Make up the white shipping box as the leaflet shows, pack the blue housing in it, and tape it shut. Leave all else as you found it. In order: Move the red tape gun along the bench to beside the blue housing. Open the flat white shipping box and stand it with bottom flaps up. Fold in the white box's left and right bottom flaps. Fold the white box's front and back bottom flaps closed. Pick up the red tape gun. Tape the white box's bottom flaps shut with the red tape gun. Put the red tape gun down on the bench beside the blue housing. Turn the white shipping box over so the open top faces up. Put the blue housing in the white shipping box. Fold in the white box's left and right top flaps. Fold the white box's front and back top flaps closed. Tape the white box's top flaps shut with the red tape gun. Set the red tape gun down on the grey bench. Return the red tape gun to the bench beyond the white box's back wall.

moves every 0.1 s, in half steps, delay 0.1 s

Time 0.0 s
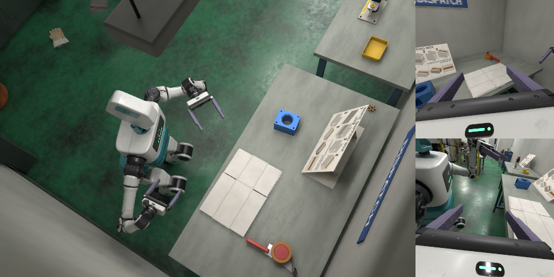C566 R376982392540541582590501456128e305999345 L437961469550523416415491448128e410999559

hold
R500496500 L500496500
R500488500e500488500 L500488500e500488500
R500478500e499478502 L500478500e500478500
R500468500e499468502 L500468500e497468501
R500460500e500458500 L500460500e500458500
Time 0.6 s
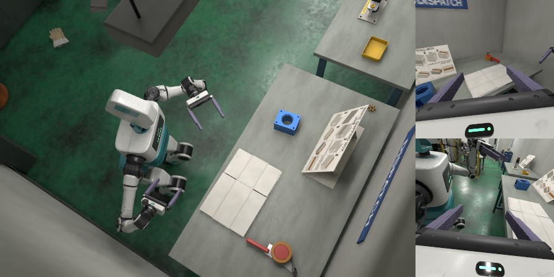C566 R376979392540541582590501456128e305999345 L437958469550522416415491448128e410999559

R500450500e501450496 L500450500e503450499
R500448500e501450496 L500448500e505448497
R500454500e503456499 L500454500e503454499
R500458500e500460500 L500458500e500458500
R500458500e500460500 L500460500e500460500
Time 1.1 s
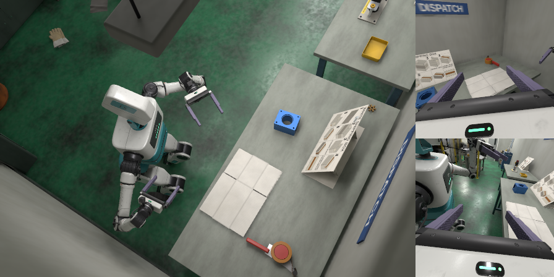C566 R376966392540541582590501456128e306999345 L437945469550523416415492448128e410998559

R500462500e500462500 L500462500e500462500
R500464500e499464502 L500464500e500464500
R500462500e500462500 L500460500e500462500
R500462500e500462500 L500462500e500462500
R500460500e500460500 L500460500e500462500
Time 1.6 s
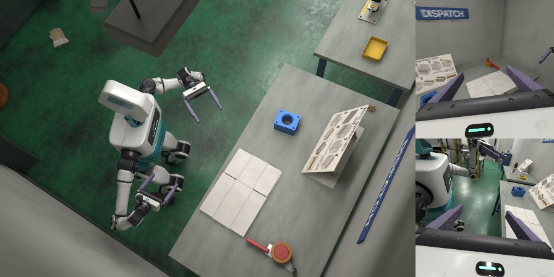C566 R376954392540541582590501456128e306987345 L437933469550522416415492448128e410985558

R500460500e500460500 L500460500e499460502
R500460500e500460500 L500460500e499460502
R500462500e500462500 L500462500e500462500
R500464500e499464502 L500464500e498464499
R500460500e500460500 L500460500e500460500
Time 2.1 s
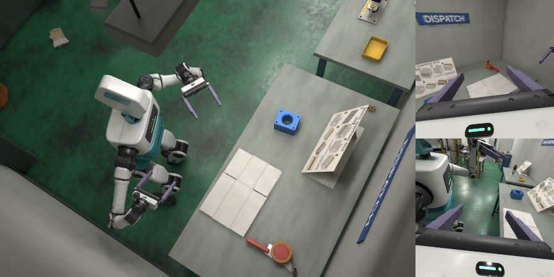C566 R376943392540541582590501456128e306977345 L437922469550523416415491448128e410974559

R500460500e500460500 L500458500e500460500
R500462500e500460500 L500462500e499462502
R500468500e499466504 L500468500e497468501
R499476502e496474505 L500478500e495478503
L500488500
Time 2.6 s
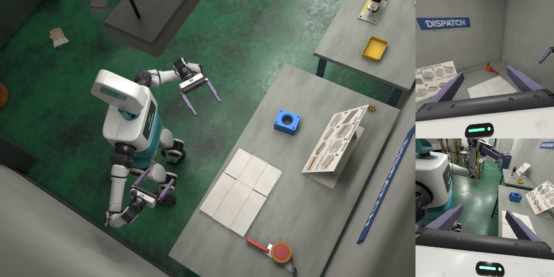C566 R376934392540541582590501456128e306968345 L437913469550523416415491448128e410966559

hold
hold
hold
hold
R507498511 L516514509503496503492
R516498524 L534532519506494506500
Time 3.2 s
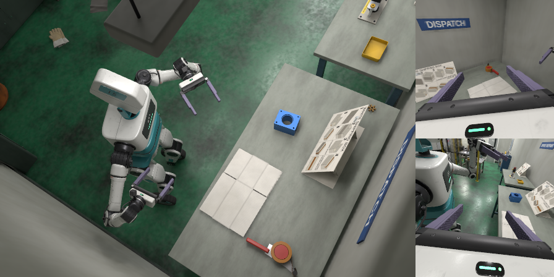C566 R376934393540541582590501456128e305966345 L438913470550523416415491447128e409965559

R527500542 L556554530512490510500
R533500554 L572570539515484511500
R538500560 L581578544517482514500
R537498562 L582580545517482514500
R537498562 L584578547517482514500
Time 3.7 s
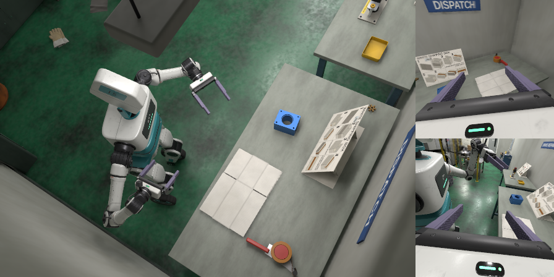C566 R383934404540542582590501456128e307962343 L453928478556536425422490438120e406968565

R537500562 L582580546519482514500
R539500562 L582578546519482514500
R539498562 L580580546517482514500e499502497
R539498562 L579578548517480514500
R537500562 L579578548517480514500
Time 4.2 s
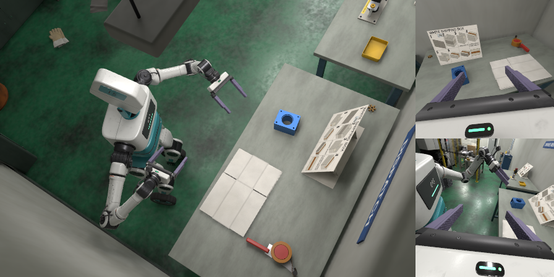C566 R393934421540542582590501456128e310947339 L475949491560555442435492425120e403969568

R537500562 L579578548517482514500
R540498561 L580578546517482514500
R540498561e538408512 L580576546517482514500
R537500557 L575572542517482512500
R527500546 L558556535514486509500
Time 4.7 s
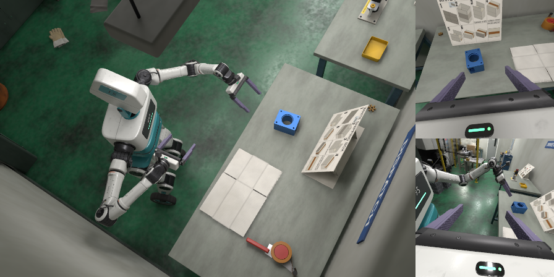C566 R404934438540542581590501455128e317921340 L497971504559571462449496414120e406967564

R520496531 L539534523508490507500
R510496516 L520514510
hold
R500500500
L500500500
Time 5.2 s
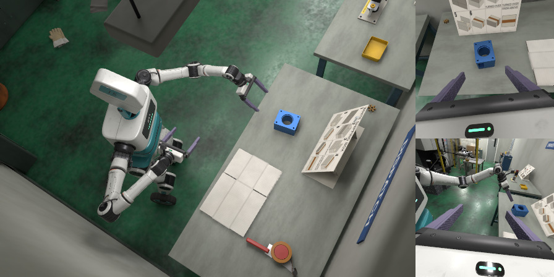C566 R408934446540542582589501455128e323911343 L506980510557577471456499410120e409965560

hold
B503500495
B509500485
B515500474
L501502496 B521499464
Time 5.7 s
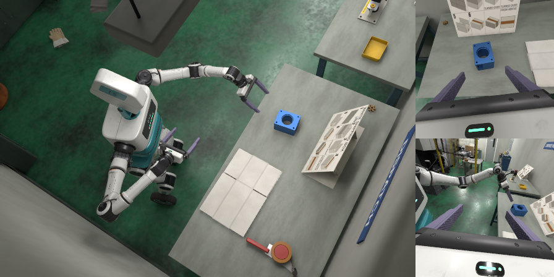C566 R409934443543541580588501453128e321911342 L509980504557576470453500411120e416965556

R501500498 B527499455
L501500496 B532499447
L501502496 B536498440
B539497433
R499500497 L499500497 B542497428
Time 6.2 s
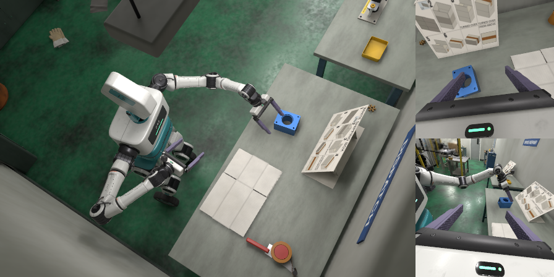C566 R417934422558542570577501436128e309912340 L527980462550577459437499422120e447965529

B544497424
L501500498 B546497421
B547496420
B546496421
B545497424
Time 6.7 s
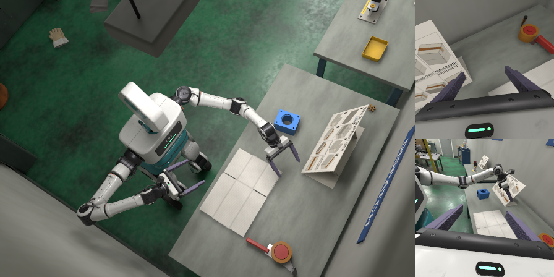C566 R420934391574541553558501418128e296912340 L536980401537577448419499441120e475965491

B543497427
L501498503 B540498431
B536498437
B532498445
R499500502 B528498453
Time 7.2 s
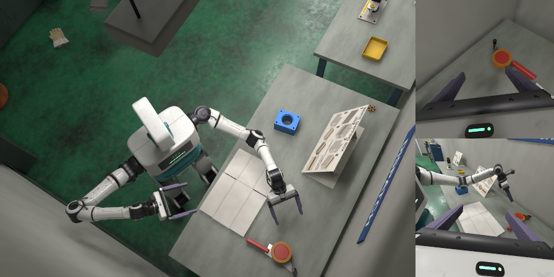C566 R415934360586541531534501406128e282912344 L530981338522577440406500465120e495964442

B523499462
L501500503 B517500471
B510500482
R501498503 L501498504 B504500492
R501498503 L501498504
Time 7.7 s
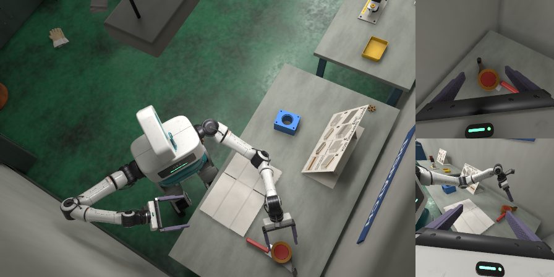C566 R409934345589541520521501402128e276912348 L520981309514577437402500478120e499965416

hold
hold
hold
L500516500
L500536500
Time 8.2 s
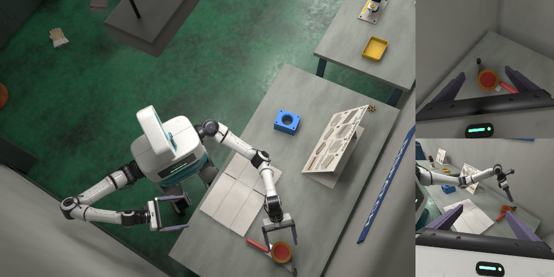C566 R409934345589541519521501402128e276911348 L520981309514576437402500478120e499965417

L498560499
L497578497
L496586499
L498582499
L498566499
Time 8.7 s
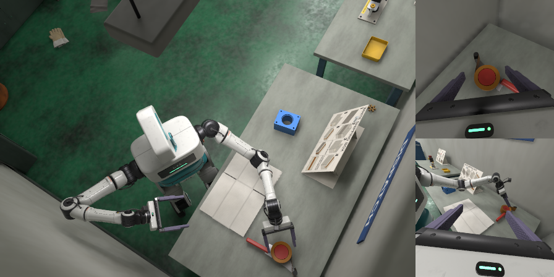C566 R409934345589541519521501402128e276911348 L520997309514577437402500478120e498972420

L498546499
L498522499
hold
L500500500
hold
L500502500
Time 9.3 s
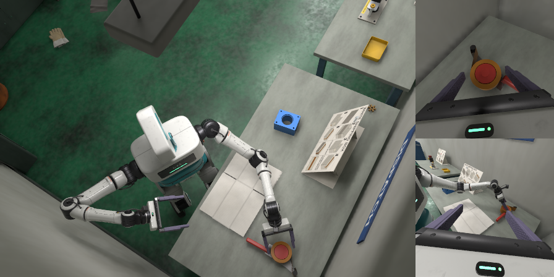C566 R409934345589541519521501402128e276911348 L520999309514577437402500478120e497976422

L500514494
L502528488501500498500
L505546478
L506558475
L504554474
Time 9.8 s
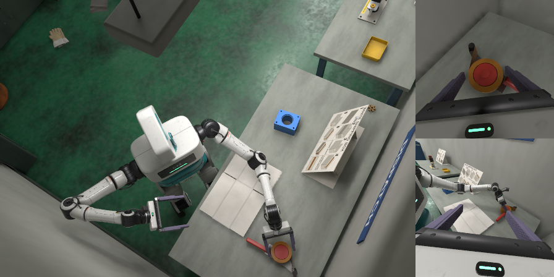C566 R409934345589541519521501402128e276911348 L520999304514577437402500478120e494978419

L504540480
L504524487500498500500
L502518492
hold
hold
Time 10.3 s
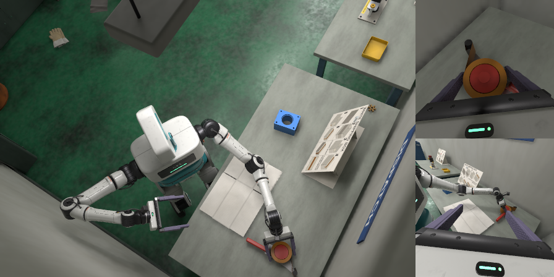C566 R409934345589541519521501402128e276911348 L521999301514577437403499478120e491978415

hold
L501504503501500498460
L502504501501500498460
L501506503501500498460
hold
L499504502503500499460
L499504502503502499490
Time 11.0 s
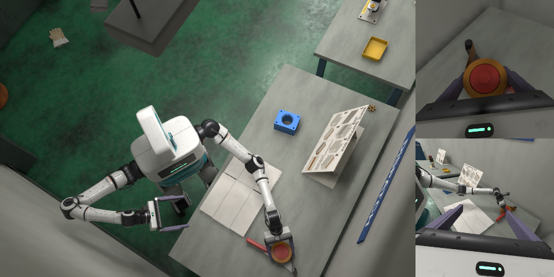C566 R409934345589541519521501402128e276911348 L521999301514577437403500477106e491978415

L499504502501502498490
L499504502501500498490
hold
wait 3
L499496502
L499486502
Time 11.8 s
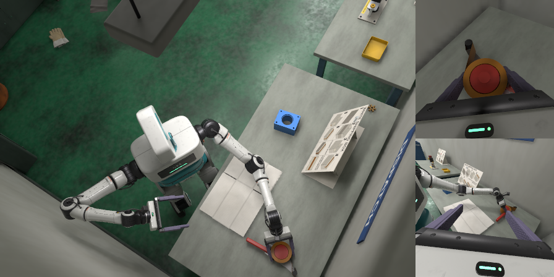C566 R409934345589541519521501402128e276911348 L521999301514577437403500478106e491978415

L497464501497500501500
L496440501489502507500e510498514
L495430509474500515500e515516540
L502432515459498523500e515534567
L523422522449494524500
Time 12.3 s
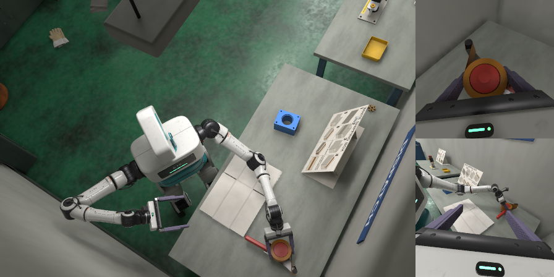C566 R409934345589541519521501402128e276911348 L520999303508566425403486478106e494982424

L545410529443490520500
L565404535448484511500
L578406539453480504500
L582408545458478500500
L586414552463478497500
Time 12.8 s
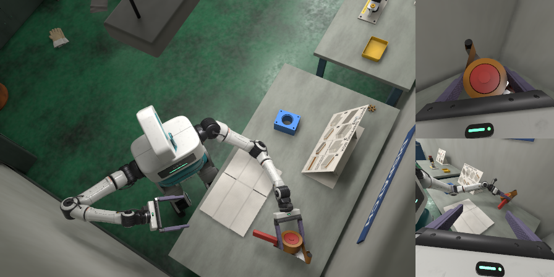C566 R409934345589541520521501402128e276911348 L535988311514529405408468476106e495987440

L587418556468476494500
L588424561471476493500
L584426566471476491500
L584428572473474492500
L583432578475472492500
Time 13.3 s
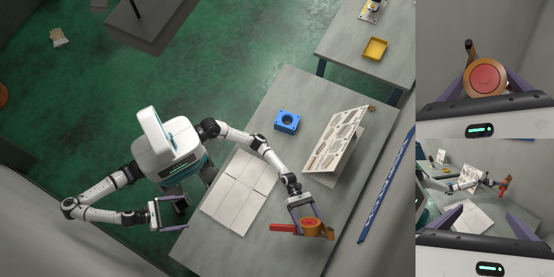C566 R409934345589541519521501402128e276911348 L559967328536500407412466466106e495989451

L579434583475472492500
L574436586476472490500
L571434587476472490500
L566432590476472490500
L563430593476472490500
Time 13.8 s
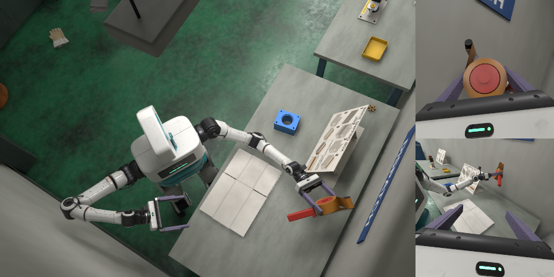C566 R409934345589541519521501402128e276911348 L579949352558476422420464452106e492993455

L558430596476470490500
L557432599478470489500
L552436602480470490500
L549438605480468492500
L546442609480468492500
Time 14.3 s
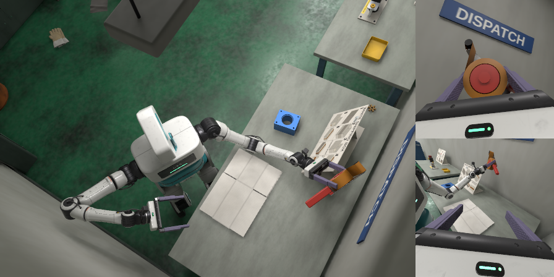C566 R409934345589542519521501402128e276911348 L595932380573456447432461438106e489996451

L541446609480468492500
L540450615481468494500
L536456618482468497500
L532460619484468497500
L527466622484468497500
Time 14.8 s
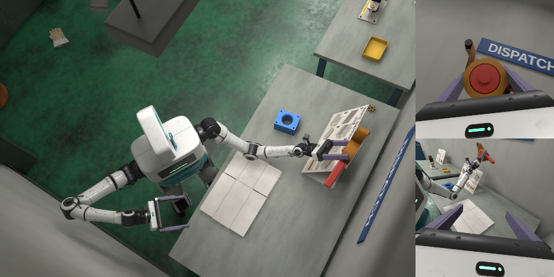C566 R409934345589542519521501402128e276911348 L605919411581445479450453427106e488995440

L524468625484466499500
L520472625484466499500
L516480624485466502500
L515486628484466503500
L512496629486468506500
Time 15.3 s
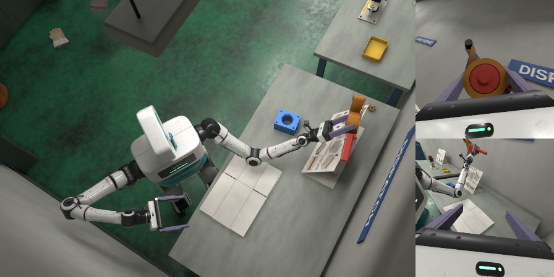C566 R409934345589542519521501402128e276911348 L611912446582444513474443422106e490989430

L508504628484468510500
L509516624485468514500
L512530617486470519500
L522546599487478527500e525410453
L529558580489488536500
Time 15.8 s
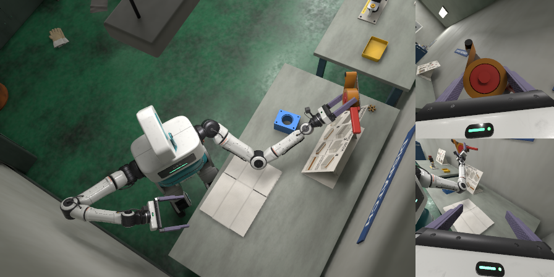C566 R409934345589542519521501402128e276911348 L614920483581462546508431428106e498970418

L523564562493490537500
L512562550494490534500e517394478
L506536527496494520500e509434490
L502508507498498506500e503472497
Le499494497
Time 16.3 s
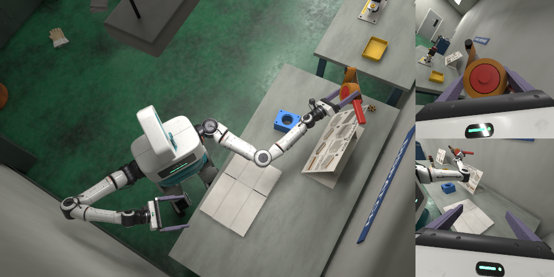C566 R409934345589541519521501402128e276911348 L618932494583484553530432433106e502949413

L499496497
hold
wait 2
L498494499
hold
hold
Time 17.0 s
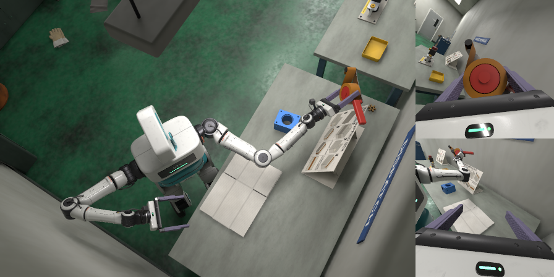C566 R409934345589542519521501402128e276911348 L618932494583484553529432433106e502949412

hold
L463512539497476497500
L426530575497454497500
L411536590497448495500
L412532594498450493500
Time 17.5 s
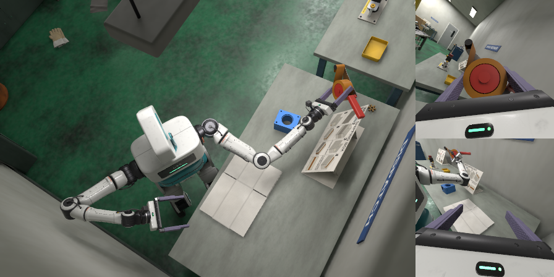C566 R409934345589542519521501402128e276911348 L605937506566484573545430444106e500962415

L420528603501458498500
L429526606501468503500
L439530607498474506500
L448540599493478508500
L460562582484480518500
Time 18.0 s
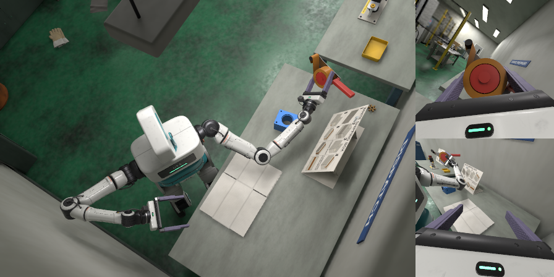C566 R409934346589541519521501402128e276911348 L587947534542487590561431461106e502970426

L468586561472482529500
L460600546464480535500
L448606540461480538500
L437608535461480538500
L432610525460482540500
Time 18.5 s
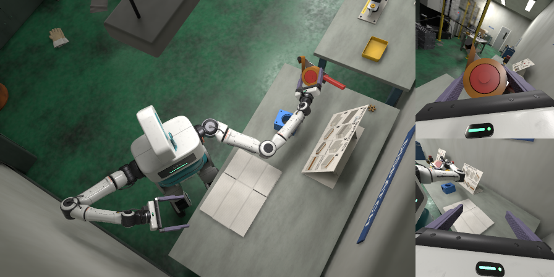C566 R409934345589541519521501402128e276911348 L576971547524523594584446492106e508956427

L429610512458486539500
L429610499454490540500
L429608484452494540500
L432602477451496535500e514468544
L447594475460498527500
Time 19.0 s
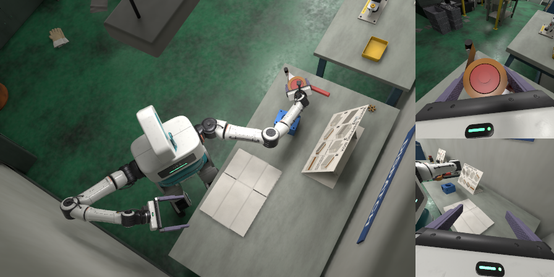C566 R409934346589541519521501402128e276911348 L556999547498564576597484517106e513940437

L467584479471500518500
L483566486484500510500
L495546496
L500528500
L499516502501500498514
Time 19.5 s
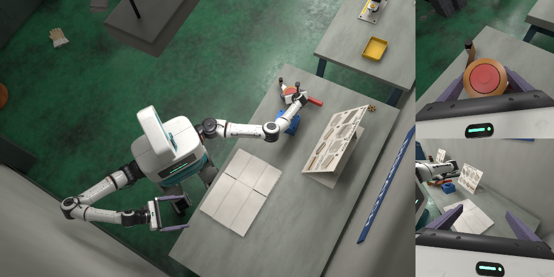C566 R409934345589542519521501402128e276912348 L550999543488576563598499519106e514943445

hold
L500500500
L501498498500500500500
hold
L501498498
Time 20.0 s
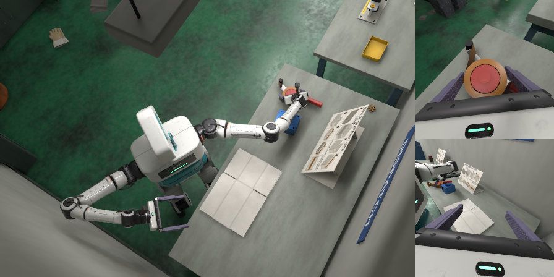C566 R409934345589541519521501402128e276912348 L550999543489576564598499519120e514944446

L501498498
L501498498
hold
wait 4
L500502500
hold
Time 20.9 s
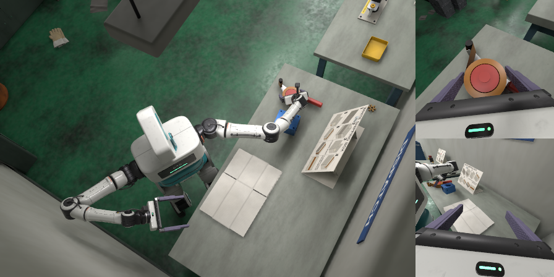C566 R409934345589541519521501402128e276912348 L550999543489576564598499519120e514944445

hold
hold
L500484492
L503466482
L507442471
Re501500498 L507424471503500499500e493456462
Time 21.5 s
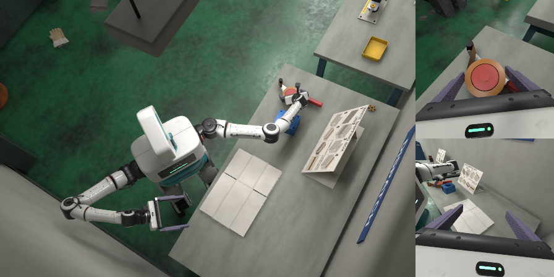C566 R409934345589541519521501402128e276912348 L551999541489576564598499519120e513940441

L509412497511500493500e494458471
L510408528516498488500
L512404556522498484500
L513402573525500481500
L510396576527500479500
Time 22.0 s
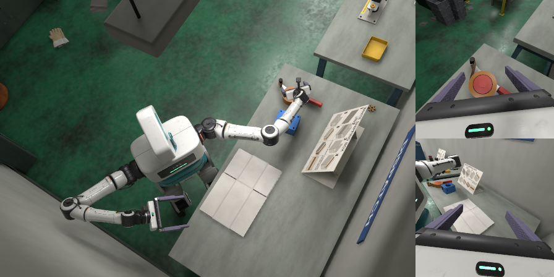C566 R409934345589541519521501402128e276911347 L553995544495570572598488519120e512933437

L505392573529500482500
L503388566529500482500e500492506
L499386563529500482500e501492509
L495384557531498482500e500494506
L491382550531498482500e500492506
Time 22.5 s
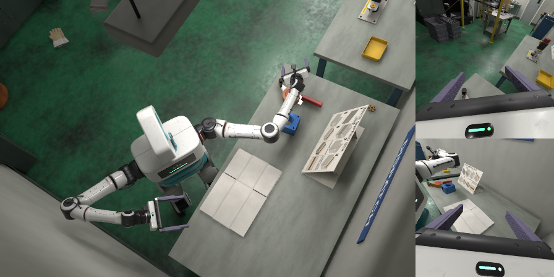C566 R409934345589541519521501402128e276911347 L554962565506547588593465512120e513929440

L489380543531500482500e501498504
L486376538530500484500
L482376532530500484500
L479376527530500484500
L475374519529500486500
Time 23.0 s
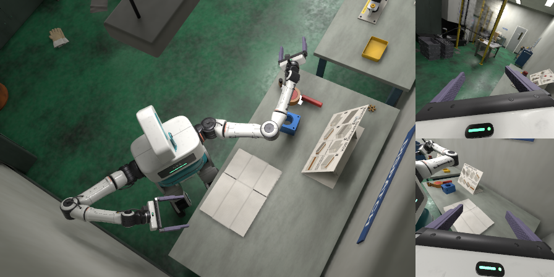C566 R409934345589541519521501402128e276912347 L550932575510522597587451502120e513928441

L473374513531500487500
L471374506531498487500
L468374501531498487500
L466376494531500487500
L464378487531500487500
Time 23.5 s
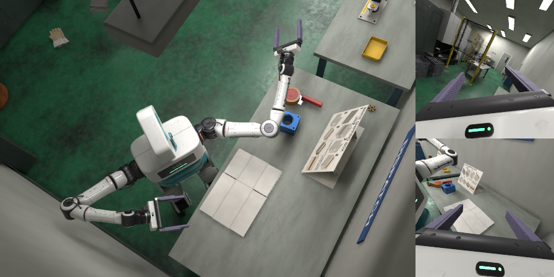C566 R409934345589541519521501402128e276912347 L542894577511490599580441485120e513926443

L462378480533498487500
L460378475533498489500
L458382466533498489500
L456384459533500489500
L456386453533500489500
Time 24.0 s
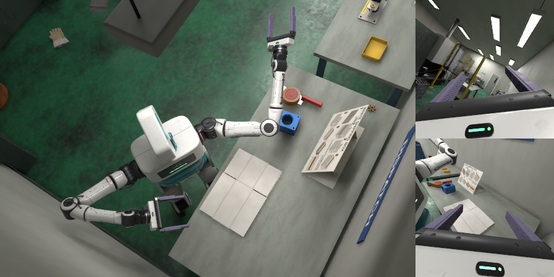C566 R409934345589541519521501402128e276912348 L532864571508463593574440470120e513926444

L455390448533498489500
L455394442532498491500
L454398433532498491500
L452400426533498489500
L455404423534498492500
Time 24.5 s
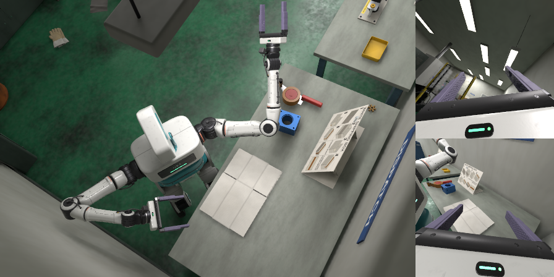C566 R409934345589541519521501402128e276912348 L519832554502434576569446451120e512923445

L456412419534498492500e503510516
L454418412534498492500e505514518
L454422406534498492500e503510516
L456426400533498494500e503506518
L457432396535498494500e503508518
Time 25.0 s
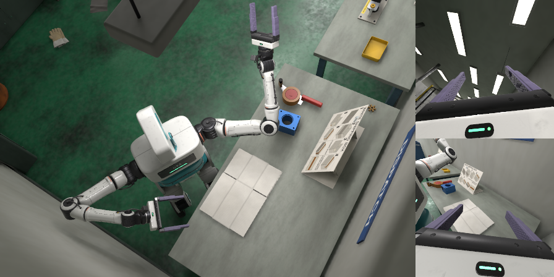C566 R409934345589541519521501402128e276912348 L507809530496414552566459437120e513924447

L460440393535498494500e503508518
L459448389533498494500e503508518
L461454383533498494500e503508518
L464460380535498494500e502506520
L465466378535496494500e501502517
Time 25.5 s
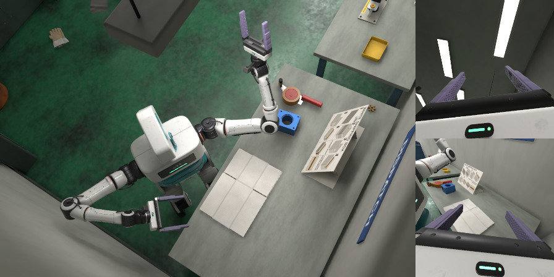C566 R409934345589541519521501402128e276912348 L497794499491403522566477428120e513925450

L467476377535496494500
L468484375535498496500
L470490373537498497500
L472494380535498496500
L483498428520498496500
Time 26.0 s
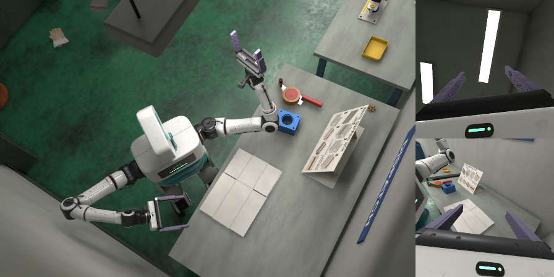C566 R409934345589541519521501402128e276912348 L490789468488401493567498426120e513926452

hold
L501502498502500501500
hold
hold
L489506446515498498500
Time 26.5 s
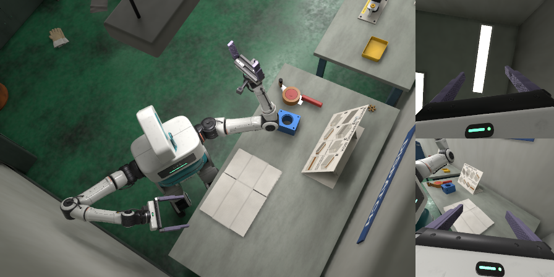C566 R409934345589541519521501402128e276912348 L488789459487402483567504426120e513926453

L479514393530498497500
L475520373535498494500
L475526373535496494500e499496496
L477536378535496494500
L477544378537498495500
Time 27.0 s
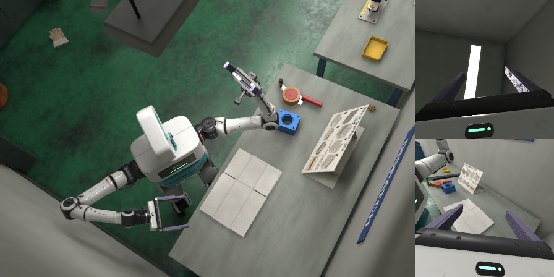C566 R409934345589541519521501402128e276912348 L483794430485411457570521431120e513926453

L479550380537496495500
L477556384535496494500
L479564387537498495500
L479570391538498493500
L482576398538496493500
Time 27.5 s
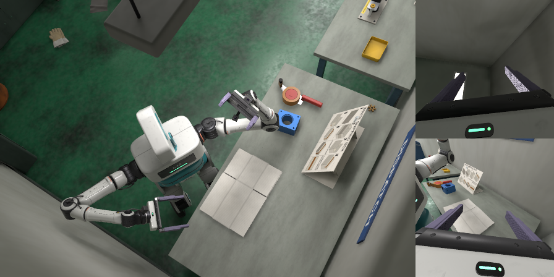C566 R409934345589541519521501402128e276912348 L477809398483431429573540444120e513926452

L483584400538496493500
L482590404538498493500
L482594409538498493500
L484602417538498491500
L485608426538498491500
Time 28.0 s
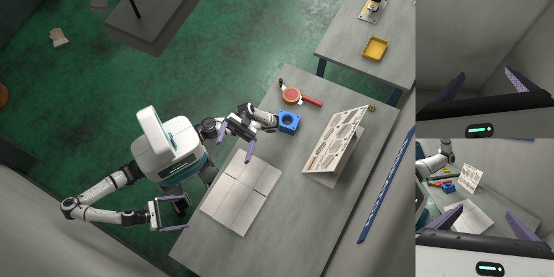C566 R409934345589541519521501402128e276912348 L473833372482461410577552462120e514927450

L487610433538498491500
L486614437540500492500
L488618444540500492500
L490622453541500490500
L490626463541500490500
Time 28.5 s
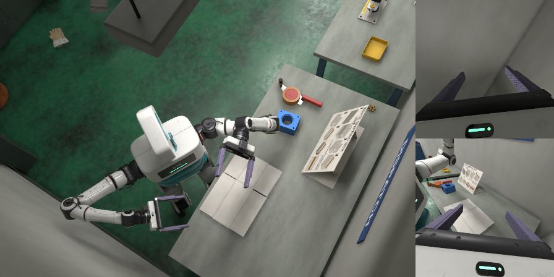C566 R409934345589541519521501402128e276912348 L470861356481493402581556481120e514929449

L491628470541500490500
L492630479541500490500
L493630487541502490500
L495630496543502490500
L496632505543502488500
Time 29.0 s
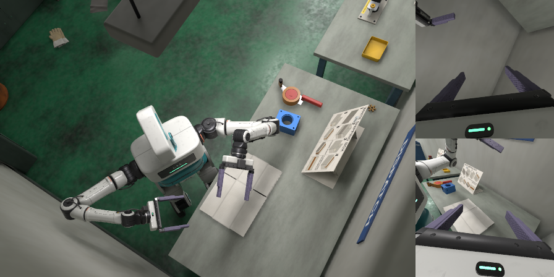C566 R409934345589541519521501402128e276912348 L468900349482536408586551503120e514932447

L497630516543502488500
L500630527543504490500
L499628535545504491500
L501624544547504490500e501504503
L502618555547506490500
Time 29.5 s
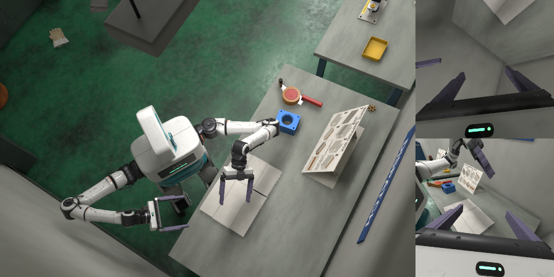C566 R409934345589542519521501402128e276912348 L467935355484571431591538518120e514935448

L505614564547506490500
L504610575549506490500
L506604581549508492500
L507596590549508492500
L508588601550508493500
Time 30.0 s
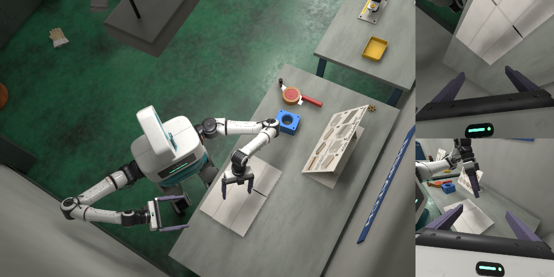C566 R409934345589541519521501402128e276912348 L468965375488594469594521526120e514938449

L508576607552508493500e501504511
L509568614554510494500e502492515
L509556618554510496500e502486521
Re499498502 L508544622555508498500e499490523
Re499498504 L505530619552508502500e500494521
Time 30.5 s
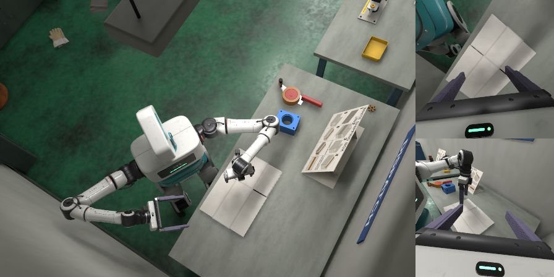C566 R409934345589541519521501402128e276911347 L470983402492599514597505524120e514938453

Re501500503 L503518612549506503500e500498521
Re500500500 L501508605545504504500e499484523
L500502594542502505500e497472522
L498500573532502506500e496474513
L499498550522502503500e498482508
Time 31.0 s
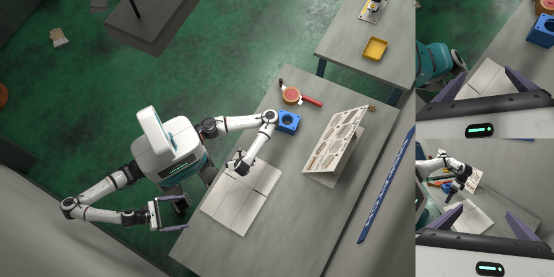C566 R409934345589541519521501402128e276911348 L470988432490583555598499520120e514934460

L500500527512502502500e499490504
hold
hold
hold
B499500499
B492500491
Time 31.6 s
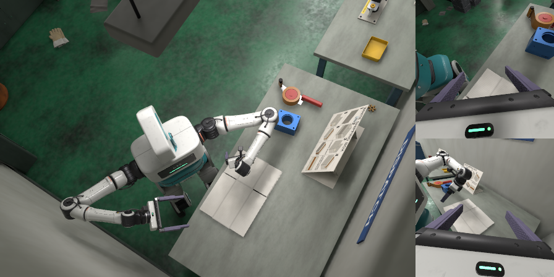C566 R409934345589541519521501402128e276911348 L470988439489576564598499518120e514932461

B480500477
L497498501 B465501461
B453502447
R494498505 B445503437
L500500500 B442504432
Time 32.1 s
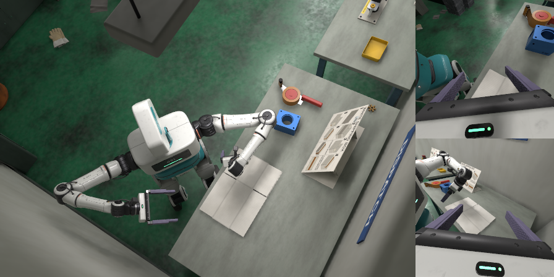C566 R393934354590541510510501401128e261911372 L463988441496576565600499508120e510932459

B441504432
B445503436
B452503444
B462502456
R504502495 L503502499 B475501471
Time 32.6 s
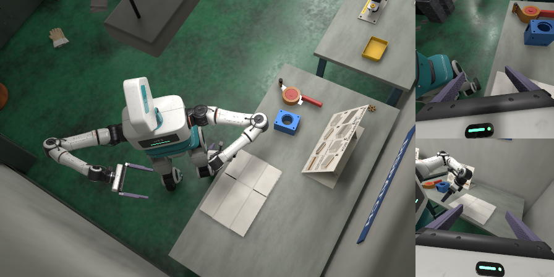C566 R359934384590541486484501401128e235912438 L450987449513576563598499481120e499932453

B489500488
R504502495 B495500504
R504502495 B491500519
L501500503 B482499533
R502496507 B472499545
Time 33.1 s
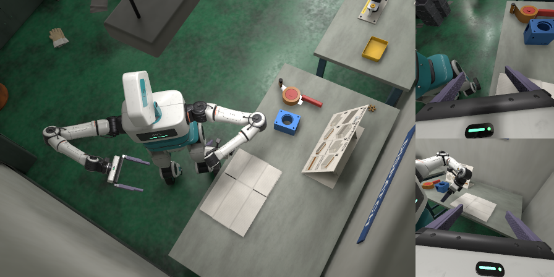C566 R358934389590541485483501402128e235911442 L449988453514576563598499480120e498932458

R501498504 B465498556
L501500503500498500500 B460498564
B456497570
B455497573
R499500502 B455497574
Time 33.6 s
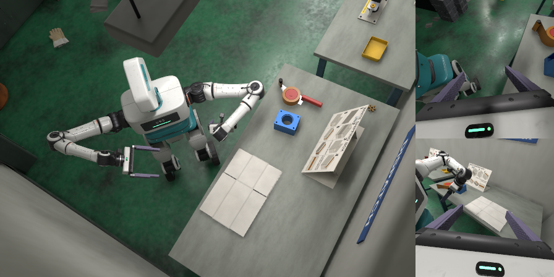C566 R377934413591542507507501400128e246911432 L449988497497576565600499506120e494932520

B457497571
R501500498 B460498566
B465498558
B471498548
B478499536
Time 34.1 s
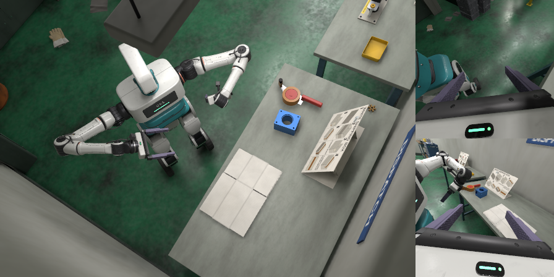C566 R389934440586542529532501405128e256911426 L438988540481576562595499530120e477932570

B486500523
R499500497 B495500510
L501500496
R499502496
hold
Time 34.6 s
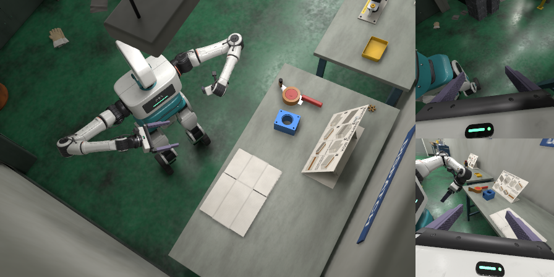C566 R390934446584541534537501407128e258911426 L434988548478576561593499536120e473932578

L499500502500502500500
hold
hold
R494502479498504499500 L500502487500488500500
R488502457497510497500 L498506474497472501500
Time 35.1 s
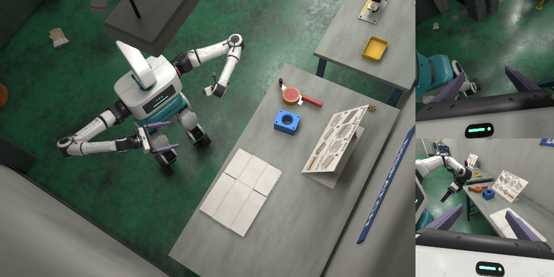C566 R390934446584541534537501407128e258911426 L434988548478576561594499535120e474932578

R481504425495516496500 L497510457497454501500
R474508402493520496500 L496512444499442502500
R469514392493522496500 L496514438505436504500
R464520393493522496500 L497512436509434505500
R461530396492522498500 L498510439513434506500
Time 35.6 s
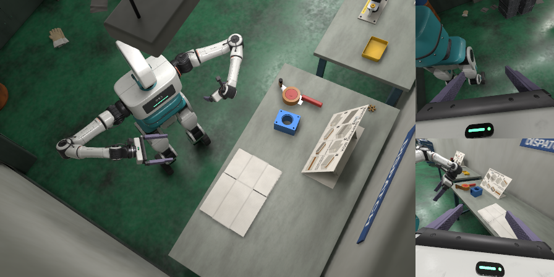C566 R385936425590539519523495403128e252922427 L433990536453575546570500571120e473934579

R458536399494522500500 L498510439515434507500e499502504
R457544403493520502500 L499510441519436508500e500502500
R456554407492520504500 L499508441522436511500e500508500
R456564413494518506500 L499508441526438512500e501508498
R455570421493516508500 L501508442527440513500
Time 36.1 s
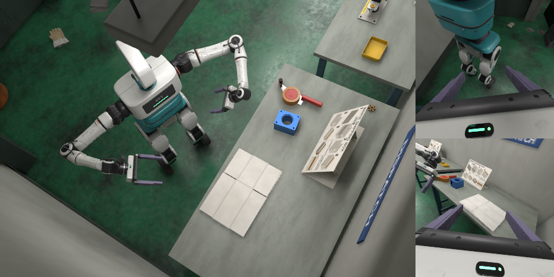C566 R372948395592540498503488401128e247945431 L433993518424563517510486598120e473936579

R456576427493514510500 L503508444531442516500
R456580434495512511500e493528515 L503508444532442518500
R455586442494510513500 L505508445532444518500
R455590448494510513500 L505508445534446519500
R455596455493508515500 L505506445535446521500
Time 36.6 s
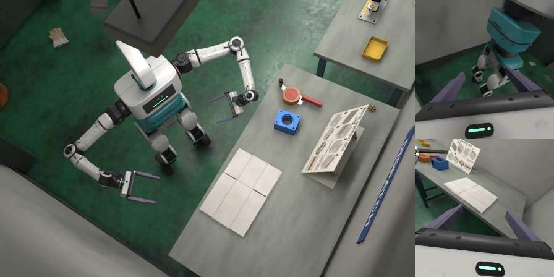C566 R361968378587547486494483402128e245953434 L434995504414550492468458585120e474938578

R454598459493506517500 L507506445535446523500
R454600467493504517500 L508508446537448524500
R453600475492504519500e495510511 L508508448538450525500
R453604481494502519500 L508508448538450526500e499502504
R455604488494498519500 L508508448535450528500e498500506
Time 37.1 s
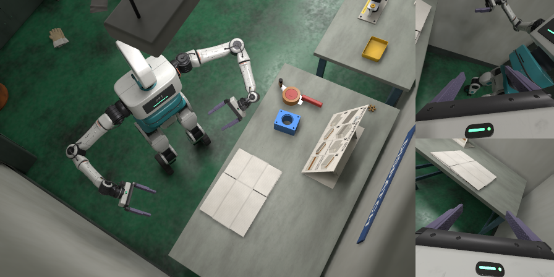C566 R349995368579557478492475404128e244959438 L436997489415538465449425542120e474941579

R459604496494496519500 L510510449537450528500e498500506
R464608501493494521500 L512510449537450528500e498502508
R472606510493490521500 L512508449537452530500e498502506
R482606517493486521500 L511510451537452530500e499500504
R502602528494482519500e521538494 L511510451537452530500e499496502
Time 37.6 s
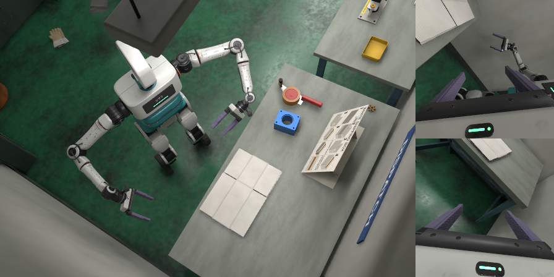C566 R338999368568571479505467406128e246963438 L439999473429533438469406486120e473941579

R525594535497478518500 L513510452536452532500
R549578538497476516500 L513512452536452532500
R566558537496474513460 L515514452534452532460
R584534534494474513460 L514512454534450533460
R595512530493474510460 L512512455534450533460
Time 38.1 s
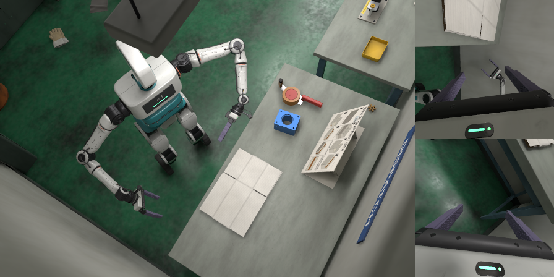C566 R347999377561579489528466410128e254975435 L443999461448537423508412452120e474940578

R603498526493474510500 L514514454532450533500
R605494524493474510500 L514516454532450533460
R606490523491476510500 L514516456529448534460
R602484521489478509460 L514514456527448534460
R595468517486482510460e583518476 L513514458525446533460
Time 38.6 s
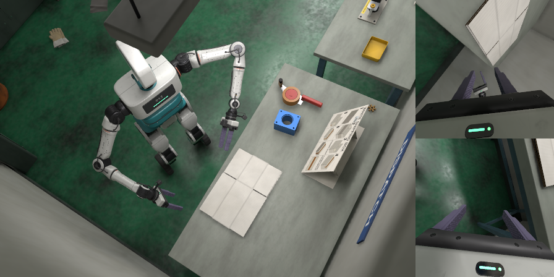C566 R375999385554584497552464423098e276985427 L446999449473548417559440446047e476936569

R589450511482488509460 L516514457523444532473
R586438508481492509500 L515516459520444531500
R582432505480492511500 L515514459514442529500
R582430505480492511500 L515512459508440530500
R582430507478492510500 L517510459502440528500
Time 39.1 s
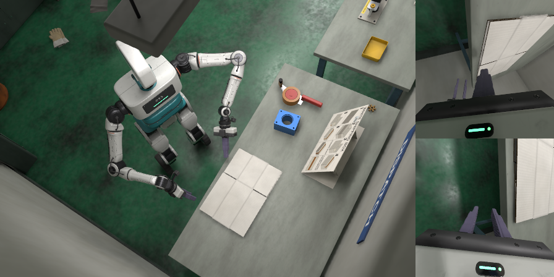C566 R402999388546588488566457438040e303985419 L451999436502560420596475484000e476942552

R582432507478492510500 L517510459495440528500
R578434505480492511500 L516508461490442524500
R561448504485494508500 L511506470490454518500
R541464502490496505500 L508504481492468512500
R520482502 L505500491494484506500
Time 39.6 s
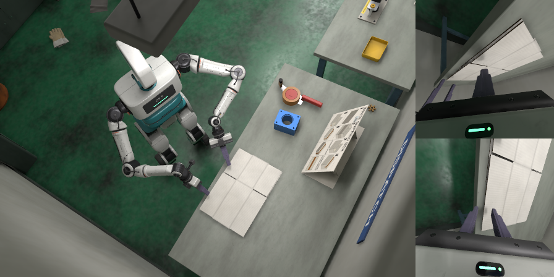C566 R420999390540589476573454450040e322978417 L454999427526560424595497530000e473954541

R506494500498498499500 L501500496
R500500500
L498500499500500500500
Le501490496
hold
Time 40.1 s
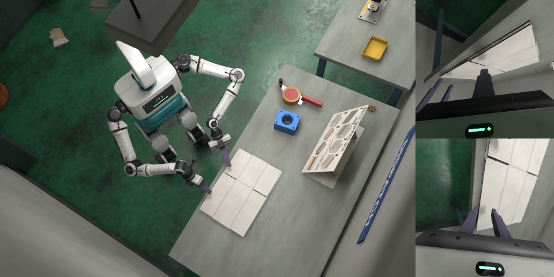C566 R423999390539588475574453452040e325976417 L455999426530559425593500537000e473956539

L500500500
hold
hold
L503500499
hold
hold
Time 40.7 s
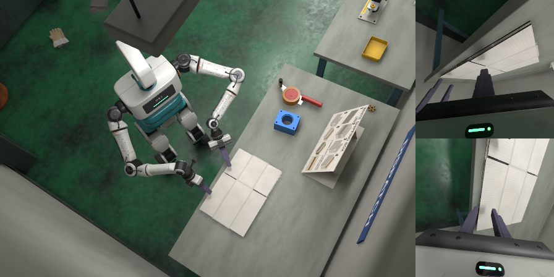C566 R423999390539588475574453452040e325976417 L455999426530559425593500537000e473955539

hold
R503512499e506508506 L501512496
R506524495501502503500 L504526493
R508538494 L505544491
R511542493501500503500 L505552489501500498500
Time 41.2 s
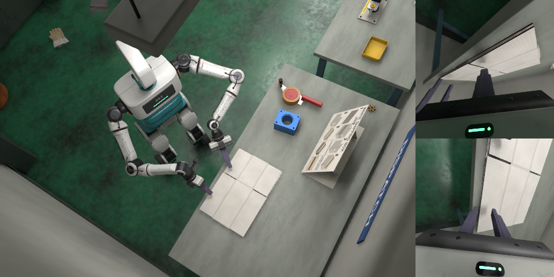C566 R423999389538589475574454451040e326977418 L456999425530559425593500537000e472956538

R509538492501500503500 L504548493
R509524492 L501538496
R511514493 L501538504
R513510492 L500542508
R514506490 L501544509
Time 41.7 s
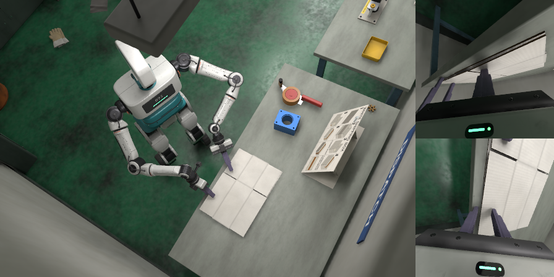C566 R426999388537590475575455451040e328978419 L456999422531555423593499537000e470962537

R516502490
R514496490497500497500
R511490493494500492500
R509480490488500484500
R509474490486500477500
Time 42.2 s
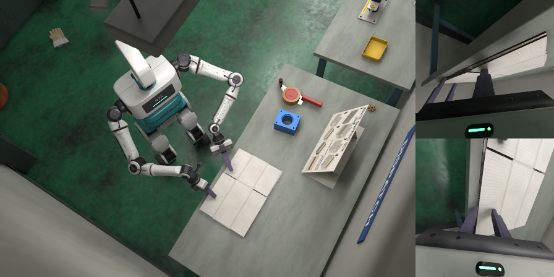C566 R428999386542586472572450453040e328979419 L456999422531554422593499537000e470963537

R511468491482500471500
R512464489477500468500
R514460488477500468500e452532512
R517458486480500469500
R521458486483500474500
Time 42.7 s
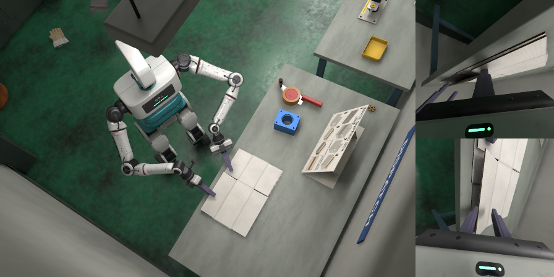C566 R430999385561569460558427463040e317985420 L456999422531554422593499537000e470963537

R522462484488500479500
R520472483492498485500
R514484483497496489500
R500506485501490490500
R489524488503484490500
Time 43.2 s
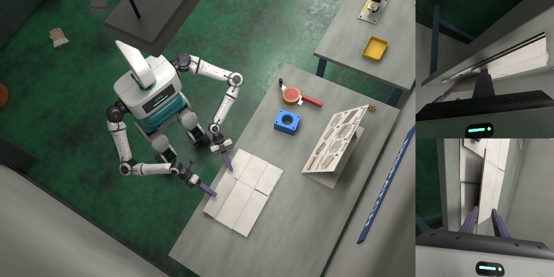C566 R433999383571557458548418469040e313987421 L457999422531555422593499537000e470963537

R487532490505480489500
R494532492507480490500
R507526490509480490500
R520522489509480490460
R523518488507482492500
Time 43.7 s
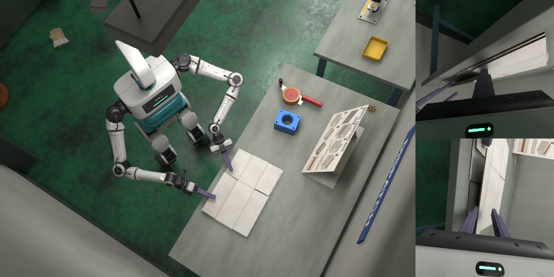C566 R432999381582552475545415472040e305984419 L456999422531555422593499537000e470963537

R523516488507484492500
R518510491504490493500 L499542510
R513506493501494496500 L499540510
R508508496 L500528506511498505500
R505508497 L499516502511496505500e498490485
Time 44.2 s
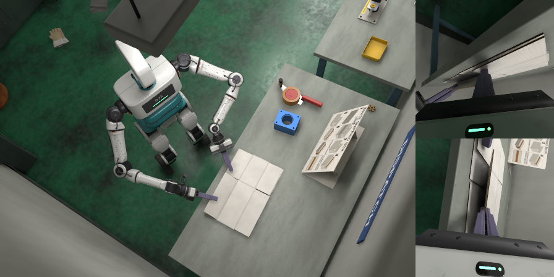C566 R435999379587547485543413474002e307981417 L456999422531555423593499537000e470963537

R503508499504500501500 L490504486508496502500e494488471
L478496470506496502500e486492456
L465498451e476500442
L458506441e468508435
L464520453
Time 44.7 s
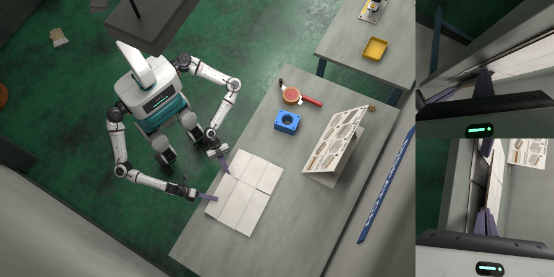C566 R436999379587547486542413474002e308981417 L451999414532559426592499540000e467961528

L478526470
L490524486
L495526496
L499528502
hold
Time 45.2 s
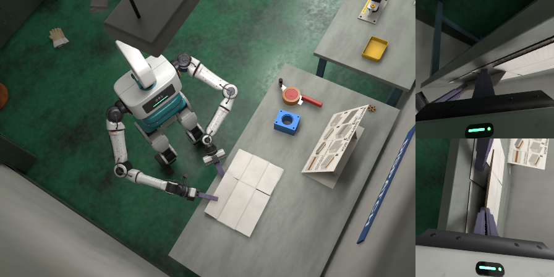C566 R436999379587547485542413475002e308981417 L446999407533557425592499540000e462965520

hold
R502492501505500504500 L502526507
R503474503505500506500 L505526506506498502500
R508446509505498506500 L508526502506494502500
R512426514503498505500 L508526502
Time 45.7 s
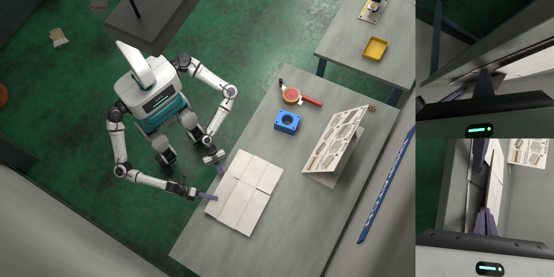C566 R436999380586549486545415473002e308978415 L447999407534556425591499541000e461966519

R518414524501498504500 L507526504505496504500
R525408535
R533408550 L502526507508498502500
R540412561
R545422571
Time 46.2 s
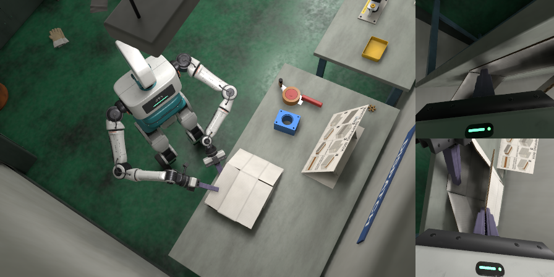C566 R441992388585551485546415473002e311972412 L448999406536557426590499543000e461966519

R551434579500496500500
R555446586
R557460591
R561476594504494501500
R562488597503494503500
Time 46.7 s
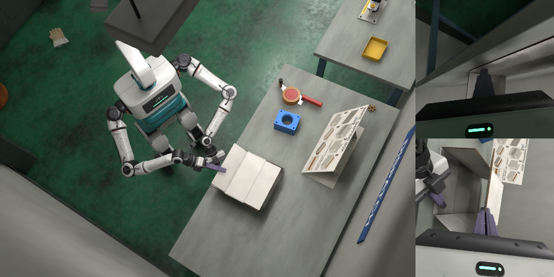C566 R455976412585551484546415473002e328968413 L448999406536557426590499543000e461966518

R562504597505494504500
R559518592505494504500
R554530584505494504500 L501522509
R548538576505494504500 L499516510
R541542563505494504500 L491504522
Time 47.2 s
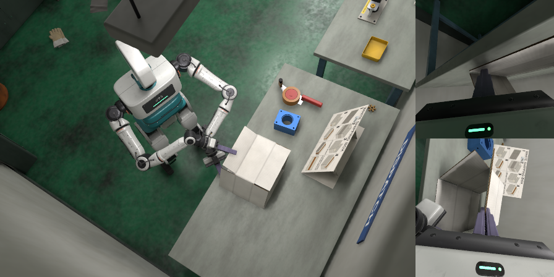C566 R468979434584553484547416472002e343968421 L448999407536557426590499543000e461966519

R534542552 L482492538503502503500e517488520
R523532534 L476484564502508501500e529484541
R509516518 L476482585500512500500e539486564
R495498496 L494488599498518499500e546484594
R484484478501498498500 L516490603498524499500
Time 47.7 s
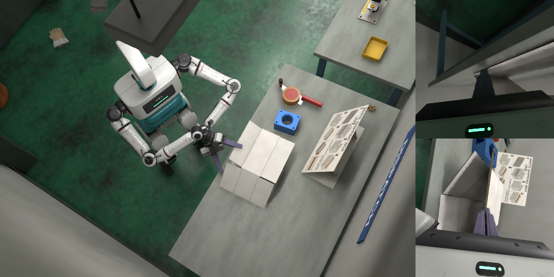C566 R473986443584553487549417473002e350972427 L443999426529558424594500535000e469962533

R470472455499500496500 L531486604500528500500
R460468439498500493500 L536480601502530501500
R454474427496502492500 L541474599502530501500e515432639
R452484420496502492500 L542468593504528501500
R449494415496502492500 L538466581504524501500
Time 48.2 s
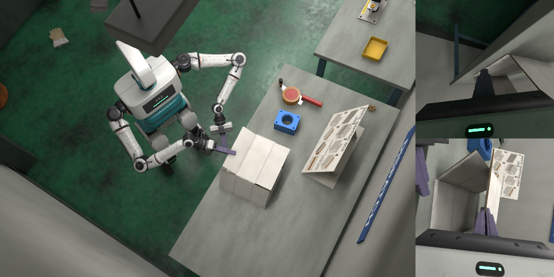C566 R464978429588546486542412477002e339971420 L451999450510559420599499512000e475951563

R449498415496502492500 L530470564502520501500
R459504431497502495500 L518482537502514501500
R473504454 L508492515
R486504477
R496502492
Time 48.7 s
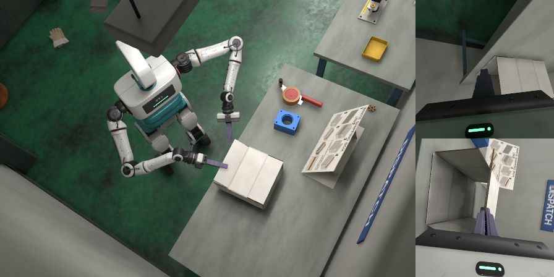C566 R454977412590540484536409480002e322971413 L456999462500561420600500499000e472940582

R500500500500502500500
hold
hold
hold
L505488510
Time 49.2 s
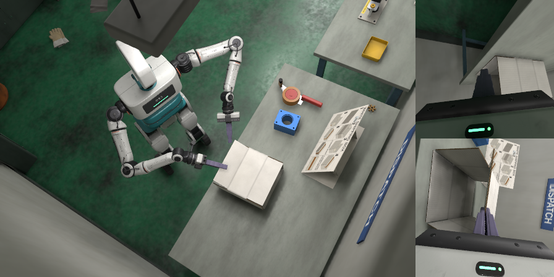C566 R454977412590539483536409480002e322972413 L456999462500561420600500499000e472940583

R497498501502500501500 L514474523
R491488503506504502500 L522460538
R482470505510508501500 L529448547
R470444509517514499500 L530440551
R457426512525522499500 L530438553
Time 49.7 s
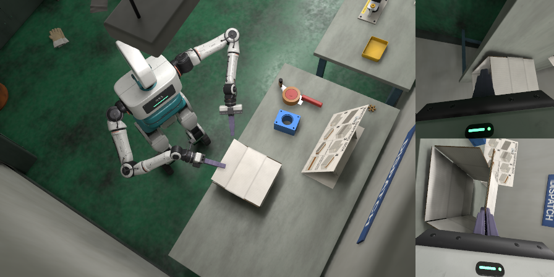C566 R450971413589541480535411471002e321970412 L462999473500560420600500500000e465938599

R450418512531526501500 L530438553e451526569
R448418511533526502500e519470493 L530438553e455520557
R444418512535526502500 L526436550503504499500
R442422511537528503500 L520432542504508499500
R440426511538530506500 L506418523509520499500
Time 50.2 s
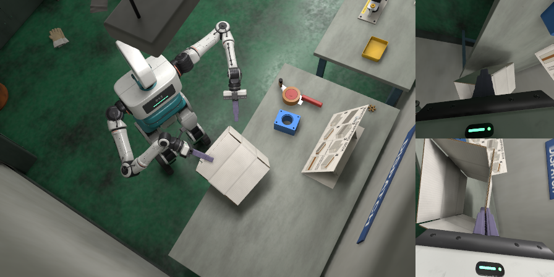C566 R437951415582551474527425440002e325963411 L469984485498561421600499498000e454943611

R439438508540530506500 L486408504515532498500
R439450508540530506500 L473400492520542498500
R437462508540530506500e495444488 L468394488520546496500
R434472509539532504500e472438483 L466390487520546496500
R433478506540532506500e463438484 L466392487522544496500
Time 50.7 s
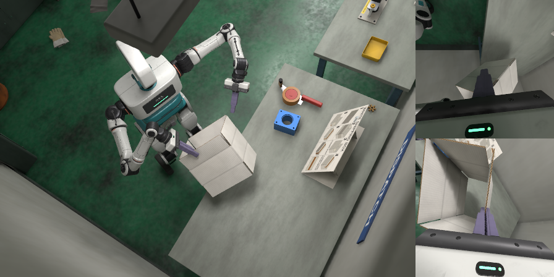C566 R418937418569568473507457410002e327945407 L463955485473573438592500460000e466932596

R433488506540530506500e456446486 L468398488522544496500
R431496506540530506500e445456487 L474408490518540497500e515454440
R431504508540530506500e438466491 L481434492511528497500e507446431
R430508510540530506500e429470493 L489462496509516499500
R430514510540530506500e424478495 L495484496504506499500
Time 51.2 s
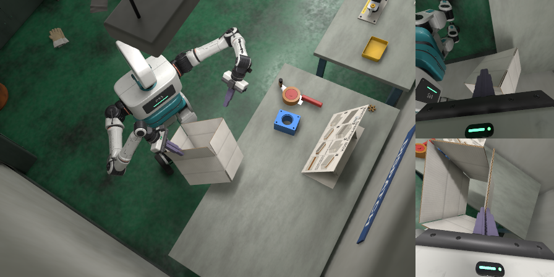C566 R399936419557581483481493402002e313933404 L456934483459581459576506435000e471915575

R428522509540530506500e418486500
R428530509540530506500e408488505 L502500501
R428536509540532506500e412504508
R426542510540530506500e417522512
R429546512538528506500 L500502500
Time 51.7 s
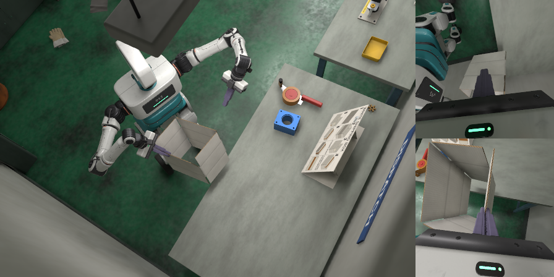C566 R379945422548588500453526415002e290933406 L456933483458582460575506435000e471915575

R445538510530522505500
R462526507520516504500
R482514503510508501500
R496504501
hold
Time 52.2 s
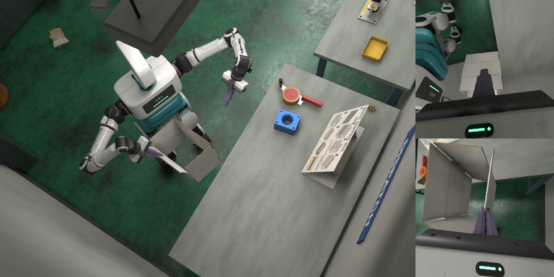C566 R370951423546588508442537428002e279937408 L456933483458582460575506435000e471915575

hold
hold
B501500500
B507500504
B517500512
B530501521
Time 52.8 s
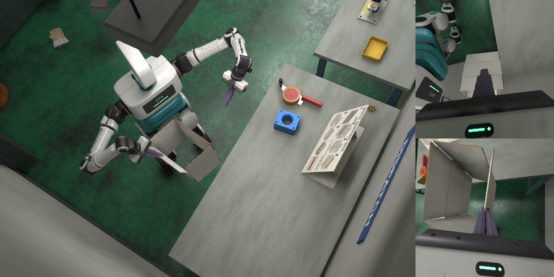C566 R370951423546588508443537427002e280937407 L457933483459582460576506435000e471915574

B541501529
B550501536
L502502501 B557502541
R502500501 B562503544
B564503546
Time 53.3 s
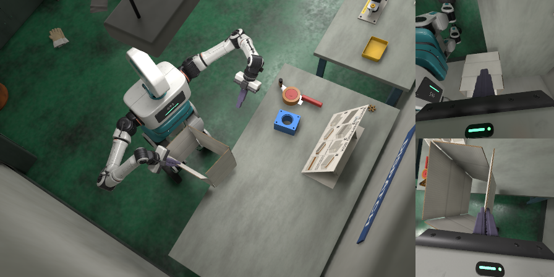C566 R402951407545588515453537420002e320937377 L480933479465582454584506446000e484915571

B563503546
B560502543
B555502539
B548502534
B538501528
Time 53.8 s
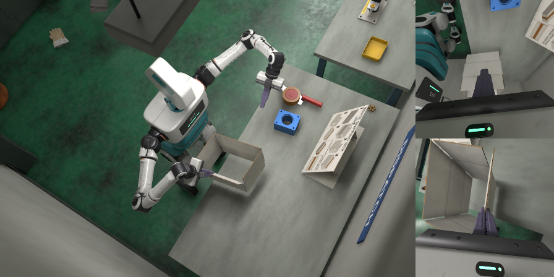C566 R441952395542588521465537414002e358937355 L507934477472582450591506459000e495915569

B527500520
L496498501 B514500511
R496496501 L496498499
hold
L497498501
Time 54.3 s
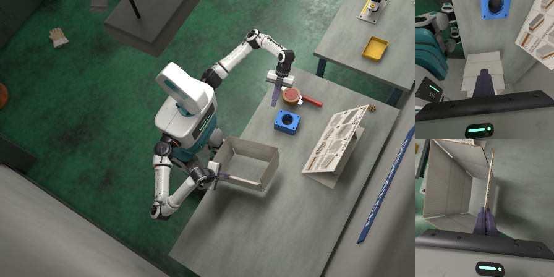C566 R457951392540588524471537412002e377937347 L518934478475582448593506464000e500915569

hold
hold
hold
hold
R501514503496500501500
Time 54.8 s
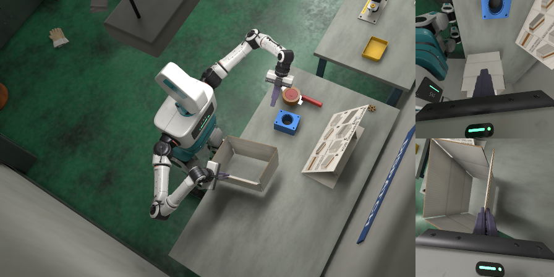C566 R457951392540588524471537412002e377937347 L518934478475582448593506464000e500915569

R503530503491500503500
R504542508484500505500
R505546512479500508500
R507538513474500509500
R509524511474500509500e554474508
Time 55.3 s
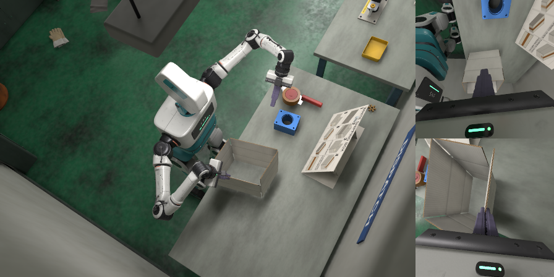C566 R458960394536592512469524408002e382937347 L518933478475582448593506465000e500915569

R514514509477500507500e548466509
R522506503480500504500e543462511
R533506494487500502500e529468509
R544504486e521484507
R550502482
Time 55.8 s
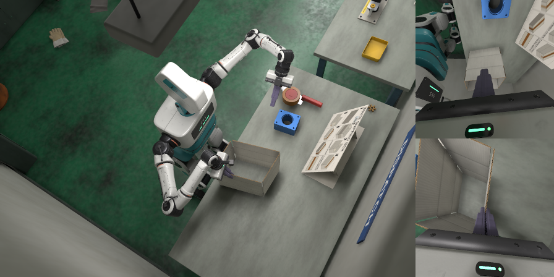C566 R464964395528596494469504405002e396928350 L518934478475582448593506464000e500915569

R550502482
R540502485
R528502490497500495527
R514502494
R507504498
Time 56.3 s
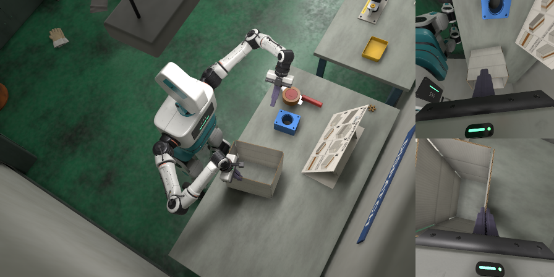C566 R473964392528596494469504405002e400928352 L518934478475582448593506465000e500915569

hold
R501500498
R498496499
hold
R500498500
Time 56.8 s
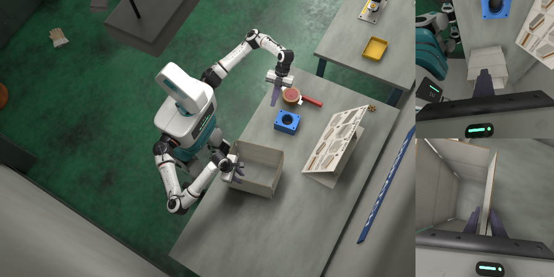C566 R474964392530595493469503405029e400929352 L518933478475582448593506465000e500915569

hold
hold
hold
R494484498504500499500 L501498484
R487468496509500499500 L502494465
R478448491513502498500 L505492443
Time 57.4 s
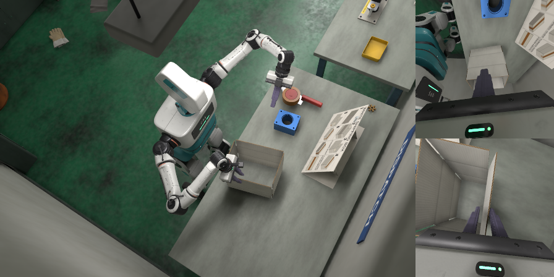C566 R473961391531595495469506405029e399928351 L518933476475582448593506464000e500914568

R470436495518508497470 L507490425
R469438507523520501500e471466499 L508494414
R472452523527532508500e482458505 L508496413
R474464536531542514500 L508502414
R476474543532548518500 L510506415e511482430
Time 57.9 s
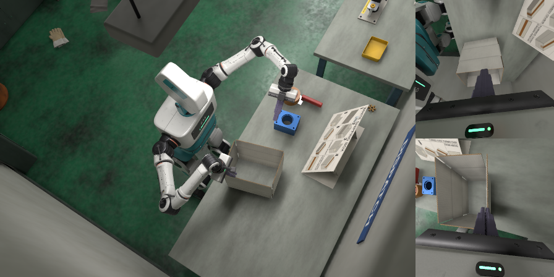C566 R465946394529595509451523416000e392922351 L520932455474582449593507464000e506908552

R476480543532550518500 L508510414e509484432
R476486545532550518500 L508514414e507490429
R476492545532550518500 L508518414e506498426
R477498545532550518500 L509522417e504502426
R477504545532550518500 L509526417e502508425
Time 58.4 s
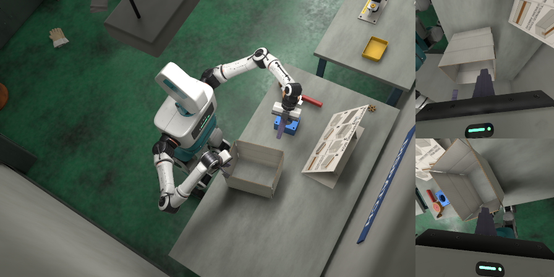C566 R459942406521594526415531457000e393918352 L523935432474582449593507464000e509905532

R477508545534550519500 L507528418e498508424
R480514544534550519500 L506532420e495510423
R480518544532550518500 L508536421e491516422
R480524544533550516500 L507538423e487520421
R481528540531548516500 L507538429e485520422
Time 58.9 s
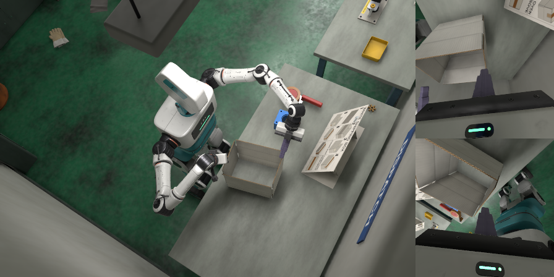C566 R453946418522587544402519509000e385921350 L525944410474582449593507464000e508908510

R486524531525536514500 L505532443
R491516522518524510500 L506522462
R496508513509512505500 L505510483
L501502496500500500500
R500500500500500500500
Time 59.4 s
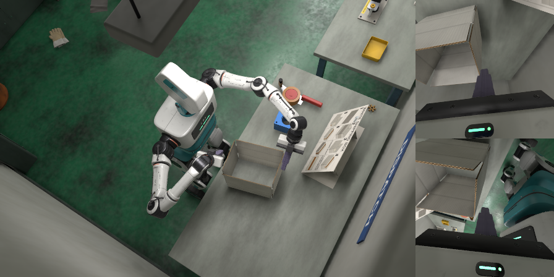C566 R450950424526582552407507536000e377925348 L526950399474582448593507464000e504913495

L500500500
hold
hold
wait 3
R503500503500504500500 L501500496500502500500
R508502509500508500500 L500500494500506500500
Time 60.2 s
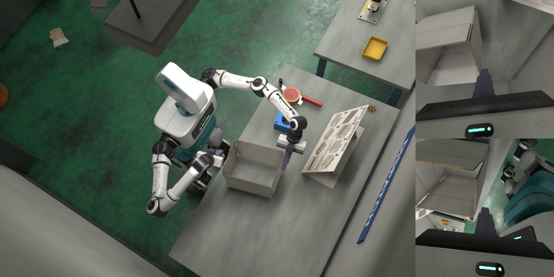C566 R450950425526582551407507537000e377925348 L527950399474582448593507464000e504913494

R511510512500510500500 L497508489500510500500
R513518512500510500500 L497518489500510500500
R513532506500506500500 L496534492500506500500
R513542500 L492544500
R516538495 L486538506500502500500
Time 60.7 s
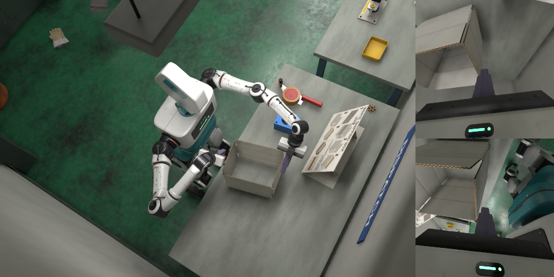C566 R453956427529582549410507543000e379925348 L526955397471582450590507458000e502916489

R524524491498502499500 L476524511
R531512487496502499500 L469512513504500501500
R536508484492502500500 L463506518508502500500e506484523
R541510481489502501500 L459510519510504501500e501482517
R544514480489504501500 L456514520512504502500
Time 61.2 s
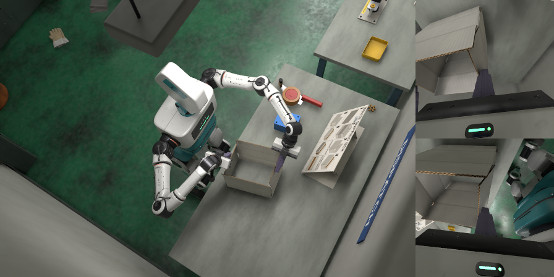C566 R461961424530584546410508543000e383927348 L518961400471584454590508457000e507916498

R546520481488504498500 L454522519512504502500
R544526480487504496500 L455528517512504502500
R539532483486504498500 L460534515514504502500
R532538485488504498500 L465540512514504502500
R524544489486504498500 L472548510516504503500
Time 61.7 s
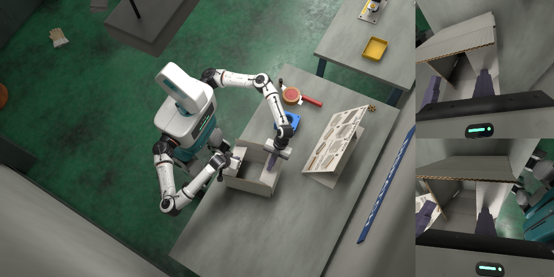C566 R471968420530589536411512544000e392926350 L508967404470588463589512456000e507914501

R517546493486502498500 L481552507516504501500
R508544496485502502500 L491554503517502499500e489512469
R499544497484502505500 L499554502518502497500e485510462
R492546500484500510500 L511552499518500491500
R486544504485498514500 L518546495515498486500
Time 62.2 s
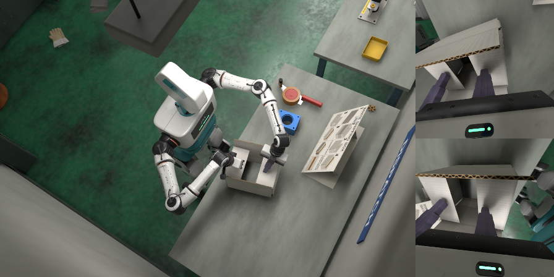C566 R473980418529593521412518544000e400926352 L505980405471593478588518456000e504917492

R479538508490496518500e530492511 L523538493510496482500
R474534511497496518500 L528532490505494483500
R469528513499496516500 L533528487502496482500
R466524515501496517500 L536522486499496483500
R464518516503496518500 L538516485497496484500
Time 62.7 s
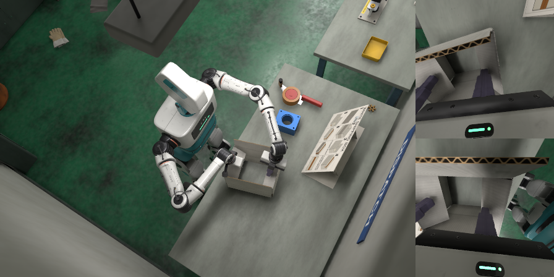C566 R468988420516597517409508540000e406925354 L510988403484597483591508460000e501919486

R464512516502498515500 L538510485496496486500
R474508511 L526504489
R488500505501500503500 L512498495
R512484495502502492500 L487484507500502506500
R534466485503504482500 L466464516497504518500
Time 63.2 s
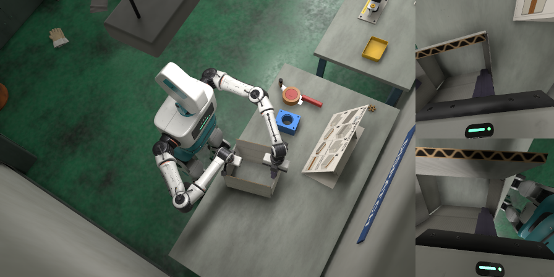C566 R464989422511598517408503540000e407926355 L514989401489598482592503461000e501920485

R542440480512504476500 L460438521488504524500e523478547
R543418476520504475500 L463418524480504525500e530472566
R535408463527502481500 L477408533473502519500e536472593
R526408450533498489500 L491406543467498511500e537474616
R525414434534494498500 L502410555467494506500e530478631
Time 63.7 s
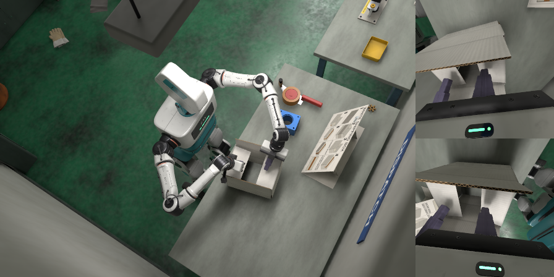C566 R475968413530588536411512544000e393926350 L506968410472589463590511457000e509912508

R526420424533490502500 L505416564468492503500e519484634
R524430417529490501500 L508426569471492499500e508494628
R520444414527492500500 L508440569475494499500e499502617
R516470407521496498500 L509466572484496499500
R513498404513498498500 L509490572
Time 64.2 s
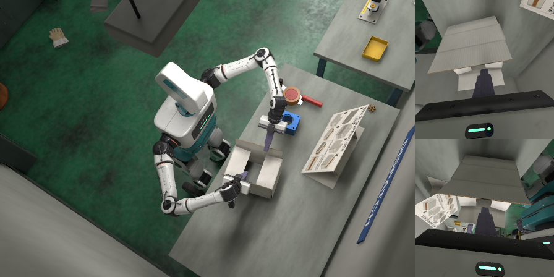C566 R481951392526576559408501539000e394928350 L507951426476577442592500462000e511910536

R509512419509500499500 L509504559
R505512445505500497500 L506506540499502502500
R503508471 L504506520
hold
L499500502502500501500
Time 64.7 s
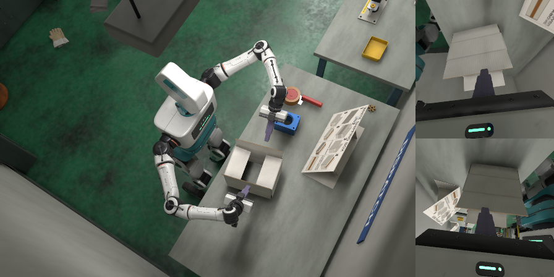C566 R483952377527571565408500538000e396930350 L508951438475576440592500461000e509915550

hold
L500500500
R500502500 L501502498
R501514503 L501514498
R504526508 L499528497
R508538513499500502500 L497542495500498500500e501508503
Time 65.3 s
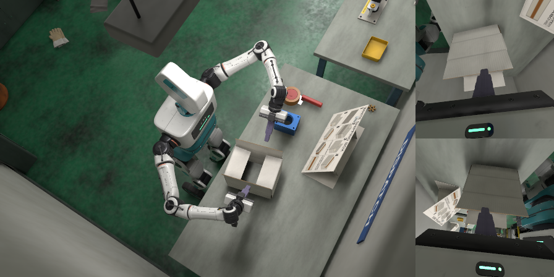C566 R483954377527572564408500539000e396931350 L508953438475576440592500462000e509916550

R511544518499498502500 L495546490
R511532524497498501500 L491532482501498498500
R513514527493500502500 L489518476
R511502531491500503500 L487506469
R515498534490500505500 L486502464
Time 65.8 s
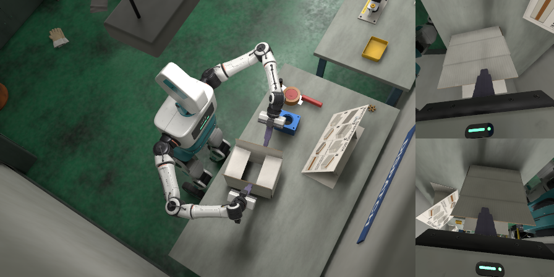C566 R486962383525575562407500538000e398933351 L506962433476577441593500463000e511916546

R516498536488500505500 L485504462
R517500539488500505500 L483508461
R515506538491500503500 L483512461e504494468
R515514538491498503500 L483516461e502492465
R515518538491498503500 L484522466
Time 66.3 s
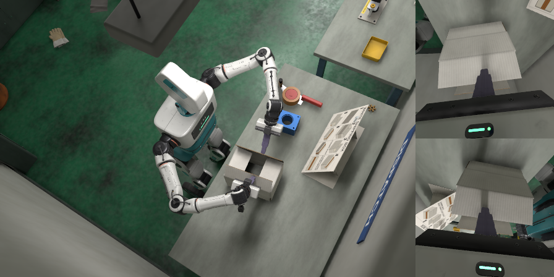C566 R490963392522582553408500538000e404929353 L502963424476577441593500463000e512915537

R515520538492500504500 L486526471
R514524536492500504500 L487530475
R513530531491500503500 L490530478
R511532526491498503500 L491532482
R508532521492498504500 L492534485
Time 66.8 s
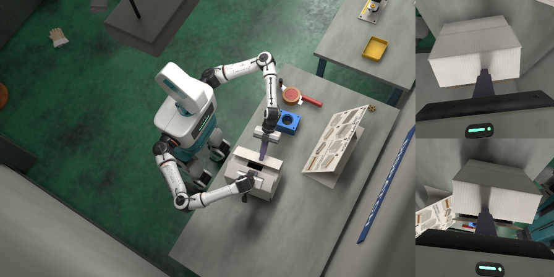C566 R493968400519587546408500538000e408928355 L500969417477577440593500463000e513916533

R507532519492500504500 L493534487
R506532514492500504500 L495530490
R503526509494500505500 L496522492
R503520505497500503500 L497518495
L499514497
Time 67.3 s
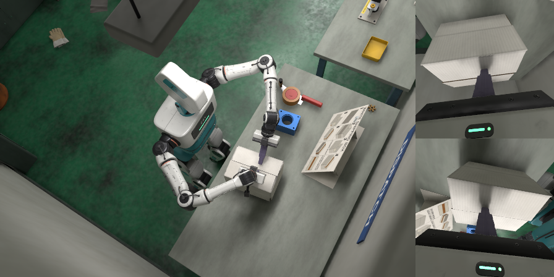C566 R494975403516591538408500538000e413928357 L499975415477577440593499463000e514918530

R501508503
hold
hold
R501506498497502501500
R503504497494504505500
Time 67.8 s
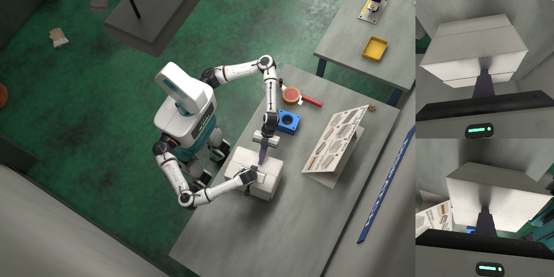C566 R494976404516591537408500538000e413928357 L499975415477577440593499463000e514919530

R506504502490506505500
R510506509486506506500
R510510516487504507500
R511514518490502505500 L499506502
R507518511 L501496504e497492501
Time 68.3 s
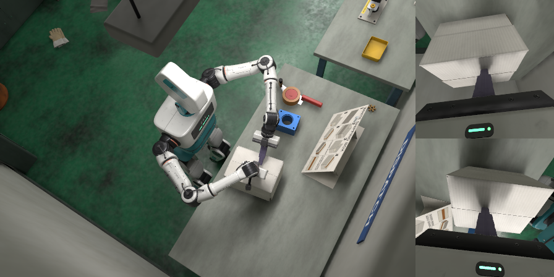C566 R496977406512596526409500542000e419924362 L499975415477577440593499463000e514919530

R505520506497500501500 L505480510e496488511
R502522501 L514454523498502499500e495486530
R501524498 L529438542494504494500e494490553
L542456566486508483500e491504583
L556482582479514473500e486522607
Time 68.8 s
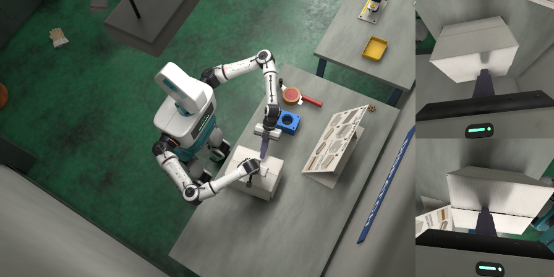C566 R496977407513596525409501542000e420924362 L502965422478575438592494461000e512916536

L566506592480516464500
L571520595483516455540
L570526597488516446540
L570528597493518443540
L570534597501518442540e449534585
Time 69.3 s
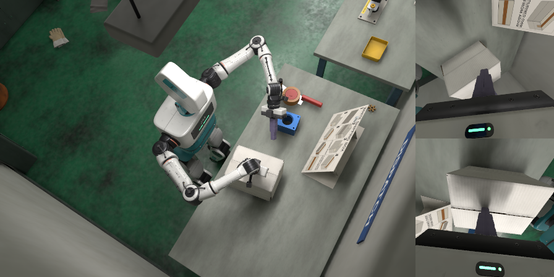C566 R496977407513596525409501542000e420924362 L521969451501569428570448451021e502928572

L572538598506516441539e443526575
L570538597510516440500
L570540597516518442500
L568544597522520444500
L568546597523520446500
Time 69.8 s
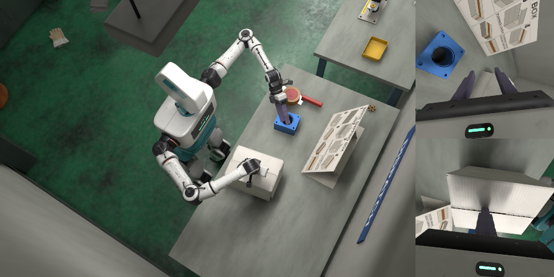C566 R496977407513596525409501542000e420924362 L539979478528569433524428435060e486937590

L568550599527520448500
L566552598531520449500
L565554596533520449500
L565556596536520452500
L563558595539522456500
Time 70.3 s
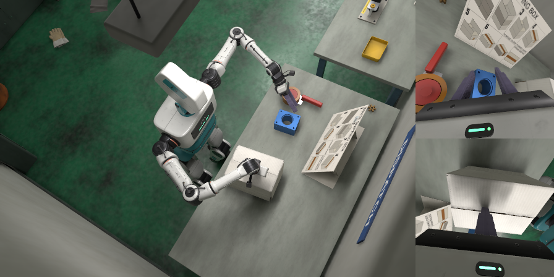C566 R496977407513596525409501542000e420924362 L555991503547568444482445418060e475941597

L561558594540522458500
L561560592542522461500
L557558587542522465500e496502501
L544548568536518473500e501504498
L531532547524512482500e503502499
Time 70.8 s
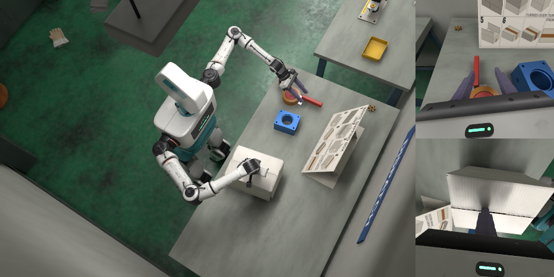C566 R496977407513596525409501542000e420924362 L570999528561567458452490413060e470941599

L516516522513506492500
L506508506
hold
hold
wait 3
L503502497
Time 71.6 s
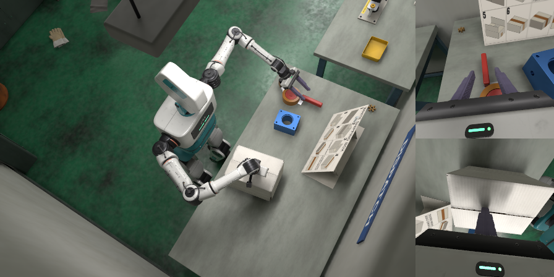C566 R496977407513596525409501542000e420924362 L572999532564567462448500415060e471941599

hold
hold
hold
L508514494
L518528489
L526546483
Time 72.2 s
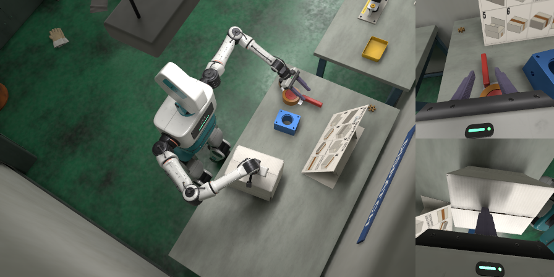C566 R496977407513596525409501542000e420924362 L573999532564567461448500415060e472941598

L532556478
L531552480
L526540485
L516526488
L511516493
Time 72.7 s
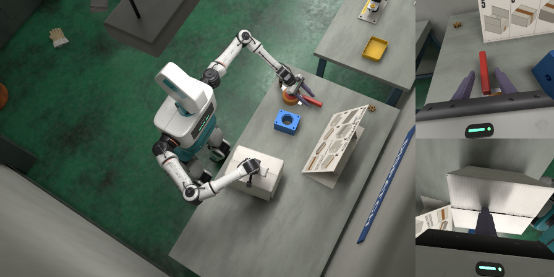C566 R496977407512596525409501542000e420924362 L580999527563567461448500415060e484941591

hold
hold
L503502499500500500460
L503502499500500500460
L501502498500500500460
hold
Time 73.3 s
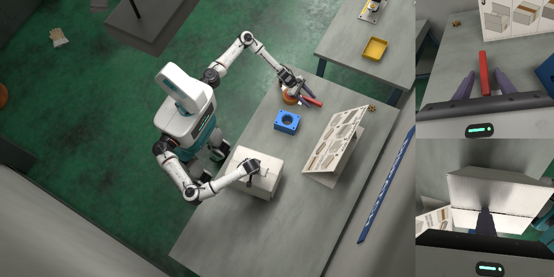C566 R496977407513596525409501542000e420924362 L581999527564567461448500415059e486941589

L503502499500500500460
L503502499500500500472
hold
hold
hold
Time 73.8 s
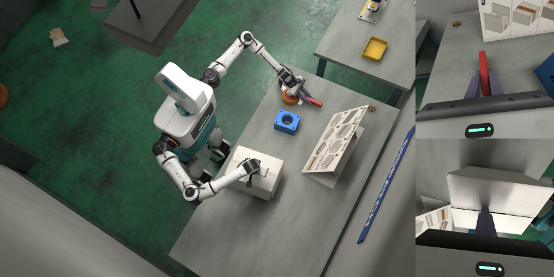C566 R496977407513596525409501542000e420924362 L581999526564567461448500415022e486941589

hold
L503494499
L504482499499498502500
L506460495
L505444489502496501500
L517434478503492499500
L530434465502486494500
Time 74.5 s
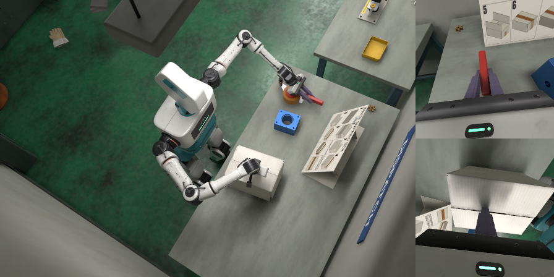C566 R496977407512596525409501542000e420924362 L582999525565566463450501413022e484940591

L542432452499482489500
L548426446495482484500
L547414435488482477500e537488470
L543406428481484473500e534488465
L538400418475490471500e536492465
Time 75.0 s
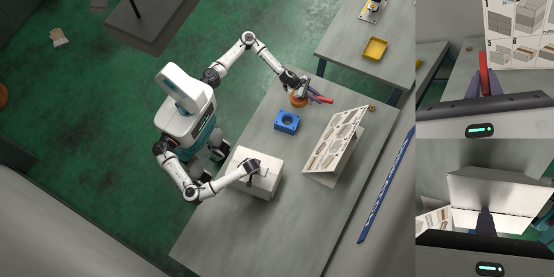C566 R496977407512596525409501542000e420924362 L594994511581552471465502406022e493938583

L529398415471494472500
L516396409465498472500
L504396407462504474500
L492396405460510475500
L481398406457514476500
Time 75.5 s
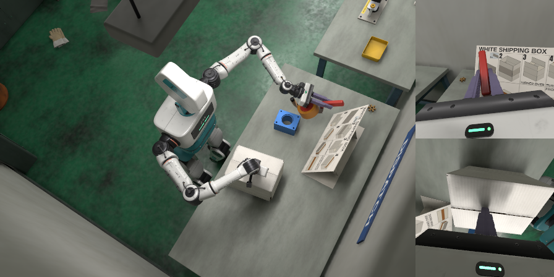C566 R496977407512596525409501542000e420924362 L600969490591521464466485407022e499939576

L469402404457520478500
L458404407456524480500e517512474
L446406410455528482500e517510472
Re502502501 L435408413457532483500
L424412415459536485500
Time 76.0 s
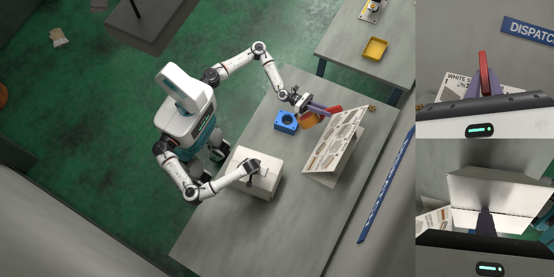C566 R496977407512596525409501542000e420924362 L588939463581479445442458431022e505943567

L416420421460540488500
L406428427462544488500
L398432431466548489500
L388440436469552492500
L382448442473554494500e510508474
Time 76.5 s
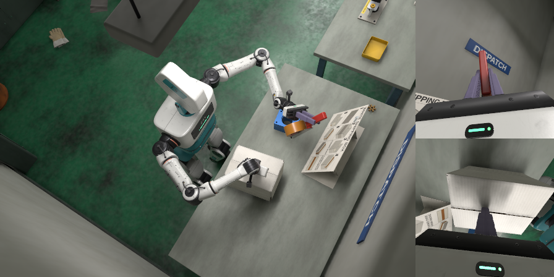C566 R496977407512596525409501542000e419923362 L566920444554451432418450471022e508948561

L376460449477556493500e511504472
L370466453480558492500e511500470
L368480461485558493500e511496472
L364486466491560495500
L362496474495554494500
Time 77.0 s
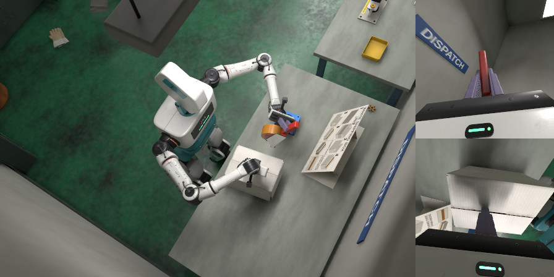C566 R496977407512596525409501542000e419923362 L527909430507433426416456532022e511949552

L363502482496544492500
L366506492495528490500
L368506499493514489500e503514482
L370504501493506489500e503518478
L372506502494500492500e501530471
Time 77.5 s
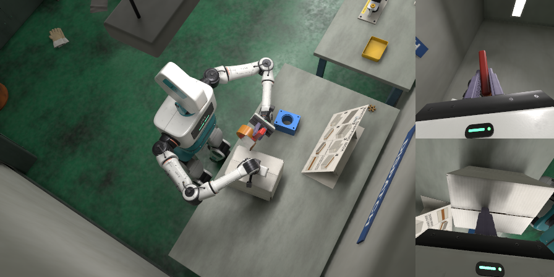C566 R496977407512596525409501542000e419923362 L489909427480430432425466557022e513952546

L380514500494496492500
L394522498495492490500
L416534495495486490500
L435548492496480492500
L460560488497478495500
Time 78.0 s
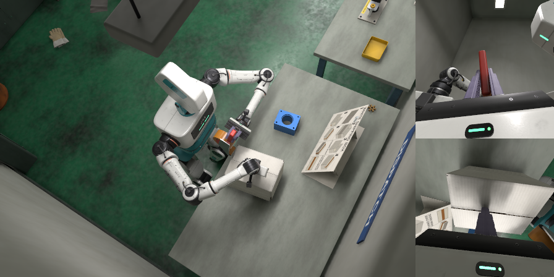C566 R496977407512596525409501542000e419923362 L462914427479428434419476553022e511964537

L479562485499478497500e478552476
L497556482499484497500
L507544479499492496500
L514530481498498493500
L515514486498500493500
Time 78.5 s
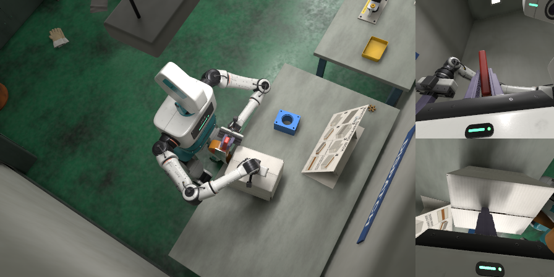C566 R496977407513596525409501542000e419923362 L457930422486427434410482539022e506976531

L511504491498498493500
L511500493
L510500495495498490500
L508498496
hold
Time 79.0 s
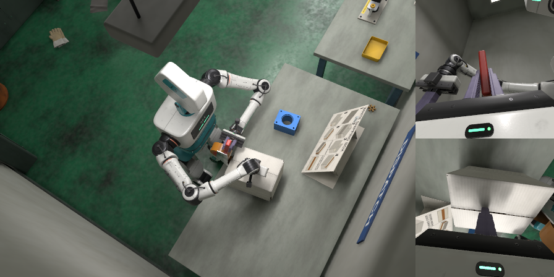C566 R496977407513596525409501542000e419923362 L458932421485427433410483540022e507975531

hold
L508490496
L508480496
L508468496
L509460497
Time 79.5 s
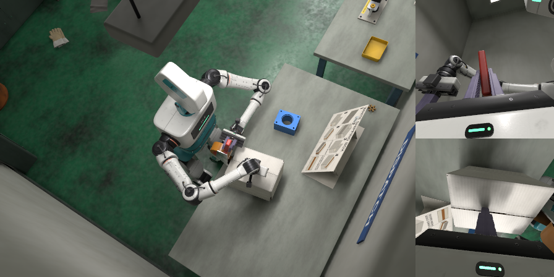C566 R496977407513596525409501542000e419923362 L458930421485427434410483540022e507975530

L509456497
L509454497496498492500
L512454495497498497500
L514456494497498501500
L519464491501498503500e509482492
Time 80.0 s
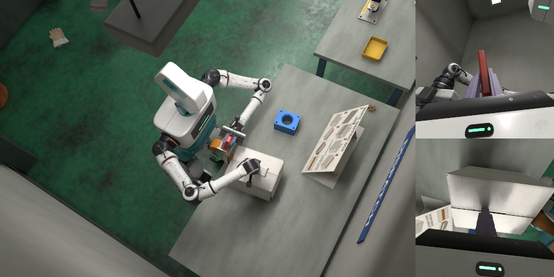C566 R496977407513596525409501542000e419923362 L460919421486427434410481540022e508972530

L524474489503498505500e509480497
L527484487503500505500e504488499
R501522498 L527498487502500507500e503496503
R501518498 L524510489503500505500
R499512496501500503500 L519514493
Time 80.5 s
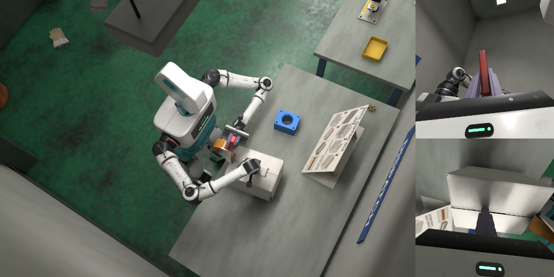C566 R496977407512596525409501542000e419923362 L465915418489427432410478538022e510969529

R494498486507500498500 L512512495501500503500
R489486474516500495500 L508510496
R480484456529498488500 L503506497
R474492444537496482500
R478510451530498484500 L501506496
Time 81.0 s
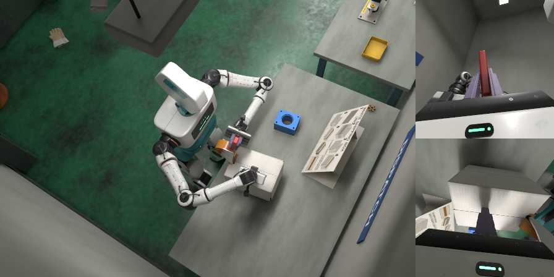C566 R493975400517590540409499541000e412927357 L468916418490427432411477539022e510969530

R488522471519500491500 L503506497502500501500
R495522490 L512506495501500503500
R498522493502500501500 L519506491501500503500
L528508486503500503500
R499524496 L535508482503500505500
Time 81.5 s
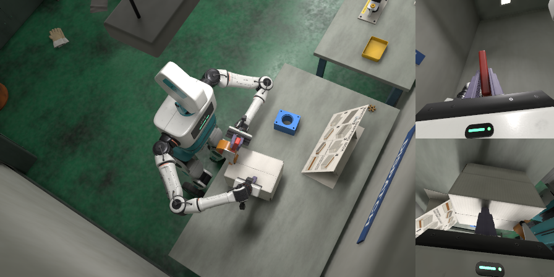C566 R491976395524582552409501541000e402934352 L470916417491428432411475539022e510969530

L539508481503500505500
L538508480503500505500
L539508481505498506500
L542510480505498506500
L544510478505500506500
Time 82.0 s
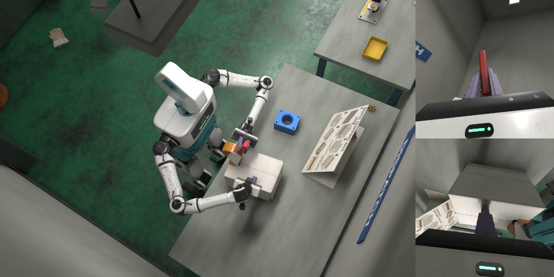C566 R491976395524582552409501541000e402934352 L479917412495429430413469538022e510968530

L548510475505500506500e506486495
L552512474504500508500
L555512473503500509500
L560514470505500510500
L565516468507500511500
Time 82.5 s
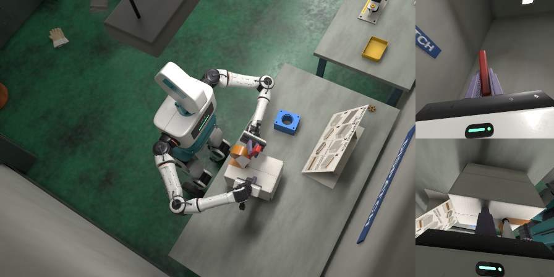C566 R491976395524582552409501541000e402934352 L492918407500431428416461537022e511965528

L569518467507498511500
L571518466505498510500e504486487
L571520466505500510500
L571520466506500508500
L571522466508500509500
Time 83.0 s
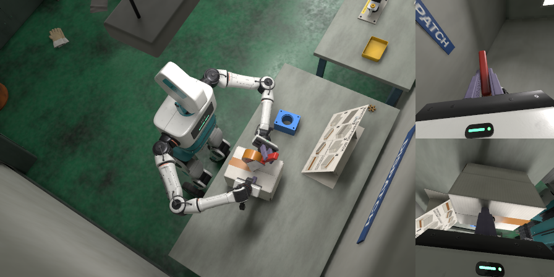C566 R491976395524582552409501541000e402934352 L510920399508435424421450535022e512962525

L571522466508498509500
L571522466505498510500
L571524466505500510500
L569526467505500510500
L569526467508498509500
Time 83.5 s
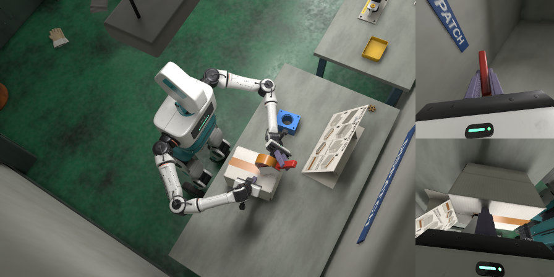C566 R491976395524582552409501541000e402934352 L529924391516441421428438532022e512960519

L569526467508498509500
L566526468506500508500
L552522474505500506500
L535518482503498503500
L520514489
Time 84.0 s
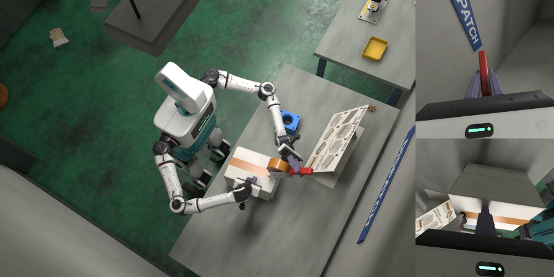C566 R491976395524582552409501541000e402934352 L546928384522448418436429528022e512956511

hold
L501508498499500496500
L501508498
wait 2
L506510494
L516512488501500498500
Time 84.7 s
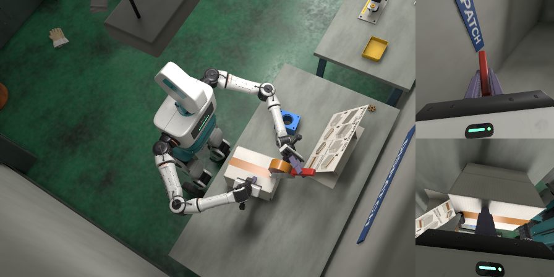C566 R491976395524582552409501541000e402934352 L547928383523448418436428528022e512956511

L527514481502498501500
L534516477501498503500
L541514477502498507500
L544514478505496510500
L544512480507496513500
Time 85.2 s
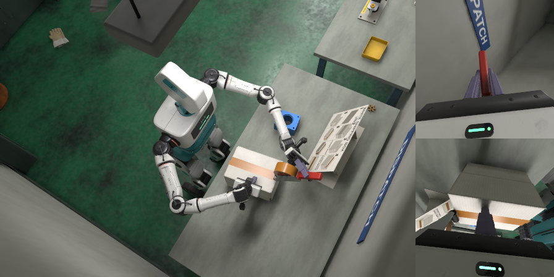C566 R491976395524582552409501541000e402934352 L556931378527452417441423524022e510954504

L543512482507498517500
L545518483507498519500
L543526484505498516500
L534536485505498512500
L527540487505498512500
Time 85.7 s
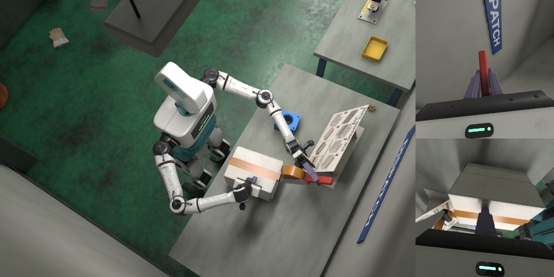C566 R491976395524582552409501540000e402934352 L566936375533459415449416520022e509952498

L517540493505500512500
L507532498505500512500
L496520501505500512500
L488508505505500510500
L488506505504502508500
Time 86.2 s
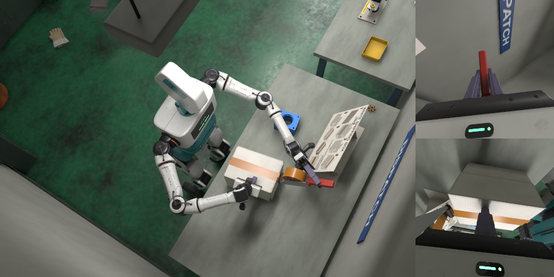C566 R491976395524582552409501540000e402934352 L566944375537465414457411517022e509955499

L491510503502502507500
L488528498
L489542496
L490536499501500504500
L485524502500500500500
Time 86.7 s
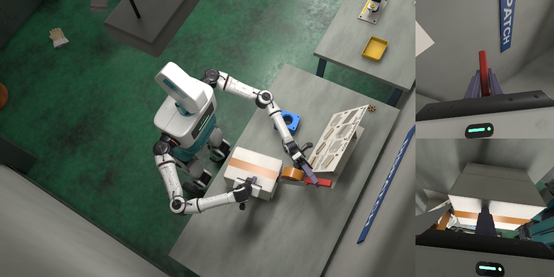C566 R491976395523582552408500540000e402934352 L565948376536463414455413518022e508958500

L474502504497500491500
L462478509493500481500
L454464513491500476500
L453460515489500476500
L459460517489500476500
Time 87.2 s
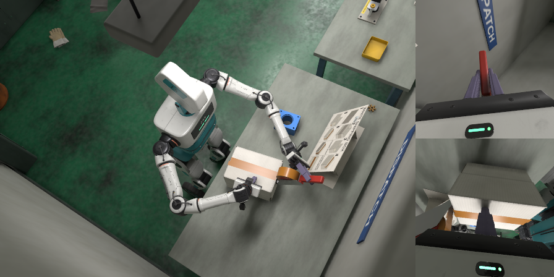C566 R491976395523582552408500540000e402934352 L555942380526448418435428524022e508960502

L471462518491498476500
L497468524493496483500e510490509
R501522496 L522474530494494492500e512482514
R501512496 L543474538e514480528
R500498494 L549468545501498503500
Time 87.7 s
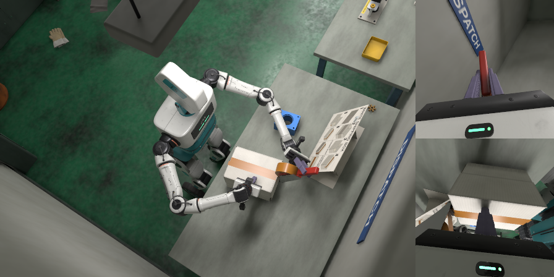C566 R491976395523582552408500540000e402935352 L554935387521440423425440526022e510958505

R495476490 L553458552504500508500
R488458486 L552454556505500512500
R473458471 L547448559504502514500
R462470459 L542452553504504514500
R466482462 L530464537503502509500
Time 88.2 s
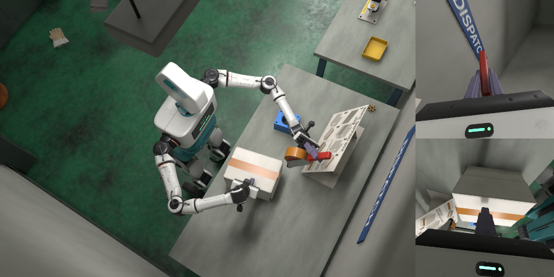C566 R486968388523583551409500541000e398931351 L568922403525445420431432525022e515948522

R475488473 L516478522502502507500
R488494486
L503498503
hold
hold
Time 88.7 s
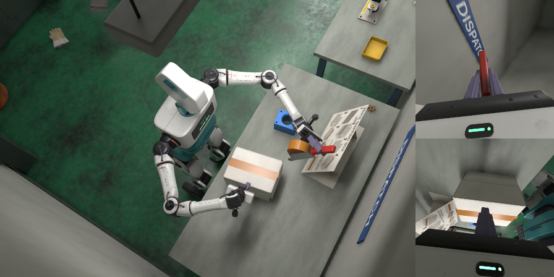C566 R482966384522583551409500541000e395931350 L570919406526446420432431525022e516946525

L500498500
hold
L499498502
L497496501
R497500501
L500498500
hold
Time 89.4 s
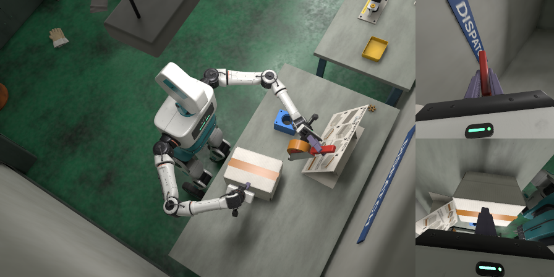C566 R482966384522583551409500541000e395931350 L570919406526446420432431525022e516946525

hold
L504502514501494503500
L511508531503486503500
L519518552503478505500
L525522567505472506500
L527528575507468504500
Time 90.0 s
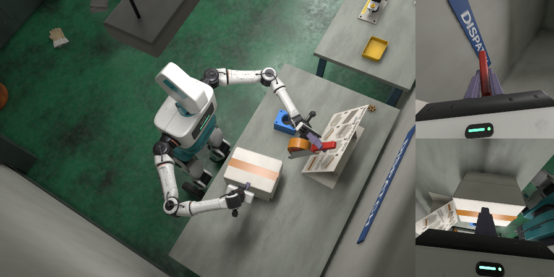C566 R482966384522583551409500541000e395931350 L573922415537448423431429515022e515951536

R500500500 L528528580510466503500e489516563
L528532584514466502500e486506567
L529536589518464503500e484498566
L530542597522464505500e483486568
L531550602527462506500e480476569
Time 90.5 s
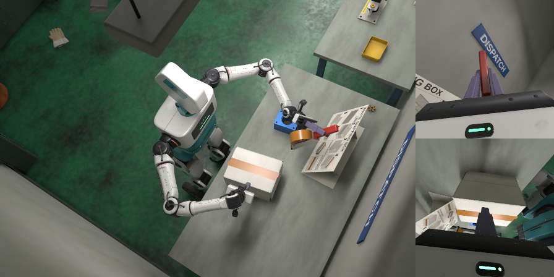C566 R482966384522583551409500541000e395931350 L580930435559457432432428487022e511953551

L531554608531462508500e474476571
L529558610536464511500e471474566
L527564609540466512500e470466564
L525568608543470516500
L521570607547472519500
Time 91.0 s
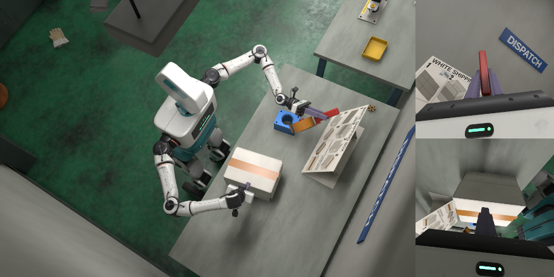C566 R482966384522583551409500541000e395931350 L587946464582482446449436443022e504946570

L515574605547476523500
L510578602549480526500
L508580597549486526500
L503580591546492527500
L499580585543496530500
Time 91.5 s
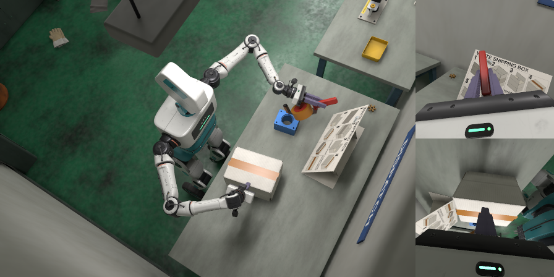C566 R482966384522583551409500541000e395931350 L590967493591520464473462411022e494940582

L495582578541502530500
L490582572537508528500
L486582567532514527500
L483582560528518525500
L480580552523522522500
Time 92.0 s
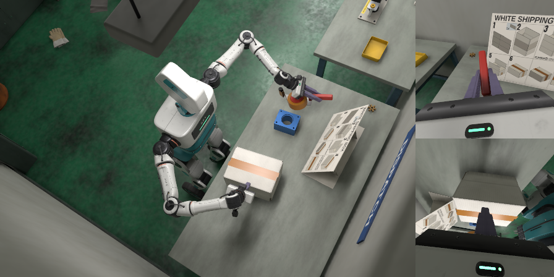C566 R482966384522583551409500541000e395931350 L588989514581552473475490404022e487939589

L477578545517526518500
L476572537512528514500
L478566531508526509500
L483564522505520504500
L488564513503514503500
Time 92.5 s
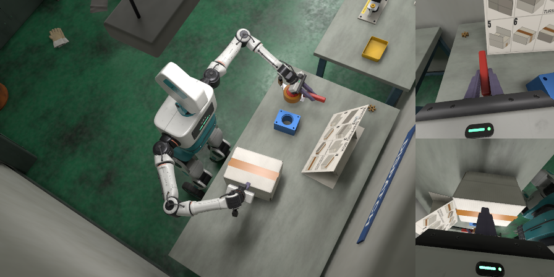C566 R482966384522583551409500541000e395931350 L582999526565566464452499412022e482940592

L492558504
L496546501501502503500
L496530499
L496518499502498501538
L498508499
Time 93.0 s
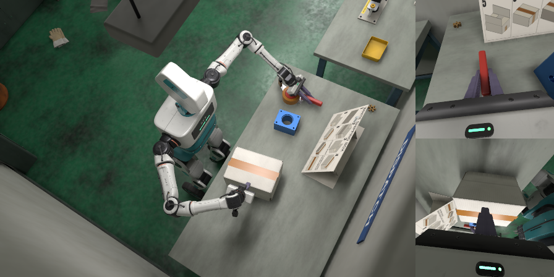C566 R482966384522583551409500541000e395931350 L581999527564566461448500415022e484941590

L499504497
L500502500
L496500501
hold
L497498501
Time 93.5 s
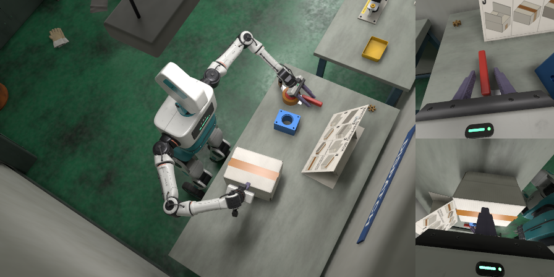C566 R482966384522583551409500541000e395931350 L581999527564567462448500414060e485942590

hold
hold
hold
R499496497500490494500 L492486506
R499490496502478488500 L482468511
R499484491502462480500 L468446515498502499500
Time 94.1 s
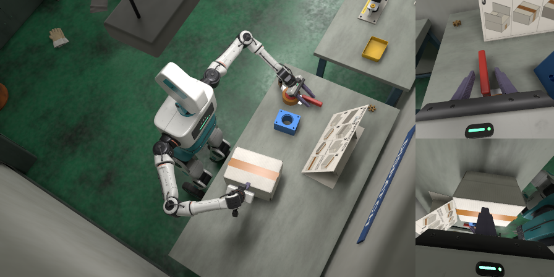C566 R482966384522583552407501538000e395931350 L580999528564567462449500414060e484941591

R497480491503450471500 L459432517499502497500e440490538
R497480491504446466500e508510502 L457428497498506493500e441496534
R497482491505446464500e516508503 L457432470495510490500e452502525
R497484489504448461500 L458436447492514487500e466500516
R499490489504450459500 L458444433492518485500
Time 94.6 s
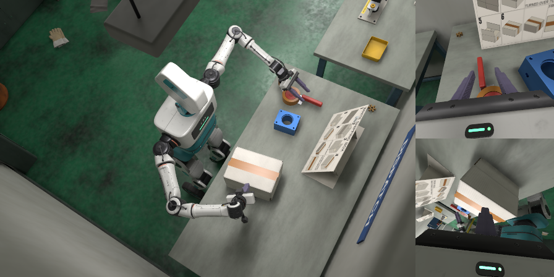C566 R481961381518574565405530491000e400934351 L569999526566562457444501417060e468939600

R499492491505452456500 L456446426491522482500
R498496493506452454500 L455448421489524482500
R500498494507454452500 L452452420486526483500
R499502496505458451540 L450458417486528485540
R499506496505460449540 L448466417485530487500
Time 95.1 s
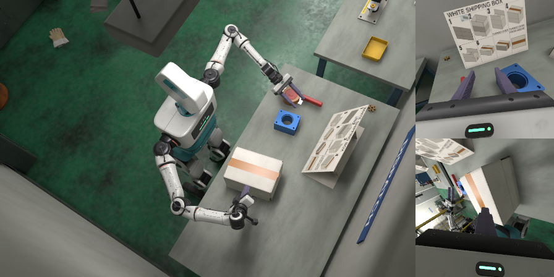C566 R481959379516564576434564460000e403938352 L558991507564548440430504429060e465939601

R500510494505462445540 L445470414485532487500
R502516494505466445540 L443476413487532490500
R499518496503468444540 L443484415486534491500
R501522498503468442540 L445490420487534494500
R501528496502470440540 L448496425489534495500
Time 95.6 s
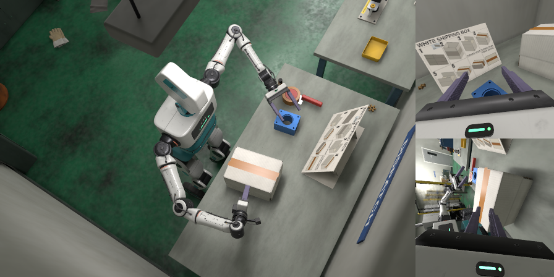C566 R481963378518550585495586450047e403948353 L542983482545531416411505454100e474936597

R503534497500474439540 L452502433490532497500
R501538498500478439525 L453506441492528498500
R501542498498480439500 L457508445492528498500
R503546497496482438500 L459512443494528498500
R503550497496484440500 L454518440496532501500
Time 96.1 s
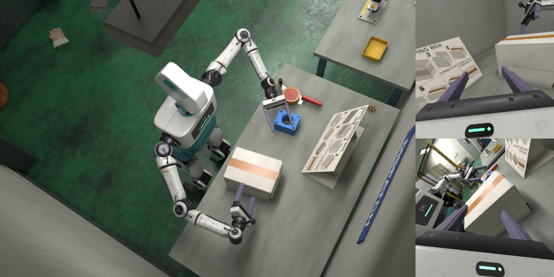C566 R481972377523539589549575455100e401956354 L531984466523523405403505478100e483940592

R503554499494486439500 L449520436497536501500
R503558499492488439500 L444530432499538502500
R503562499491490441500 L442536430499540504500
R503566499490492445500 L442540432501542504500e558532422
R503564499489494448500 L445540435505540506500e555522417
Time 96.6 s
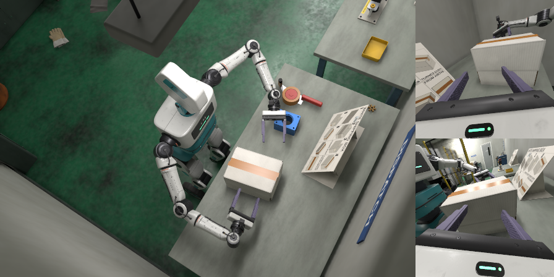C566 R482989377532527591588528461100e398970357 L515992446485520403401503516100e499954574

R502550501492496460500 L457532449505532504500e538522432
R500536500494498473500 L470524468504522501500e524516451
R500518500496500486500 L485514487502510501500
R500506500497500495500
L500500500
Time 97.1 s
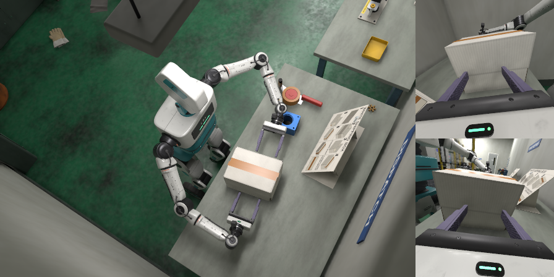C566 R482999377537523590593501462100e397974359 L507999436464522409407500537100e505957563

hold
R501500503 L501500498
R506504508 L497504491
R507508517500498500500 L491508482
R513512525 L486512472
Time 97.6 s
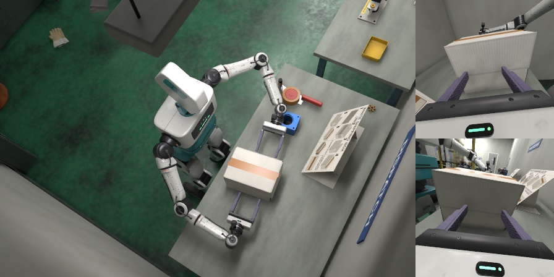C566 R483999377537523590593500462100e397974360 L507999436464522409407500537100e505958562

R516514530502498501500 L485514468500498500500
R514510528 L486510471
R510502522 L490504478
R504492514 L494494486
R504484514501498503500 L495484488501500503500
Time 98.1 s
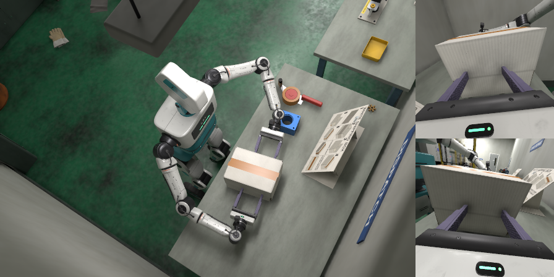C566 R486999384535523591593501464100e399977361 L503999429465522409407500536100e507961558

R503474516505498510500 L495470488503498509500
R503466518509498519500 L493462489507498519500
R503460518515498532500 L492458491511498533500
R503460518520498542500 L490460491515496545500
R502464520524498549500 L490464493517496553500e510476488
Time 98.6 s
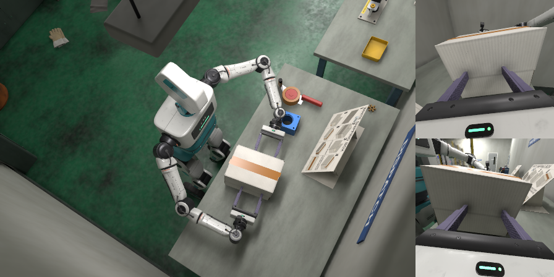C566 R486993384531522592591521464100e401973360 L503994429461521411409480535100e508955557

R500468519527498555500 L490466493517494560500
R498476520530500558500 L486474491518492562500
R498484520532502560500 L485486493518492564500
R497494522532506560500 L485496493518490564500
R495502524530508560500 L481502494520488565500
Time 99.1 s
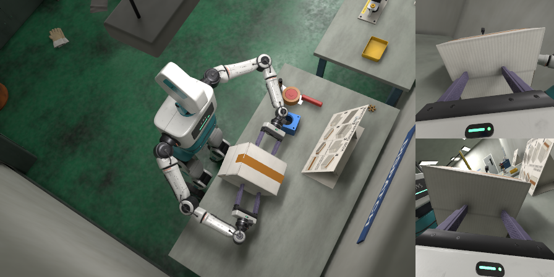C566 R485988385524513596569567474100e405971361 L501987430455512411430433526100e509953557

R493506523530508560500 L479506493520486565500
R493506521529510561500 L479508493522486565500e496506507
R493506523528512563500 L478506495523486566500e495504509
R491504522527512563500 L476504495523484566500e493502515
R491502522524512564500 L476502497524484564500
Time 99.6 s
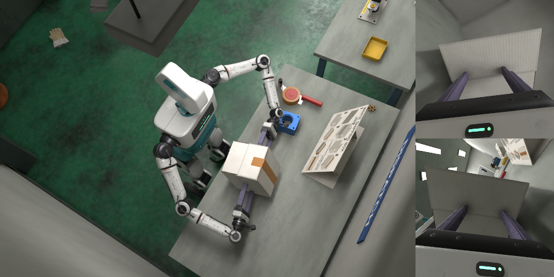C566 R482989387530501595518598493100e397975360 L498989431462501407481402507100e507956560

R489500522522512563500e443488482 L478498497527486563500
R489500522520512565500 L478496497529486561500
R490498520517510566500 L478496497529486561500
R492498520517510566500 L478496497529488561500
R493498521517508568500 L480494498531490562500
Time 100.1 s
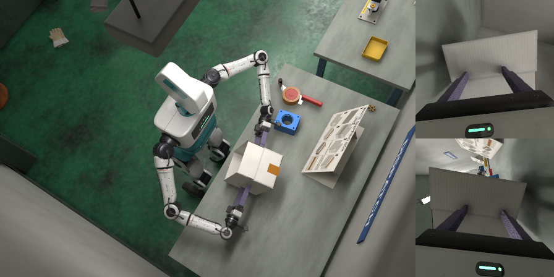C566 R478989388541504591459590514100e382972355 L494989433476504403540410486100e504954566

R493502521515506567500 L480498496531492562500
R493512521515504567500 L482508497529492561500
R494522519515502565500 L483516495527494561500
R496528520516500562500 L485524493526496558500
R498534518516498557500 L490528493523498555500e522472463
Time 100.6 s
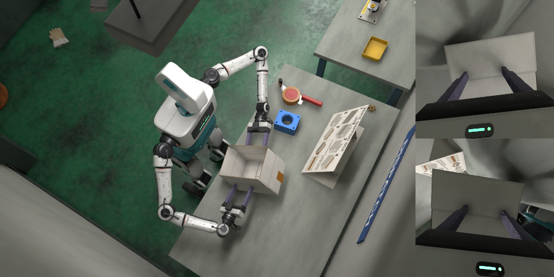C566 R475992390540519590414541530100e379964352 L491993435477519405586458471100e506944566

R500538519514498550500 L492532493520498550500e521480458
R502538520512498542500 L494532492515498540500e517492466
R502536520509496530500 L494530492511498531500
R501530517507496519500 L495526490505498518500
R500526515 L496520492501498509500
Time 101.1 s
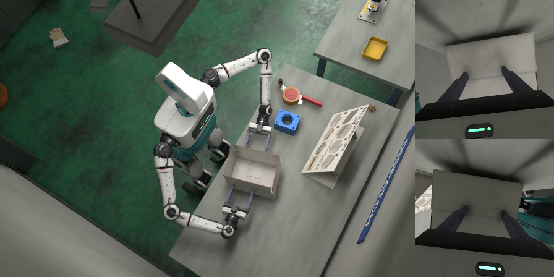C566 R475999390532523592405504532100e385965353 L490999436470523407595496468100e510941559

R500516508501498503500 L501510498
R496506499 L504502508
R489494480 L509494524e487500527
R487484462 L513486538e480496544
R487480462 L513482538e481488542
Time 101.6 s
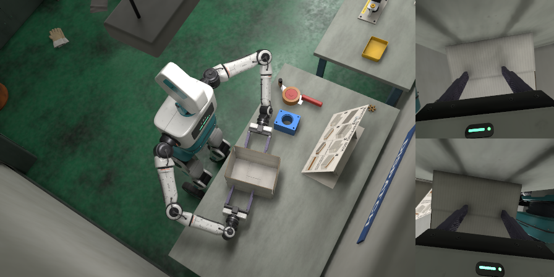C566 R473999387530522593405499531100e387965353 L491999440470523407595500469100e508942563

R491486470 L510484528e484492533
R495490482 L506490514e490496518
Le496502507
hold
hold
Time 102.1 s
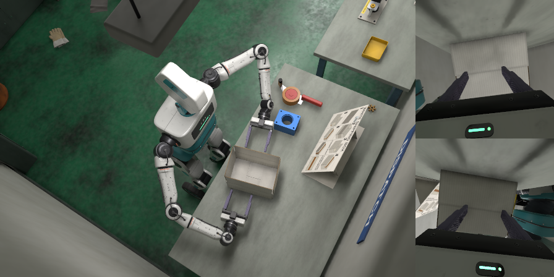C566 R472999382530523593405500531100e387964353 L492999445470523407595500469100e505941568

L500500500
hold
L498496506501502498500
L495488517505508491500e491486516
Re498502499 L490480531507514483500e483470526
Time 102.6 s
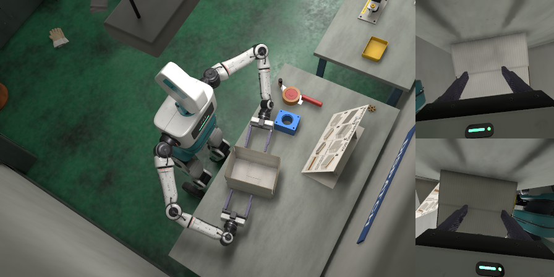C566 R472999382530523593405500531100e387964353 L492999445470523408595499469100e505941568

L488472545510518476500e477456533
L486468550513522471528e472456537
L488470551514524469500e466470542
L495474551515526467500e467486538
L498476554515528465500e472494531
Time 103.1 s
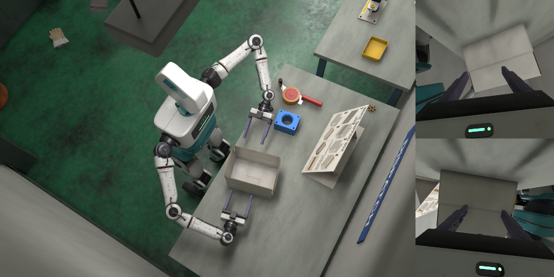C566 R472999382530523593405500531100e387965352 L489993458461542418584480450100e496932580

L503480558518532462500e477496526
L512484562520534456500e481500521
L524488564522536450500e491506508
L533492561524538449500e500494500
L543500557524538451500
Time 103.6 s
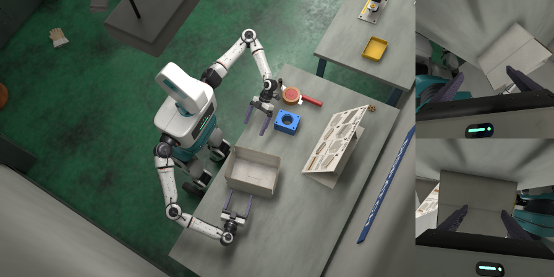C566 R472999382530523593405500531100e387965353 L492988474463571441553464423128e492931584

L553504550522540448500
L564512545522540448500
L574518540524540449500
L584522534524540449500
L592526529522538448500
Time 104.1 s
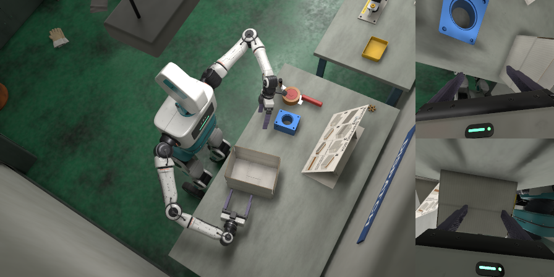C566 R472999382530523593405500531100e387965353 L509991487487594469503469405128e496925579

L600532521522538450500
L607536514522536450500
L598532509518532455500e517488472
L574524504513524466500e512494481
L546516502508514480500e510504488
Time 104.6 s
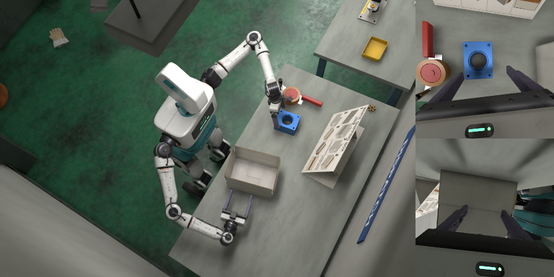C566 R472999382530523593405500531100e387965353 L535999492521597487463495407128e501922572

L518508502
hold
hold
hold
hold
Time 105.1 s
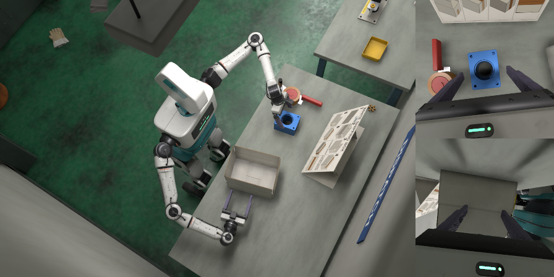C566 R472999382530523593405500531100e387964353 L539999492526596489460500408128e501923571

L503516499
L505534497500502500500
L509556497
L512568495499502497500e511530491
L511564497
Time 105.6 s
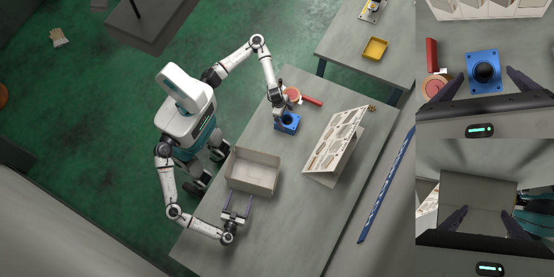C566 R472999382530523593405500531100e387964353 L541999492526596488459500409128e503925570

L509550497
L507532498
L504518499
L501506498
hold
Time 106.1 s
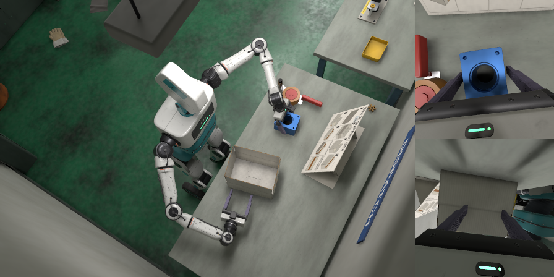C566 R472999382530523593405500531100e387965353 L543999491527595488458500409128e505930568

hold
L500500500500500500460
L500500500500500500460
L500500500500500500460
hold
L500500500500500500460
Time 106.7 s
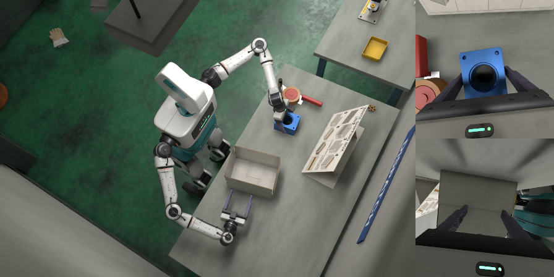C566 R472999382530523593405500531100e387965353 L543999491527595488458500409105e505930567

L499500497500500500460
L499500497500500500490
L499500497500500500490
L499500497500500500490
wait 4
L499492497
L499482497499500502500
L497460495
L496432492
L494408479
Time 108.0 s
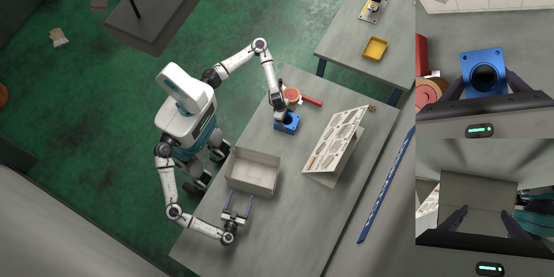C566 R472999382530523593405499531100e387965353 L542999491525596489459500409100e505930568

L482390469
L475390459499498497500e502456480
L473398454e506454468
L469408451499498497500e507458464
L470410449e506458460
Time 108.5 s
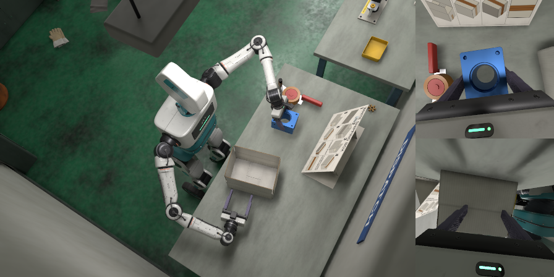C566 R472999382530523593405499531100e387965353 L537993482526596489460500408100e506919562

L467412446497498497500e505456458
L463414443499496497500e505454451
L462418442e503454444
L460424439498498499500e497452442
L457430436496496499500e494454439
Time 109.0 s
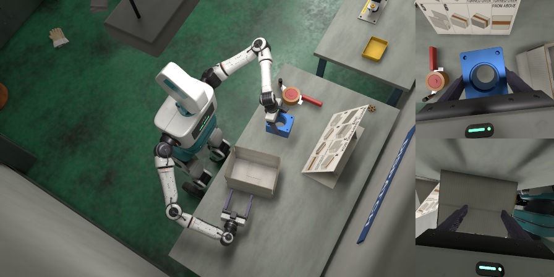C566 R472999382530523593405499531100e387965353 L529975469526596490462501407100e507910551

L454434433499496497500e492456432
L453442429499498497500e489458427
L452448426499498497500e486462424
L450456426498496499500e482466423
L448464425498496499500e479470420
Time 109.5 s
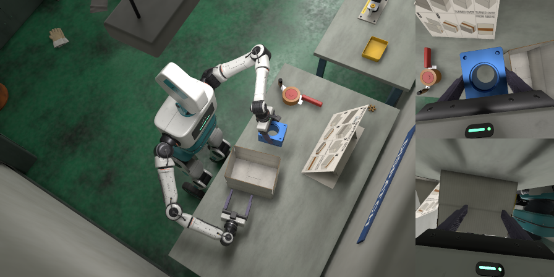C566 R472999382530523593405499531100e387965353 L517962450527596490466500406100e505899531

L447470423498496499500e475476419
L447478423e471482418
L447486421499496497500e469488417
L447490421e465492418
L447496423498496499500e462498421
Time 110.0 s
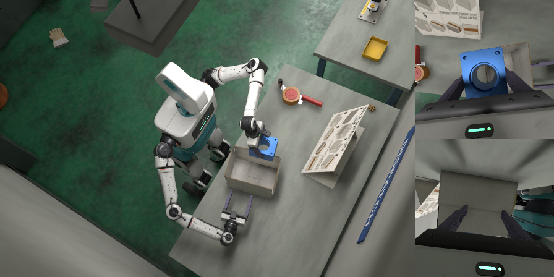C566 R472999382530523593405499531100e387964353 L503958426528596492470500405100e497894503

L449498430498496499500e460502427
L461498444e467502444
L474494463e476502463
L488490484498498499500e488500484
Le497498497
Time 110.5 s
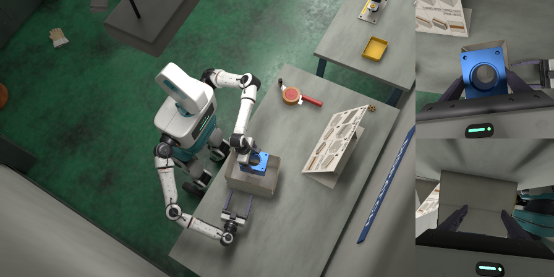C566 R472999382530523593405500531100e387965353 L493960410528596492472500404100e490895489

hold
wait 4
L497486503
hold
hold
hold
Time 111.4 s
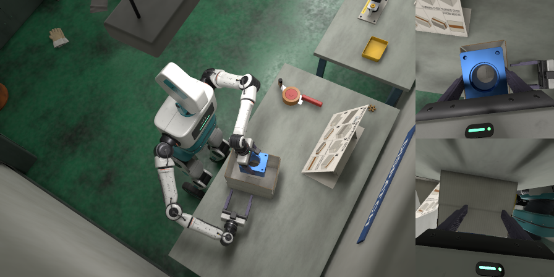C566 R472999382530523593405499531100e387965353 L493960410528596492473500404100e490895489

L497504503
L499524504501500498500
L499552504
L499568502e511524491
L497582503500498500500e512530487
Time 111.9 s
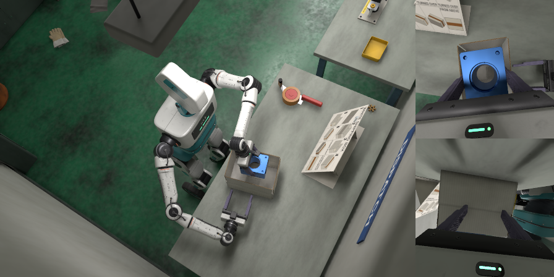C566 R472999382530523593405499531100e387965353 L493973410529595492473500404100e493900488

L499586504e511534485
L497592503e510538482
L497596501e507542477
L497594501e505544476
L497586503e503542478
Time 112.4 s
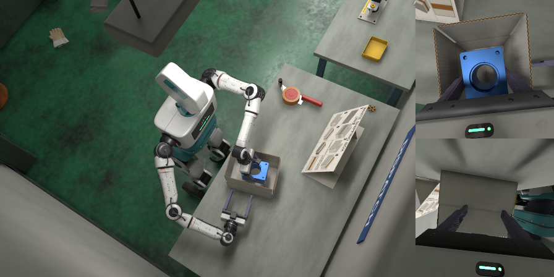C566 R472999382530523593405499531100e387965353 L493998410529595492474500403100e495909484

L495564503e501532484
L495540503e498524485
L497522501e499518489
L497514501e498510493
L497506501e497502495
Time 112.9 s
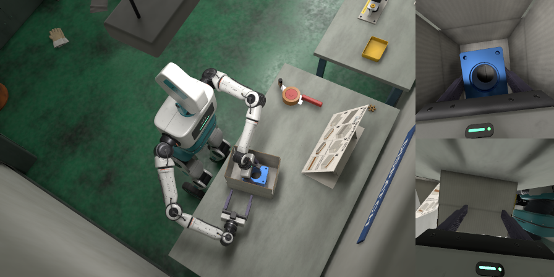C566 R472999382530523593405499531100e387965353 L493999410529595493474500403100e496919480

L497508501500500500516e499502497
L499502502e499500497
L499502502
hold
L497504503
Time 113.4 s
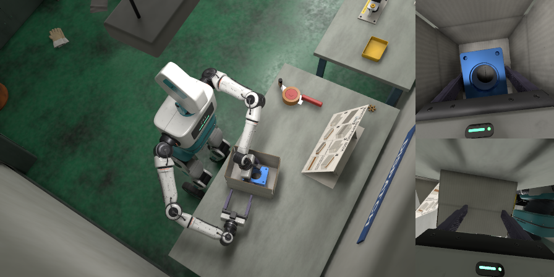C566 R472999382530523593405500531100e387964353 L494999410529595492474500403116e496920479

L497500503
L497498501
L500498500
hold
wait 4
L500502500
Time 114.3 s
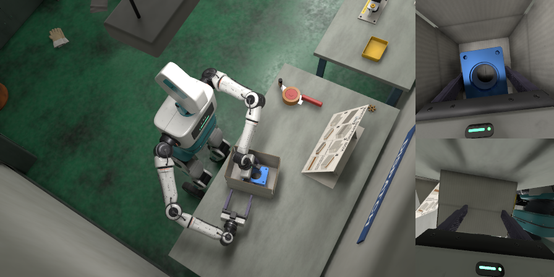C566 R472999382530523593405500531100e387965353 L493999410529595493474500403116e496920479

hold
hold
hold
R494490498497500501500 L500484500
R489476495495500503500 L500466500
R483458493491500501500 L500440500
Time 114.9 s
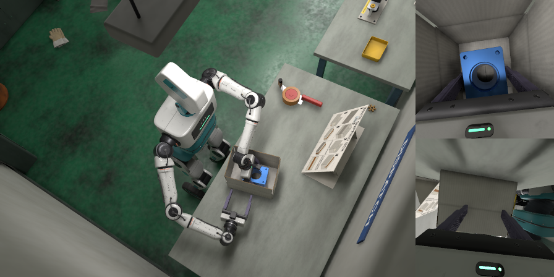C566 R471999382530524592405499531100e385963352 L493999410529595493474500403116e496918480

R479448493489500503500 L500418500
R476442497488500505500 L500400500
R472440502488500505500 L500392500
R472440508486500504500 L502388501500504500500
R474442515486500504510 L506390500498508499460
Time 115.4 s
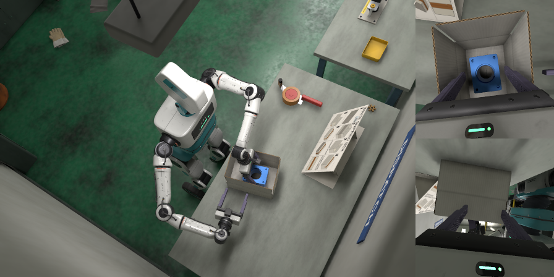C566 R465986381529534589405500531100e377955349 L493993410529595492474500404116e495908484

R475444519486502504500 L521408498496524499460
R476444524488502505500 L537430495494540498460
R476448530488500505500 L545452495492552498500
R479450533486500504500 L550466495490558499460
R480452538486502504500 L549476496490558499460
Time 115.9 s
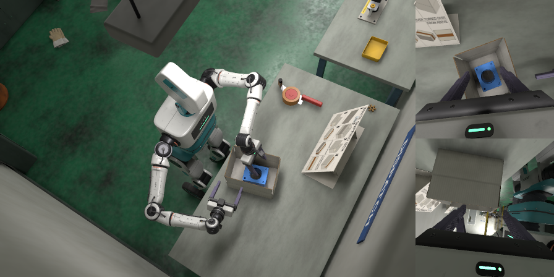C566 R459971387529546584406500533110e366946348 L500971410526594480448497415080e499901496

R481456542486502506500 L545482495490556497460
R482460545486502506500 L543488497490554497460
R485464548484500505500 L541492496490552499460
R490470553481500507500 L539498497490550499460
R493478556481500509500 L538502499492548498464
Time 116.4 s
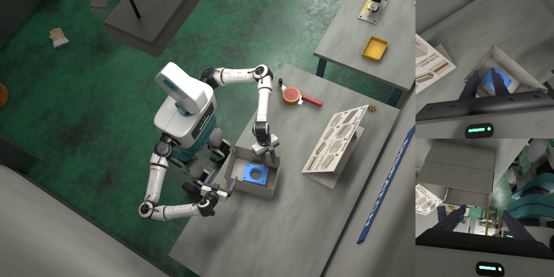C566 R453959400528561574406501535110e363939348 L513966409510591460410491457036e510912512

R502494555479498508500 L535506501492548498500
R512510550476496509500e556478494 L536508499492546498500
R524528539476494509500 L536512499492544498500
R530544524479492508500 L534516500492544498500
R534554506481492507500 L531520501492544498500
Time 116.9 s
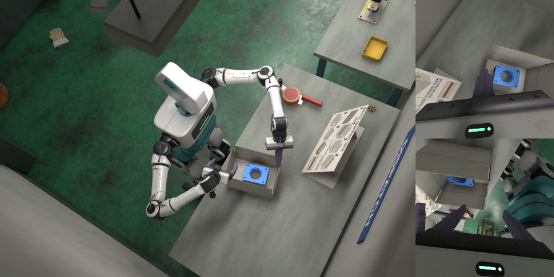C566 R455960412521577561405500532110e375935347 L522968409494588453401491496000e513920513

R533554496486492506500 L529520501492542498500
R526542491489494503500 L525518501494532498500
R519530493494496500500 L516512501496522499500
R510514495 L506504500
R503504499498500499500
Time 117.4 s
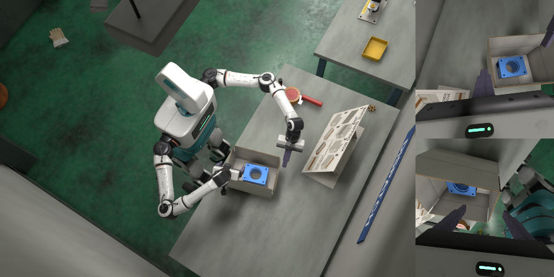C566 R463972412514585552403500526110e388936348 L529972410479585453405493530000e513928509

hold
L500500500500500500500
hold
hold
R500512500 L500514500500502500500
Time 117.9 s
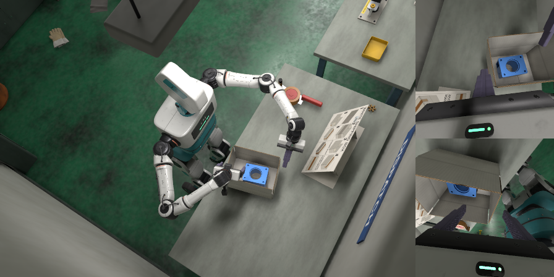C566 R463972412514585551403500526110e388936348 L529972409478586453405493530000e513928509

R502524501 L498528499
R504538501502502501500 L494540500
R504544501 L487544502500502500500
R511536499500502500500 L475538507501502498500
R518522495 L465522510503500497500e506498523
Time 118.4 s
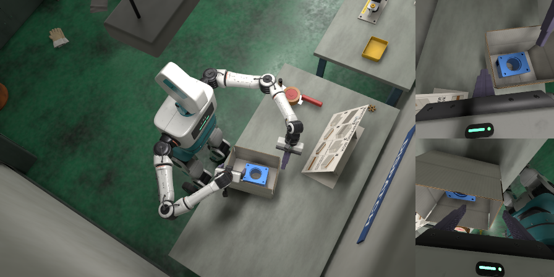C566 R464981412514585551404500527110e387939348 L527981410478586453405493532000e514932510

R530512492497502501500 L458514514509500499500e502490515
R539506489495500503500 L453514515511500499500e500488506
R547508485491500501500 L451524516513502498500
R549512484489500501500 L451532516515502498500
R549520484489502501500 L456540514515502498500
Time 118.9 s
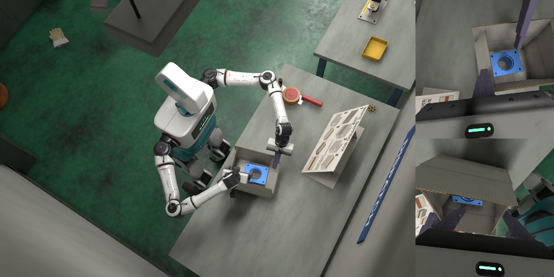C566 R474985409512588547404499527111e398940350 L514987413481590462405493531000e514930513

R551528484487502500500 L463546511515500498500
R547536485487500500500e540492512 L472550510515500498500
R540542487489500501500 L479550506515502498500
R528546490489502501500 L488542505513502498500
R521546494489502501500 L495524503
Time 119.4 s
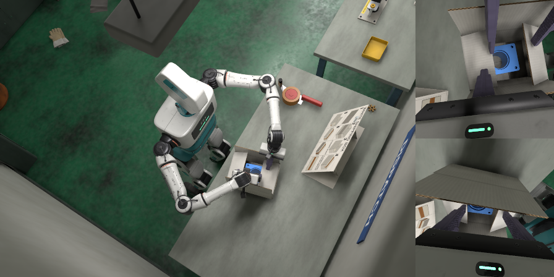C566 R485994406509592538404499527111e408940354 L508998415483595473405492531000e513931508

R514540496492500500500 L506492500499500502500
R509530499494500498500 L515458498492500504500
R503520499 L518426503482498503500
R500510500498500499500 L510412516474498504500
L491416537465496504500
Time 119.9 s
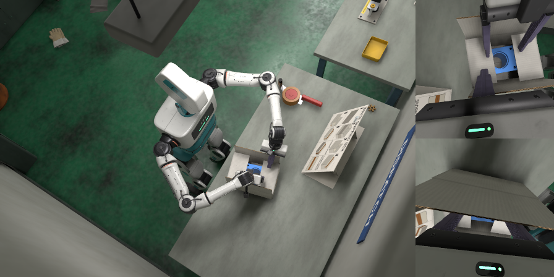C566 R486999406509594534404500527110e411941355 L510988416482592465405493530000e514930512

L475428555461494503500e507498638
L472446569466496502500e496506641
L477466574474498502500
L486500571484500503500
L494528559495500503500
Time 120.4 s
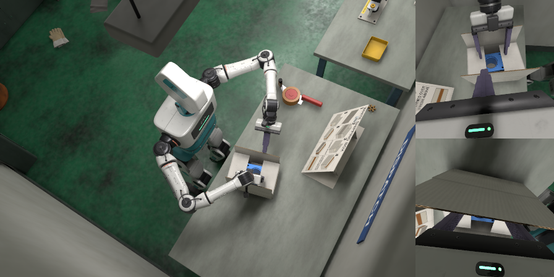C566 R486999406509594533404500527110e411941355 L504973435483577438404501528000e512931551

L497550529
L496556499
L492540472
L488520457
L485512447
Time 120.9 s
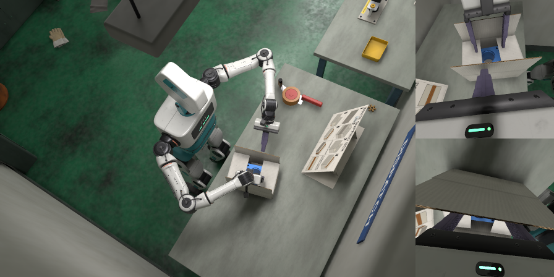C566 R486999406509594533404500527110e411941355 L502984433482577438404501528000e513936550

R500500500 L484512445
R500482500 L484514449e509494450
R501460498500500500460 L486518456
R502436492504500499460 L490518465
R503420484511500497460 L492518472
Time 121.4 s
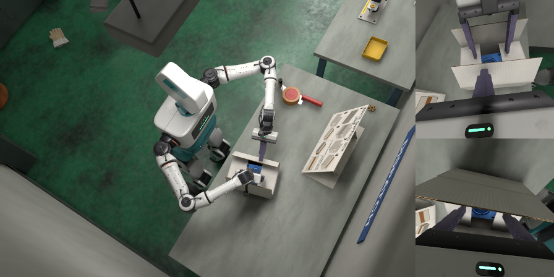C566 R487995406509594533404500527110e411939355 L500987423483577439404500528000e515935540

R507416463525500493500 L492520479
R510420440537500489500 L493520483
R509436425542500488460 L495522484
R502456421537500490460 L494524486
R494488425525500493460 L496526486
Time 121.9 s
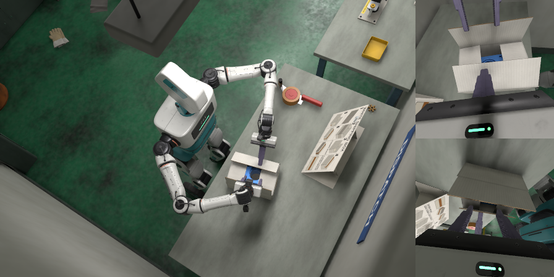C566 R489973390517578560404499527062e405938353 L498992418483577438404501528000e516937534

R489516436512500495460 L496528486
R491542462505500497460 L497530489
R499552489 L497528491
R506544514495500503500 L498524493
R510528528492500504500 L500518494
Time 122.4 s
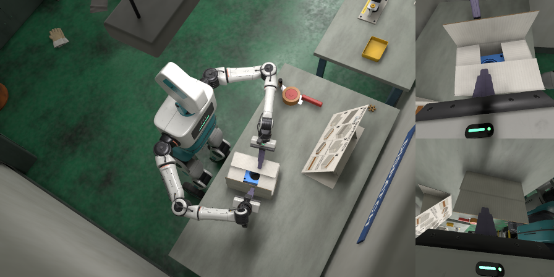C566 R487982382518575564404500527000e402943352 L497997416483577438404501528000e516940532

R506512521 L499512496
R502504507498502499500
hold
R502500501500500500500
hold
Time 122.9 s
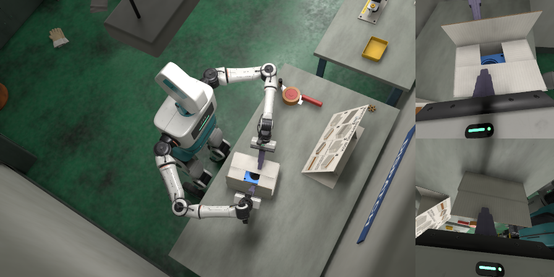C566 R488984385518576562404500528000e402943352 L497998415483577438404501528000e516940532

hold
R507504523493500502500
R514506548486500504500
R519514560484500503500
R519524560486500504500
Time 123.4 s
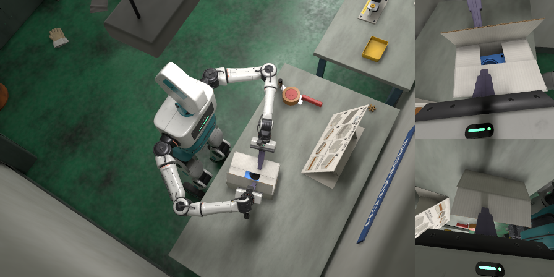C566 R490984391517581557404500528000e404942353 L497998415483577438404501528000e516940532

R517536553486498506500
R514540548484498505500
R510544541484500505500
R507544531486500504500
R506538523491498503500
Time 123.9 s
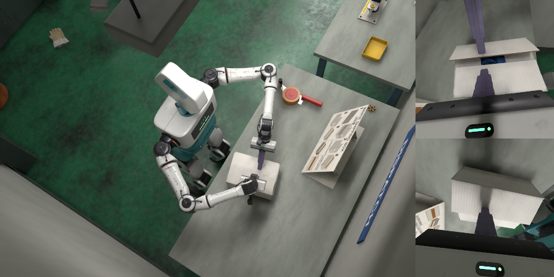C566 R493995402513590542404501528000e412941356 L497998415483577438404501528000e516940532

R503530516495498503500
hold
hold
R499508502
hold
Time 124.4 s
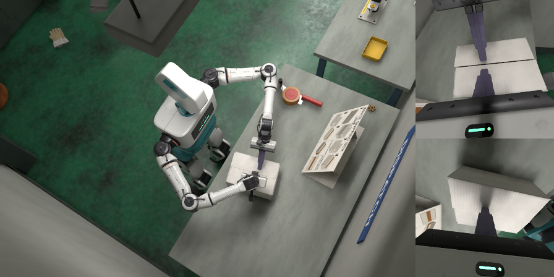C566 R494998404512591539404501528000e414942357 L497998415483577438404501528000e516940532

hold
R499506504497502503500
R498506506494504505500
R499506510490504505500
R501506517486504504500
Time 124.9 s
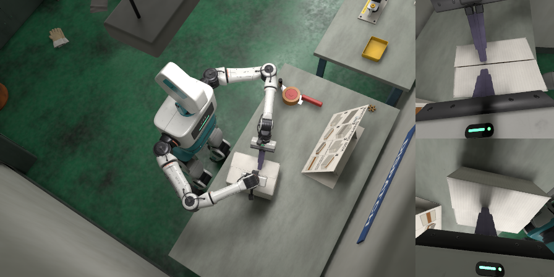C566 R494998404511593536404500530000e415941357 L497998415483577438404501528000e516940532

R505508525486502504500
R507512523488500505500 L499504502
R505514516 L501498504
R502514507497500501500 L501486509
R501514504 L508458521499498502500
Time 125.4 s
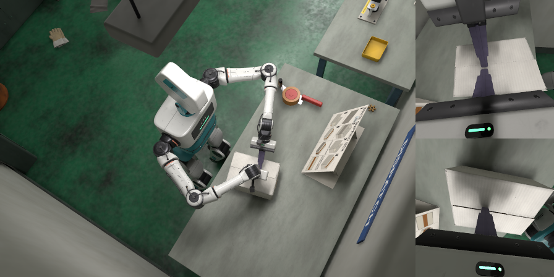C566 R495999408509596526405500531000e420938361 L497997416483577438404501528000e516940532

R501514504 L520440538497494503500
L536452559494486506500
L548478576492474512500
L559500585491466516500e471510613
R501514504 L566514590489462515540e459508613
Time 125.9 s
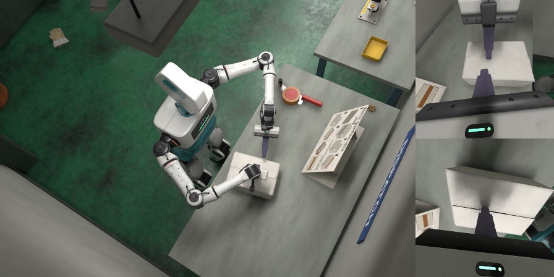C566 R495999408509596526405501531000e420938361 L505987430488572432401496513000e513938548

L568522592490462512540
L569524595493462508540
L571524595496462505540
L571524595499464502540
L571526595501466498537
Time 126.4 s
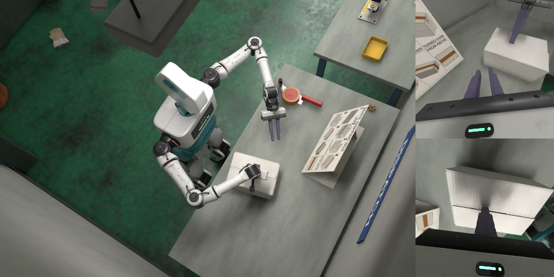C566 R495999408509596526405501531000e420938361 L525993459511567426404487475041e496940580

L570526597501466496500
L570526599503468497500
L570524597503468497500
L572524598503468497500
L572526600503468497500
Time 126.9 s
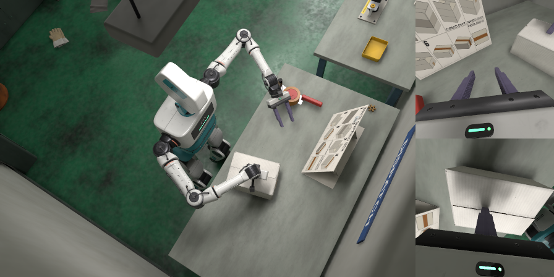C566 R495999408509596526405501531000e420938361 L544999486535567434416491447060e481939593

L571524602503468497500
L569524601504470495500
L569524601506470495500
L569526601506470495500
L567524601504470495500
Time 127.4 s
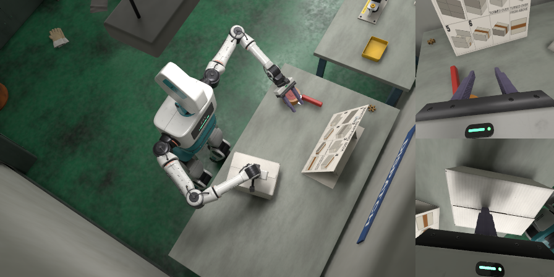C566 R495999408509596526405501531000e420938361 L560999511552567448432495427060e474937597

L562522597504472495500
L549518578503480497500
L536512553503486497500
L519508527
hold
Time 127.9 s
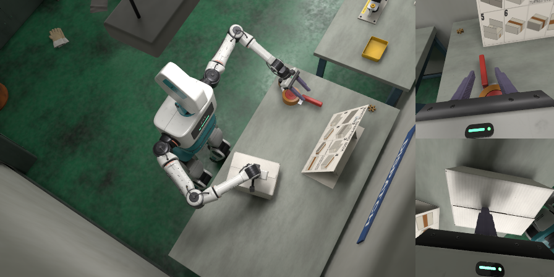C566 R495999408509596526405501531000e420938361 L572999532564566461447500415060e472936598

hold
L503500499
hold
L504504499
L509514497500498500500
L515528492
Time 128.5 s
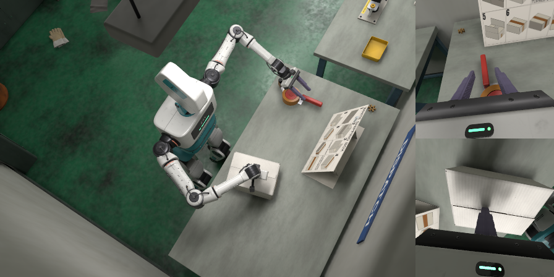C566 R495999408509596526405501531000e420938361 L573999532564566461448500415060e473936598

L523546486501498503500
L530556484501498503500
L530550484
L524540489500498500500
L517526493
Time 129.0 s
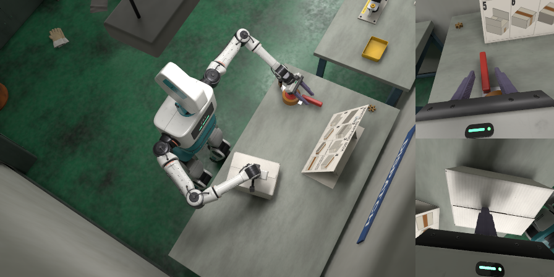C566 R495999408509596526405501531000e420938361 L580999528564567462449500414060e484941591

L510514495
L505508497
hold
hold
L502500501500500500460
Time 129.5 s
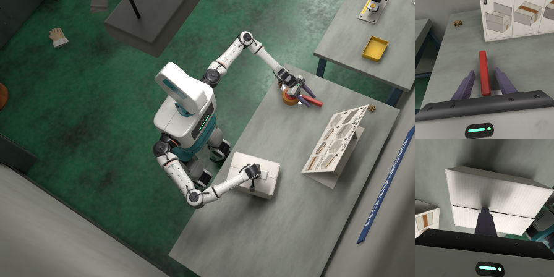C566 R495999408509596526405501531000e420938361 L581999527564567463450500414060e485942590

L502500501500500500460
L502500501500500500460
L500502500500500500460
L500502500500500500474
hold
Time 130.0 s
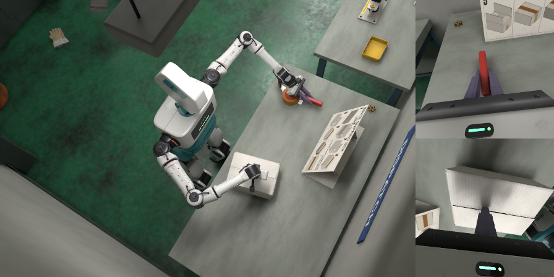C566 R495999408509596526405501531000e420938361 L581999527564567462449500414022e485942590

hold
hold
hold
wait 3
L502494501
L503484499
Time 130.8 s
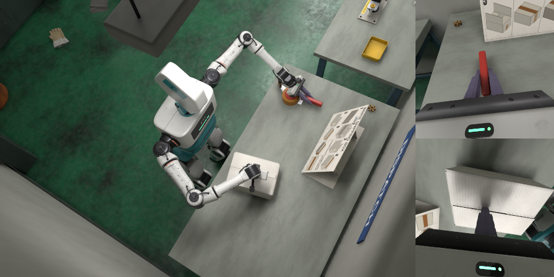C566 R495999408509596526405501531000e420938361 L581999527564567462449500414022e485942590

L503464490499500502500
L501450477499504504500
L497450449497514503500
L494462419494524505500
L485478393493532508500
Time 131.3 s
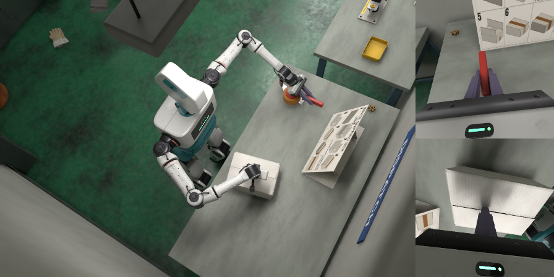C566 R495999408509596526405501531000e420938361 L581999520561566457444498417022e484941591

L472486380493536510500
L456490378492538512500
L444490384490538513500
L432488389487538515500e532512466
L422484394485538516500e526508470
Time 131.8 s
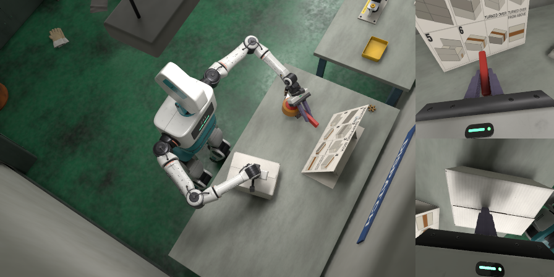C566 R495999408509596526405500531000e420938361 L571999488536565434420485442022e493944583

L411478401482538517500
L405472410480538517500
L400466418478538516500
L397458426474536517500
L395446434471534518500
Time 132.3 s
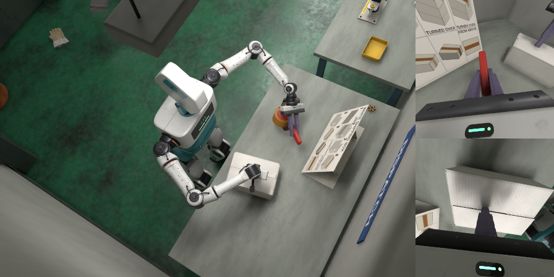C566 R495999408509596526405500531000e420938361 L543999460498550413409464481022e499950575

L394436442467534517500
L401426448464532516500
L405416454461528517500
L414406459457524516500e505524483
L424396462453520517500
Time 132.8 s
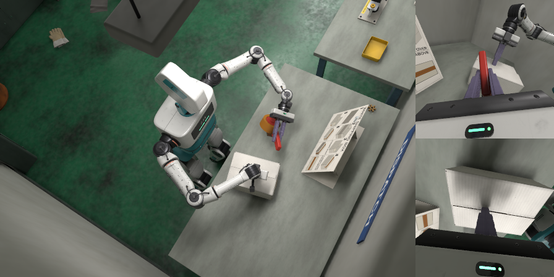C566 R495999408509596526405500531000e420938361 L519983447470518406414453518022e500955573

L437386466448514517500
L449378469446508519500
L467374471443498522500
L480374469442492524500e490570459
L493386462445484527500e484584443
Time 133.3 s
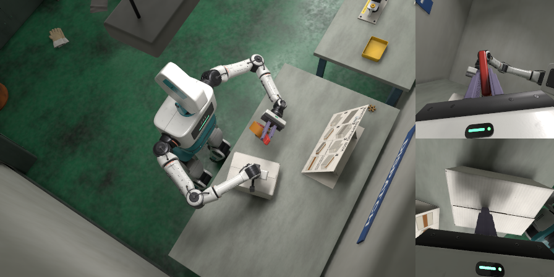C566 R495999408509596526405500531000e420938361 L505951438465465413423458548022e499968566

L495404455451478529500e471598426
L472436456463480524500e458598426
L441466461476486516500
L407488475488494505500
R501514504502500501500 L384500489494500494500
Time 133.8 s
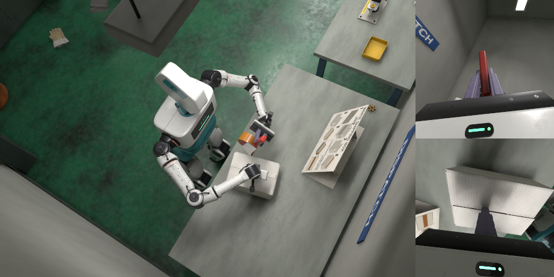C566 R495999408509596526405500531000e420938361 L492932426487430429422464550022e488995546

L374506494495500490500
L377508493495500490500
L389514493495496490500
L404526491495490490500e439536487
L424540489496484492500e429534493
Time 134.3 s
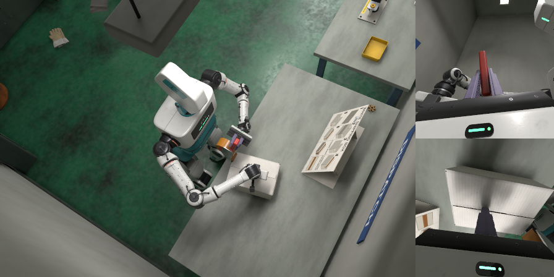C566 R495999408509596526405500531000e420938361 L462936424484428433416474548022e472999541

L445550489498480493500e423532499
L468558488499480496500e430524501
L486560485499482497500
L499550483499488496500
L510540482499494496500
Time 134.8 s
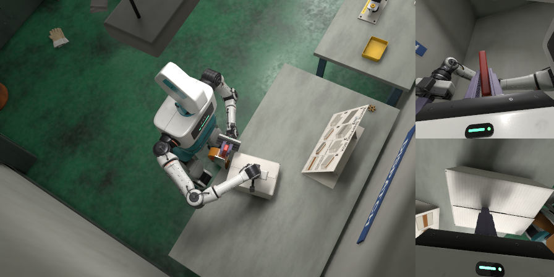C566 R495999408509596526405500531000e420938361 L453950421491427432408480533022e455999540

L515524486497498495500
L514510490498498493500
L511502493497498491500
L509500497
hold
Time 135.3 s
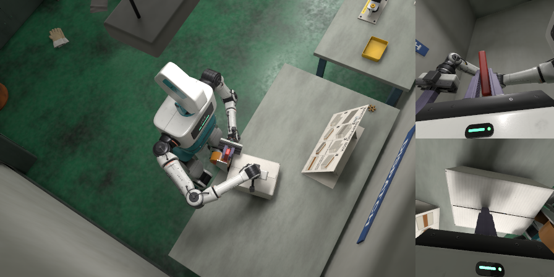C566 R495999408509596526405501531000e420938361 L455954418491427432407482532022e456999538

hold
L507488498
L507480498
L506468500495500488500
L506460500
L506454500
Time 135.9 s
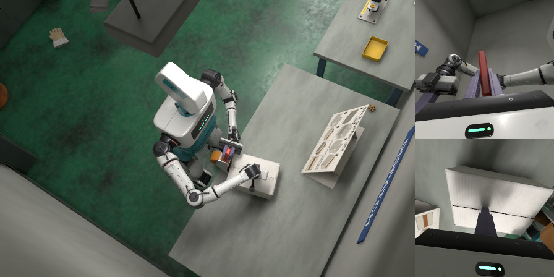C566 R495999408509596526405501531000e420938361 L456950418491427433407482533023e457999537

L509454499497498491500
L511456497499498496500
L513458498500498500500
L518462495499500502500
L526472491501500503500
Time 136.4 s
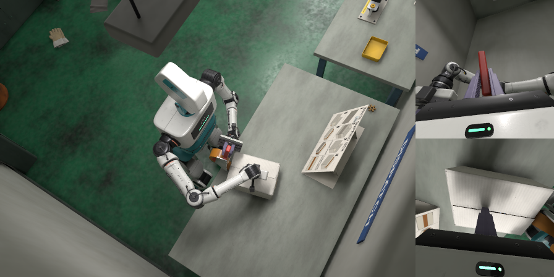C566 R495999408509596526405500531000e420938361 L457940418493427432407480532022e457999535

L530484492501500503500
L528498492
R501508504 L523508493501500504500e513496500
R499502502 L518512495501500504500e510498503
R497490491509500497500 L512514495503500503500e503500505
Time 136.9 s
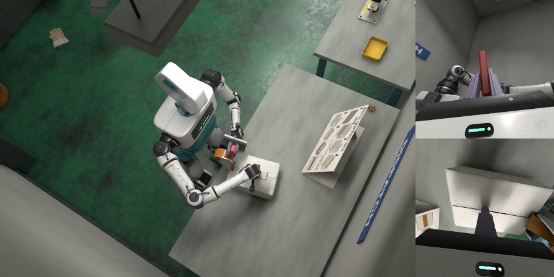C566 R495999408509596526405500531000e420938361 L463937416494427432408478532022e462999533

R489480474519502493500 L507512498
R482484450530504491500
R478498437537502489500 L501512496
R482512444531502489500
R490520465521502492500 L504512495
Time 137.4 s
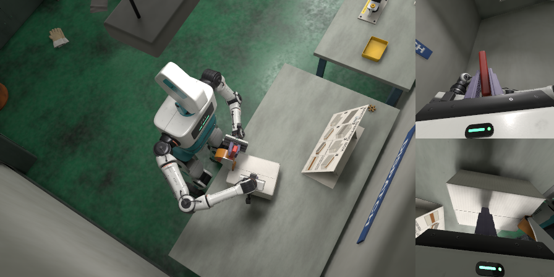C566 R491997397516587547406500533000e405945353 L465938416495428431408476532022e463999533

R496518486 L512512495502498501500
R500514494 L521512492503498503500
L531514487503500503500
L537514482503500503500
L539514481505498504500
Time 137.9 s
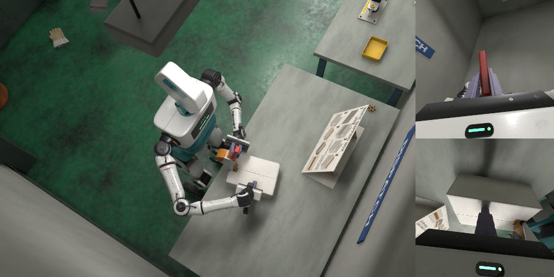C566 R490998395519582554406500533000e403947353 L469938415497428431409474532022e463999532

L539514483505498504500
L539514483505500504500
L541514481503500503500
L546516479505498506500
L551516478505498506500
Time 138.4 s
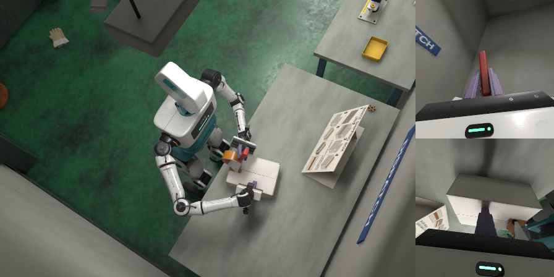C566 R490998395519582554406500533000e403947353 L479939411501429430411468532022e467999528

L553516477506498506500
L558518476506500506500
L563520473506500508500
L567522473506498508500e531484489
L570522471506498508500
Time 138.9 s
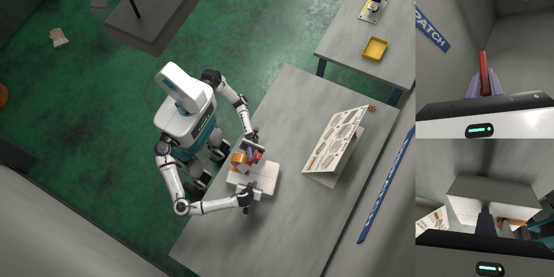C566 R490998395519582554406500533000e403947353 L492940406506431427414460531022e472999525

L574524471506498508500
L574524471508498509500
L574526471508498509500
L573526473506500508500
L573526473506500508500
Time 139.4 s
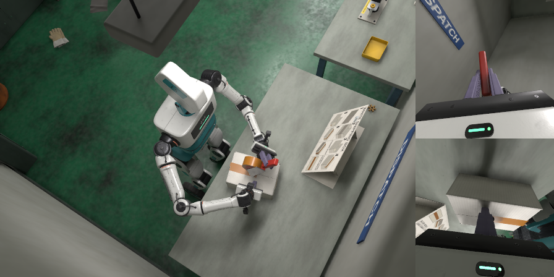C566 R490998395519582554406500533000e403947353 L511943400515436425419448528022e479999520

L573526473506498508500
L572526470506498508500
L572528472506498508500
L572528472506498508500
L571528474506498508500e534466477
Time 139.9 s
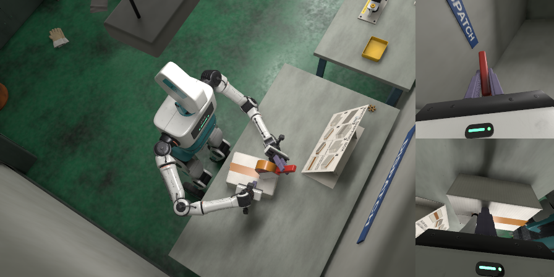C566 R490998395519582554406500533000e403947353 L530947393523442422427437526022e486998514

L567528475505500506500e534464479
L555524479505500504500e523472480
L536520484504498501500e514480483
L519516491e507488492
R500516494497500501500 Le503496497
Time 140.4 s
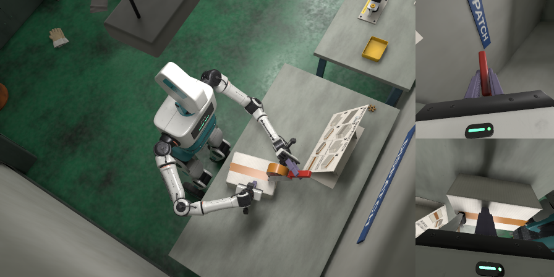C566 R490998395519582554406500533000e403947353 L546950388528448420434428523022e492991509

hold
hold
L508512496499500496500
L517514493501500496500
L529516488501500498500
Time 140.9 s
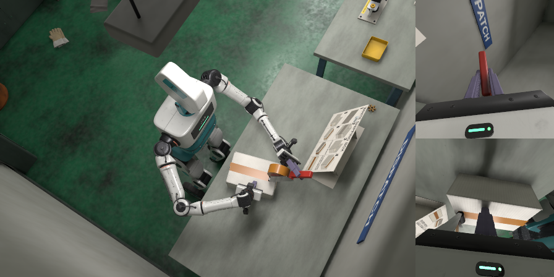C566 R490998395519582554405501533000e403948352 L547951387529449419435427523022e493990508

L538518487502498501500
L542518486505496506500
L544516486505496510500
L547516485504498514500
L545516485506498514500
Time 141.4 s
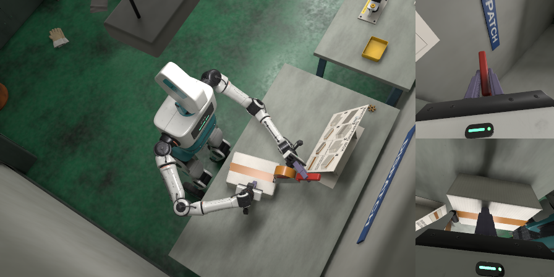C566 R490998395519582554405500533000e403948352 L558954384535453419441422519022e496984503

L542518486505498516500
L540526487505498516500
L531536487504498514500
L522540490505500512500
L512538495505500512500
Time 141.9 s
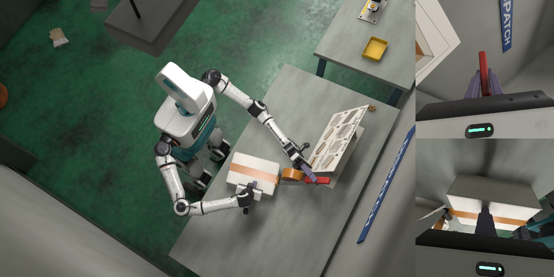C566 R490998395519582554405500533000e403948352 L567960382540460418449416516022e497980498

L503528499503500511500
L492516500503500511500
L487506502503500509500
L488506505504500508500
L489516503501502509500
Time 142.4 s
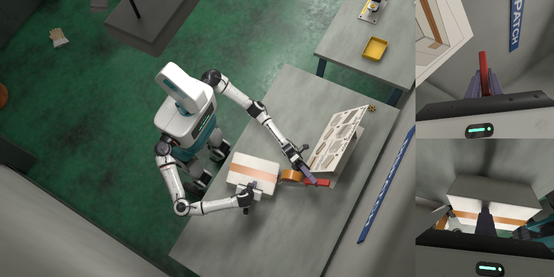C566 R490998395519582554405500533000e403948353 L567966382543465417455412514022e495983500

L492528500
L492538498503500509500
L490532499503500505500
L483520501500500500500
L469496505497500491500
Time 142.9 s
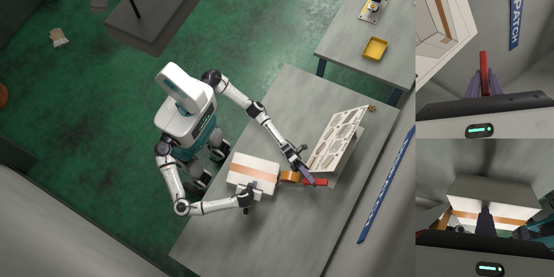C566 R490998395519582554405500532000e403948352 L565972384542463417452414514023e494985500

L458476508493500481500
L453464509491500476500
L453460510489500474500e497508510
L458458514489500474500
L471462518491498476500
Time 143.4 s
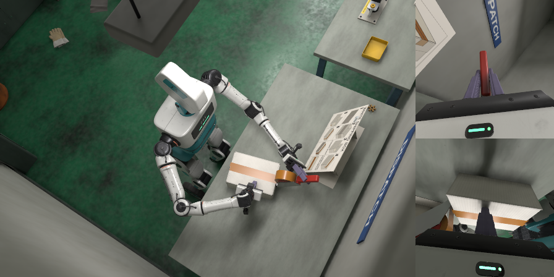C566 R490998395519582554405500532000e403947353 L554965386531448420433429520023e492988501

L497470524495494484500
R498514493 L522474532498494493500
R498502493 L538472541500496500500
R498488493 L545468550501498504500
R493468489 L545460556501500509500
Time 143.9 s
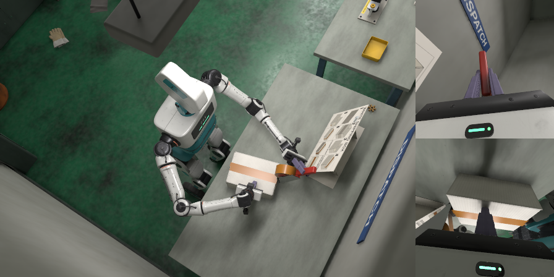C566 R490998395519582554405500533000e403947352 L555956394527441424423440520022e494988507

R486454485 L546454560503500511500
R476460469 L544450562502502513500
R468472456 L537452556502504513500
R469482459 L525464539503502511500
R477488472 L516478524
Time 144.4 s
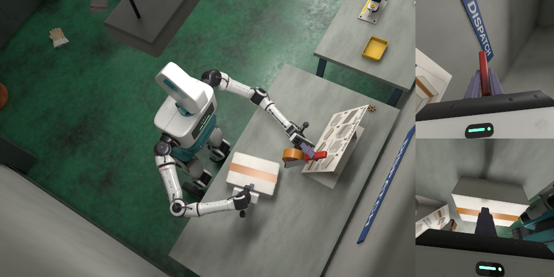C566 R485989388519583553406500533000e398943351 L566945410531445422429433520022e501984523

R488496486 L507490511501500504500
R497500495
hold
R500500500
L501500503501500503500
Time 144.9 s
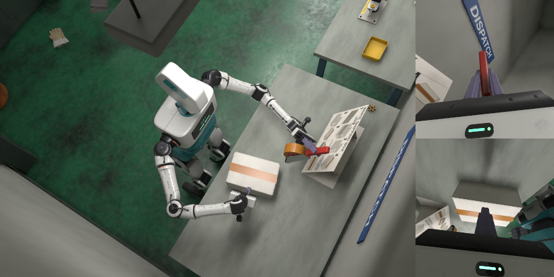C566 R482988384519583553406500533000e395943350 L568942413532447422431430519022e502983526

L502506520508502500500
L504516541518504497500e521468567
L505528571531510495500
L507538592542512494500
L509546605548512494500
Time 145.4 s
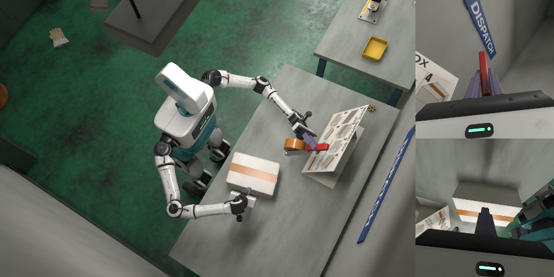C566 R482988384518583553406500533000e396943350 L569947425527460412429430510022e506971548

L508554607550512495500
L510560610553510498500
L512564610554508500500
L513568613554504502500
L514572611555502505500
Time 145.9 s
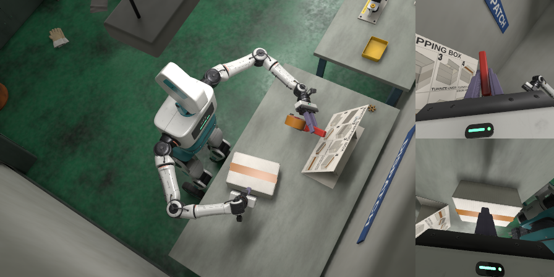C566 R482988384518583553406500533000e396943350 L571962454517504402426434485022e502947571

L514574611555498505500
L515574612554494502500
L515576612552490500500
L515578612551486499500
L518578610547482496500
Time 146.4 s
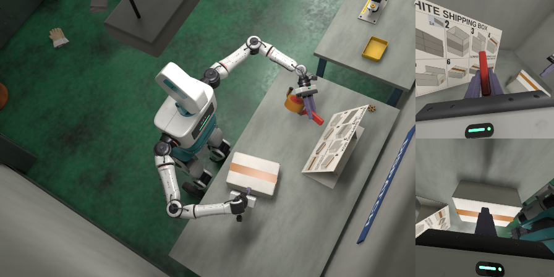C566 R482988384518583553406500533000e396943350 L574983484522549415429449452022e495939581

L518578610544480493500
L519576607540478487500
L518572602534476484500
L516564591529476482500
L514554578522478482500
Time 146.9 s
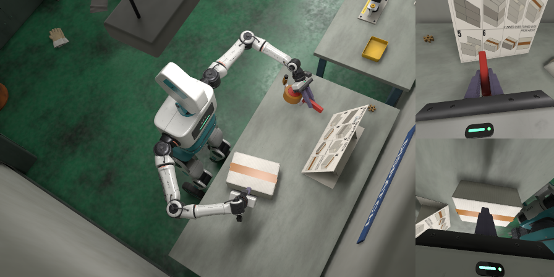C566 R482988384518583553406500533000e396943350 L578999510541569441436476427022e487939588

L513542560518482483500
L510536547514484483500
L506542535510486488500
L502550521506492494500
L499552510504496499500
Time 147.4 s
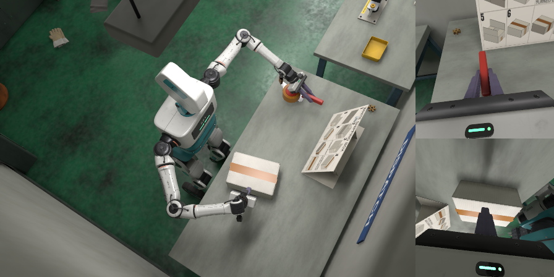C566 R482988384518583553406500533000e396943350 L581999526562567460448498415022e483940592

L499544504
L497530501
L498516499500500500538
L498508499
hold
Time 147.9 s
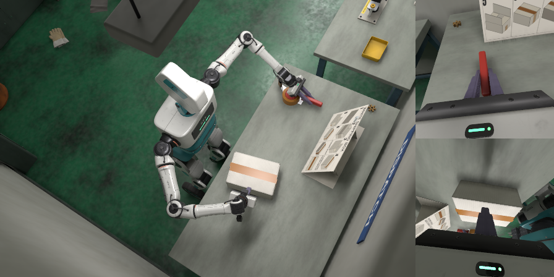C566 R482988384519583553406500533000e396943350 L582999527564567462448500414022e485942590

hold
L498502499
hold
L497498501
L497498501
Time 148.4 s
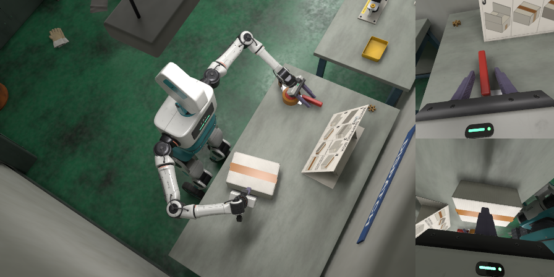C566 R482988384518583553406500533000e396943350 L581999527563567461448500414060e485942590

hold
hold
hold
L492486506
L482470511
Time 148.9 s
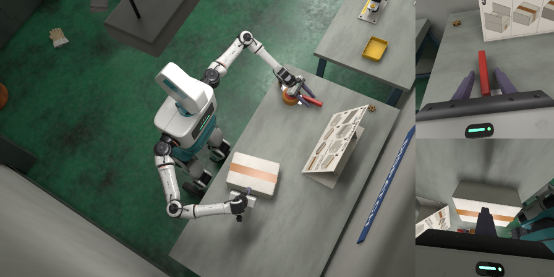C566 R482988384518583553406500533000e396943350 L581999527563567461448500414060e485941590

L470448516
L460436513
Re499500502 L457436489e454500527
L458444460
L459452431
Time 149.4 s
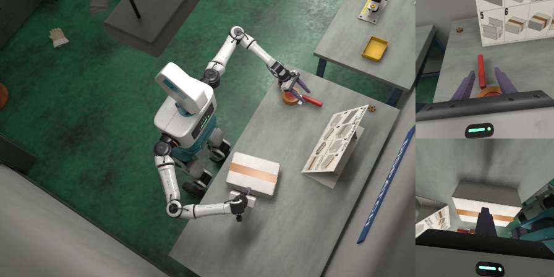C566 R482988384518583553406500533000e396943350 L571999527564567462449500414060e474939597

L456458413
L457458403
L458458401
L458458401
L457458403
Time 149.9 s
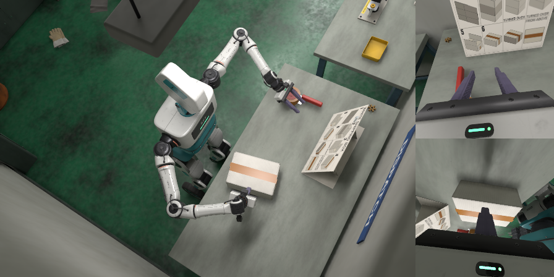C566 R482988384518583553406500533000e396943350 L559996500564567462449500414060e482940592

Re501500498 L457460403e565484447
L460460408
L468468427
L478482451
L489490476
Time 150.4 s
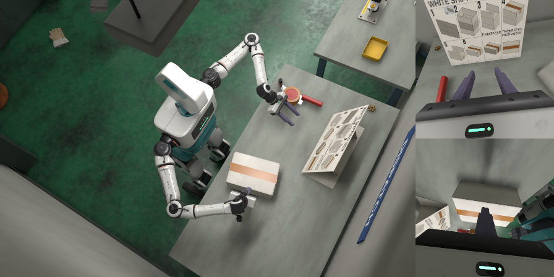C566 R482988384518583553406500533000e396943350 L550988480564567462449500414060e495936581

L496496492500500500500
hold
hold
B500500502
B500500510
B501500520
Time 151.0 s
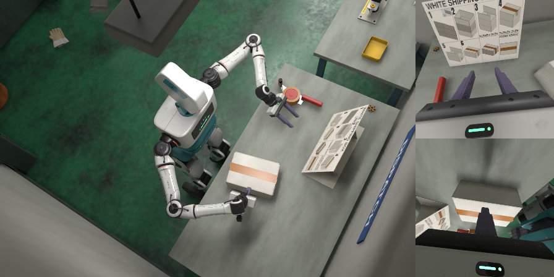C566 R483988384518583553405500532000e397943350 L549987479564567462449500414060e496936579

R501500503 L501500503 B502500531
B502500541
L501500503 B503500550
B504500558
R502500501 B504500565
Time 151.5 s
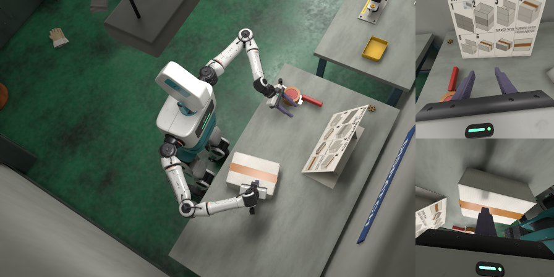C566 R495988395511583555402500520000e414943350 L550987498568567470460500408060e485936590

B504501571
L499500502 B504501575
R499500502 B504500578
B504500579
R500500500 B505500579
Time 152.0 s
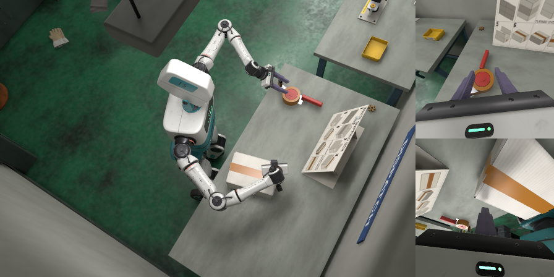C566 R518988425496583556400500493000e451943359 L542987538573567490486500401060e454936610

B505500577
B504500574
B504501569
B504501563
B503500555
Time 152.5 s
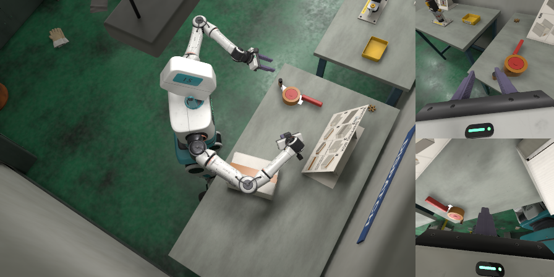C566 R531988460480583552406500465000e486943379 L522987576573567511515500401060e418936620

R501500498 L501500498 B503500547
B502500538
L501500498 B502500528
B501500517
R499500496 L503500497 B500500507
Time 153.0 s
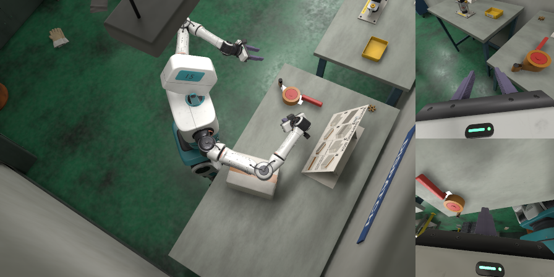C566 R534988483472583548413500450000e504943395 L507987595571567523531500405060e397936621

hold
hold
hold
hold
R505506516500504500540 L500500500
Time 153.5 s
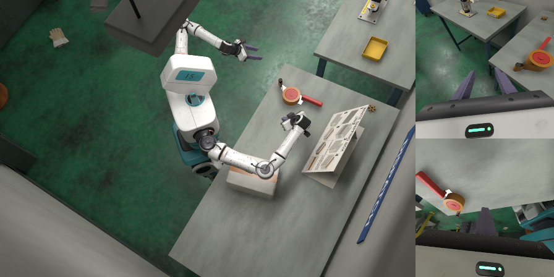C566 R534988484472583548414500449000e504943395 L506987596570567524532500405060e396936621

R513514538502508501540
R523526566504512501540
R530534587506516502540
R531538596506518502540
R534538599506520502540
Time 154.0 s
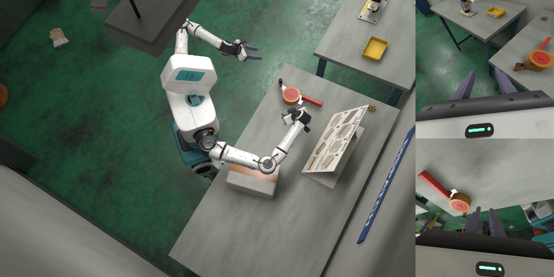C566 R540994499475581553409500458047e509946408 L506987596570567524532500405060e396936621

R534538599506520502540
R535538597506520500540
R535536597506520500525
R534536592506518500500
R525528573504516499500
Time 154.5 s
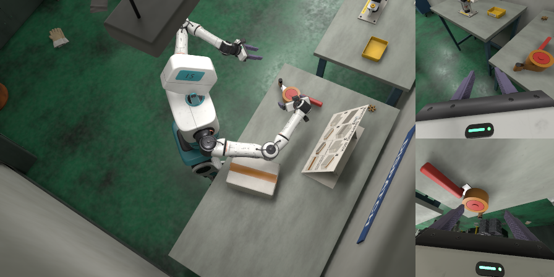C566 R548999526484578561403500474120e511952429 L506987596570567524533500405060e396936621

R518518550503512499500
R511508524503506499500
R504504508
hold
hold
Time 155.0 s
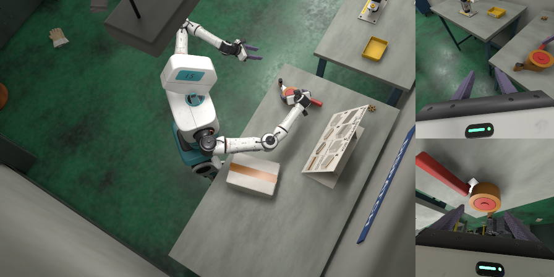C566 R551999535488577563402500481120e510953435 L506987596570567524532500405060e396936621

hold
hold
R502500501
hold
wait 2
R500512506
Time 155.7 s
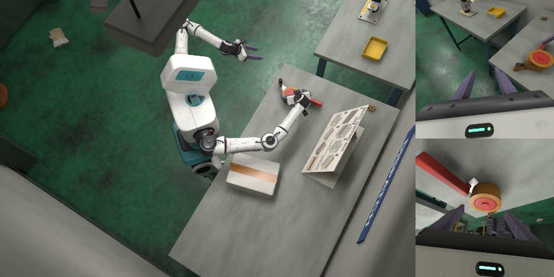C566 R552999535488577563402500481120e510953436 L506987596570567524532500405060e396936621

R498528514
R497548524
R495558530500498500500
R495554528
R497542524500500500500
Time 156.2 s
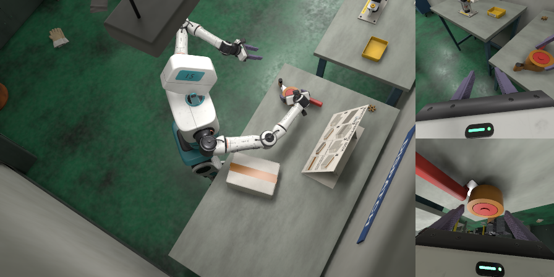C566 R550999540487577563402500480120e508958444 L506987596570567524533500405060e396936621

R497526516
R500514508
R501506503
hold
hold
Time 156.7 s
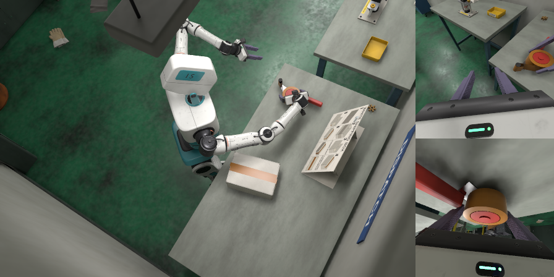C566 R550999543487577563402500480120e507960448 L506987596570567524532500405060e396936621

R500500500500500500460
R500500500500500500460
R500500500500500500460
R500500500500500500460
R500500500500500500490
R500500500500500500490
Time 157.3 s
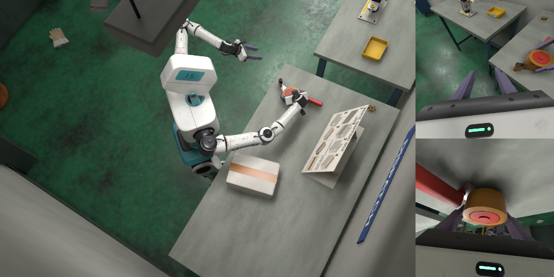C566 R550999543487577563402500480106e507960448 L506987596570567524532500405060e396936621

R500500500500500500490
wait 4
R500492500
R500480500
R501456498501496498500
R499434491500490494500
R495416475498474485500
R494410460497458476500
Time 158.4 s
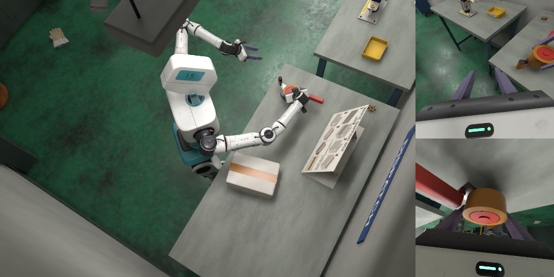C566 R550999541485578561405505471106e509953444 L506987596570567524532500405060e396936621

R494414446496448467500
R493420435495444463500
R492426424495442463500
R490432417495440463500
R491440407495440463500
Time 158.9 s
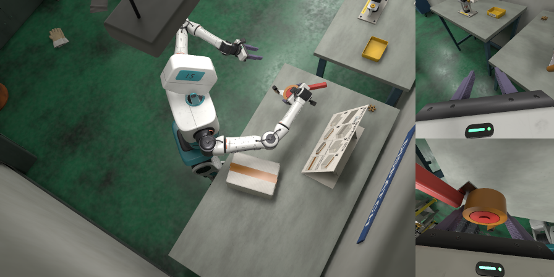C566 R548990522484586549438530427106e512941431 L506987596570567524532500405060e396936621

R492444399495442463500
R491450388495442463500
R491456382494444465500
R490464377492446466500
R488468377491448468500
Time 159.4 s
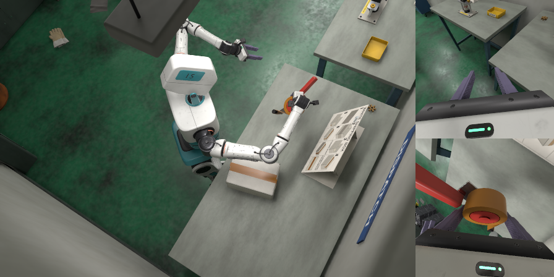C566 R546978492492592537496537407106e509935408 L506987596570567524532500405060e396936621

R489476375491450470500
R489482373491452470500
R490486371488456471500
R490490371487458473500
R487496372486460477500
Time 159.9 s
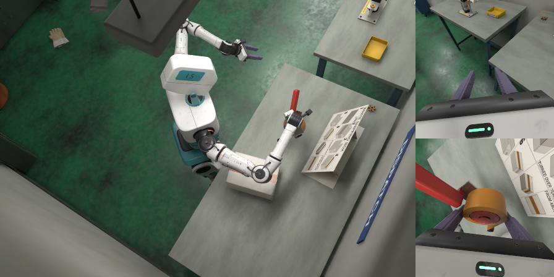C566 R544974461504596528541524412106e500934388 L506987596570567524532500405060e396936621

R488500371484462476500
R488504371484464478500
R487506372483466480500
R487510372481468481500
R487512372480468483500
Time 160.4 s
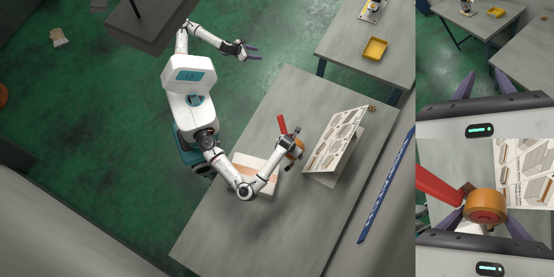C566 R541975426517597518572500431106e481936367 L506987596570567524532500405060e396936621

R487514374479470485500
R487516374477472487500
R484518376476472488500
R484520376476474488500e420502473
R484524376474476490500e424504481
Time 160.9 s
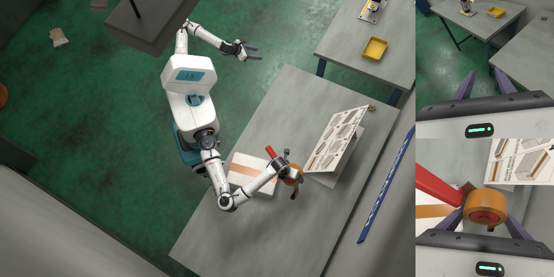C566 R537981388528596502588475459106e454937354 L506987596570567524532500405060e396936621

R484526376471476491500e429504486
R482528375470478495500e433498492
R482528377471478499500e441496494
R480532376468480501500e451498497
R479534378468482503500e458494500
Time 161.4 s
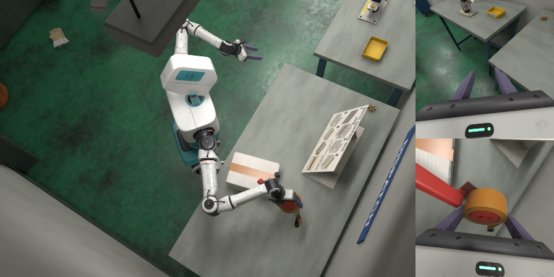C566 R534989358534593485592464485106e439937352 L506987596570567524532500405060e396936621

R479536378467482506500e473494500
R479538380463484510500e481496500
R476544382462486513500
R474546383462488520500
R471550384461490525500
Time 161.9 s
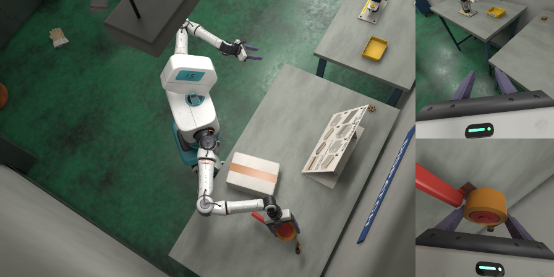C566 R528999324531586460595471511106e432935351 L506987596570567524532500405060e396936621

R471554392461492530500
R476562417468494530500
R482566444478496524500
R490560472488498513500e541512502
R496548492e525514501
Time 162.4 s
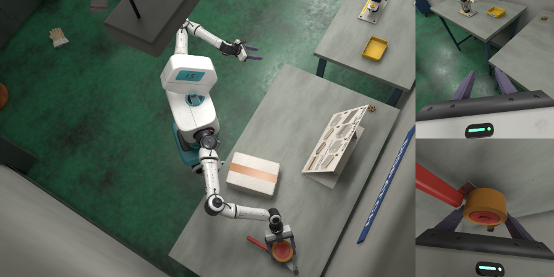C566 R522999301515577438598499522106e443934352 L506987596570567524532500405060e396936621

R499530502
R501514503
R499504502
hold
hold
R500504500500502500514
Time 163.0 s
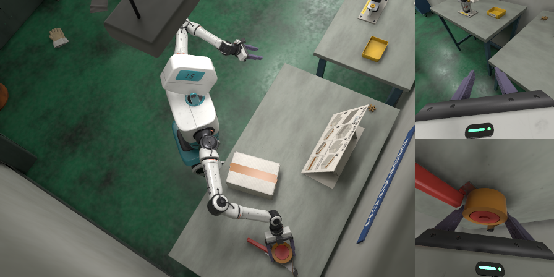C566 R521999300514576437598500522106e447935352 L506987596570567524532500405060e396936621

hold
hold
R499502502
R499500502
R499498502
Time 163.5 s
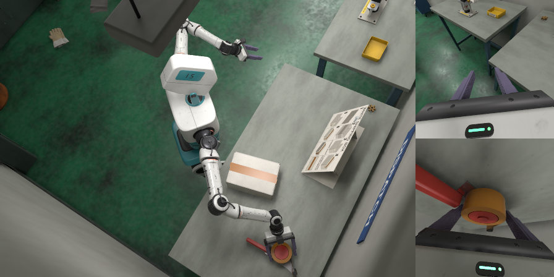C566 R521999300513576437598501521120e447936352 L506987596570567524532500405060e396936621

hold
R499500502
hold
hold
R498486508
R497468518
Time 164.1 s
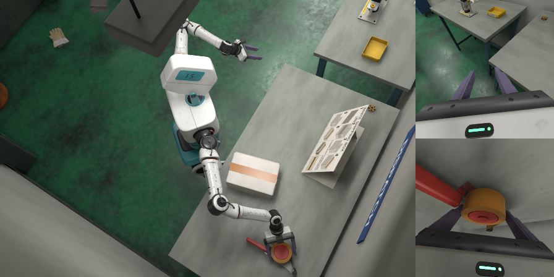C566 R521999301514577437598500522120e446935352 L506987596570567524532500405060e396936621

R494444527
R490428532
R474422523e446490498
R456422507e433490500
R440422490
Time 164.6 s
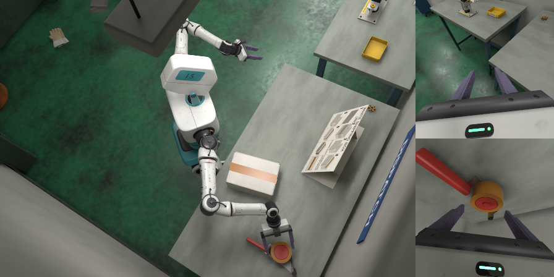C566 R517999307514576437598500522120e438933352 L506987596570567524532500405060e396936621

R433424481
R445440483
R462460486
R481482492
hold
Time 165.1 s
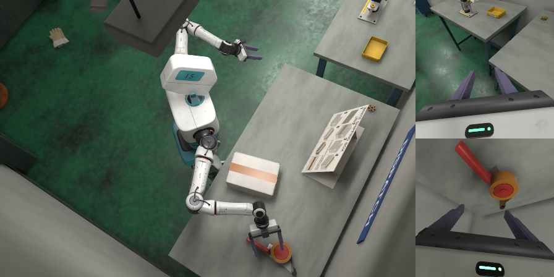C566 R503990303514577437598500522120e420928353 L506987596570567524532500405060e396936621

R500500500
hold
hold
hold
hold
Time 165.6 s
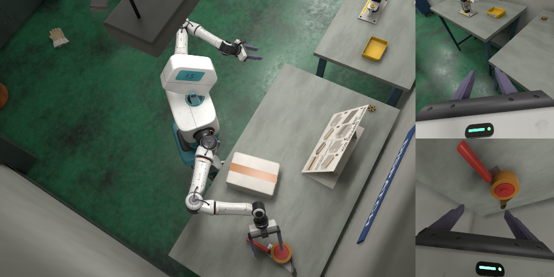C566 R503990303514577437598500521120e420928353 L506987596570567524532500405060e396936621

hold
hold
hold
hold
hold
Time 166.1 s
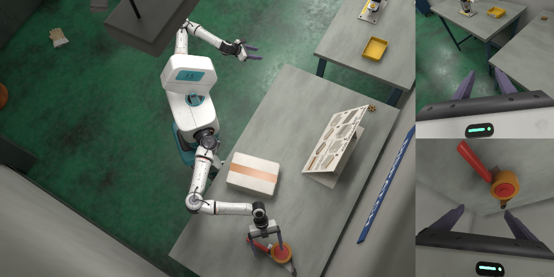C566 R503990303514577437598500521120e420928353 L506987596570567524532500405060e396936621

done
